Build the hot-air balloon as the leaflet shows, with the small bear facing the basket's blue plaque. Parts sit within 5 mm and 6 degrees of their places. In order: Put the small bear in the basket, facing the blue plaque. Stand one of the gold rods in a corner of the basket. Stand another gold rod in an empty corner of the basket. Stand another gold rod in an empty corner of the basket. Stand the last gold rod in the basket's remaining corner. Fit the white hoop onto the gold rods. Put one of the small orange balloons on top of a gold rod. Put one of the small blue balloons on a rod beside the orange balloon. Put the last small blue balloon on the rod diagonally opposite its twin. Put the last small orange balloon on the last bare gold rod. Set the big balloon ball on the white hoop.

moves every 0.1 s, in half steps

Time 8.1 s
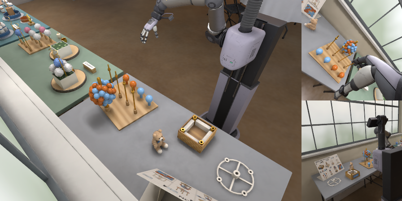C546 R491640509500600500421500439080t513490603i518589604m503590605r489590602e568577487

R503498499
B500500502
B500499508
B500499517
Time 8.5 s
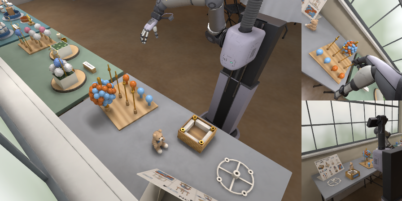C546 R491640507500600500422500437080t513490603i518589604m503590605r489590602e568577487

B500498527
B499497535
B499496543
B499496550
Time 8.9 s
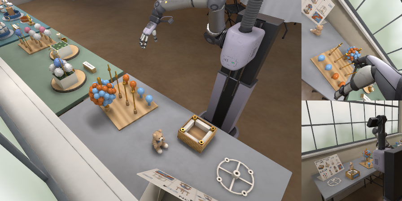C546 R490640493500600500429500429080t513490603i518589604m503590605r489590602e569577482

B500495558
B500495564
B500494570
B499494574
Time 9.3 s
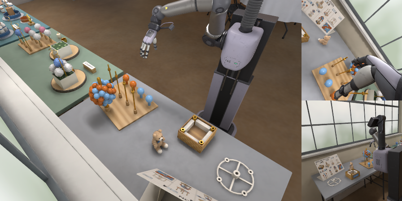C546 R492640469500600500444500417080t513490603i518589604m503590605r489590602e571577473

B499494578
B499494581
B500493584
B499493585
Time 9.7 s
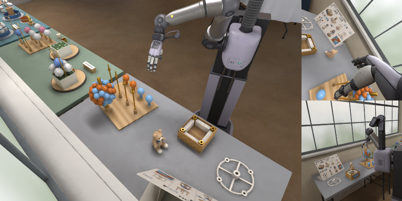C546 R501640440500600500466500406080t513490603i518589604m503590605r489590602e577577463

B499493585
B499493585
B500493583
B500494581
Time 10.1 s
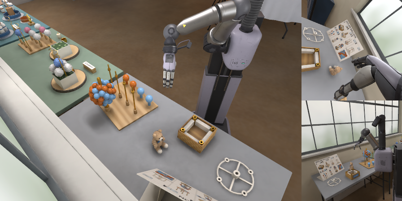C546 R515640416500600500487500401080t513490603i518589604m503590605r489590602e585577454

B499494577
B499494573
B499494568
B500495562
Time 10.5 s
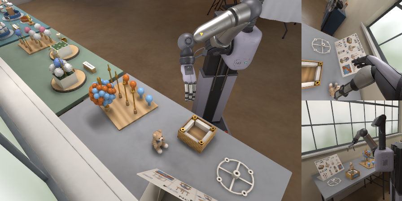C546 R536640394500600500510500401080t513490603i518589604m503590605r489590602e594577448

B500496555
B500496548
B499497541
B499497532
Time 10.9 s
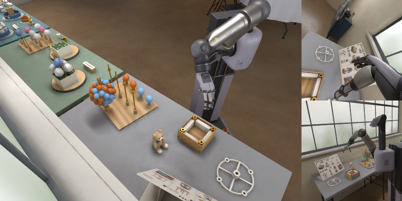C546 R550640383500600500524500403080t513490603i518589604m503590605r489590602e601577445

B500498523
B500499515
hold
hold
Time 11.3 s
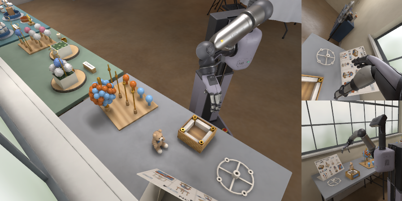C546 R554640381500600500527500404080t513490603i518589604m503590605r489590602e603577444

hold
hold
hold
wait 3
Ri501500500r500493501
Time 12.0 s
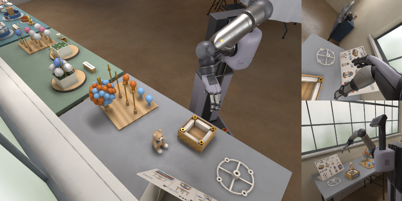C546 R554640381500600500527500404080t513490603i518589604m503590605r489590602e603577444

Rm501500500r500468497
Ri502500500m502500500r501447476
Rr502453458
Rr502474460
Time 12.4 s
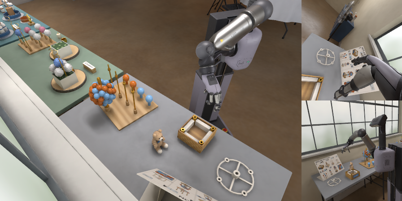C546 R554640381500600500527500404080t513490603i519589604m505590605r491540583e603577444

Rr501493476
hold
Rr500500495
R496504501500502500500t500508501i500492501m500492500r500501496
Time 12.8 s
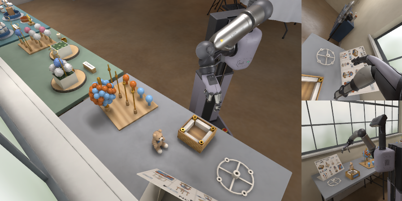C546 R554640381500600500527500404080t513489603i520589604m505590605r492533558e603577444

R483516501500506500500t500511501m500489500
R463536503500514500500t500508501m500495500
R440560504500522500500t500504500i500496500m500495500
R421578505500530500500t500510501i500494501m500495500r500500499
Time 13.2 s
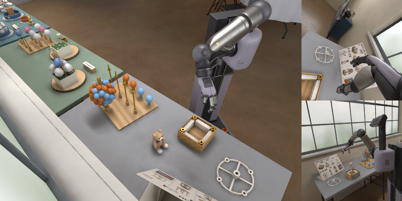C546 R549644381500600500521500402069t513499604i520580605m505581605r492534555e600578441

R407590502500534500500t500501500i500498500m500497500r500499500
R401596503500538500500
R398598504499538502500
R398598504499538502500
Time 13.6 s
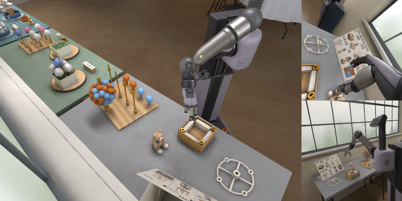C546 R533660381501600500501500400064t513501605i520578605m505578605r492533555e589582432

R398598504499538502500r500501500
R398598504499538502500
R398598504499538502500
R401594503500536500500
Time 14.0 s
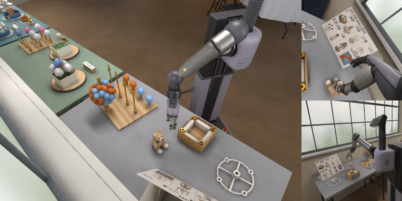C546 R516676382500600500480500402065t513500605i520578605m505578605r492534555e575590424

R405590502500536500500
R418578502500530500500
R437560501499524502500
R460538502499516502500
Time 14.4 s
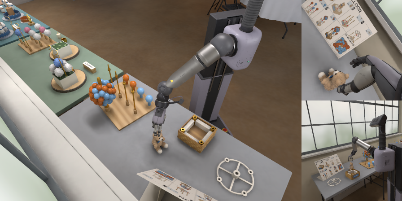C546 R502690382501600500463500407065t513500605i520578605m505578605r492534555e564600419

hold
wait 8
R504496501
hold
hold
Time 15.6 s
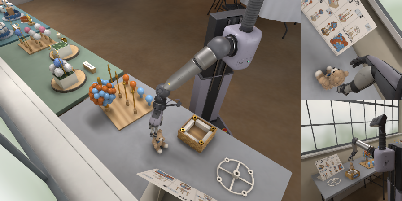C546 R499692382500600500459500409065t513500605i520578605m505578605r492534555e562602419

hold
R502512501
R502526501
R501548503
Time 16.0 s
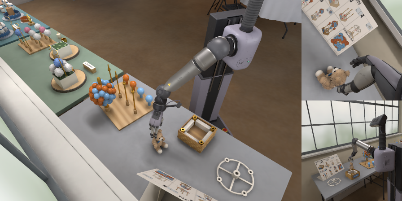C546 R499695382500600500459500409065t513500605i520578605m505578605r492534555e562603418

R503560503
R503560503
R504548501
R502528501
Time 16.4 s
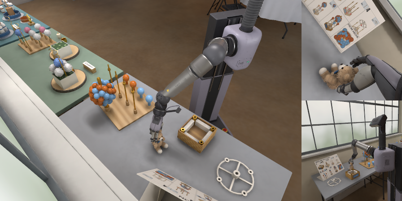C546 R500704382500600500459500409065t513500605i520578605m505578605r492534555e559608417

hold
hold
Rt500504500i500496500m500496500
Rt500505500i500495500m500495500
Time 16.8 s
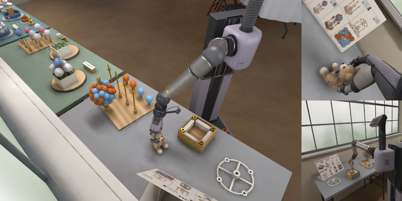C546 R500705382500600500459500409064t513501605i520578605m505578605r492534555e558609416

hold
Rt500505500i500495500m500495500
Rt500505500i500495500m500495500
Ri500495500m500495500
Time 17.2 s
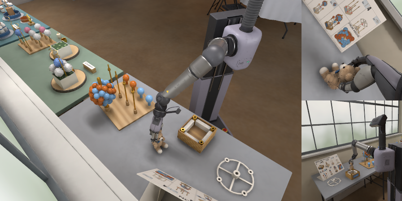C546 R500705382500600500459500409050t513507605i520571605m505571605r492534555e558609416

Rt500504500i500495500m500495500
Rt500504500i500495500m500495500
Rt500504500i500495500m500495500
Rt500502500i500499500m500499500
Rt500507499i500498499m500498499r500500499
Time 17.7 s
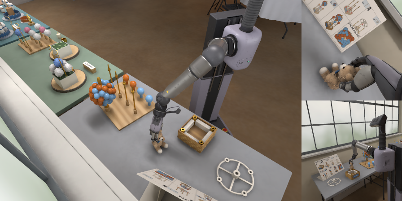C546 R500705382500600500459500409046t513508605i520567605m505567606r492534555e558609416

Rt500512499i500497500m500497499r500500497
R502496501t501511499m500496499
R502482501t501511499i499494500m500494499
R504464501500498500500m500493499r500500498
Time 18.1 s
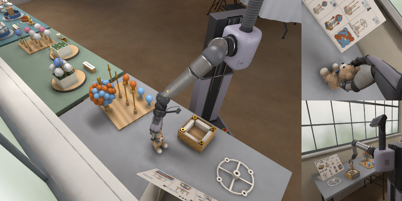C546 R500705382500600500459500409044t513510604i520567606m505567605r492534553e558609416

R506448502500488500500r500500498
R510438503500476500500m500494499r500500498
R516434503499464502500
R524436503500456500500r500500498
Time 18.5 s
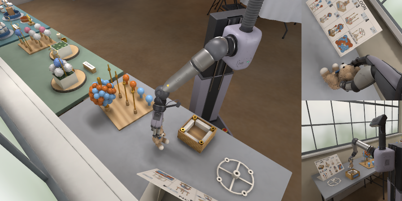C546 R501696382500600500469500405044t513510604i520567606m505567605r492534551e560604418

R534440506500454500500
R539444508500452500500
R548448509500452500500i500494499r500501498
R550454509500452500500
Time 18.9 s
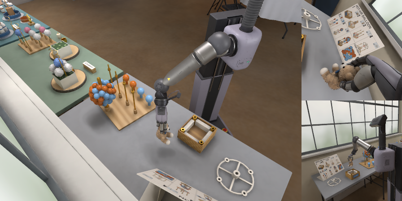C546 R507686383500600500499500400044t513510604i520567605m505567605r492535548e562598421

R556460507500452500500
R558464510500452500500
R562470509500452500500t500511499r500501499e517474514
R563474511500452500500e515476513
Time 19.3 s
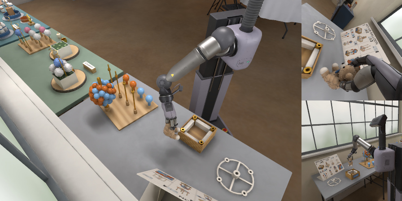C546 R517680384499600500526500404044t513510604i520567605m505567605r492536547e565594423

R567480513500452500500e517480512
R567486513500452500500e518484510
R567490513501452498500
R567494515501452498500
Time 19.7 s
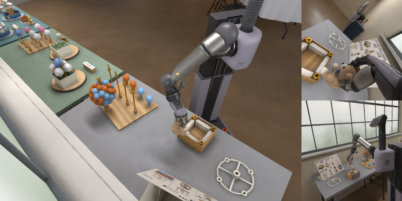C546 R526678386499600500548500413044t513510604i520567605m505567605r492536547e568591425

R566498516501452498500
R568502517500452500500
R567506519500452500500
R567510519500452500500
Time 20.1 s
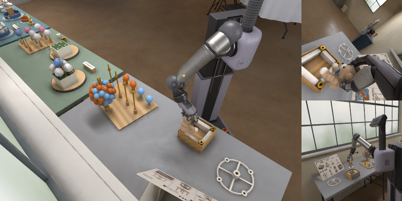C546 R538679389500600499573500431044t513510604i520567605m505567605r492536547e572589425

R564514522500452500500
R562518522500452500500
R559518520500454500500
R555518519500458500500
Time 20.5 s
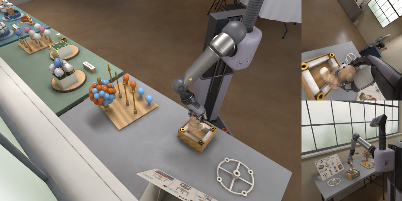C546 R547682391500600499587500450044t513510604i520567605m505567605r492536547e575589425

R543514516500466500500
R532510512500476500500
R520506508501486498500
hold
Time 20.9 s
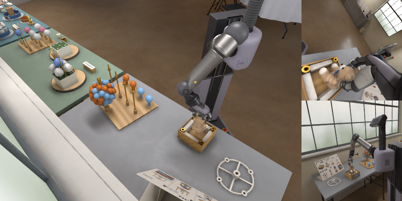C546 R553684394500600499594500466036t513515604i520564605m505564605r492536547e578590424

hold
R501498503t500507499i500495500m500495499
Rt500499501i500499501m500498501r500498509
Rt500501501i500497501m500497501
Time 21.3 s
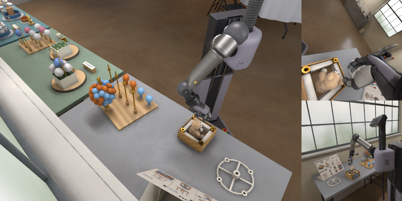C546 R553684394501600500594499466025t513521604i520560605m505559605r492534551e577590424

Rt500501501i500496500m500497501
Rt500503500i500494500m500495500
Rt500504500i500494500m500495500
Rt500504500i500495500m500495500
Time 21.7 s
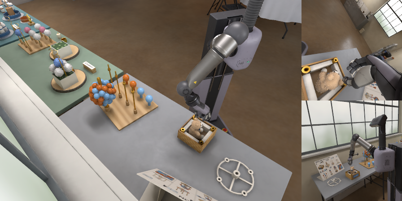C546 R553684394501600500594499466017t513524604i520554606m505554605r492534556e577590424

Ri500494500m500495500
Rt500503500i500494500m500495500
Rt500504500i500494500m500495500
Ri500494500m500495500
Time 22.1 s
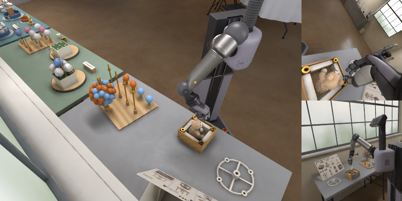C546 R553684394501600500594499466007t513528604i520547606m505549605r492534556e577590424

Rt499504500i500494500m500495500
Rt499504500m500495500
Rt500499500i500501500m500501500
R501500503500504500500t500490500i500514500m500514500
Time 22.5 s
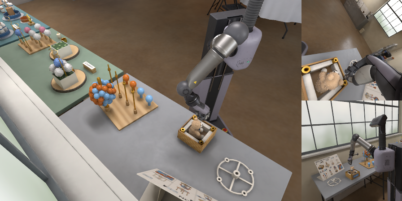C546 R553684394501600500594499466001t513530604i520543606m505545605r492534556e577590424

R501500503500508500500t500481500i500521500m500521500
R499502502500516500500t500475500i501530499m500524500
R499502502500522500500t500477500i500526499m500523500
R499504504500532500500
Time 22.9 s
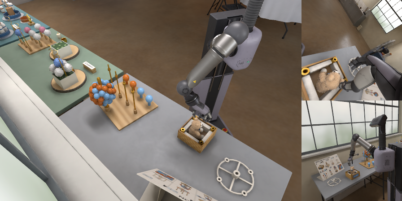C546 R553684394501600500591499458056t513505605i520574606m505573606r492534556e577590424

R498504506500538500500
R496506505500544500500
R496506505499546502500
R497508503499546502500
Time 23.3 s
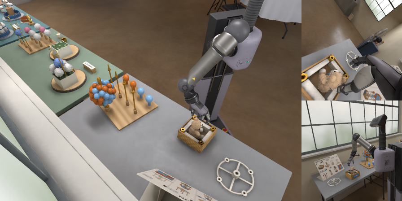C546 R552686395500600500577499437065t513500605i520578606m505578606r492534556e578588425

R496508505502546501500
R496508505502546501500
R496506505500546500500
R497506503500540500500
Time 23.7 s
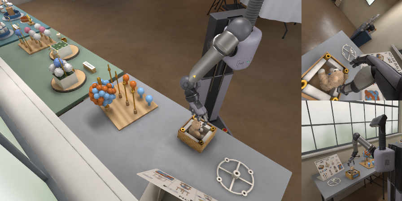C546 R551687395500600500558500419065t513500605i520578606m505578606r492534556e580587426

R499504504500536500500
R499504504500526500500
R501502503499520502500
hold
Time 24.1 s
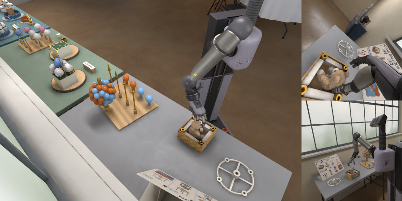C546 R551688395500600500546500411065t513500605i520578606m505578606r492534556e581586427

R502500501500506500500
R502498501500502500500
hold
hold
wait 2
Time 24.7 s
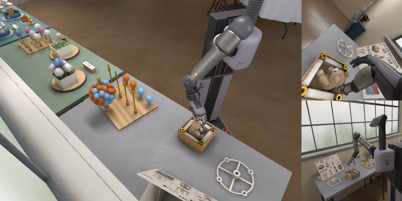C546 R551688395500600500544500410065t513500605i520578606m505578606r492534556e582586427

R501512503
R501526503
R501548503
R500558500
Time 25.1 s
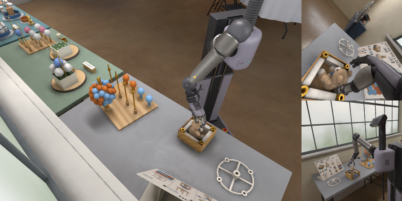C546 R551693396500600500544500410065t513500605i520578606m505578606r492534556e580588425

R500558500
R499546502
R501528503
hold
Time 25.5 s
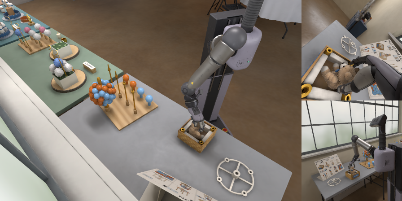C546 R551700395500600500544500410065t513500605i520578606m505578606r492534556e576593421

hold
Rt500504500i500497500m500496500
Rt500505500i500496500m500495500
hold
Rt500504500i500496500m500495500
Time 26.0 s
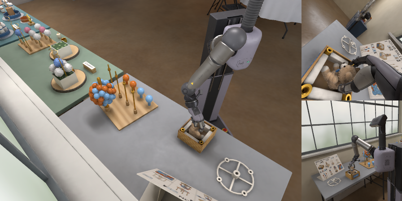C546 R551700396500600500544500410059t513503605i520575606m505575606r492534556e576594421

Rt500504500i500496500m500495500
Rt500504500i500496500m500495500
Rt500504500i500496500m500495500
Rt500504500i500496500m500495500
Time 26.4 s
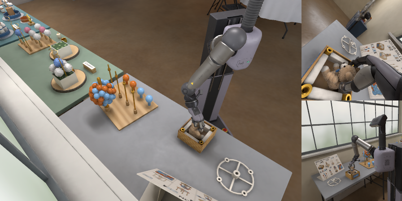C546 R551700396500600500544500410049t513508605i520570606m505569606r492534556e576594421

Rt500504500i500495500m500495500
Rt500499500i500495500m500499500
Ri500495500
Rt500503500i500499500m500498499
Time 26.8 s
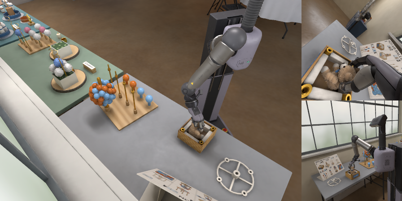C546 R551700396500600500544500410046t513507605i520566606m505567606r492534556e576594421

Rt500510500i500498500m500495499r500500498
Rt501515498i499497499m500494498
R502496501t501514499i499496499r500500497
R502482501i499494499m500493499
R502464501r500500498
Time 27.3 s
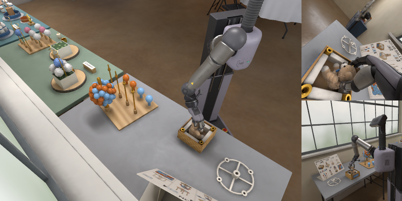C546 R551700395500600500544500410044t513510605i520567605m505566605r492534553e576593421

R504444501500494500500m500492499r500500498
R504434501500488500500r500500498
R504444501500474500500
R504462499500464500500r500500498
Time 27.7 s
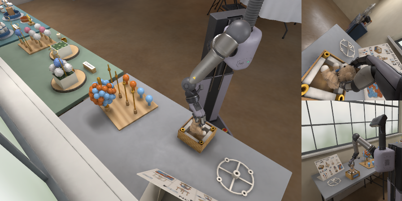C546 R551691395500600500549500413044t513509605i520566605m505565606r492534551e580588425

R504478499500456500500
R505484497500454500500
R504486499500452500500m500493498r500501498
R506486500500452500500
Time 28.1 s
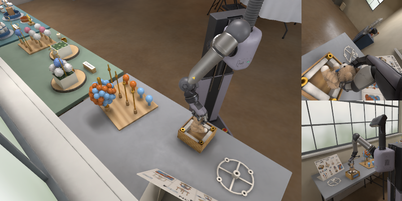C546 R552688395500600500570500428044t513509605i520566605m505565606r492534549e579588425

R506488500500452500500
R505488497500454500500
R505488497500454500500t500513499r500501499e489506495
R505488497500454500500
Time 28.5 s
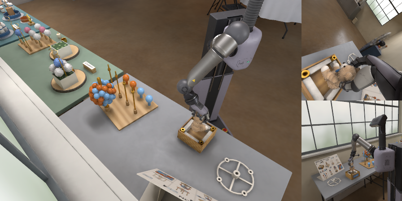C546 R552686395500600500585500447044t513509605i520566605m505565605r492535548e578590424

R506488500500454500500
R506488500500458500500
R504490499500466500500
R504492499500476500500
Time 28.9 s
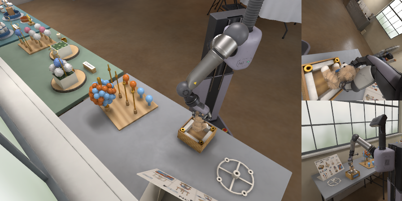C546 R553684394500600500596500472044t513509605i520566605m505565605r492536547e577591423

hold
R502496501500494500500
R502498501
hold
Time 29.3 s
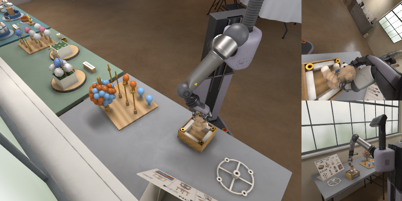C546 R553684394500600500597500477044t513509605i520566605m505565605r492536547e577591423

hold
hold
R501498503
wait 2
R502506501
R502518501
R502532501
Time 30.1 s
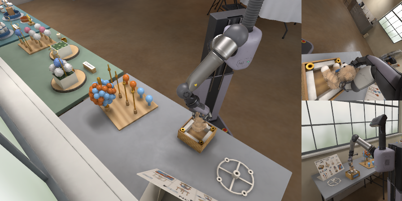C546 R553686394500600500597500478044t513509605i520566605m505565605r492536547e577592422

R502544501
R502552501
R501554503
R501552503
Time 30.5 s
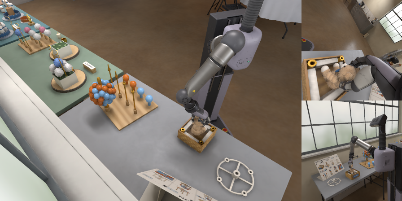C546 R553694394500600500597500478044t513509605i520566605m505565605r492536547e575596419

R501546503t499513499
R502534501
R502524501t499510499i500496500m500495499
R502512501t500503500i500499500m500498500
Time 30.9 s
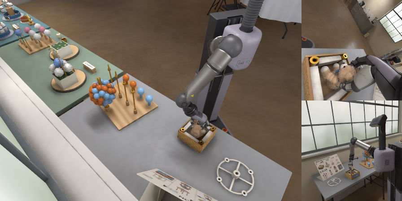C546 R553700394500600500597500478044t512509605i520566605m505566605r492536547e573600417

R501508503t501499500i500501500m500501500
Rt501498500i500502500m500502500
Rt501497500i500504500m500503500
Rt501496500i500505500m500504500
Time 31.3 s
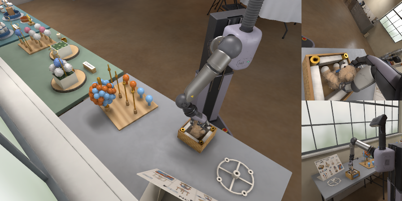C546 R553701394500600500597500478049t513506605i520569606m505568605r492536547e572601416

R502498501t500491500i500511500m500511500r500499504
Rt500494500i500509500r500498505
Rr500498506
Rr500499505
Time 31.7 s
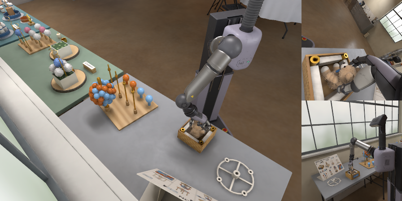C546 R553701394500600500597500478065t513500605i520578606m505578605r492534552e572601416

R502490501
R501474503r500500502
R501454503r500500501
R501438503e513462525
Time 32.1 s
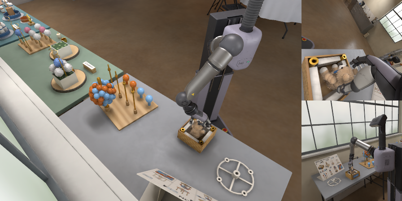C546 R553696394500600500597500478066t513500605i520579606m505578605r492534555e573599418

R495434496500504500500
R482438490500512500500
R460442481500522500500t500507500i500492500m500492500
R433438473500532500500t500511500i500489500m500488500
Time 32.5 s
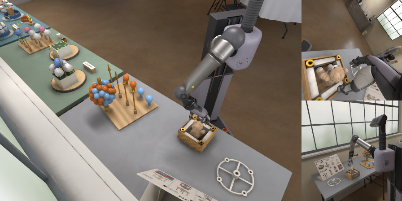C546 R549686392500600500595500470060t513502605i520575606m505575606r492534555e574594421

R409434476500540500500t500511500i500489500m500488500
R391432487500546500500t500510500i500489500m500488500
R384438510500548500500t500510500i500489500
R380446534500548500500t500510500i500495500
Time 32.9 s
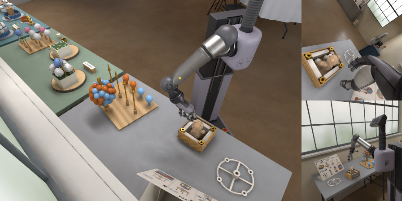C546 R532676390500600500585500447033t513515605i520561606m505562606r492534555e568592424

R382456555500548500500t500499500
R388464572499548502500t500504499i499496499m500495499r500500499e441488534
R392470584499548502500t500503500i500497500m500497500r500500501
R397472589499548502500t500505499m500498499r500500501
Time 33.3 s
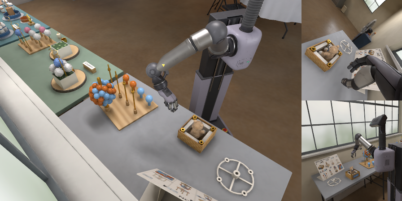C546 R513670401500600500567500426026t513519605i520558605m505558605r492534555e559591429

R399474594500548500500t500508498i500497499m500498499r500500499
R399474594500548500500t500501500i500500499m500501500r499500500
R398472592500548500500i500501500m500501501r499500500
R397470587502548501500r500500501
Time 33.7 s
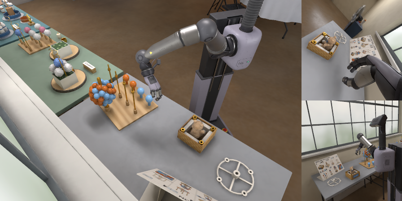C546 R496666417500600500545499411024t513522604i520558605m505558605r491534555e550591434

R394472584502548501500
R391478581502548501500t500499500e434522542
R390492577499546502500e432532542
R394508572499544502500e432548529
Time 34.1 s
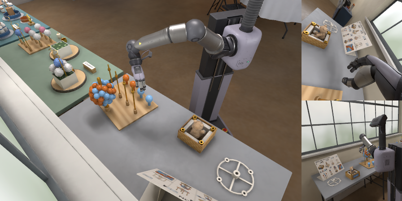C546 R477663430500600500519500402025t513521604i520559605m505559606r492534556e540594441

R411518562499538502500e442554519
R433520546502530501500e455544515
R459514529502520501500
R481506515
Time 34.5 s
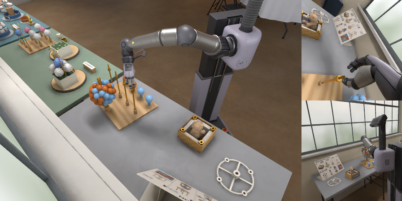C546 R466666437501600500503500400025t513520604i520559605m505559606r492534556e532601444

R496502507499504502500
hold
hold
R503498499
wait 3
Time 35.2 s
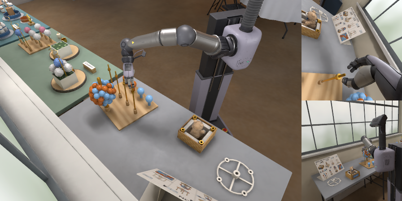C546 R466666438500600500502500400025t513520604i520559605m505559606r492534556e531601444

hold
R503498499
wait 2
R503512499
R503528499
R503550499
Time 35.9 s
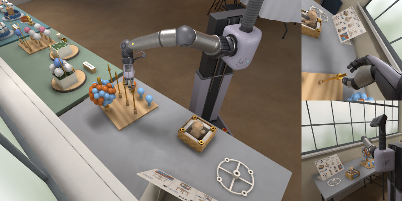C546 R466669438500600500502500400025t513520604i520559605m505559606r492534556e531602444

R501564496
R501560496
R503550497
R503528499
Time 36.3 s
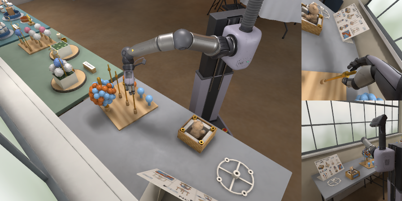C546 R466678437500600500502500400025t513520604i520559605m505559606r492534556e528606444

R504514501
hold
Rt500504500i500496500m500495500
Rt500505500i500495500
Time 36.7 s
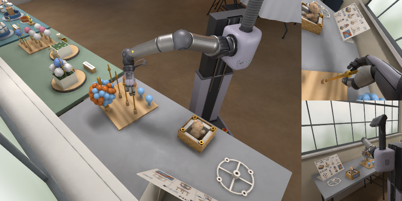C546 R466679437500600500502500400022t513522604i520557605m505557606r492534556e528607444

Ri500495500m500494500
Rt500504500i500495500m500494500
Rt500504500i500495500m500494500
Rt500504500i500495500m500494500
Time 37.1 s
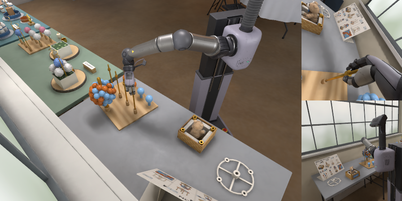C546 R466679437500600500502500400013t513525605i520551606m505551606r492534556e528607444

Rt500499500i500494500m500500499
R503498499t500504499i499498499m500497498r500500499
Rt500506498r500500498
Rt501508498i499499499m500496499e496494511
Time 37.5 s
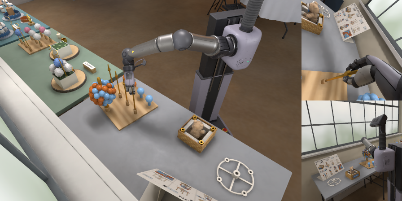C546 R466679437500600500502500400012t513525605i520550605m505550605r492534554e528607444

Rr500500497e496488520
Ri500497499e496484526
R502488501
R502472501
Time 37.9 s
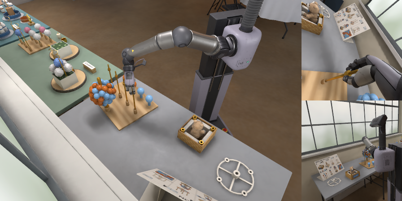C546 R466679437500600500502500400011t513525605i520550605m505549606r492534552e528604447

R502452501
R503436499t500506499m500497499r500501499
R508436496
R515448492500498500500
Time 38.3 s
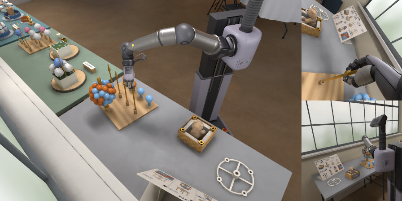C546 R466669437500600500502500400012t513525605i520550605m505549606r492535551e530601447

R534460479500494500500
R556464463500488500500
R579464447500484500500
R598460434500480500500
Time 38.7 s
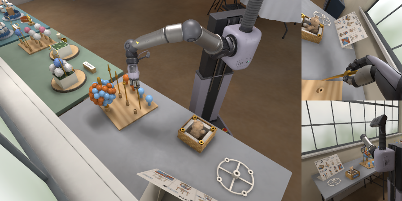C546 R475664431499600500508500400012t513525605i520550605m505550606r492535551e537595443

R610460430501478498500
R616460425501476498500
R616462425501476498500
R616464425500478500500e594462475
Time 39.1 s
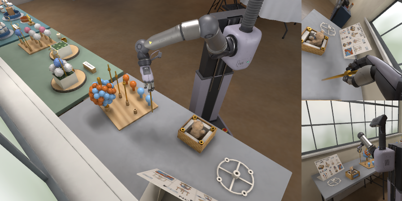C546 R493657419500600500521500402012t513525605i520550605m505550606r492535551e552588436

R616464425500478500500
R616462425500478500500
R616462425501478498500
R614462424501476498500
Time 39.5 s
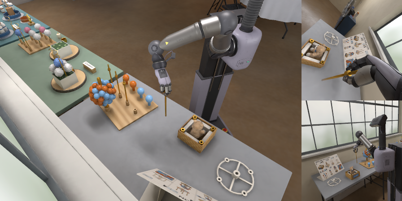C546 R512651406500600500533501406012t513525605i520550605m505550606r492535551e568583433

R614464424501476498500
R612466424498476499500
R614470423498478499500
R614474423498478499500
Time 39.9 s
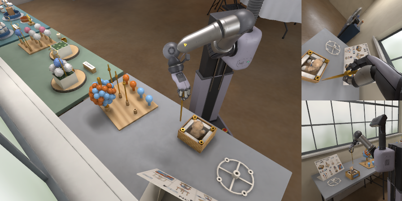C546 R530646393500600500545500411012t513525605i520550605m505550606r492535551e583582432

R619482428500478500500
R625490436500478500500
R629502455500478500500
R631518476500478500500
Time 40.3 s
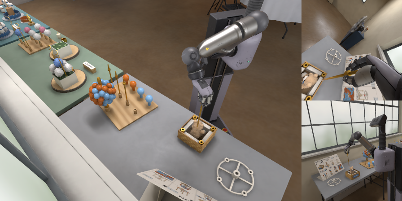C546 R550645383499600500556501417012t513525605i520550605m505550606r492535551e597583432

R627536504499478497500
R616554530499476497500e563496541
R598564554501478498500e533476554
R580568567500478500500e511464560
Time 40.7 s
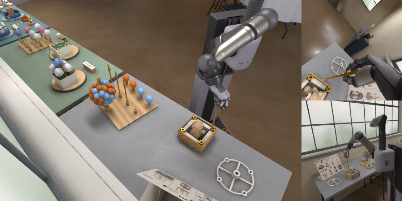C546 R568654388500600500566500425012t513525605i520550605m505550606r492535551e608583438

R561560567500482500500e493462555
R542548555500486500500e488472538
R526530537
R513516519
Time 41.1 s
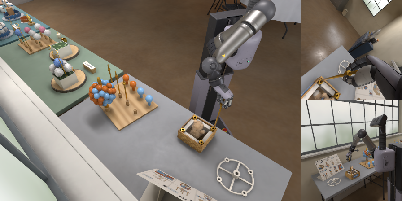C546 R575662396500600500572500430012t513525605i520550605m505550606r492535551e607578445

R506506508500498500500
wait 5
R502498501
hold
R501498503
hold
hold
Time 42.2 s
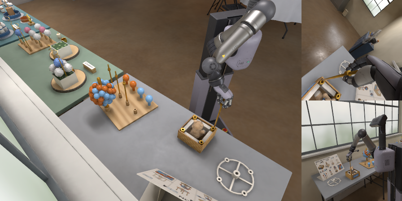C546 R575662397500600500572500431012t513525605i520550605m505550606r492535551e607578445

hold
R494498498
R489500495
R487500494
R492500498
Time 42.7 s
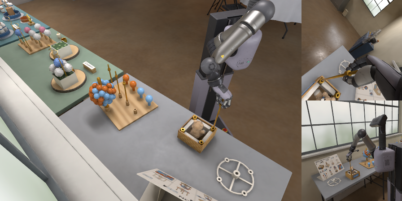C546 R574662396500600500572500431012t513525605i520550605m505550606r492535551e605578444

hold
hold
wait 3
R502500501
R504504499
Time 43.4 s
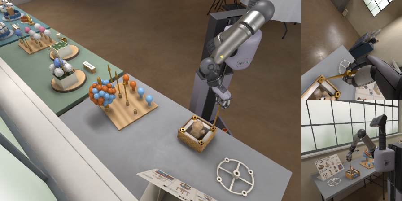C546 R573662396500600500572500431012t513525605i520550605m505550606r492535551e605578444

R504508499
R504510499
R503510499
R502510501
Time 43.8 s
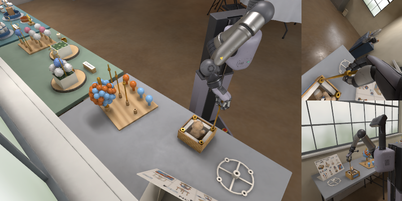C546 R573664395500600500572500431012t513525605i520550605m505550606r492535551e605579443

R502508501
hold
hold
hold
R505508506
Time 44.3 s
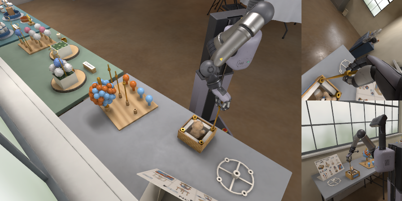C546 R573665395500600500572500431012t513525605i520550605m505550606r492535551e604579442

R508518509
R511532512
R511540512
R508546509
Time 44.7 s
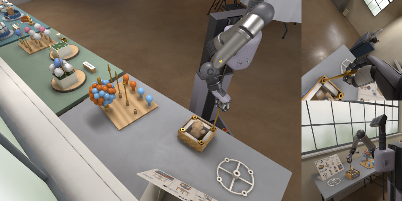C546 R575669397500600500572500431012t513525605i520550605m505550606r492535551e604580441

R505550506
R503542503
R502532501t500505499i500498500m500498500
R502518501t500502500i500499500m500499500
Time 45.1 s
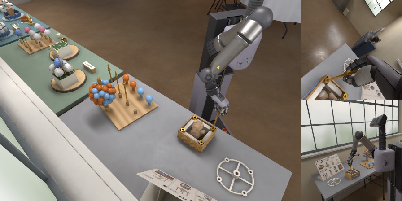C546 R575677397500600500572500431012t513525605i520550605m505550606r492535551e602582437

Rt500499500i500501500m500501500
R501502503t500498500i500502500m500502500
Rt500496500i500504500m500504500
Rt500495500i500505500m500505500
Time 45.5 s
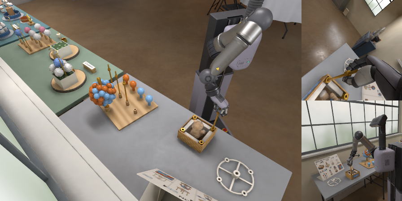C546 R575678397500600500572500431016t513523605i521552606m505552606r492535551e602582436

R502500501i500506499m500507499r500499502
Rt500498499r500499503
Ri499502500r500499503
Rt500501500m500501500r500500503
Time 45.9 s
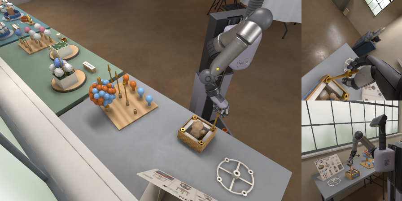C546 R575678397500600500572500431025t513520604i520558605m505558605r492534554e601582436

R502494501
R502480501
R502460501
R501438503
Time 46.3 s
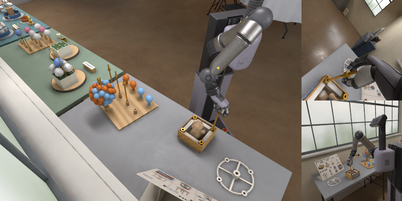C546 R575677397500600500572500431025t513520605i520558605m505558605r492534555e602581437

R501426503
R496432499500502500500
R488444490500506500500
R466458475500514500500
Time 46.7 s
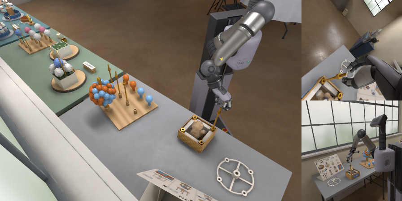C546 R574665397500600500571500430025t513521605i520558605m505558605r492534556e605578444

R441464461500520500500
R411466451500528500500
R390468451502534501500
R375472463500536500500
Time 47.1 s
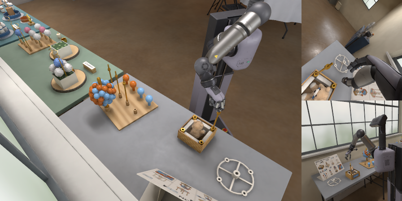C546 R562659390500600500561500421025t513521605i520558605m505558605r492534556e599579440

R368478480499538502500
R366484506499538502500
R367492530499538502500
R373498550500538500500
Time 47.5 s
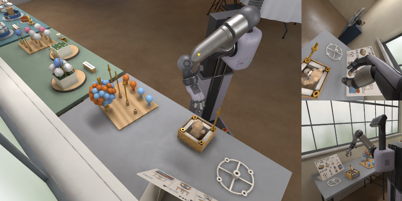C546 R540656388500600500543500410025t513521605i520558605m505558605r492534556e587580435

R380502567500538500500
R385506579499538502500e429496511
R391508587499536502500
R395510593501536503500
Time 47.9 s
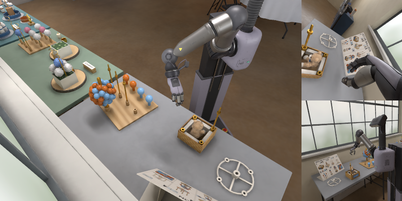C546 R520657400500600500522500403025t513521605i520558605m505558605r492534556e576579436

R399510594502536501500
R401510597502538501500
R401510597500538500500
R400508599500538500500e430518510
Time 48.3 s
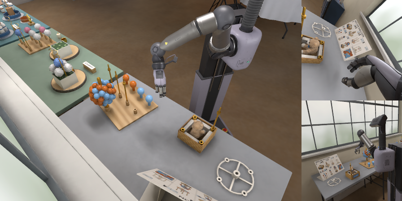C546 R503659416501600500502500400024t513521605i520558605m505558605r492534556e564580439

R399504596499538502500e428528503
R394498591501538503500
R392496586501536503500
R387498580502536501500e419544510
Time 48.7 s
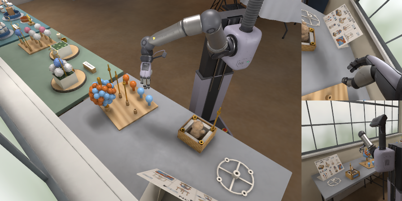C546 R485660431500600500480500402024t513521605i520558605m505558605r492534556e552585440

R385502579502538501500e417554512
R386510577502538501500e415558517
R390520577500538500500e417568518
R397526575499536502500e420572521
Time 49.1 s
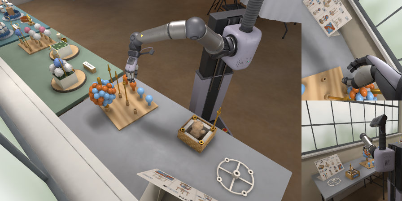C546 R466661444501600500460501408024t513521605i520558605m505558605r492534556e539594443

R409530570499532502500e428570524
R428526557501526503500e443562520
R451518541501518503500e460550513
R474510523e478534504
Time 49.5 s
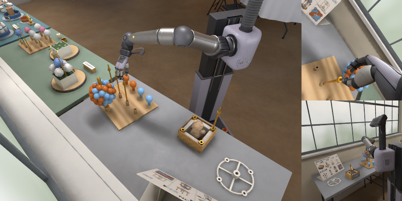C546 R454665453501600500447501415024t513521605i520558605m505558605r492534556e528604446

hold
hold
hold
hold
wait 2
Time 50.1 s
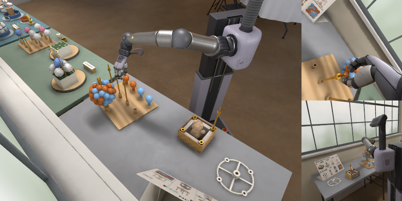C546 R451666455500600501445500417024t513521605i520558605m505558605r492534556e527606446

hold
hold
hold
R503496497
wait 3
R504500501
R504512501
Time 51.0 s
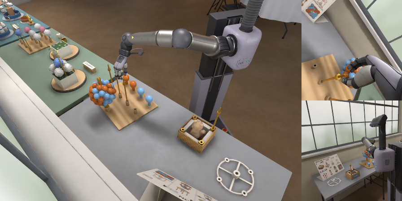C546 R451666455500600501445500417024t513521605i520558605m505558605r492534556e527606445

R504528499498502499500
R503548499
R503562499
R503560499
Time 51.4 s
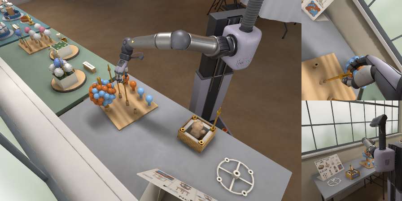C546 R452674455500600500444500417024t513521605i520558605m505558605r492534556e526608446

R504548499
R504528499
hold
R503504499
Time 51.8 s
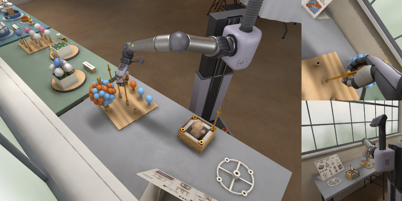C546 R452679455500600500444500417024t513521605i520558605m505558605r492534556e525610446

Rt500506500i500496500m500496500
Ri500495500m500495500
Rt500506500i500495500m500495500
Rt500506500i500494500m500495500
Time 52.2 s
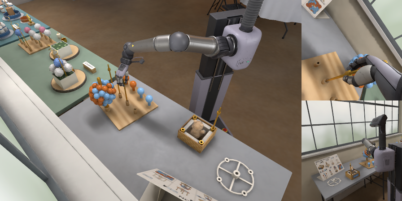C546 R452679455500600500444500417014t513526605i520553605m505554606r492534556e525610446

Rt500506500i500495500m500495500
Rt500501500i500494500m500499500
Rt500505498i500498499m500498499
Rt500507497m500498498r500500498
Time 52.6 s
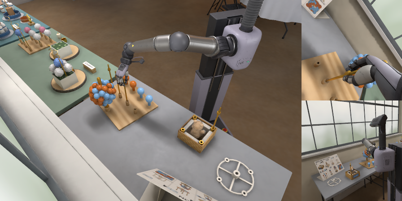C546 R452679455500600500444500417012t513526605i520550606m505552606r492534556e525610446

R503496499
R503480499r500500497
R502462501i499497499m500497499
R502442501
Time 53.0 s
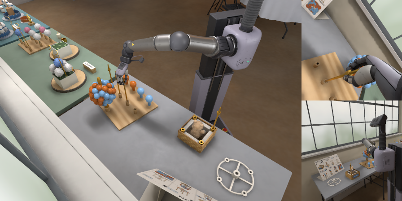C546 R452676455500600500444500417011t513528604i520551605m505553605r492534553e526609446

R503432499t500505499r500501498
R511440493500498500500
R522458484500494500500
R544470466500490500500
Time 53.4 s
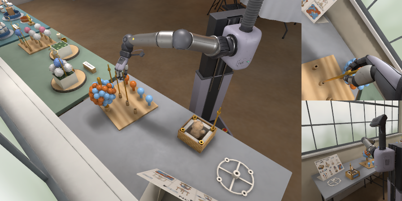C546 R453668454500600500445500417012t513527605i520551605m505553605r492535551e528606444

R565476445500484500500e550458467
R588476425500478500500
R602478415500474500500
R610480409500474500500
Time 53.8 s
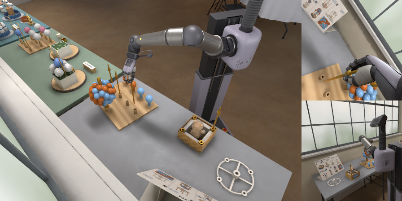C546 R467664442500600500455500410012t513527605i520551605m505553605r492535551e538599438

R611480407501474498500
R613482407501472498500
R613482407501472498500
R612482409500472500500
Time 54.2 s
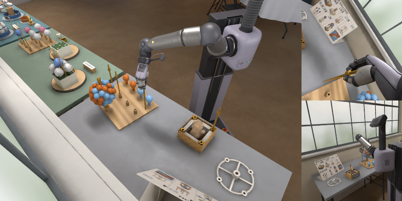C546 R485661426500600500470500405012t513527605i520551605m505553605r492535551e553593430

R612482409500472500500
R610482409500472500500e597480478
R610482409501472498500
R612482409501472498500
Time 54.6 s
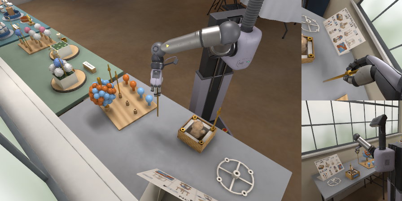C546 R503658411500600500485500401012t513527605i520551605m505553605r492535551e570590425

R612482409501474498500
R613484412498474499500
R613486412498474499500t501506498
R617492415498472499500
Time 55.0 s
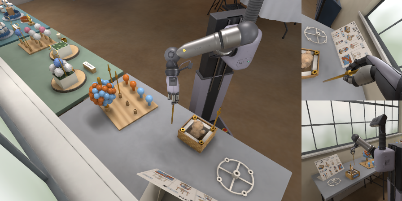C546 R521656396500600500500500400011t513528605i520551605m505553605r492535551e586590424

R618498417500472500500
R619508422500472500500
R619516426500472500500
R618524432498474499500
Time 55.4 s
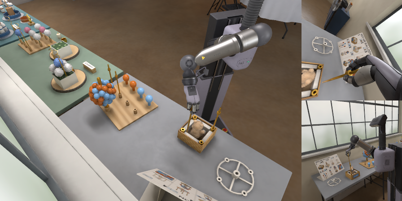C546 R540658383500600500516500401011t513528604i520551605m505553605r492535551e600592424

R610526442498476499500
R589526457499482497500
R566520470500486500500
R538512485
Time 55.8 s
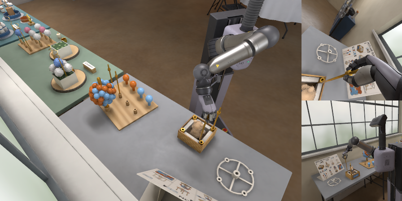C546 R554662376500600500526500404011t513528604i520551605m505553605r492535551e609595426

hold
hold
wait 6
R501498503
R501498504
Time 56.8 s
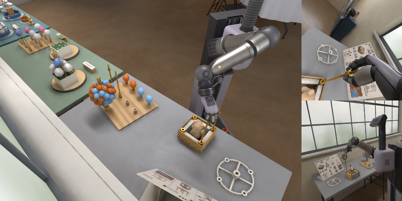C546 R556662375500600500527500404011t513528604i520551605m505553605r492535551e610596426

hold
hold
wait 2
R503500499
R503502497
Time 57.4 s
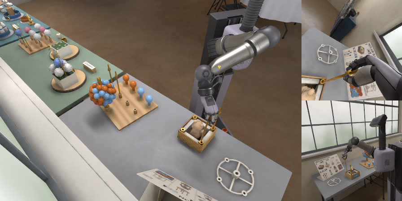C546 R556662375500600500527500404011t513528604i520551605m505553605r492535551e610596426

R502506494
R502506492
R502508494
R503508497
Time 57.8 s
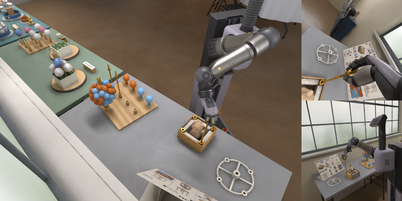C546 R556664374500600500527500404011t513528604i520551605m505553605r492535551e610596425

R502510501
R502510501
R501508503
hold
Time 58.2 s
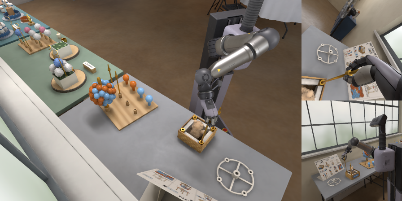C546 R556666374500600500527500404011t513528604i520551605m505553605r492535551e610597424

hold
hold
R502508507
R501518511
R502530515
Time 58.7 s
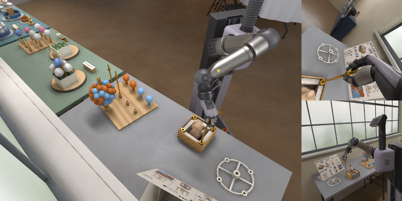C546 R556666374500600500527500404011t513528604i520551605m505553605r492535551e610597424

R502538515
R503546511
R502548507
R501542503
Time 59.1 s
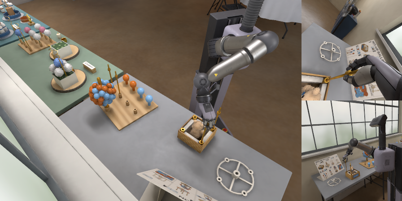C546 R556673376500600500527500404011t513528604i520551605m505553605r492535551e609599422

R502530501t500504499
R501518503t500501500i500499500m500499500
Rt500499500i500501500m500501500
R501504503t500498500i500503500m500503500
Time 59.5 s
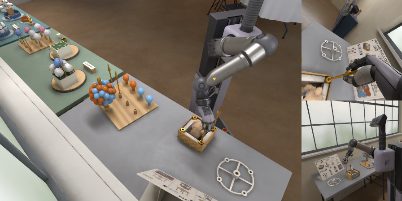C546 R556678376500600500527500404013t513527605i520551605m505553605r492535551e608601421

Rt500497500i500504500m500504500
R502500501t500496500i500505500m500505500
Rt500495500i500505500m500503500r500499502
Rr500499503
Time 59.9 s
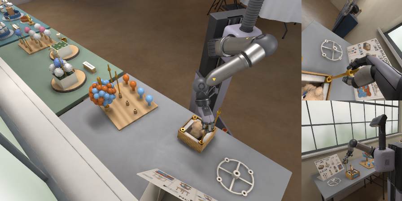C546 R556679376500600500527500404021t513523605i520556605m505558605r492535551e608601421

Rr500499504
hold
hold
hold
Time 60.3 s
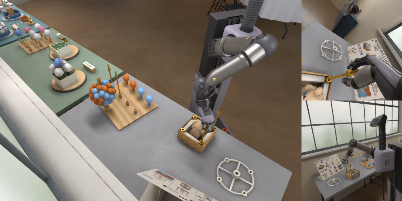C546 R556679376500600500527500404025t513521605i520558605m505558605r492534555e608601421

hold
hold
hold
hold
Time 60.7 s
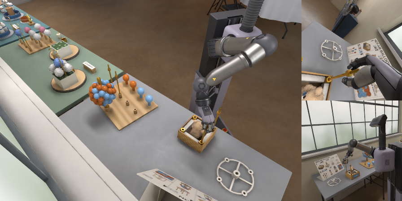C546 R556679376500600500527500404025t513521605i520558605m505558605r492534555e608601421

R501480503e505500504
R501462503
R501436503
R501424503
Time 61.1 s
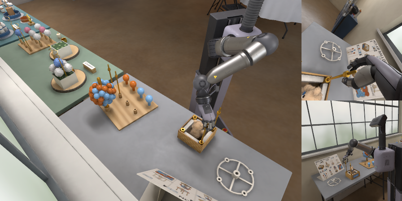C546 R556674376500600500527500404025t513521605i520558605m505558605r492534555e609600422

R496428507
R488440513500504500500
R466448529500510500500
R443450547500516500500
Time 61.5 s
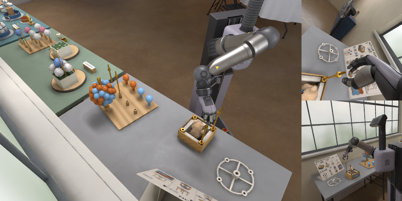C546 R554663378500600500525500403025t513521605i520558605m505558605r492534555e609595426

R420448567500520500500
R406446580500522500500
R398450585500524500500
R395454589500526500500
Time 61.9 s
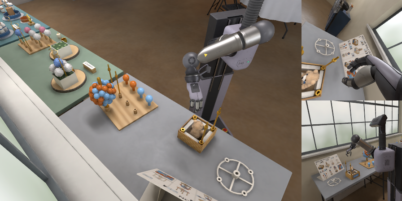C546 R539655389500600500514500401025t513521605i520558605m505558605r492534555e602590427

R395460589500526500500
R394466591500526500500
R392476592500524500500
R390486591500524500500
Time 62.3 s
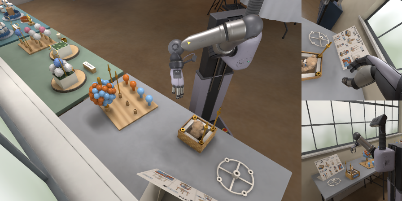C546 R524650402501600499501499400025t513521605i520558605m505558605r492534555e589585429

R390500591502526501500
R392512592502526501500
R394522592502526501500
R394528592499526502500
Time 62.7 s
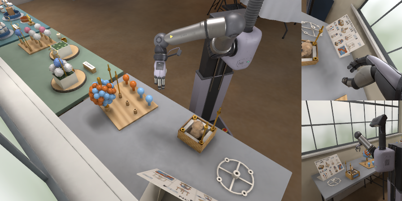C546 R503650419501600500485500401025t513521605i520558605m505558605r492534555e572584430

R394528592499524502500
R392526592499526502500
R392518592502526501500
R392512592502526501500
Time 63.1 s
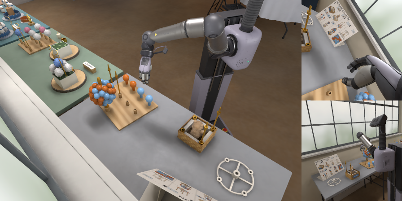C546 R485655434501600499471500404025t513521605i520558605m505558605r492534555e555587435

R392510592502526501500
R392512592499524502500
R392516592499524502500e405556548
R392522592499526502500e404572545
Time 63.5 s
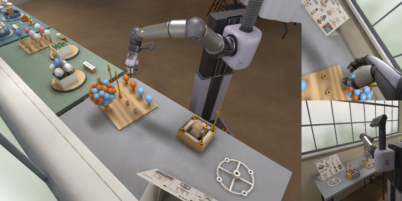C546 R466657449501600499457500409025t513521605i520558605m505558605r492534555e538594443

R392526590501526503500e406594540
R395530589501526503500e409612543
R398532584501524503500e416628549
R407532578499522502500e426630563
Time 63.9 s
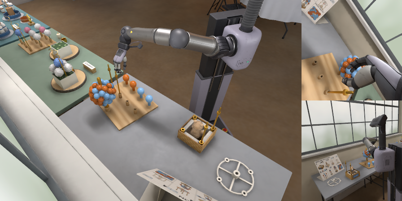C546 R448661464500600500445500417025t513521605i520558605m505558605r492534555e523610450

R430528558500516500500e448606559
R454524534500512500500e463596545
R473514519e477580533
R488506513e487560521
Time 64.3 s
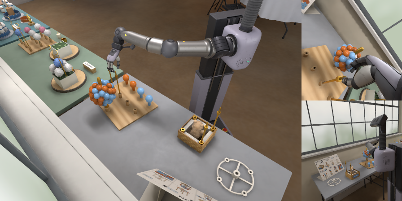C546 R438666471501600500438500421025t513521605i520558605m505558605r492534555e516627458

R495500509499502502500e496530513
hold
hold
hold
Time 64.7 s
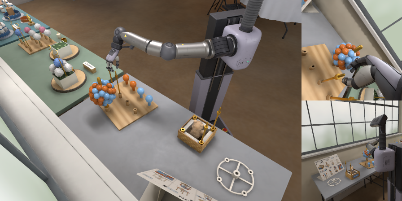C546 R437666473500600500438500422025t513521605i520558605m505558605r492534555e515631460

hold
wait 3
R505498497
R506498495
hold
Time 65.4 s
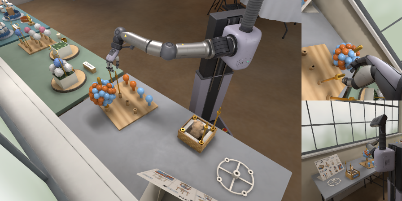C546 R437666472500600500437500422025t513521605i520558605m505558605r492534555e515630459

hold
hold
R503512499
R503528499
R503550497e499510496
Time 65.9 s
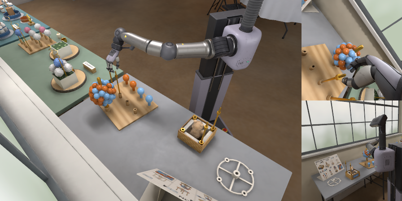C546 R437668472500600500437500422025t513521605i520558605m505558605r492534555e515630459

R503562497
R505560497
R505548497
R505528497
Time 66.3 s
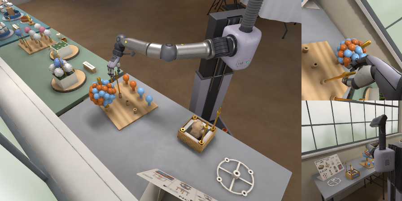C546 R437678472500600499437500422025t513521605i520558605m505558605r492534555e515631458

hold
R503502499
Rt500505500i500496500m500496500
Rt500506500i500495500m500495500
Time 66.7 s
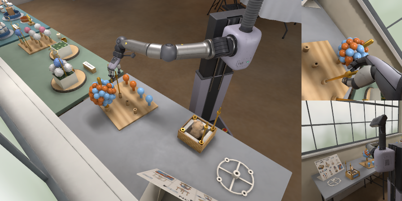C546 R438679472500600500437500422024t513521605i520558605m505558605r492534555e515632458

Ri500495500m500495500
Rt500505500i500495500m500495500
Rt500505500i500495500m500495500
Rt499500500i500495500m500499500
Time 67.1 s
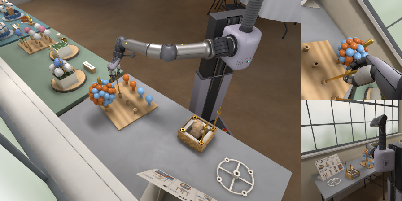C546 R437679472500600500437500422013t513526605i520552606m505552606r492534555e515632458

Rt500502499i500497499m500498499
Rt500506498m500497498
R503496499t501508498i500500499r500500498
R503482499m500497499
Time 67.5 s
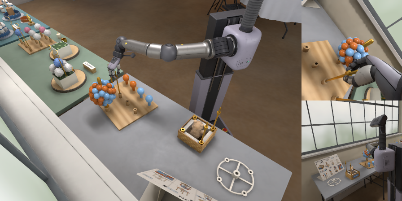C546 R437679472500600500437500422012t513526605i520550605m505552605r492534555e515632458

R503464499t500506499i499498500r500500497
R503444499
R505434497e498506499
R511442493500498500500
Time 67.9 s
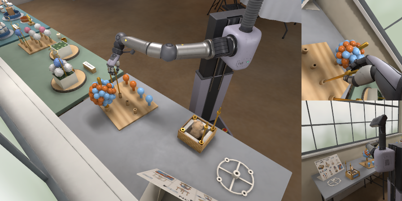C546 R437672472500600500438500422012t513527605i520551606m505552606r492534552e515631458

R519456487500492500500
R539468470500482500500
R562472450500472500500
R584474432500464500500
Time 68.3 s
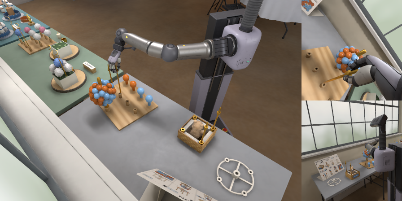C546 R442666468500600500444500417012t513527605i520551606m505552606r492534552e517629453

R598474420500458500500
R607476414500454500500
R609476413501452498500e561452419
R610478411501452498500e569442425
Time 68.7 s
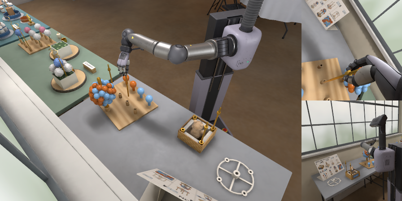C546 R456663457499600500462499407012t513527605i520551606m505552606r492534552e525622439

R610478411501450498500e576428438
R609478413500450500500e583416450
R610478415500450500500e587408464
R610478415500452500500e588412473
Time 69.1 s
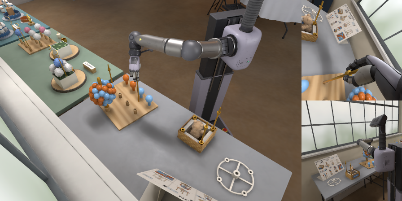C546 R475659441499600500492500400012t513527605i520551606m505552606r492534552e539609429

R610478415501452498500e589420482
R610480415501452498500e589438482
R610482417500452500500e588454479
R614486423500452500500e590456486
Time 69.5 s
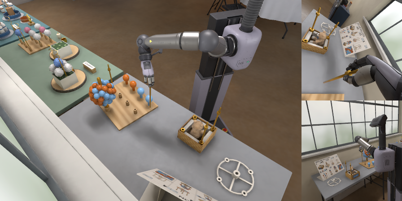C546 R493656427500600500519500402012t513527605i520551606m505552606r492534552e554598425

R617488428500452500500e592462489
R623492440501452498500
R630494453501452498500
R634500468501452498500e596474501
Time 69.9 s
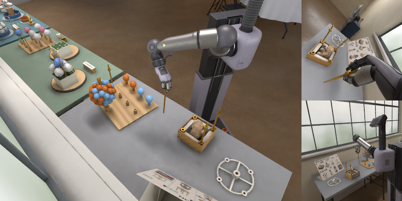C546 R513655416500600500545500411012t513527605i520551606m505552606r492534552e569592423

R636506480500452500500e596468515
R638514495500452500500e595472519
R635520504500452500500
R629526511501454498500
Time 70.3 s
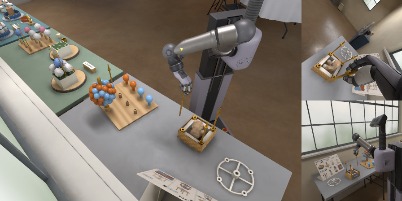C546 R535657414499600500567501426012t513527605i520551606m505552606r492534552e586588425

R617530514501458498500
R594526515501466498500
R567520515500476500500
R539512510500486500500
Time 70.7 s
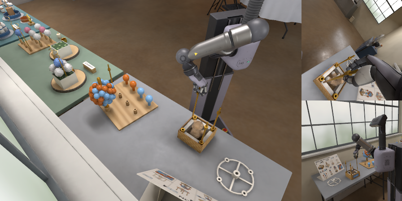C546 R550661415500600500581500441012t513527605i520551606m505552606r492534552e598588427

hold
hold
hold
hold
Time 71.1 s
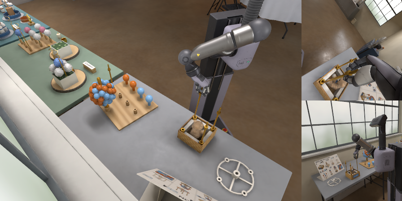C546 R553662416500600500583500444012t513527605i520551606m505552606r492534552e599589427

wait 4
R501498503
hold
hold
hold
R506502502
R508504502t501506498i500497499m500497499r500501499
R510506503
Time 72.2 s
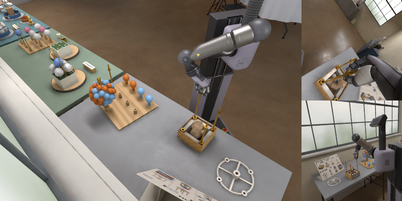C546 R554663416500600500583500444012t513527605i520551606m505552606r492534552e599589427

R508508502
R506510502
R504510501
R504510501
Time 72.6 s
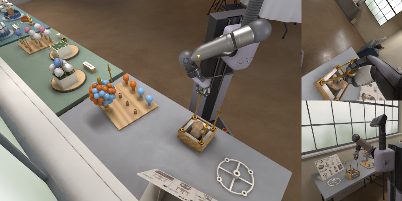C546 R554664416500600500583500444011t513527605i520551606m505552606r492535551e600589427

hold
R502504501
hold
hold
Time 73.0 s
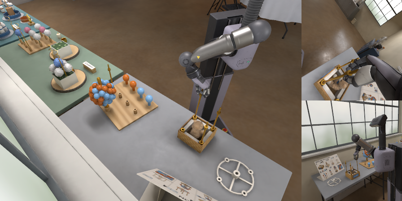C546 R555665416500600500583500444011t513527605i520550606m505552606r492535551e599590426

hold
hold
hold
R501508503
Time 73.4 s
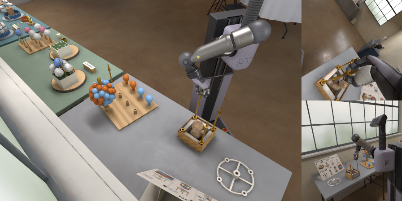C546 R554665416500600500583500444011t513527605i520550606m505552606r492535551e599590426

R499518504
R496532505
R495540503
R497546503
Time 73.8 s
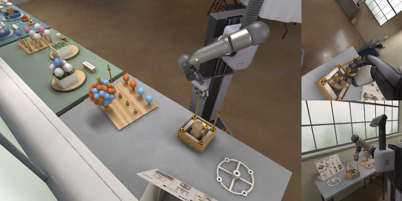C546 R554670417500600500583500444011t513527605i520550606m505552606r492535551e597591424

R499548502
R501540503
R504530501t501504499i499498499m500498499
R504518501t500501500i500499500m500499500
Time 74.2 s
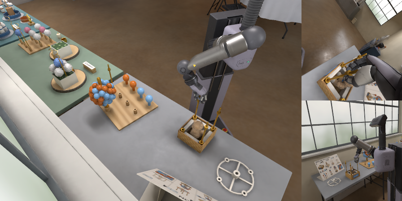C546 R553677417500600500583500444012t513527605i520550606m505552606r492535551e594594421

Rt500499500i500501500m500501500
R502502501t500498500i500502500m500503500
Rt500497500i500504500m500504500
Rt500496500i500505500m500505500
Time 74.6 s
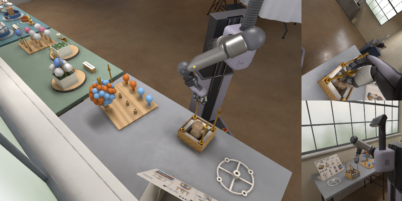C546 R554678417500600500583500444016t513525605i520552606m505554606r492535551e593594421

Rt500496500i500506500m500504500r500499502
Rr500499503
Rr500499504
hold
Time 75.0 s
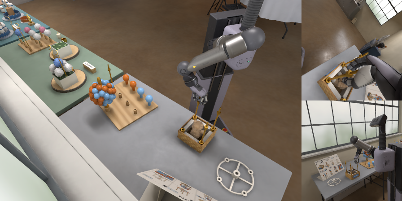C546 R554678417500600500583500444024t513521605i520558606m505558606r492534554e593594421

Rt499499500
hold
hold
hold
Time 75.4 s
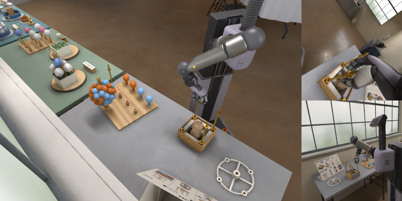C546 R554678417500600500583500444025t513520605i520558606m505558606r492534555e593594421

hold
hold
hold
R501482503
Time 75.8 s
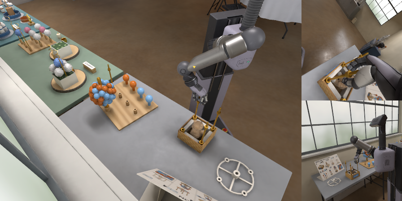C546 R554678417500600500583500444025t512520605i520558606m505558606r492534555e593594421

R501464503
R502438501
R502424501
R498430499500502500500
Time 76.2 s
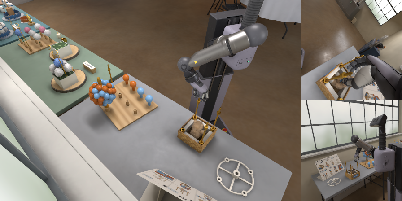C546 R554670417500600500583500444025t512520605i520558606m505558606r492534555e596591424

R488446498500506500500
R468458494500516500500
R445462487500526500500
R421460484500536500500
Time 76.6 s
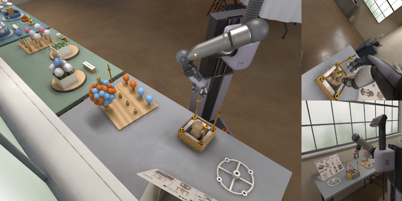C546 R551663416500600500580500440025t512520605i520558606m505558606r492534555e596588427

R405458483500542500500
R396458484500546500500
R391460487500548500500
R389462493497550501500
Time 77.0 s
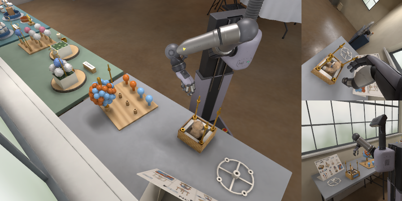C546 R533656413500600501561500421025t512520605i520558606m505558606r492534555e585588426

R387464498499550502500
R387468505499548502500
R388470511500548500500
R388474517499548502500
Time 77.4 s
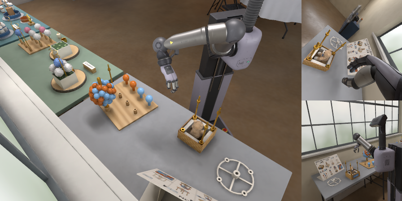C546 R514650413500600500537500407025t512520605i520558606m505558606r492534555e573588426

R387478526499548502500
R391482535499548502500
R394488544500548500500
R397492554500548500500
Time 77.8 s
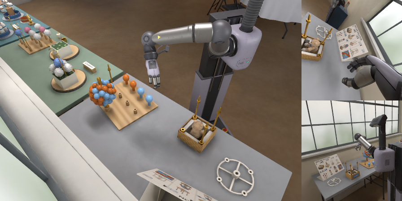C546 R495647418500600500511500401025t512520605i520558606m505558606r492534555e561590428

R399496561499548502500
R403500568499548502500
R408504574499548502500
R413508578499548502500
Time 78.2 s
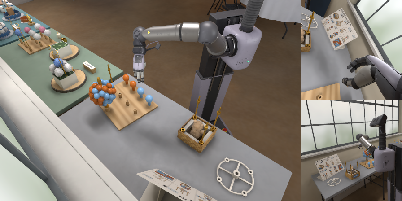C546 R479647428501600500483500401025t512520605i520558606m505558606r492534555e550593432

R416510581499548502500
R419512584502548501500
R423514587502548501500
R426516590502548501500
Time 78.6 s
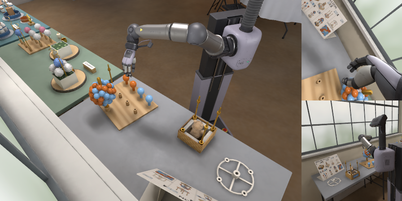C546 R465649442501600500457500410025t512520605i520558606m505558606r492534555e540596437

R428518591499550502500
R430520591499550502500
R430520591499548502500
R428524589501548503500
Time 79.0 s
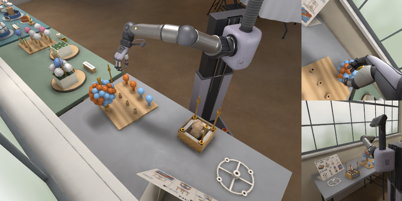C546 R453652457500600499434500425025t512520605i520558606m505558606r492534555e531602443

R427530586502548501500
R426534584502548501500
R426536584500548500500e446580544
R428534584499548502500e444602545
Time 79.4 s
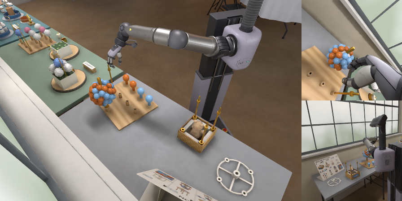C546 R441657469500600500418500443025t512520605i520558606m505558606r492534555e523611451

R428534582501548503500e449622549
R432534577501544503500e454632565
R440532571501542503500
R453526563499534502500
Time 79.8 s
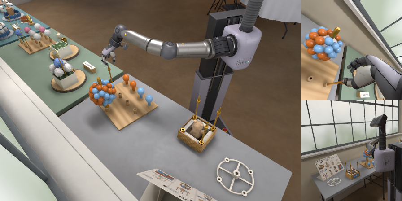C546 R428663484500600501405500469025t512520605i520558606m505558606r492534555e515631460

R466516548499526502500
R482508530
hold
hold
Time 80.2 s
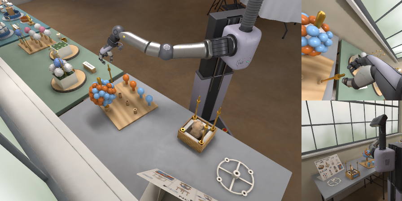C546 R423666490500600501402500480025t512520605i520558606m505558606r492534555e513637469

R503498499
hold
hold
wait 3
R506498495
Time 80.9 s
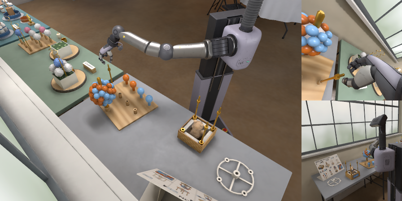C546 R423666490500600500402500480025t512520605i520558606m505558606r492534555e513637470

hold
R506498495500502500500
hold
hold
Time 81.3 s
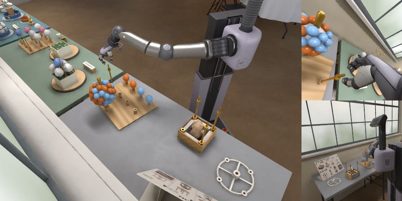C546 R423666490500600500402500481025t512520605i520558606m505558606r492534555e513637469

hold
R503510497
R503526497
R503548497
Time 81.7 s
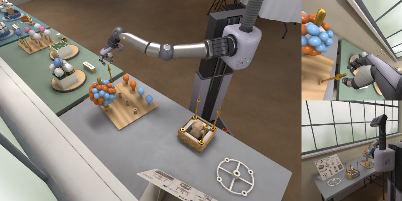C546 R423668490500600500402500481025t512520605i520558606m505558606r492534555e513637468

R503564497498498499500
R503562497
R503550497
R505530497
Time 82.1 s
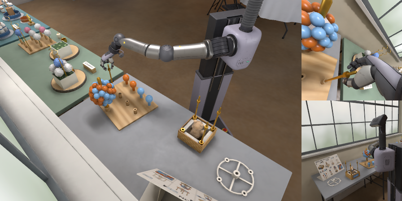C546 R423678490500600499402500480025t512520605i520558606m505558606r492534555e513638467

hold
R505502497
Rt500505500i500495500m500495500
Rt500506500i500494500m500494500
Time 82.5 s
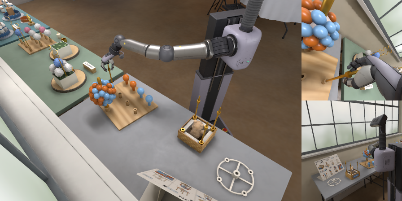C546 R423679490500600499402500480021t512522605i520556606m505556606r492534555e513638466

Rt500506500i500494500m500494500
Rt500505500i500494500m500494500
Rt500505500i500494500m500494500
Rt500500499i500494499m500499499
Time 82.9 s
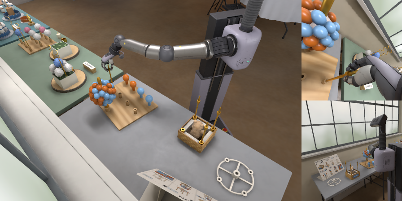C546 R423679490500600499402500480012t512525605i520550606m506551607r492534555e513638466

Rt500500499i500493499
Rt500507498i499498499m500496498
R503496499t501510498m500495498r500500498
R503480499m500495499
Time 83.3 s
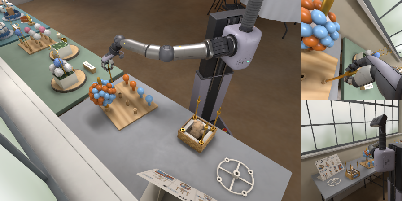C546 R423679490500600499402500480011t512526605i520549606m506551605r492534554e513638466

R503460499t501508499i499498499r500500497
R504442499e498492508
R505432497r500501498
R513442492500498500500
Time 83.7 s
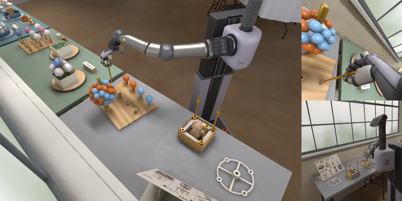C546 R423671490500600500402500480011t512526605i520549605m506551606r492534552e513637467

R522458482500494500500
R544470459500486500500e514468429
R567476439500478500500e525468401
R591480417500470500500e536470384
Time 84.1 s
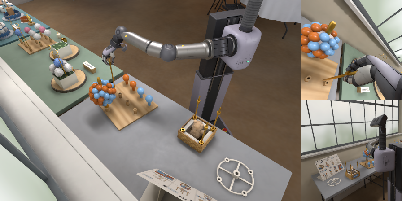C546 R428665485499600499403499474011t512526605i520549605m506551606r492535551e515632458

R605486405503464499500e548470381
R611490400501462498500
R613486401501462498500
R612482403501462498500
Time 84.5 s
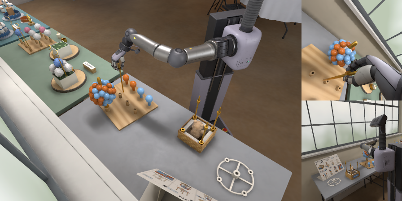C546 R447663468500600500412499453011t512526605i520549605m506551606r492535551e524627439

R612482403501462498500e576468413
R613482401501462498500e582468419
R613482401500462500500
R612482403500462500500
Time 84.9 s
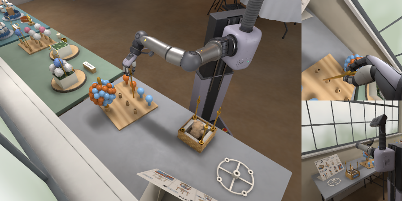C546 R466661451500600500424500435011t512526605i520549605m506551606r492535551e537622425

R610482402500462500500
R610482402500462500500
R610482402498462499500
R611482405498462499500
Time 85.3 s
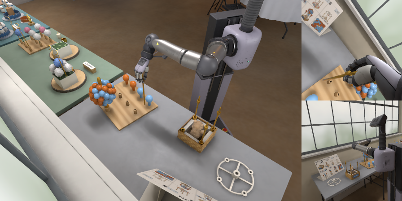C546 R483659435500600500439500421011t512526605i520549605m506551606r492535551e553620415

R611484405501462498500
R611484405501462498500e610490471
R610486404501462498500e615478481
R611490405498462499500
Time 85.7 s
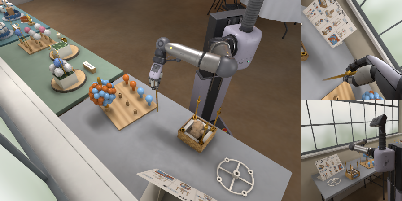C546 R501656419500600500458500409011t512526605i520549605m506551606r492535551e571619409

R613496407498462499500
R614504410500462500500
R613512412500464500500
R612520418500464500500
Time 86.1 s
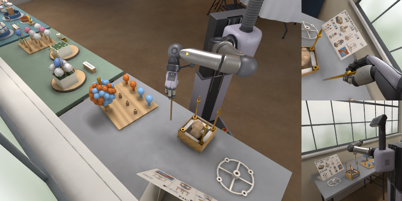C546 R520658404500600500477500403011t513526605i520549605m506551606r492535551e590618409

R605526426501468498500e593526512
R585524443501472498500e570526511
R561520460500480500500
R536512478498488499500
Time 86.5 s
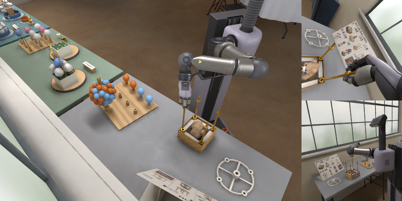C546 R532661395500600501491501400011t513526605i520549605m506551606r492535551e604622411

hold
hold
hold
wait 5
R499498504
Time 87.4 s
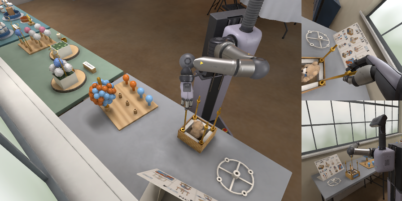C546 R534662394500600500494500400011t513526605i520549605m506551606r492535551e605623411

R498498506
hold
hold
hold
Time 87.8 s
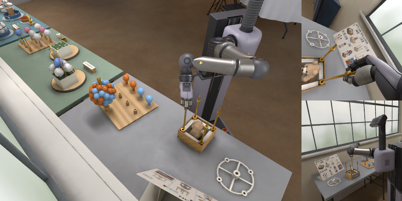C546 R534662395500600500494500400011t513526605i520549605m506551606r492535551e605623411

R498500506
R495502511
hold
hold
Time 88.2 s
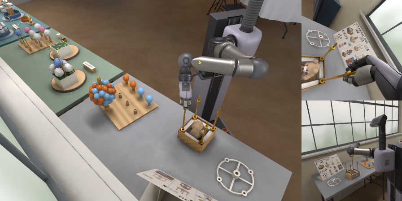C546 R533662396500600500494500400011t513526605i520549605m506551606r492535551e604622411

hold
R501498503
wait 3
R502500501
R502502501
R502508501
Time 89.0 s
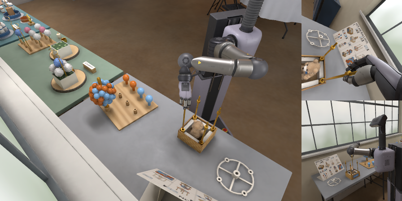C546 R533663396500600500494500400011t513526605i520549605m506551606r492535551e604623410

R502510501
R502512501
R502510501
R501508503
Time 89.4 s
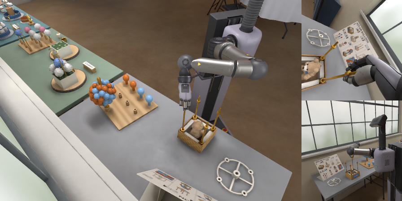C546 R533665396500600500494500400011t513526605i520549605m506551606r492535551e604623410

R501506503
hold
hold
hold
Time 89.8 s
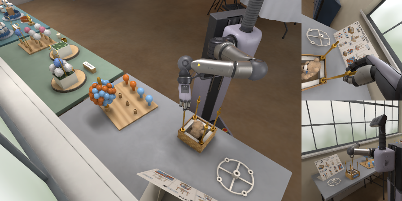C546 R533666396500600500494500400011t513526605i520549605m506551606r492535551e604624410

hold
R506508500
R509518499
R511530497
R511538497
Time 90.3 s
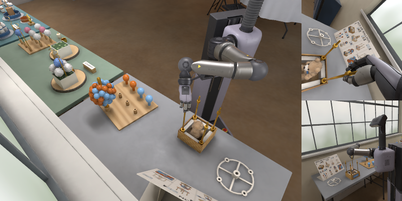C546 R533668395500600500494500400011t513526605i520549605m506551606r492535551e605625410

R509546499
R506548500
R502540501e501526496
R502528501t500505499i500498500
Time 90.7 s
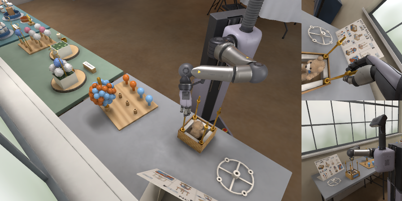C546 R534676395500600500494500400011t513526605i520549605m506551606r492535551e605628410

R502516501t500502500i500499500m500499500
Rt500499500i500501500m500501500
R501504503t500498500i500502500m500502500
Rt500497500i500504500m500504500
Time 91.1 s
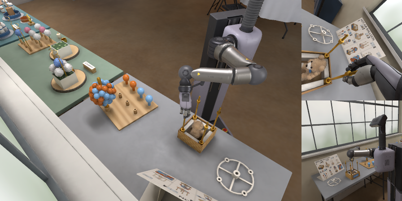C546 R534678395500600500494500400014t512524606i520550606m506552606r492535551e605630410

Rt500496500i500505500m500505500
R502498501t500495499i500507499m500506499r500499502
Rt500497499i500506500r500499503
Rm500502499r500499503
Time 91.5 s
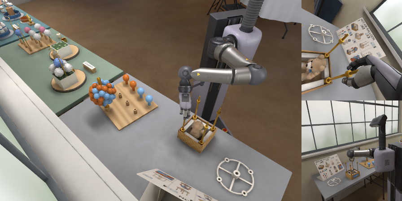C546 R534678395500600500494500400024t512520605i520556605m506558605r492534553e605630410

Rr500500502
Rt500501500r500500502
hold
hold
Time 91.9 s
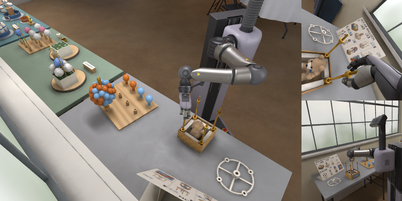C546 R534678395500600500494500400025t512520605i520558606m506559605r492534555e605630410

hold
Rm499500500
hold
hold
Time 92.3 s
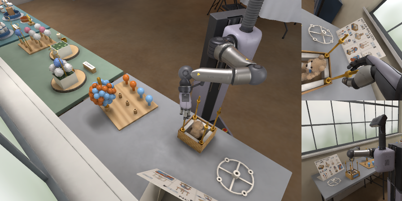C546 R534678395500600500494500400025t512521605i520558606m505559605r492534556e605630410

R501496503
R501482503
R501460503
R502428501
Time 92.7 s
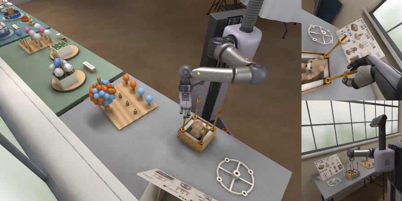C546 R534676395500600500494500400025t512521605i520558606m505559605r492534556e605629410

R505400497500498500500t500496500i500503500m500503500e504456508
R513382485500492500500t500492500i500507500m500507500e503448511
R525374468500486500500e510446516
R539380449500480500500e517452518
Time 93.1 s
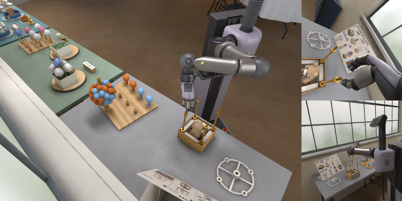C546 R536659393500600500497500400036t512515605i520564606m505564605r492534556e606621412

R550386434500480500500
R560398422500478500500
R567406414500478500500
R572414409500478500500
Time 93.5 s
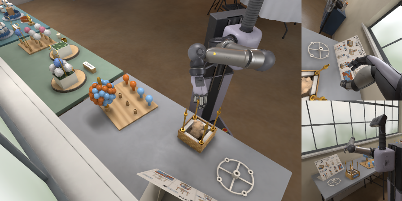C546 R544642380500600500509500400040t512513605i520565606m505566605r492534556e610614415

R575424406500480500500
R577444407499480502500e508490507
R574466410497482501500e506502502
R563488425498484499500
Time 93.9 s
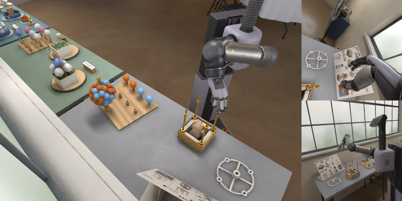C546 R556631365500600501521501402040t512513605i520565606m505566605r492534556e611612417

R546504445498488499500
R528506471
hold
hold
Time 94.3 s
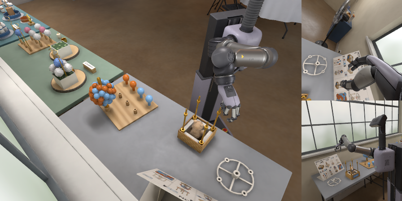C546 R562632358500600500526500403040t512513605i520565606m505566605r492534556e612613417

hold
hold
R500500500
R496508499502500501500
R490524497504500499500e490496497
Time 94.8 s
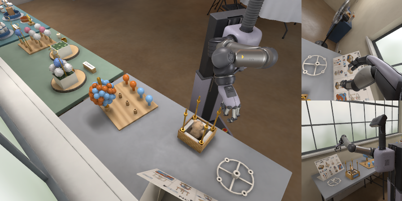C546 R562632357500600500526500403040t512513605i520565606m505566605r492534556e612613416

R483544495509500499500e487494496
R478564491511500497500e480486496
R474584488513498498500e475486494
R479602487515494498500e468482494
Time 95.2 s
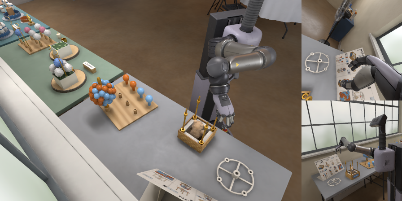C546 R559640356501600505526505404040t512513605i520565606m505566605r492534556e609612416

R490616486518490497500e464482495
R505622485515484498500e461478496
R525622481513476498500e459478496
R546616479509470499500e459476498
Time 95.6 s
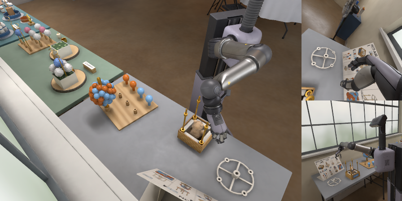C546 R557659354502599515532513406040t512513605i520565606m505566605r492534556e603608415

R567604475505466497500e460476500
R585588470499464497500e461476503
R597566465490462497500e463478503
R606544464484462497500e467478504
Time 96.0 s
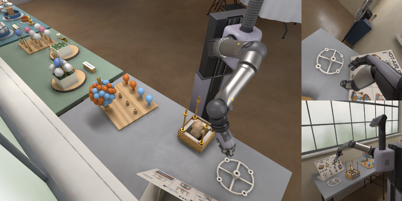C546 R570678348500599517552515416040t512513605i520565606m505566605r492534556e596605415

R606524464482464497500e469480505
R601506465480468496500e473480506
R589496469480472496500e475484505
R573488475482478497500e481486507
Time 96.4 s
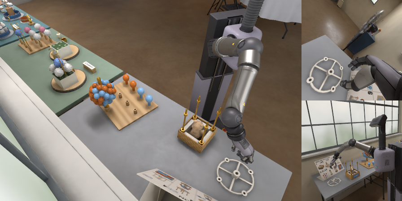C546 R586681342499600507567505426040t512513605i520565606m505566605r492534556e592602416

R553488483486486498500e486490504
R533488489490492499500
hold
hold
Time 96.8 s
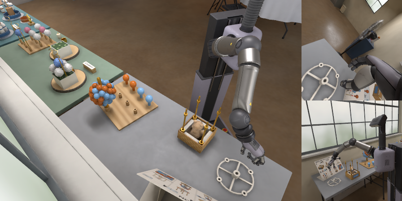C546 R593680339500600500572500430040t512513605i520565606m505566605r492534556e590600416

hold
hold
R502512501500502500500
R503526497500504500500
R504552493500508500500
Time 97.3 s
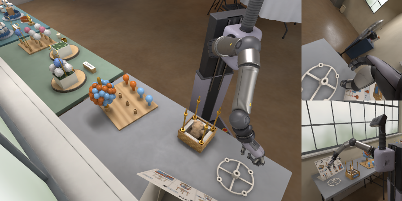C546 R593681339500600500571500430040t512513605i520565606m505566605r492534556e590601416

R505574491500512500500
R504596495500516500500
R500606500500518500500
R500606506500518500500e486550479
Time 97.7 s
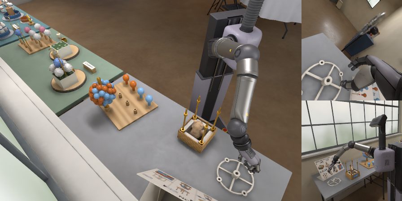C546 R593693337500600500567500426040t512513605i520565606m505566605r492534556e590609412

R498596512500516500500
R500574513500512500500
R498552512499508502500
R501528509
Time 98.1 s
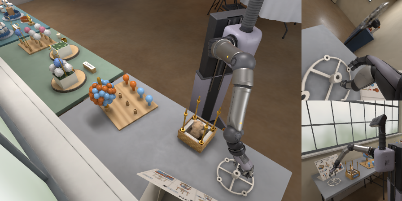C546 R593709339500600500560500420040t512513605i520565606m505566605r492534556e588615409

hold
hold
hold
hold
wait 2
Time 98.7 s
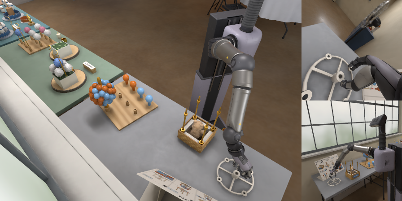C546 R593711339500600500559500419040t512513605i520565606m505566605r492534556e587616409

R501510503
R501524503
R501544503
R499554502498502499500
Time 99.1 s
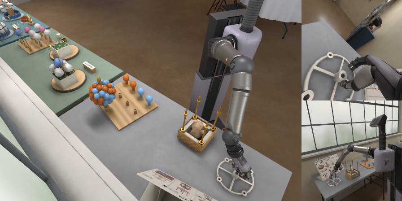C546 R593716339500600500559500419040t512513605i520565606m505566605r492534556e587619408

R499552502
R499542502
R501526503
hold
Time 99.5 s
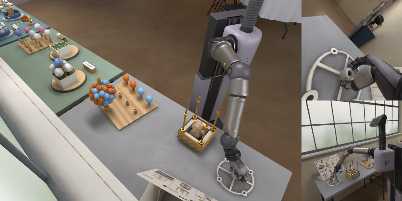C546 R593723339500600500559500419040t512513605i520565606m505566605r492534556e586625407

R501502503
Rt500507500i500495500m500496500
Ri500494500m500495500
Rt500507500i500494500
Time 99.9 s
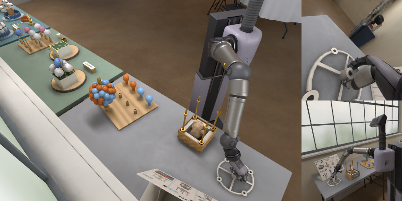C546 R593723339500600500558500419030t512518605i520561606m505562605r492534556e586625407

Rt500506500i500493500m500495500
Rt500505500i500493500m500495500
Rt500500499i500498499
Ri499499499m500495500
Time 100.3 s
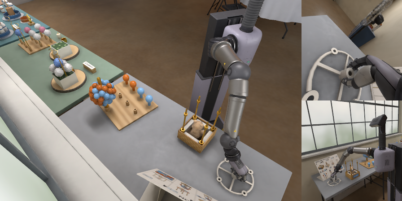C546 R593723339500600500558500419025t512519605i521557606m505557605r492534556e586625407

Rt501505499i499495499m500499500
Rt501511498i499493499m500499499r500500499
Rt501513498m500499499r500500497
R501494503m500498499
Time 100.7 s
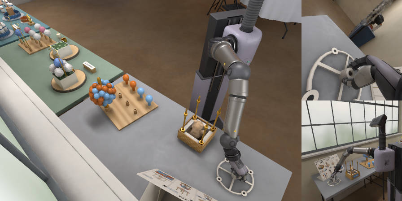C546 R593723339500600500558500419023t512521605i520556606m505557605r492534555e586625407

R501480503t501510498i499493499m500497499
R501458503i499493498r500500498
R498424508500502500500t501510498i499492498r500500498
R493396517m500496499r500500498e500410525
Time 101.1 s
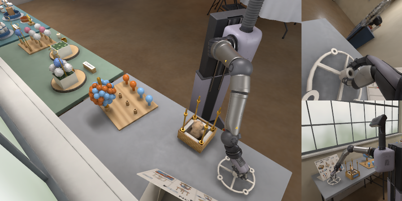C546 R592716340500600500558500419023t512521605i521556606m505557605r492534551e586621408

R487374527500504500500t501511498r500500498
R483364534500506500500r500500498
R479360542t502513497r500500498
R476360545500506500500i498492498m500495498r500501498
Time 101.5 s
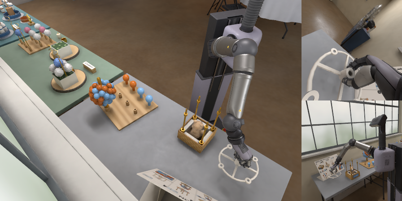C546 R589694345500600499556499417023t512521605i521556606m505557605r492534549e587602415

R472362550502506501500
R469364553502508501500
R465366558r500501499e512418581
R461370563500506500500
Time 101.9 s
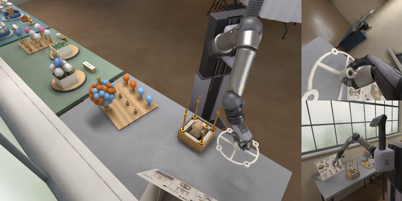C546 R584672353500600500553500415023t512521605i520556606m505557605r492535548e590587427

R454380574500506500500
R445394583500506500500
R434422597502506501500
R425452606502506501500
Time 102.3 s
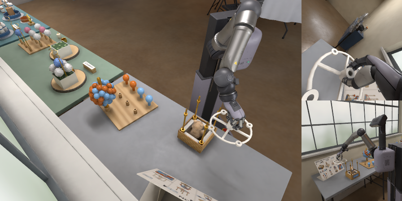C546 R574656367500600499550499413023t512521605i520556606m505557605r492535547e590576441

R418480615503506499500e502472555
R417502617500506500500e515486532
R424518615500506500500e529500507
R434528605500506500500e529508488
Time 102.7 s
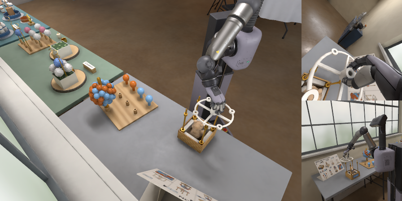C546 R561656386501600499546499411023t512521605i520556606m505557605r492535547e591572449

R448528584e522514477
R462524561e508510480
R479514535501502503500
hold
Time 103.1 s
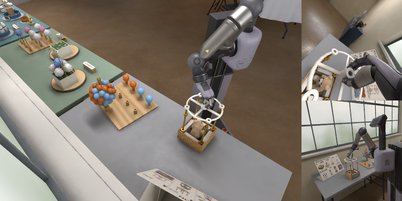C546 R555660395501600499545499411023t512521605i520556606m505557605r492535547e593574446

hold
hold
hold
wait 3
R501500503501500498500
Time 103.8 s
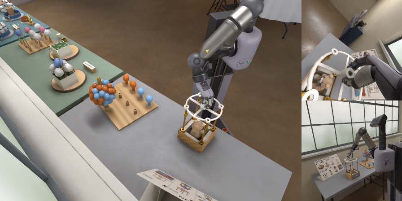C546 R554660396500600500545500410023t512521605i520556606m505557605r492535547e594574446

R501502503501498496500
hold
R502504501501498496500
R502504501501498496500
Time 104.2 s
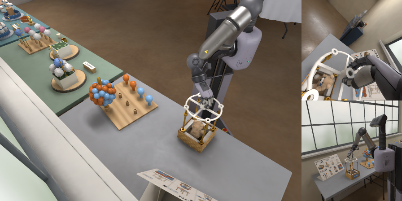C546 R554660396502600501545500411023t512521605i520556606m505557605r492535547e592574445

R504504501501498496500
R502504501
R502506501501498498500
R502510501
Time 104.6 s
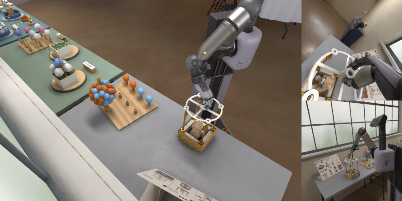C546 R554661396504600501546499411023t512521605i520556606m505557605r492535547e591574444

R502512501
R502512501
R501512503
R503512503
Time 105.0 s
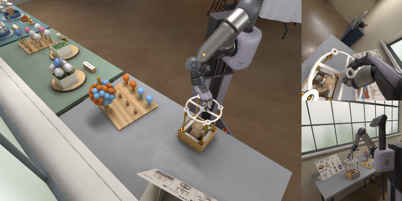C546 R554664396504600501547499412023t512521605i520556606m505557605r492535547e590575443

R504512501
R502512501t500513497m500496499r500501499
R502512501
R502512501
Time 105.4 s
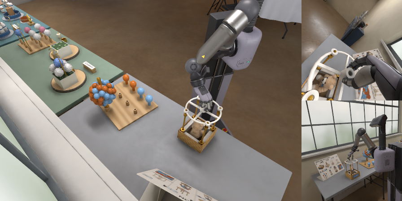C546 R554666396504600501547499412023t511521605i520556606m505557605r492536547e589575442

R502512501
R502512501
R502512501
R502512501
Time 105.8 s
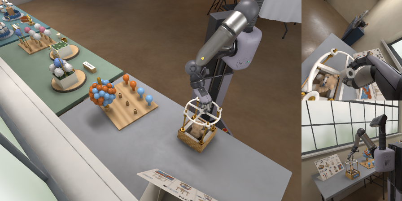C546 R554668396504600501547499411023t511521605i520556606m505557605r492536547e588576441

R501512503
R501512503
R501512503
R502508501t502513497i499492498m500495498
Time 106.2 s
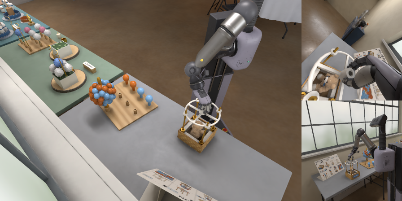C546 R554670396504600501547499412023t511521605i520556606m505557605r492536547e587576440

hold
R502498501
hold
hold
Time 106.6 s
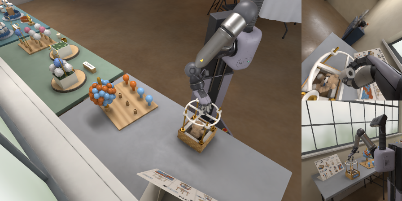C546 R554670396504600501547499412022t512521605i521556606m505557605r492536547e586577440

hold
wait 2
Rt502510498i499494499m500497499
Rt501503500i500498500m500499500
Rt500499500i500501500m500501500
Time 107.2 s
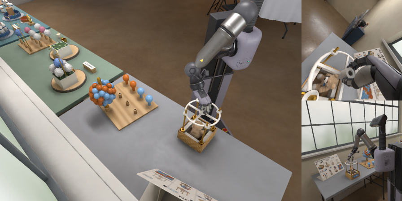C546 R554670396504600501547499412023t512521605i521557606m505557605r492536547e587576440

Rt499498500i500502500m500502500
Rt500497500i500503500m500504500
Rt500496500i500504500m500504500
Rt500493499i499508499m500507500r500499504
Rt501495499m500505500r500497505
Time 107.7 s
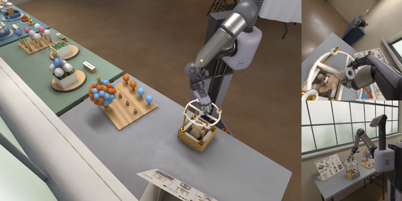C546 R554670396504600501547499412033t512516605i521562606m505562605r492536547e587576440

Ri499504499r500498506
Rt501499500r500499505
R502496501r500500504
R502482501
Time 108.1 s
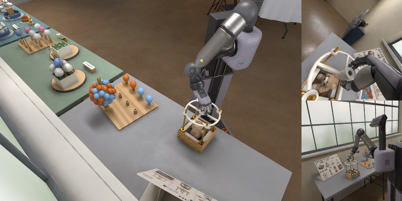C546 R554670396504600501547499411040t513513604i520566605m505566605r492534554e587576440

R502466501
R498456499500502500500
R490456497500504500500
R464462489500512500500
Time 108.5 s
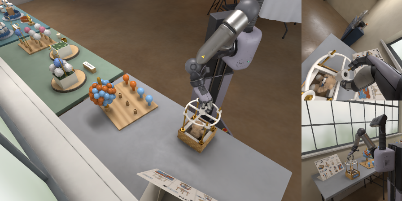C546 R554665396504600501546499411040t513513604i520566605m505566605r492534555e589575442

R436468482500518500500t500496500i500504500m500505500
R403478482500526500500t500492500i500509500m500509500
R380484490501530503500i500508500
R367496509501534503500
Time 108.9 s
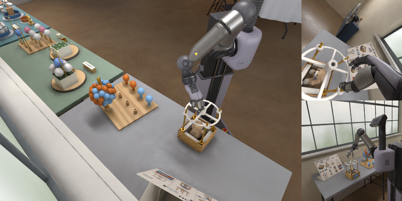C546 R540660393504600501534499406053t513507604i520572605m505573605r492534555e583577439

R367506530499536502500e422512488
R376518555499536502500e420510500
R384526575499536502500e422508509
R398534592501536503500e433516500
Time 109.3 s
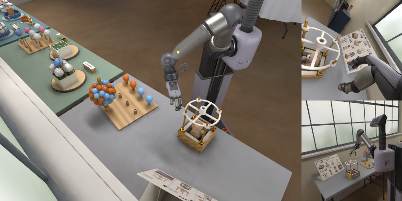C546 R519663400504600500515500401056t512505604i520574605m505574605r492534555e571579438

R408540599501536503500e442522492
R417542606501536503500e440524496
R424546610501536503500e436524503
R429546614501536503500e434532496
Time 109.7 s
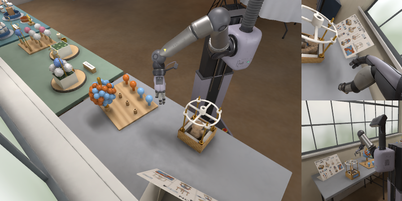C546 R504669416503600500494500400056t512505604i520574605m505574605r492534555e560582438

R432548617501536503500e432536498
R434548618501536503500
R438550619501536503500
R440550619501536503500e423550512
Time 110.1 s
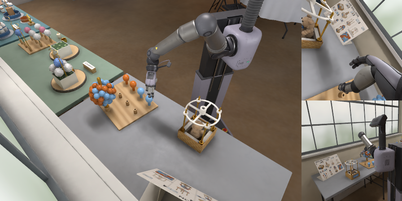C546 R493678435502600499474500403056t513505604i520574605m505574605r492534555e548588439

R442550620501536503500e422558513
R442550620501536503500e422564515
R440550618501536503500e421574517
R433548615501536503500e423580524
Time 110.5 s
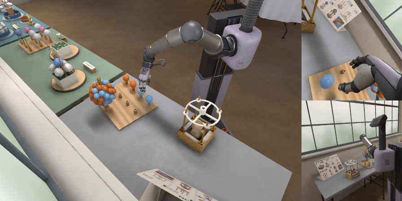C546 R482686455502600499455500411056t513505604i520574605m505574605r492534555e536598442

R427546611501536503500
R424546610501536503500
R424548608502536501500e435596540
R427546605502534501500
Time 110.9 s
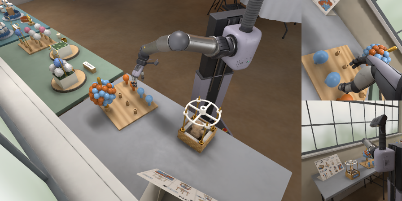C546 R470694473501600499438500422056t513505604i520574605m505574605r492534555e524611448

R435544599502532501500
R450534579501526503500
R465524558501520503500
R482512532
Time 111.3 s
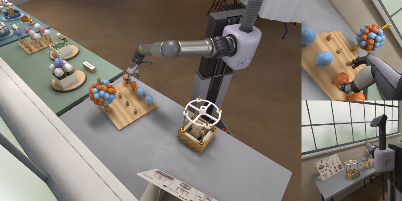C546 R460701488501600500426500433056t513505604i520574605m505574605r492534555e517625454

hold
hold
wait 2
R501498498
hold
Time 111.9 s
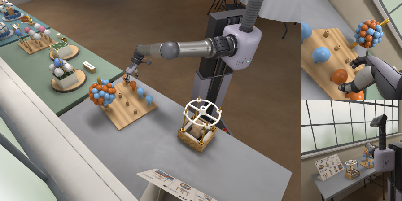C546 R459701490500600500425500434056t513505604i520574605m505574605r492534555e517626455

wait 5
R503498497
hold
hold
hold
hold
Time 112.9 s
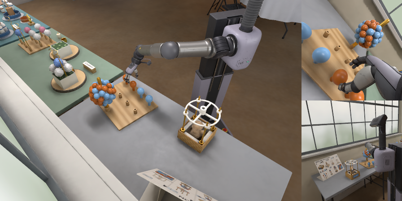C546 R459701489500600500425500434056t513505604i520574605m505574605r492534555e517626455

R503510499
R503522499
R504540499
R503548499
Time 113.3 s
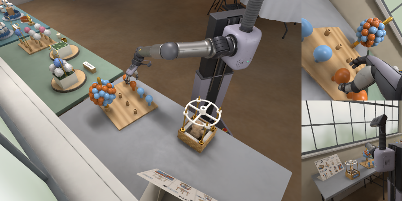C546 R459706489500600500425500434056t513505604i520574605m505574605r492534555e516628456

R503548499
R503538499
R504522499
hold
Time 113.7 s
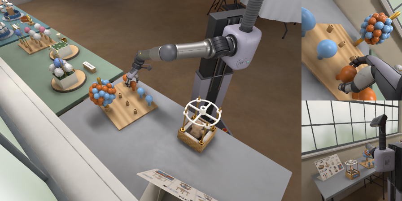C546 R459712489500600500425500434056t513505604i520574605m505574605r492534555e515631458

R503502499
Rt500505500i500495500m500496500
Rt500506500i500494500m500495500
Rt500506500
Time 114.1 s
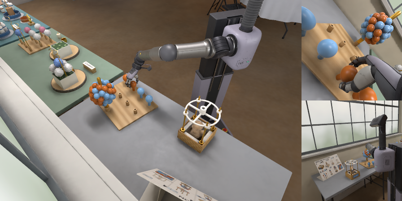C546 R459712489500600500425500434048t513509604i520569605m505571605r492534555e515631458

Rt500505500i500495500m500495500
Rt500504500i500495500m500495500
Rt500499500i500495500
Rt500502500i500499500m501500500
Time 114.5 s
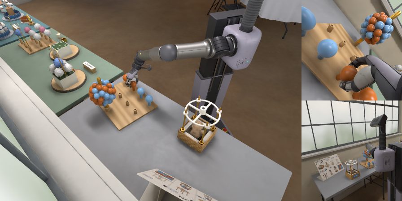C546 R459712489500600500425500434044t513509605i520566605m505567605r492534555e515631458

Rt500508500i500499500m500499500r500500499
R503494499t501511499i500499500m500499500r500500497
R503480499i500497500m500497499
R503460497i499494500m500495499
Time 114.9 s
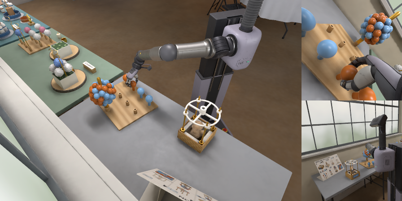C546 R459711489500600500425500434041t513513604i520567605m505568605r492534552e515631457

R507432492499492502500m500494499r500500498
R513408479499484502500i499494499r500500498
R528396456500472500500t500508499r500500498
R544398434500464500500
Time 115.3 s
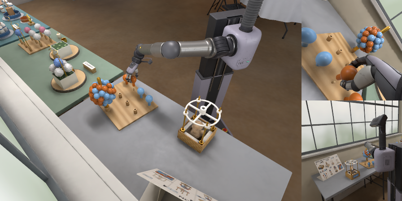C546 R461697485500600500431500427040t513513604i520565605m505566605r492534550e518624453

R557406413500458500500m500497499r500500498
R562416402500456500500
R566424395501454498500
R569430392501454498500i500497500r500501498
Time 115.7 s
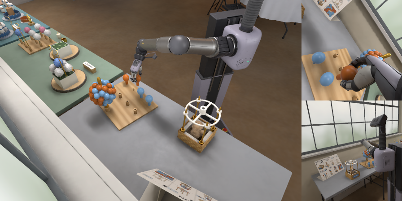C546 R471683470499600500451500413039t513513604i520565605m505566605r492534549e526612443

R572436390499454497500
R574440389498454499500
R574442389498454499500
R574442389500456500500r500501500
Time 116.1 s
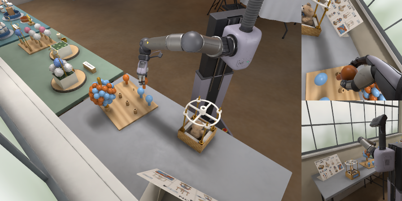C546 R483673452499600500475500403039t513513604i520565605m505566605r492535547e538604434

R574444389500456500500
R576446390501456498500
R578448390501454498500
R578448392501454498500
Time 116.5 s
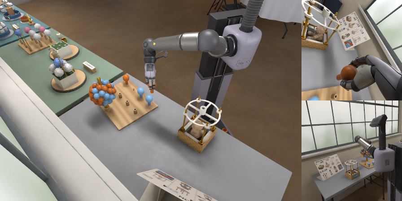C546 R495665433500600500501500400039t513513604i520565605m505566605r492536547e552598426

R580450393498456499500
R583452394498456499500
R589454396498456499500
R592456399500454500500
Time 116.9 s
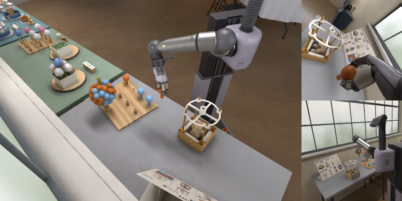C546 R508657416500600500526500403039t513513604i520565605m505566605r492536547e567595422

R596460402500456500500
R599462405500456500500
R604464409498456499500
R607466412498456499500
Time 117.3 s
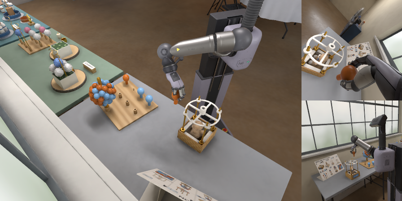C546 R524651400500600500549500413039t513513604i520565605m505566605r492536547e581594420

R614470418499454497500e569480520
R619474426501456498500e568478525
R627480443500456500500
R633490464500456500500e578484533
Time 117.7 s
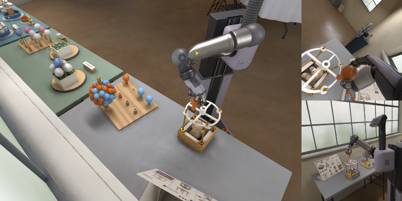C546 R544647388500600500569500428039t513513604i520565605m505566605r492536547e593591423

R637502490498456499500e577478543
R636514515498456499500e567464561
R626522539498456499500e552452575
R611526554500460500500e536448580
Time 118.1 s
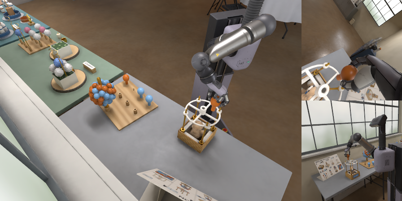C546 R565650390500600499585500447039t513513604i520565605m505566605r492536547e605586432

R584522552500468500500e523460566
R560518542500476500500e512472548
R534510525e504484528
hold
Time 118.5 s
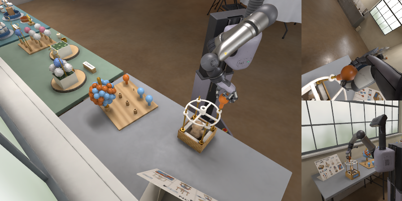C546 R575653397500600499591500459039t513513604i520565605m505566605r492536547e608581441

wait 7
R501500503
hold
hold
hold
hold
R503500503502500501500
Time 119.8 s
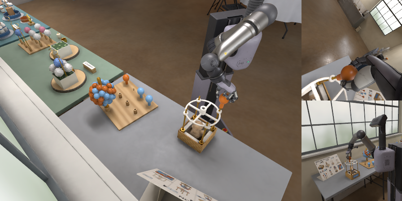C546 R575653397500600500591500459039t513513604i520565605m505566605r492536547e608580442

R503500503504500501500
R503502503506500502500
Rt502508499i500496499
R501502503504500499500
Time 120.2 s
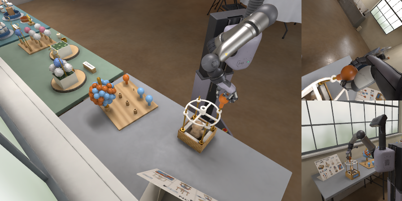C546 R575653397500600502591501459039t513513604i520565605m505566605r492536547e608581442

R501500503504500499500
R501502503
R503504503504500501500
R503508503
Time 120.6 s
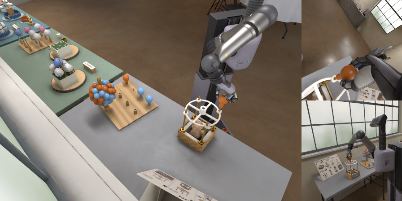C546 R575654398500600504591502459039t514513604i520565605m505566605r492536547e608581441

R503512503t499508499e489494501
R501514503e482490505
R501514503e479488506
R502512501
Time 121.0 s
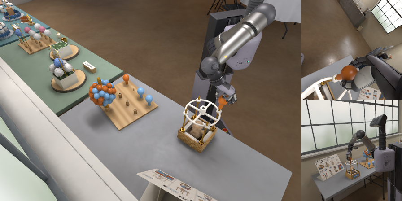C546 R575656398499600505591503459039t513514604i520565605m505566605r492536547e606580441

R502512501
R502514501
R502514501
R502514501
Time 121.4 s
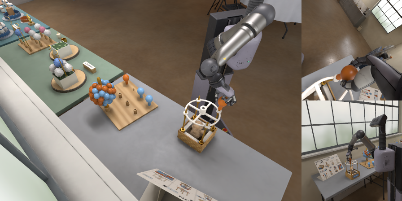C546 R575659398499600505591503459039t513514604i520565605m505566605r492536547e605580441

R501512503
R501512503
R501512503
hold
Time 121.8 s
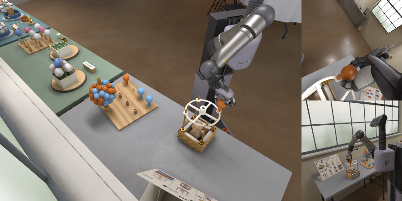C546 R575661398499600505591503459039t513514604i520565605m505566605r492536547e605581439

R502504501
hold
hold
Rt501504500i500498500m500498500
Rt500501500i500500501m500500501
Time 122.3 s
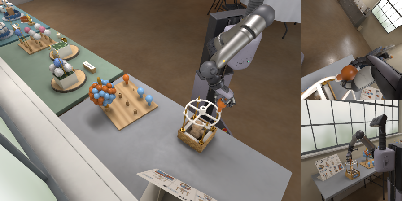C546 R575661398499600505591502459039t513513604i520565605m505566605r492536547e605581439

Rt500498500i500502500m500502500
Rt500497500i500503500m500503500
Rt500496500i500504500m500504500
Rt500493500i500507500m500507500r500499502
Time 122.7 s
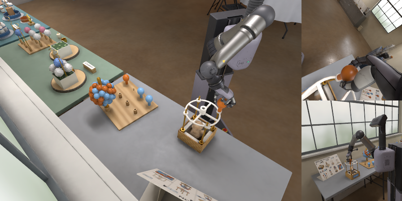C546 R575662398499600505591503459045t513511604i520568605m505569605r492536547e605581439

Rm500505500r500499504
Rr500498505
Rr500499505
Rr500499504
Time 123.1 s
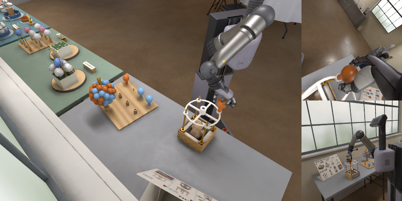C546 R575662398499600505591503459056t513505604i520574605m505574605r492534551e605581439

R502490501r500500503
R502472501
R502454501r500500501
R501442503
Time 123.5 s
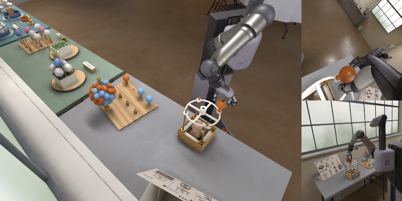C546 R575659397499600505591502459056t513505604i520574605m505574605r492534555e605580441

R493442496500504500500
R479446481500512500500
R451454464500522500500
R422458448500534500500
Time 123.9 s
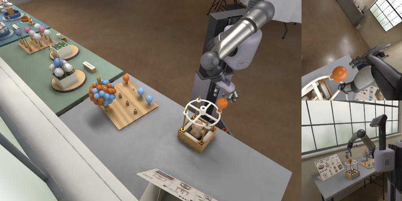C546 R572649395500600505589503454056t513505604i520574605m505574605r492534555e604579442

R395468448498540499500
R375480457498544499500
R368502480497546501500
R366524506497548501500
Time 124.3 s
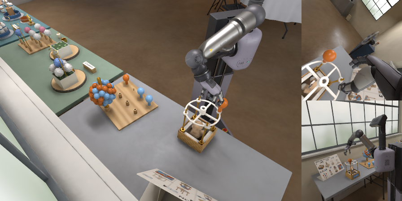C546 R553646387501600504576502435056t513505604i520574605m505574605r492534555e592579436

R373542532497548501500
R383556553499546502500
R391564567499546502500
R399570575499546504500e431508499
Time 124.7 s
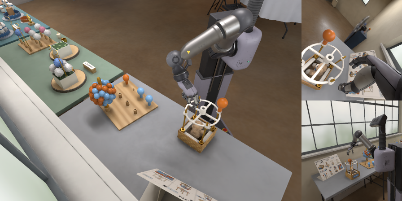C546 R533654394502600503556501417056t513505604i520574605m505574605r492534555e580581433

R405574582499548504500e428508503
R411576585499546502500
R414574588499546502500
R417574591499546502500
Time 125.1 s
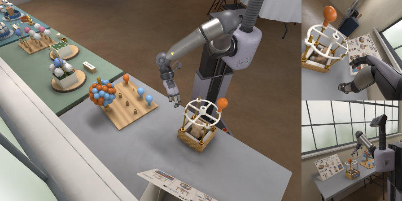C546 R517666407502600502532501405056t513505604i520574605m505574605r492534555e568583433

R420572595499548502500
R423572600499548502500
R430572604499546502500
R435572608501546503500
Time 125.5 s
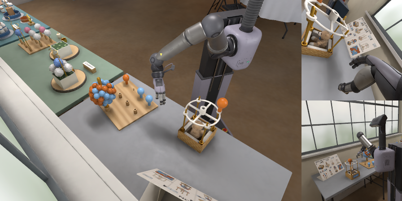C546 R504678423502600500505500400056t513505604i520574605m505574605r492534555e554587435

R441574609501546503500e415536530
R445576609501546503500
R450578606501546503500e419556525
R451576602501544503500e427570513
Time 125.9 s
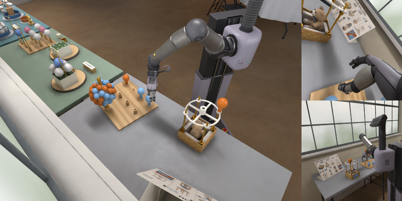C546 R494691441501600500479500402056t513505604i520574605m505574605r492534555e540594440

R458564587501538503500
R468548568501530503500
R480530544499518502500
R490516524499510502500
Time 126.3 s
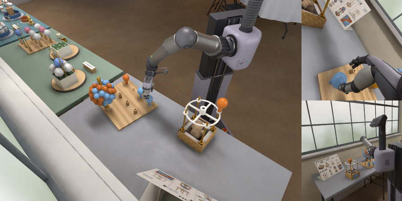C546 R488700453501600500461500408056t513505604i520574605m505574605r492534555e532603442

hold
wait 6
R503498499
hold
R503498497
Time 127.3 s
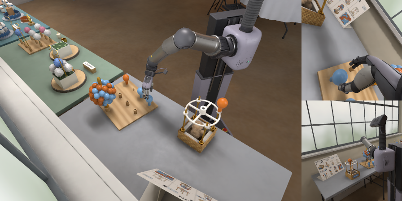C546 R487701454500600500460500408056t513505604i520574605m505574605r492534555e531604442

hold
R503498499
hold
hold
R502510501
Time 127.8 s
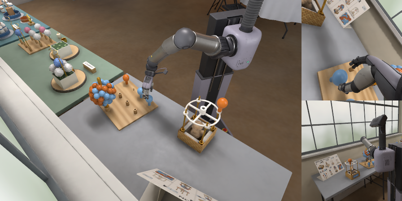C546 R487701454500600500460500408056t513505604i520574605m505574605r492534555e531604442

R502522501
R502540501
R502550501
R502548501500502500500
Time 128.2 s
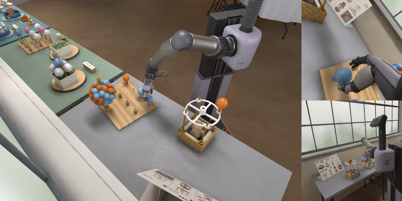C546 R487708454500600500460500408056t513505604i520574605m505574605r492534555e528607443

R504540501
hold
R503510499
R503502499
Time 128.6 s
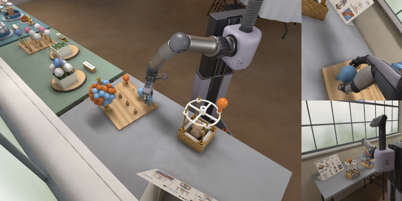C546 R487712454500600500459500409056t513505604i520574605m505574605r492534555e526610445

Rt500505500i500495500m500496500
Rt500506500i500494500m500495500
Rm500495500
Rt500505500i500495500m500495500
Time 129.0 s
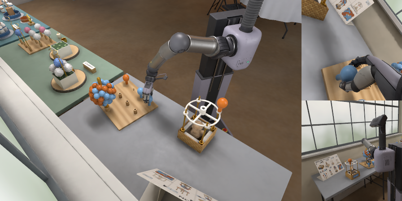C546 R487712454500600500459500409046t513510604i520568605m505569605r492534555e526610445

Rt500505500i500495500m500495500
Rt500499500i500495500m500495500
Rt500502500i500499500m500499500
Rt500507500i499499500m500499500r500500499
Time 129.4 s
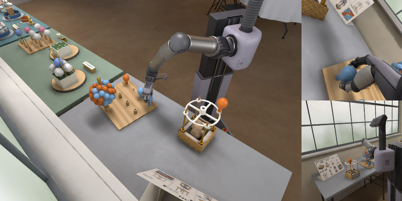C546 R487712454500600500459500409044t513509604i520565605m505566605r492534555e526610445

R502496501t501511499i499499500m500499499r500500497
R502482501i499498500m500498499
R502466501t501509499i500495499m500495499
R503452499t500508499i500494499m500494499r500500498
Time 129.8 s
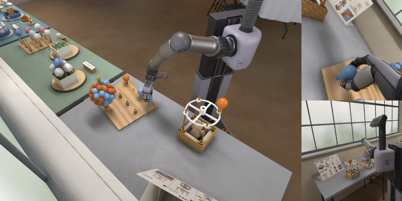C546 R487709454500600500459500409041t513513604i520566605m505567605r492534552e527609444

R504446493500498500500r500500498
R512442481500494500500r500500498
R520438462500490500500e541452482
R531428441500484500500r500500498e560438475
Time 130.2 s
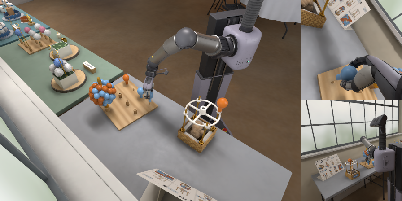C546 R489700451500600500462500407040t513513604i520565605m505566605r492534550e532603441

R541418423500482500500
R549410411500478500500
R552408407500478500500r500501498
R553408405500478500500
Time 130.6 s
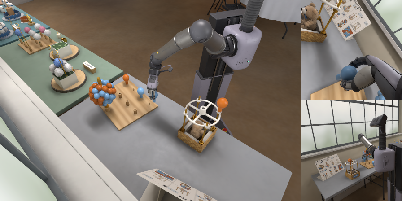C546 R496685436500600500474500404039t513513604i520565605m505566605r492534548e546593436

R555410406500478500500
R557412405500476500500
R560414403500476500500r500501499
R563416405500478500500
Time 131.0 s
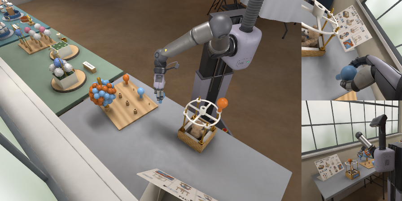C546 R505671421500600500486500401039t513513604i520565605m505566605r492535547e563586432

R569420406500478500500
R575422408498478499500
R581426408498476499500e589486505
R583428409498478499500e583490509
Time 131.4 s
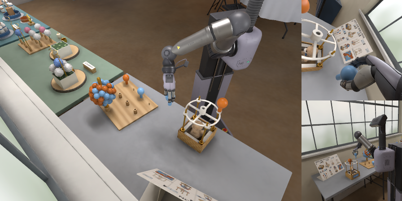C546 R517659405500600500499500400039t513513604i520565605m505566605r492536546e579583431

R585432409500478500500
R591442411500478500500
R598456413500476500500
R606476416500476500500
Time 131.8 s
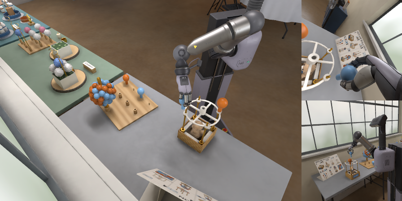C546 R532650390499600500512501401039t513513604i520565605m505566605r492536546e593583432

R613492420501478498500
R612508428499478497500
R606518437498480499500
R584520453498484499500
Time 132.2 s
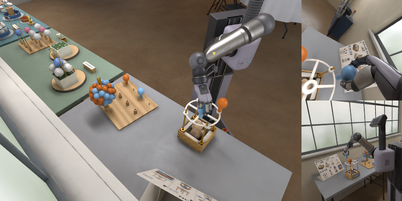C546 R550651378500600500524500403039t513513604i520565605m505566605r492536546e604586432

R561518467500488500500
R537510482
hold
hold
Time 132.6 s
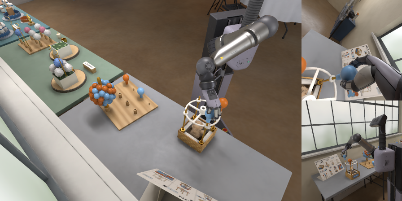C546 R556653375500600501528501404039t513513604i520565605m505566605r492536546e608588432

hold
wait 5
R501498504
hold
hold
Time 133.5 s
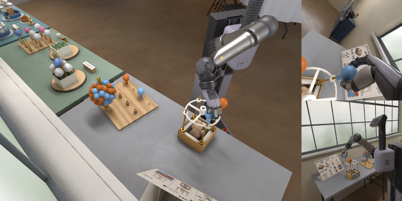C546 R556653375500600500528500404039t513513604i520565605m505566605r492536546e608588432

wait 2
R502500501
R503504503
R503508503
R503512503
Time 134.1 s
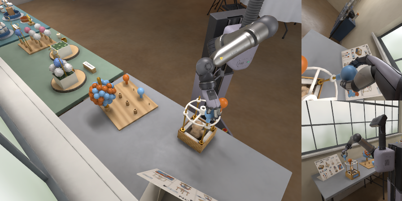C546 R556654376500600500528500404039t513513604i520565605m505566605r492536546e608588432

R503514503
R503514503
R501514503
R502512501
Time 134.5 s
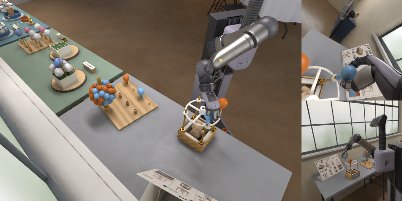C546 R556657376500600501528501404039t513513604i520565605m505566605r492536546e607589431

R502512501
R502512501
R504512501
R503514503
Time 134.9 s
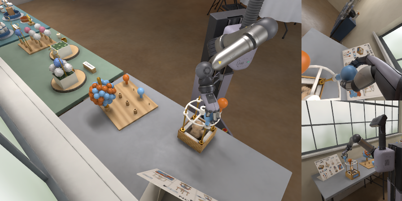C546 R556659376500600500528500404039t513513604i520565605m505566605r492536546e607589430

R503514503
R501514503
R502510501
hold
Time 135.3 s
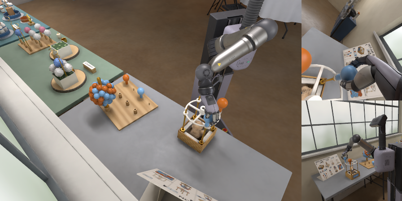C546 R556661376500600500528500404039t513513604i520565605m505566605r492536546e607590429

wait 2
Rt500504500i500498500m500498500
Rt500499500i500500501m500499500
Rt500498500i500502500m500502500
Rt500497500i500503500m500503500
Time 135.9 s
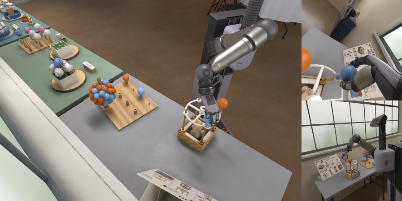C546 R556661376500600500528500404042t513511604i520566605m505567605r492536546e607590429

Rt500497500i500504500m500504500
Rt500494500i500507500m500507500r500499502
Ri500506500r500499504
Rr500498505
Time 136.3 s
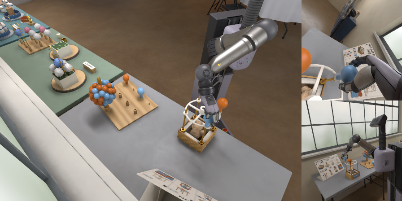C546 R556661376500600501528501404054t512506604i520572605m505573605r492535549e607590429

Ri500502500r500498505
Rr500499505
R501488503r500500504
R501472503
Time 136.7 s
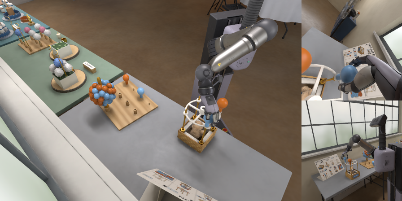C546 R556661376500600501528501404056t512505604i520574605m505574605r492533555e607590429

R501450503
R499434504500502500500
R483430516500506500500
R454434534500514500500
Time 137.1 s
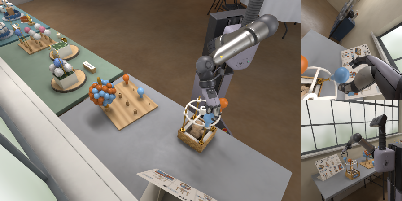C546 R555652376500600500527501404056t512505604i520574605m505574605r492534555e608587432

R424450556500520500500
R402466572500524500500
R393486582500526500500
R388500589500528500500
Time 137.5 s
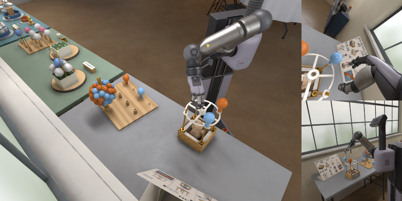C546 R539646388500600500513500401056t512505604i520574605m505574605r492534555e601583434

R392516592499528502500
R397530594499528502500
R404546594500528500500
R410556593500528500500
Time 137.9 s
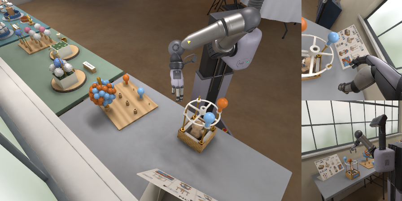C546 R521651403500600500497500400056t512505604i520574605m505574605r492534555e589581434

R414566595500528500500
R420572595502526501500
R426578596501528503500
R428580595501528503500
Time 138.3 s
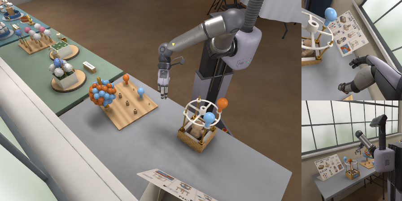C546 R508663418500600500481500402056t512505604i520574605m505574605r492534555e574581434

R432582596499528502500
R432580598500528500500
R433576601500528500500e392530525
R432572604502528501500e394536532
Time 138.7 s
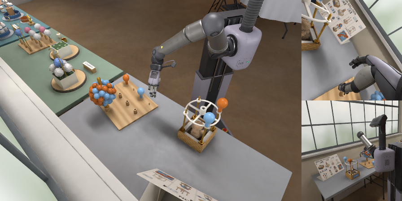C546 R497675432500600499468499405056t512505604i520574605m505574605r492534555e556585436

R433568607502526501500
R434566609502526501500e402560524
R436564610499528502500e407574517
R436566610501528503500
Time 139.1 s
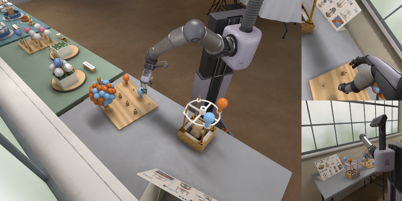C546 R485687452500600499452500412056t512505604i520574605m505574605r492534555e540594440

R439566607501528503500
R443568602502526501500e422592528
R452560586500522500500
R463548566500518500500
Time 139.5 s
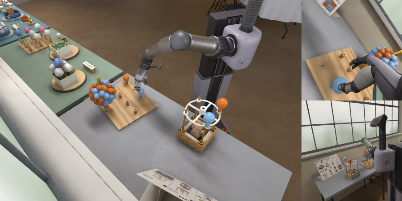C546 R475698468500600500440500420056t512505604i520574605m505574605r492534555e527608445

R477530541
R489514522501506503500
R498504508
hold
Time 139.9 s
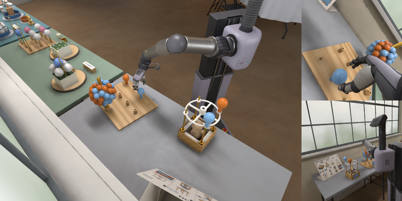C546 R473701472500600500437500422056t512505604i520574605m505574605r492534555e523613447

hold
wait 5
R503498497
hold
hold
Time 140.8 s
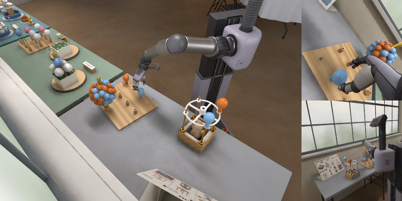C546 R473701472500600500437500422056t512505604i520574605m505574605r492534555e523613447

hold
hold
R503510499
R503522499
R503540499
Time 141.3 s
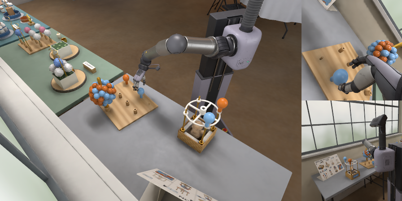C546 R473703472500600500437500422056t512505604i520574605m505574605r492534555e523614447

R503550499498500499500
R503550499
R503540499
R503524499
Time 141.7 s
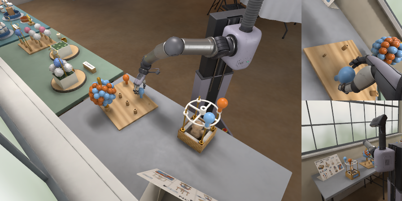C546 R473710472500600499437500422056t512505604i520574605m505574605r492534555e521618449

hold
hold
Rt500505500i500496500m500496500
Ri500495500m500495500
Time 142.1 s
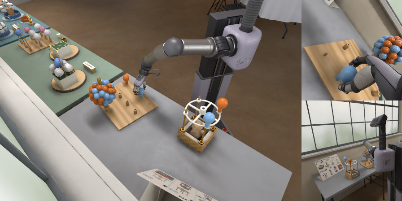C546 R473712472500600499437499422053t513506604i520572605m505573605r492534555e520619450

Rt500505500
Rt500505500i500495500m500495500
Rt500505500i500495500m500495500
Ri500495500m500495500
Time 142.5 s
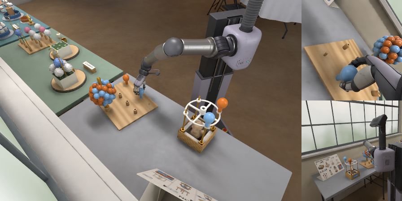C546 R473712472500600499437499422044t513510604i520567605m505568605r492534555e520619450

Rt500499500i499500500m500500501
Rt500505500i499499500m500499500
Rt501510499i499497499m500497499r500500498
hold
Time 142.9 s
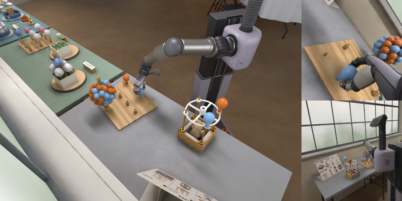C546 R473712472500600499437499422042t513512604i520566605m505567605r492534554e520619450

R502496501i500495500m500495499r500500497
R502482501i500495500
R503464499t500508499r500500498
R503452499r500500498
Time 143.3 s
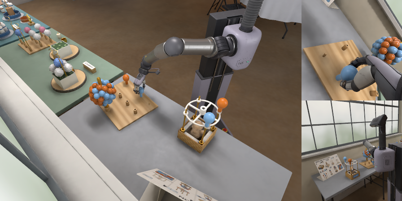C546 R473710472500600499437499422040t513512604i520565605m505566605r492534552e521618449

R506446494500496500500
R515444479500488500500r500500498
R525440462501480498500
R538432439500470500500r500500498e543442469
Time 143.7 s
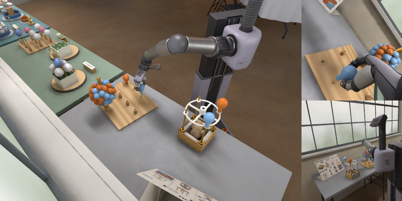C546 R475700468500600499443500418040t513513604i520565605m506566605r492534550e524613446

R548422419500460500500e556434463
R555416406500454500500e567430460
R559416399500452500500r500501499
R559418397500452500500
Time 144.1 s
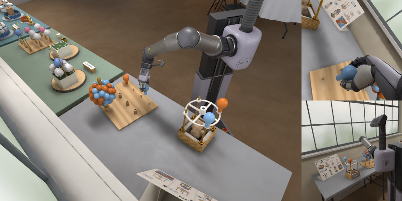C546 R484687453500600500465500406040t513513604i520565605m506566605r492534548e534602439

R558422395500452500500
R557424392501452498500
R558428388501452498500r500501499
R562432387501452498500
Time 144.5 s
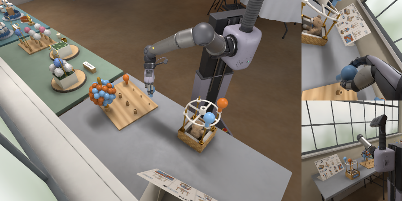C546 R493675435500600500492500400040t513513604i520565605m506566605r492535548e548594433

R566434391500452500500
R577432402498452499500
R589430417498452499500e585466491
R604428436498452499500e590462499
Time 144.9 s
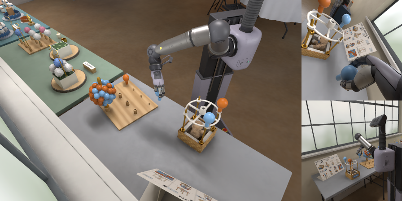C546 R505664419500600500519500402040t513513604i520565605m506566605r492536547e561590429

R613426454500452500500e597462505
R623432469500452500500
R629440482500452500500
R636456494499452497500
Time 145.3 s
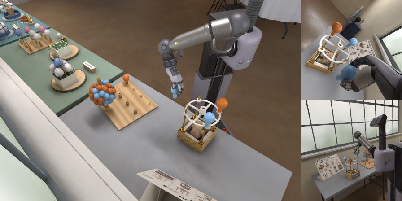C546 R525653414499600500545500411040t513513604i520565605m506566605r492536547e578584430

R637470503499454497500
R635488511501454498500
R626504514500458500500
R600512515500466500500
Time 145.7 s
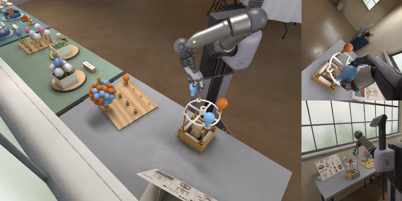C546 R547651415500600500566500425040t513513604i520565605m506566605r492536547e596582434

R572514512500476500500
R541510509501486498500
hold
hold
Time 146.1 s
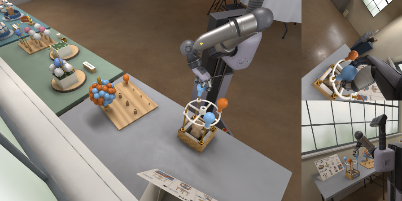C546 R553653416500600500572500430040t513513604i520565605m506566605r492536547e602582436

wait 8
R503500503
R503502503499500497500
R503504505
R503506503499500496500
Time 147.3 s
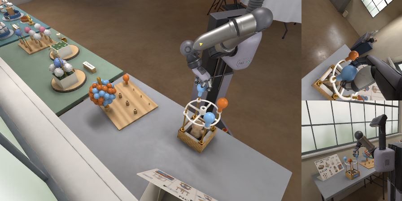C546 R554653416501600500572499430040t513513604i520565605m506566605r492536547e601582436

R503508503t499507499i500496499m499496499r500501500
R503510503
R503512503
R504514501
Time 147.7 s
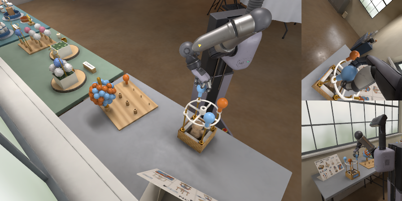C546 R554655417503600500572498430039t512513604i520564605m505566605r492536547e600582435

R502514501
R502514501
R502514501
R502514501
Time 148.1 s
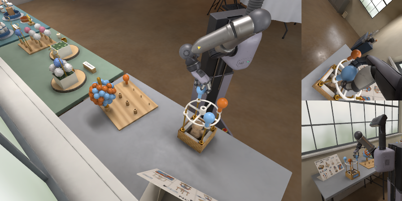C546 R554658417503600500572498430039t511513604i520564605m505566605r492536547e599583434

R502514501
R502512501
R502512501
R502512501
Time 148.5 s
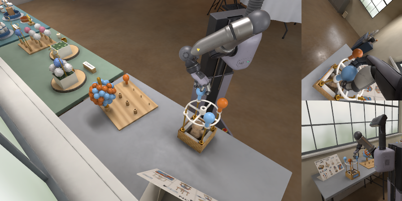C546 R554660417503600500572498430039t511513604i520564605m505566605r492536547e599583433

R503510503
R503506503t501508499i500497500
hold
R502500501
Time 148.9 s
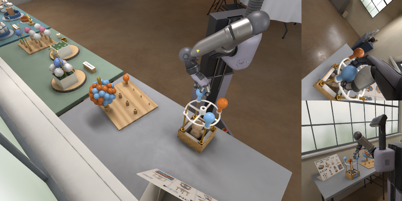C546 R554661417503600500572498430039t512513604i520564605m505566605r492536547e598583432

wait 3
Rt501505500i500498500m500497500
Rt500502500i500499500m500499500
Rt500499500i500501500m500501500
Rt500498500i500502500m500502500
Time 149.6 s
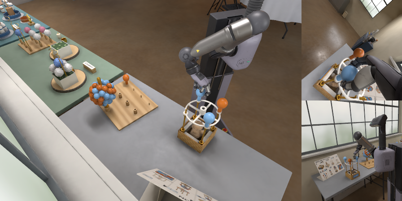C546 R554662417503600500572498430041t512512604i521565605m505566605r492536547e598583432

Rt500497500i500504500m500504500
Rt500496500i500505500m500504500
Rt500493500i500508500m500507500r500498504
Rt501495500m500505500r500499504
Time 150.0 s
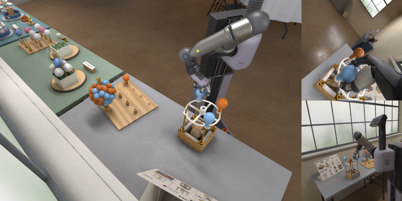C546 R554662417503600500572498430050t512508604i521570605m505571605r492536548e598583432

Rr500499504
Ri499501500r500499505
R504496501
R504482501
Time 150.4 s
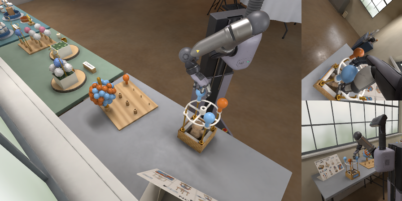C546 R554662417503600500572498430056t513505604i520574605m505574605r492534554e598583432

R502464501r500500502
R502448501
R498440499
R482442492500502500500
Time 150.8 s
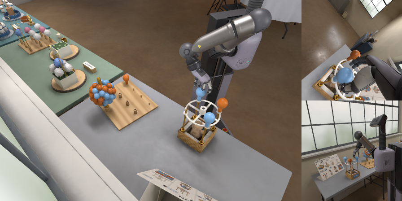C546 R554656417503600500572498430056t513505604i520574605m505574605r492534555e600582435

R459448483500504500500
R427456471500508500500
R401468463499512502500
R383492459499514502500
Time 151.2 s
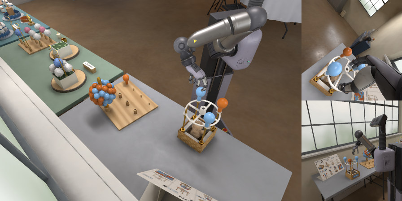C546 R544647413503600500569498428056t513505604i520574605m505574605r492534556e593581435

R377520464499514502500
R384554476499514502500
R397582489499514502500
R414602509501514504500
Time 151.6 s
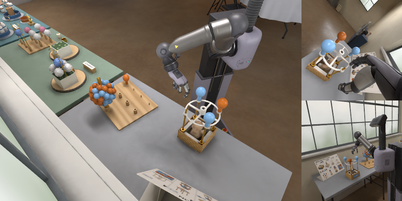C546 R524654408502600500563498423056t513505604i520574605m505574605r492534556e575585429

R431612527501514504500
R456610553501514504500
R481604576499514502500
R506594590499514502500
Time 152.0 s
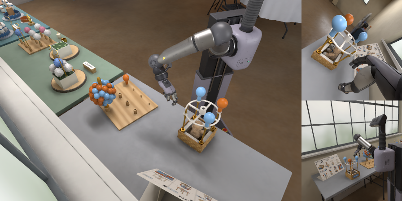C546 R515672414501600500557500418056t513505604i520574605m505574605r492534556e562591426

R519580592499512502500
R524560579501510503500
R519542558
R513522533
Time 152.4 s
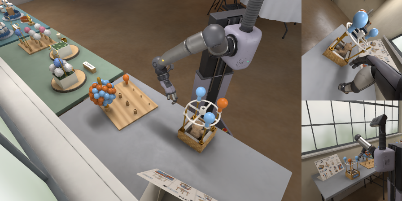C546 R518683428500600500552500415056t513505604i520574605m505574605r492534556e557594427

R507510517
R505502506
hold
hold
hold
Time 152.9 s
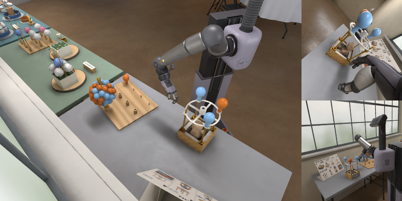C546 R518685430500600500552500414056t513505604i520574605m505574605r492534556e556594427

B496495498
B490487494
B482477490
B475469486
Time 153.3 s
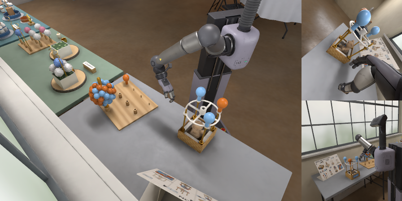C546 R514684432499600501551501414056t513505604i520574605m505574605r492534556e549594430

B469462482
B464456480
B460451478
B458448476
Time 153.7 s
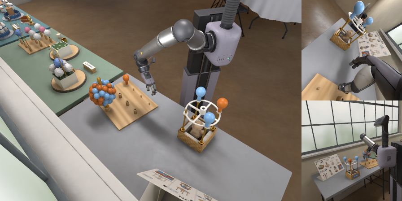C546 R487685448500600500545501411056t513505604i520574605m505574605r492534556e524594444

B457447475
B458448476
B460451478
B463455479
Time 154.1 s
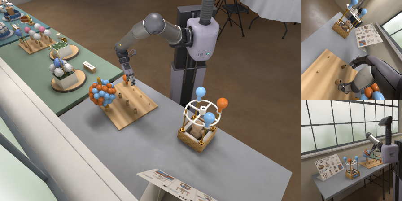C546 R457685470500600500539500408056t513505604i520574605m505574605r492534556e495594462

B467460481
B473467485
B480475489
B488485493
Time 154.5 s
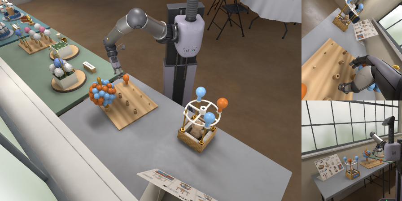C546 R438685485500600500535500406056t513505604i520574605m505574605r492534556e476594475

B495494497
hold
hold
hold
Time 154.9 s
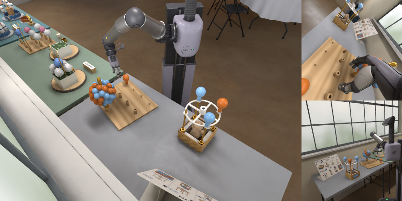C546 R438685486500600500534500406056t513505604i520574605m505574605r492534556e474594476

hold
hold
hold
hold
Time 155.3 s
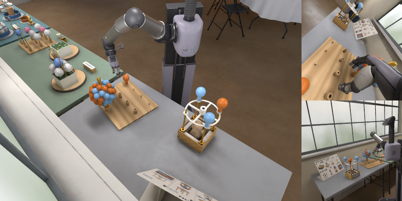C546 R437685486500600500534500406056t513505604i520574605m505574605r492534556e474594476

R496508513500506500500
R490520531500512500500
R492540558500524500500
R505556579500532500500
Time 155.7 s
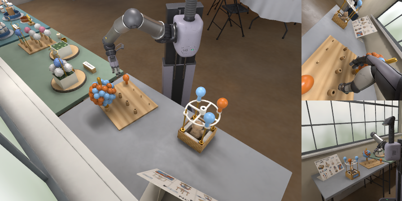C546 R436688490500600500529500404056t513505604i520574605m505574605r492534556e470596478

R528564591500538500500
R550562587500538500500
R554552567500532500500
R546540546502524501500
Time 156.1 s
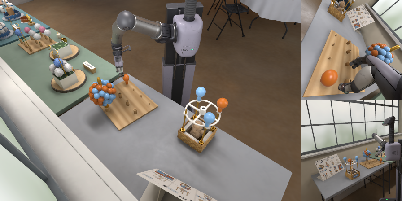C546 R441698504500600500508500400056t513505604i520574605m505574605r492534556e461600484

R528524525502514501500
hold
hold
hold
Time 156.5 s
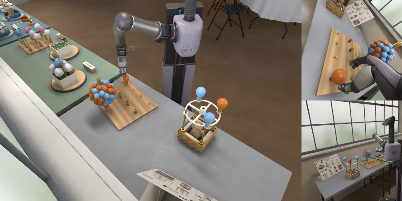C546 R445701507500600500502500400056t513505604i520574605m505574605r492534556e458602485

hold
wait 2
R503510499
R504524499
R504542499
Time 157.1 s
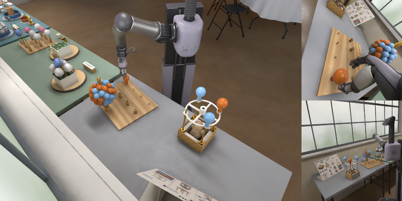C546 R445703507500600500502500400056t513505604i520574605m505574605r492534556e458603486

R504552499497500501500
R504552499
R504542499
R503524499
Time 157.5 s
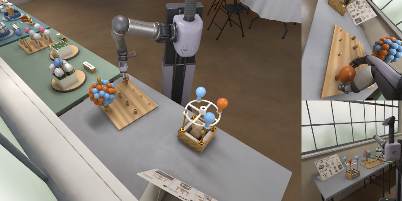C546 R445711507500600499502499400056t513505604i520574605m505574605r492534556e453608489

hold
R503502499
Rt500505500i500496500m501496500
Rt500506500i500495500m501495500
Rt500506500
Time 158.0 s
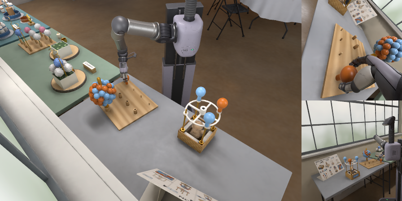C546 R445712507500600499502499400053t513506604i520572605m505573605r492534556e452609490

Rt500505500i500495500m500495500
Rt500505500i500495500m500495500
Rt499500500i500495500
Rt500501500i501500500m499500500
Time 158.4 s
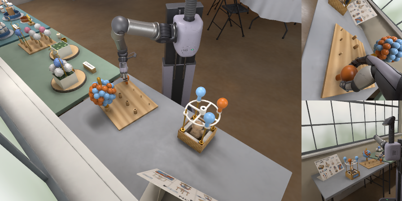C546 R445712507500600499502499400044t513511604i520567605m506568605r492534556e452609490

Rt500506500i500499500m500499500r500500499
Rt501511499i500498499m500498499r500500497e500492508
Rt501509499i499496499m500497499e497484522
Rt501509499i499495499m500495499e495476536
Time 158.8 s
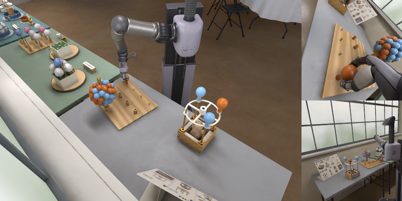C546 R445712507500600499502499400042t513512604i520567605m505568605r492534553e452608491

Rr500500498e494472546
Ri500495500r500500498e494470553
Rt500508499r500500498e495470555
Re497472556
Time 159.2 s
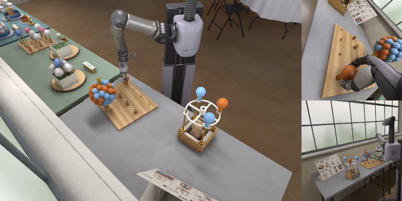C546 R445712507500600499502499400040t513513604i520566605m505567605r492534551e451603499

R502490501r500500498
R502474501
R501460498e524474478
R501450498r500501498e530476459
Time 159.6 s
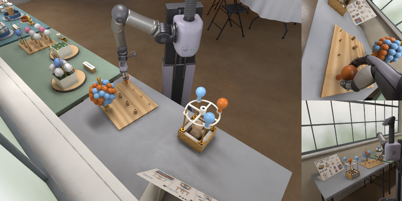C546 R445709507500600499502499400040t513513604i520565605m505567605r492534549e453599502

R492446491502498501500e535482442
R478440483500496500500e537486434
R460432469500492500500
R443420455500490500500r499501499
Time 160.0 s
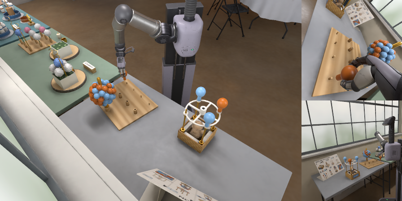C546 R442700505500600500504500400040t513513604i520565605m505566605r492535548e459596493

R434410442500488500500
R433402433500486500500
R435398425500486500500
R442396419500486500500
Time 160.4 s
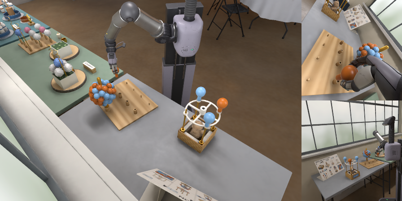C546 R431685495500600500512500401040t513513604i520565605m505566605r491536547e468590486

R452398412500486500500
R469400404500486500500
R490404398500484500500
R514410393497486501500
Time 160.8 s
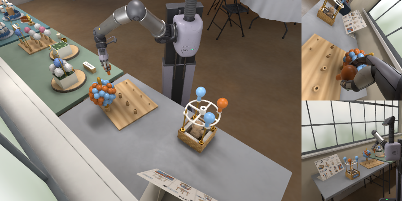C546 R424670482500600500519500402040t513513604i520565605m505566605r491536547e477587481

R538422390497486501500e572478476
R559434391497486501500e582478478
R579446395500486500500
R592456401500486500500
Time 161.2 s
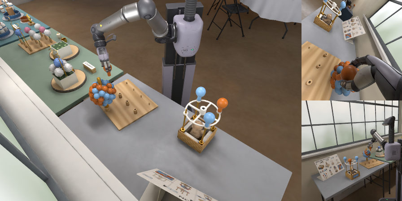C546 R432657462499600500528500404040t513513604i520565605m505566605r491536547e490584477

R601464404500484500500e596486488
R608470408500484500500e594486496
R613476414500484500500
R616480417498486499500
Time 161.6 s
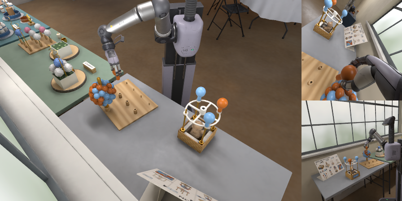C546 R446652448499600500535500406040t513513604i520565605m505566605r491536547e506582475

R617482419498486499500
R619484420498486499500
R621486422500486500500
R622488425501486498500e573502521
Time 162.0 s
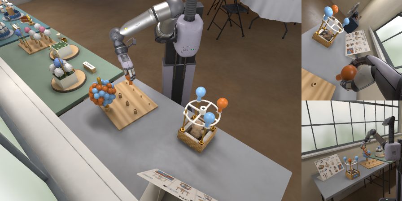C546 R468649433499600500543500410040t513513604i520565605m505566605r491536547e522583475

R623488427501486498500e553486538
R625486428498486499500e533474550
R625486430498484499500e520472550
R626488431498484499500e508476542
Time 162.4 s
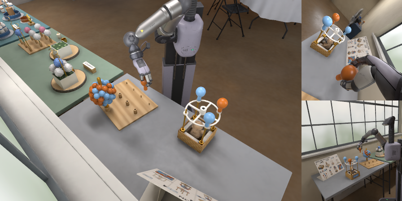C546 R488648421500600500550500414040t513513604i520565605m505566605r491536547e529580482

R626490431500484500500e498480533
R627494429500486500500e490484520
R626500431498486499500e483490507
R626508431498486499500e478496495
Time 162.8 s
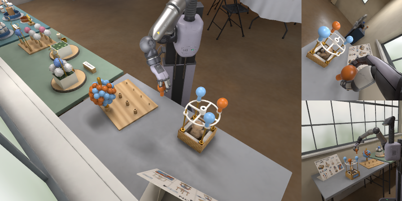C546 R506647410499600501557501418040t513513604i520565605m505566605r491536547e529578486

R623516434498486499500e478504483
R618524438498486499500e489516469
R602528448498488499500e492520466
R580526460498490499500e495520469
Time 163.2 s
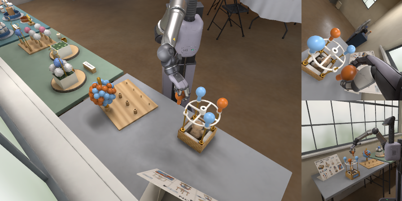C546 R528650398499600500564500423040t513513604i520565605m505566605r491536547e526580482

R552518474e496514478
R527510487
hold
hold
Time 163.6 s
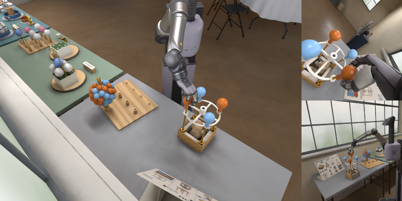C546 R534653395500600500566500425040t513513604i520565605m505566605r491536547e526581479

hold
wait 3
R501498503501500498500
R501500504499500497500
R503504505
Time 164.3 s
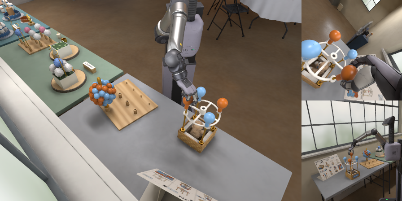C546 R534653395500600500566500425040t513513604i520565605m505566605r491536547e526581479

R503506505499500497500
R503510505
R501512504
R501514503
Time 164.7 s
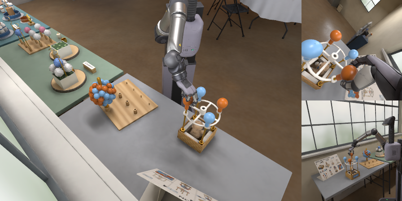C546 R534655395502600499566498425040t513513604i520565605m505566605r491536547e525581479

R499512502
R502512501
R501512503
R501514503
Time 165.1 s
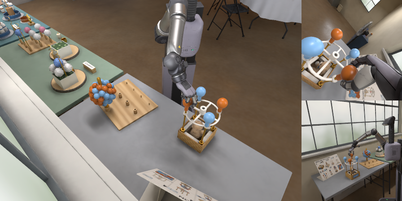C546 R534657395502600499566498425040t513513604i520565605m505566605r491536547e525582478

R501514503
R502514501
R502514501
R502512501
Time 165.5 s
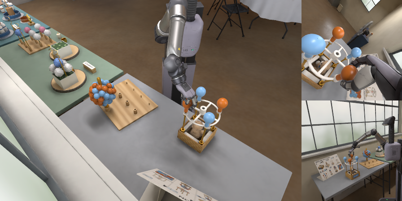C546 R534660395501600499566498425040t513513604i520565605m505566605r491536547e524582477

R501512503
R501510503
hold
hold
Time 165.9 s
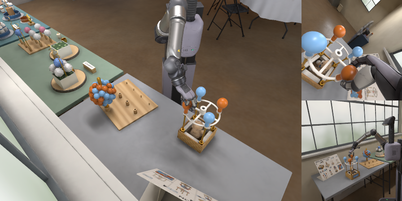C546 R534662395502600499566498425040t513513604i520565605m505566605r491536547e524583476

hold
Rt501506500i500497500m500497500
Rt500502500i500499500m500499500
Rt500499500i500501500m500501500
Rt500498500i500502500m500502500
Rt500497500i500503500m500504500
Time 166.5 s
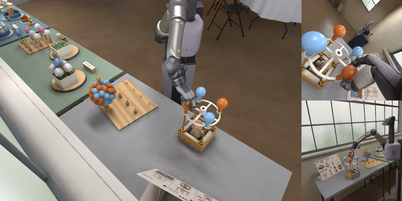C546 R534662395502600499566498425042t513512604i520566605m506568605r491536547e524583476

Rt500496500i500504500m500504500
Rt500493500i500507500m500506500r500499503
Rm500504500r501498505
Rt500496500r501498506
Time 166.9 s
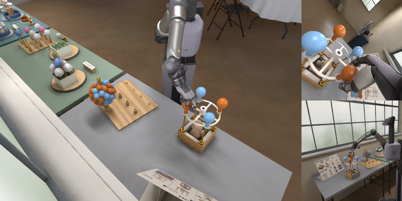C546 R534662395502600499566498425052t513507604i520572605m506572605r491536548e524583476

Rr500499505
R501496503r500500504
R501484503
R501466503
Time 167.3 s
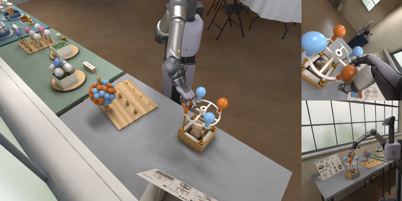C546 R534661395502600499566498425057t512504604i520574605m506574605r492534554e524583476

R499444502
R494428505t500504500i500496500m500497500
R470426516500502500500t500512500i500488500m500488500e492476531
R439432529500506500500t500512500i500488500e475468538
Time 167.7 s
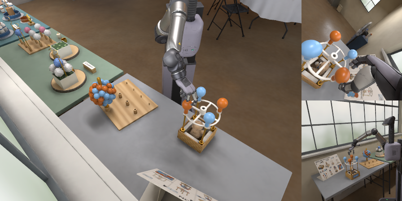C546 R533651396501600499566498425050t513508604i520570605m506571605r492534555e525580480

R407446542500508500500t500512500i500489500m500489500e460466540
R388458549500508500500t500503500i499499500m500499500e452466539
R380468555500508500500i500498500m500498500e448470538
R378476556502508501500t500499500i500499500e445474535
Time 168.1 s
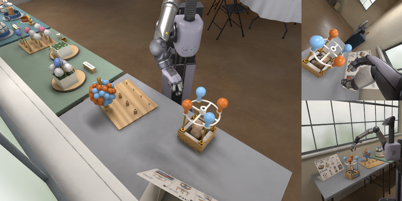C546 R516644403502600498562498422033t513517605i520562605m506562605r492534555e518575487

R376482555502508501500t500505499i500495499m500496499r500500499
R374486555502508501500t500501500i500499500m499500500r500499500
R374490555502508501500t500505500i500498500m500498500e463492518
R373494557501508503500t500501500i500501500r500500501e480500502
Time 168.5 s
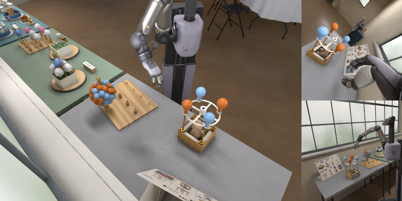C546 R495641412502600499559498419028t513519604i520559605m505560605r492534555e509572492

R375500557501508503500t500503500i500499500e494508486
R378506556499508502500t500499500i500501500e494514473
R378512554500508500500t500499500e481516467
R376516554500508500500m500501500e466518466
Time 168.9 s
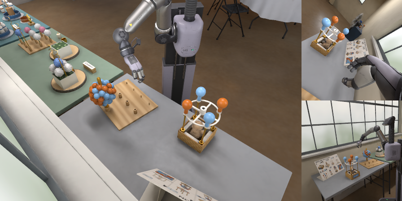C546 R475642421501600499555498416026t513520604i520559605m506559605r492534556e507573489

R376516555501508503500e446516477
R374516555501508503500
R376518555501508503500
R376524555502508501500i500499500
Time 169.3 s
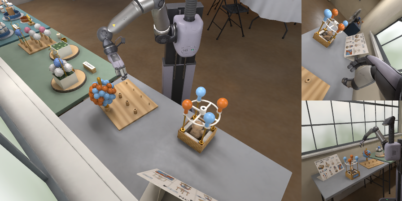C546 R456644429501600499552499414027t513519604i520560605m506559605r492534556e497576486

R378530556501508503500
R378532554499508502500e408530507
R384534550499508502500e409534509
R393532546500508500500e413538511
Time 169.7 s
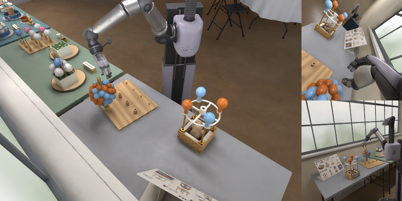C546 R433650438501600499547499412027t513520604i520559605m506560605r492534556e482581486

R415528538502506501500e431536508
R437522528501506503500
R466512516
hold
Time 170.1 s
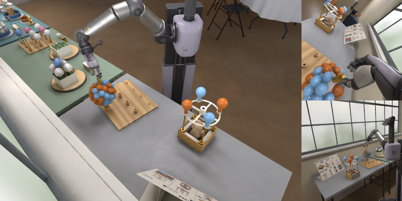C546 R421654444500600500544500410027t513520604i520559605m506560605r492534556e473585487

R497500501500500500500
hold
hold
R502498501
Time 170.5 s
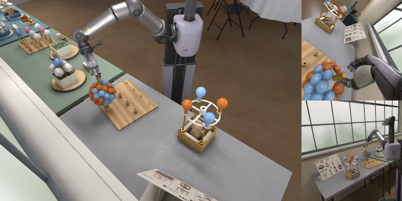C546 R420654444500600500544500410027t513520604i520559605m506560605r492534556e472586487

hold
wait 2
R504508501
R504520501
R504538501
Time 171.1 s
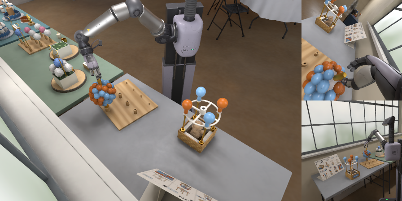C546 R420656444500600500544500410027t513520604i520559605m506560605r492534556e472586487

R504548501499500502500
R504546501
R504536501
R504522501
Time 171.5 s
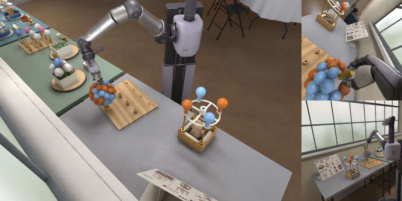C546 R420663444500600500544500410027t513520604i520559605m506560605r492534556e471588486

hold
hold
Rt500504500i500496500m500496500
hold
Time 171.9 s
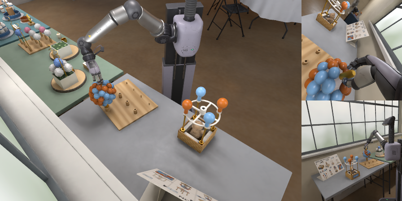C546 R421664444500600500544500410024t513521604i520557605m506558605r492534556e470588486

Rt500504500i500495500m500495500
Rt500504500i500495500m500495500
Ri500495500m500495500
Rt500503500i500495500m500495500
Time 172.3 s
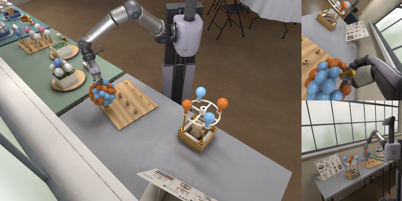C546 R421664444500600500544500410015t513524605i520552605m506553605r492534556e470588486

Rt500499500i500495500m500501500
Rt500503499i500499499m500499499
Rt501509498i499498499m499497499r500500498
Rt501513496i499497498m499494498
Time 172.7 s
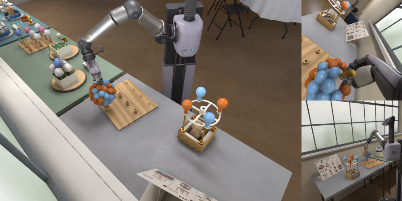C546 R420664444500600500544500410014t513525604i520551605m505552605r492534555e470588486

Rt501510498i499497499m500496499r500500497e494500506
R502498501i499496499m500495498e486496525
Ri499495499r500500498e475494547
Rr500500498e467494559
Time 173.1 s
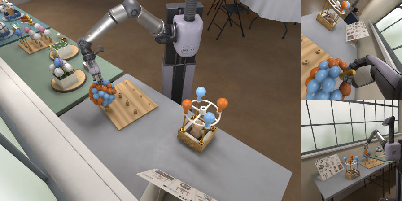C546 R421664444500600500544500410013t513525604i520550605m505552605r492534552e469588489

Rr500500498e465498565
R502496501t500510497r500500498e466500561
R503482499r500500498e480498544
R503464499m500495498r500500498e496492526
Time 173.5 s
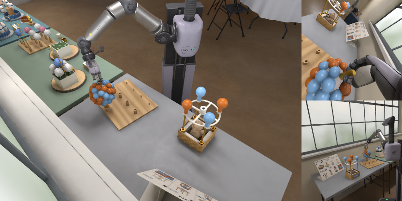C546 R420664444500600500544500410013t513525604i520550605m505552605r492534550e464587499

R503444499i499495498r500501498e511486512
R503434497m500494498r500501498e515484505
R507442485t501512497
R510454468t501512496i499495498r500501499
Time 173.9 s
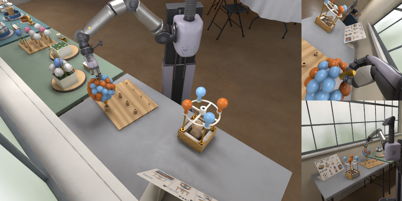C546 R421655444500600500544500410013t513525604i520550605m505552605r492535548e466585500

R518466434500498500500
R529470406i499494498m500493497r500501499
R540470385500496500500e511522437
R549470375e515528431
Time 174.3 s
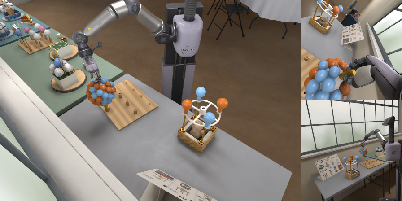C546 R425649428500600500546500411013t513526604i520550605m506552605r492536547e468586493

R558470374500496500500e518530430
R566470376
R576468383498496499500
R586468391498496499500
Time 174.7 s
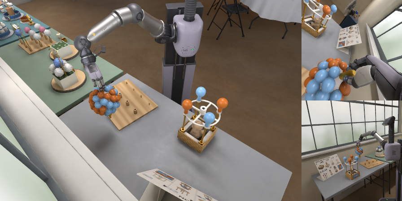C546 R435644408500600500547501412013t513526604i520550605m506552605r492536547e472591481

R597466403498496499500
R607464412
R616462425498496499500
R623460436e558492474
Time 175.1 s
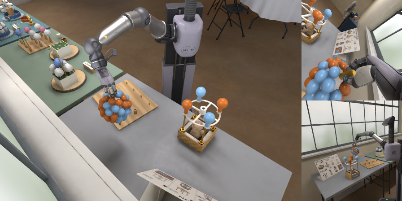C546 R453639393500600500549500413013t513526604i520550605m506552605r492536547e481592473

R627458448500496500500e562484484
R631456457500496500500e564480489
R632454466e569478494
R633452470498496499500e570478497
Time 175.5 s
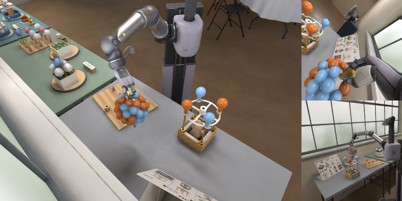C546 R474632385500600500551500414013t513526604i520550605m506552605r492536547e492589470

R635450477e570480499
R634448481500496500500e569484501
R635448484500496500500e567490500
R634444485500496500500e563496499
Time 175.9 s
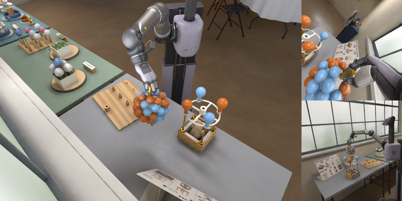C546 R495624382500600500553500415013t513526604i520550605m506552605r492536547e503587470

R632442487500496500500
R631440491500496500500
R630438492498496499500
R631438497498496499500
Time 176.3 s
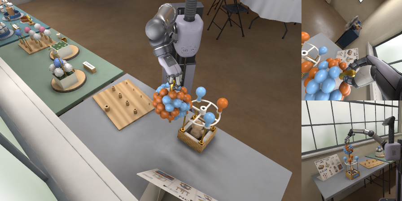C546 R517615380500600500555500416013t513526604i520550605m506552605r492536547e513587469

R631438503
R632442512500496500500
R632448527500496500500
R629460544500496500500
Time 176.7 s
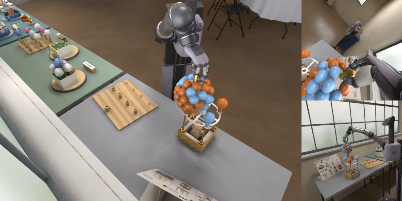C546 R538606381499600500556500417013t513526604i520550605m506552605r492536547e521590467

R614474565501496498500e570456566
R595492578e562440591
R567506575500498500500e543442589
R542512561e524458572
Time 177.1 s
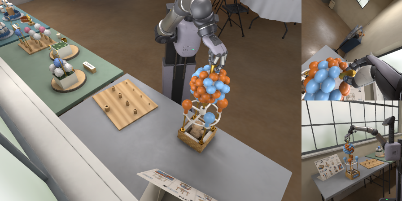C546 R553604393500600500557500418013t513526604i520550605m506552605r492536547e531582479

R522510538e509476545
R509506518500498500500e502488521
hold
hold
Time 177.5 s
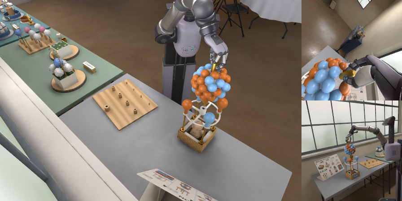C546 R555606396500600500558500419013t513526604i520550605m506552605r492536547e532579485

hold
hold
hold
hold
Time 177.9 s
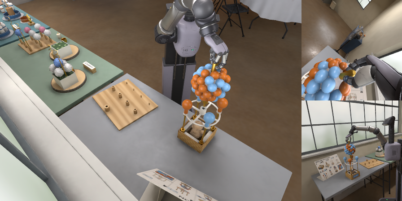C546 R555606396500600500558500419013t513526604i520550605m506552605r492536547e532579485

R500500500500498500500
R501500498500496500500
R501502498
R501502498500494500500
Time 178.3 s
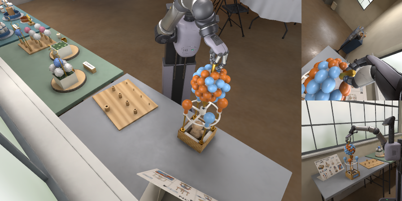C546 R554606395500600500560500420013t513526604i520550605m506552605r492536547e532580484

R501502498t500512497i499495499
R501502498500496500500
R500506500
R500508500500498500500
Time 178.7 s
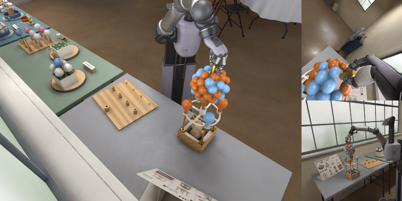C546 R554607395500600500561500421013t513526604i520550606m506552605r492536547e531580483

R501512503
R501510503
R503512503
R503512505
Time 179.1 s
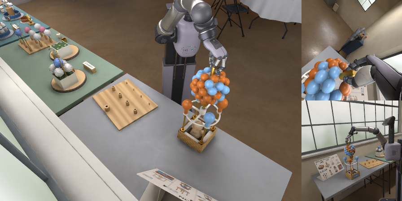C546 R554609395500600500562500421013t513526604i520550606m506552605r492536547e531580484

R502512507
R502510507
R502510507
R504512508
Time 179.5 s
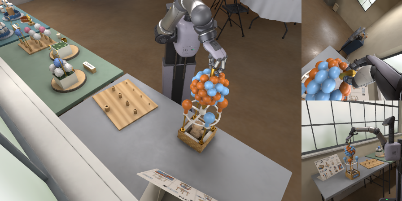C546 R555611396500600500562500421013t513526604i520550606m506552605r492536547e532579485

R505512506
R503512505
R501512503
R501512503
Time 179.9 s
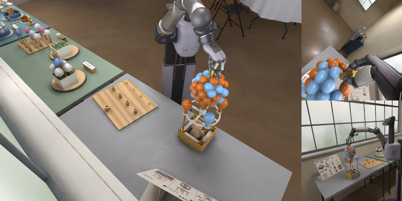C546 R555614396500600500562500421013t513526604i520550606m506552605r492536547e533579486

R501512503
R501510503
hold
hold
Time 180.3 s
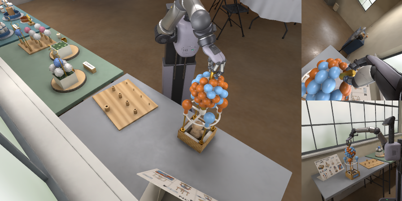C546 R555615396500600500562500421013t513526604i520550606m506552605r492536547e533579486

hold
Rm499492496
hold
hold
hold
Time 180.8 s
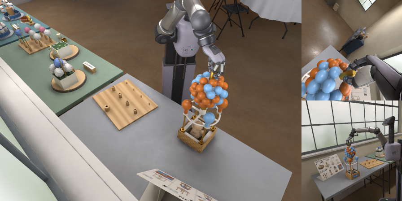C546 R555616396500600500562500421013t512525604i520550605m505552605r492536547e533579486

hold
R501500503t500506498i500498499m500496498
Rt500501500i500499500m500499500
Rt500498500i500502500m500502500
Rt500497500i500503500m500503500
Rt500496500i500504500m500504500
Rt500495500i500508500m500506500r500499502
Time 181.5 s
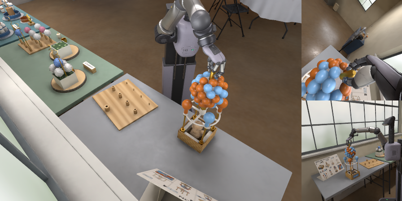C546 R555616396500600500562500421018t512522605i520553605m505555605r492536547e533579486

Rt500497500m500504500r500498505
Rm500503500r500498506
Rr500498505
Rr500500504
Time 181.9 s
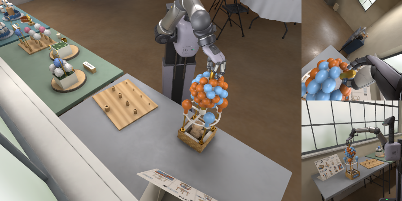C546 R555616396500600500562500421027t512519605i520559606m505559605r492534553e533579486

R499490502r500500503
R499474502
R497450501
R495428503
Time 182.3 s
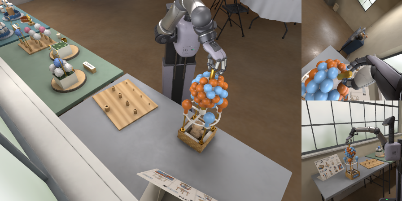C546 R555611396500600500562500421027t512519605i520559606m505559605r492534555e533579486

R475426507t500492500i500508500m500508500e472496489
R446442512t500484500i500516500m500517500e462486501
R411464518t500476500i500524500m500524500e452476514
R384478522t500476499i500523499m500524500e447472523
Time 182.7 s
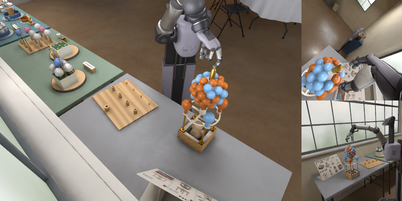C546 R545602398500600500562500421064t512501605i520579606m505578606r492534555e528577486

R373488525e442472524
R375492524
R393496521e460486515
R417496516e477494507
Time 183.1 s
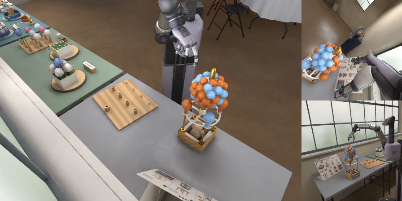C546 R525601401500600500562499421080t512490603i520589604m505589605r492534555e519573489

R448496511e489498503
Re494498500
R492498504
hold
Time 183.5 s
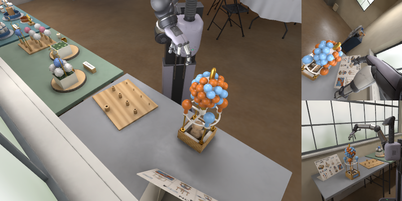C546 R520601402500600500562500421080t512490603i520589604m505590605r492534555e517573490

hold
hold
hold
hold
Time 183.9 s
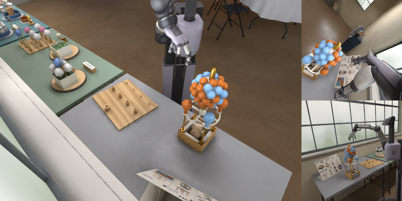C546 R520601402500600500562500421080t512490603i520589604m505590605r492534555e517573490

hold
R504498501
hold
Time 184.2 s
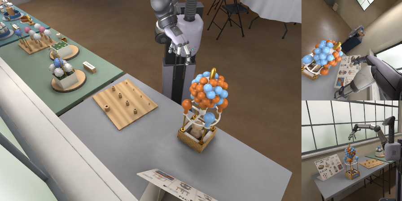C546 R520601402500600500562500421080t512490603i520589604m505590605r492534555e517573490

hold
hold
hold
hold
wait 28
done
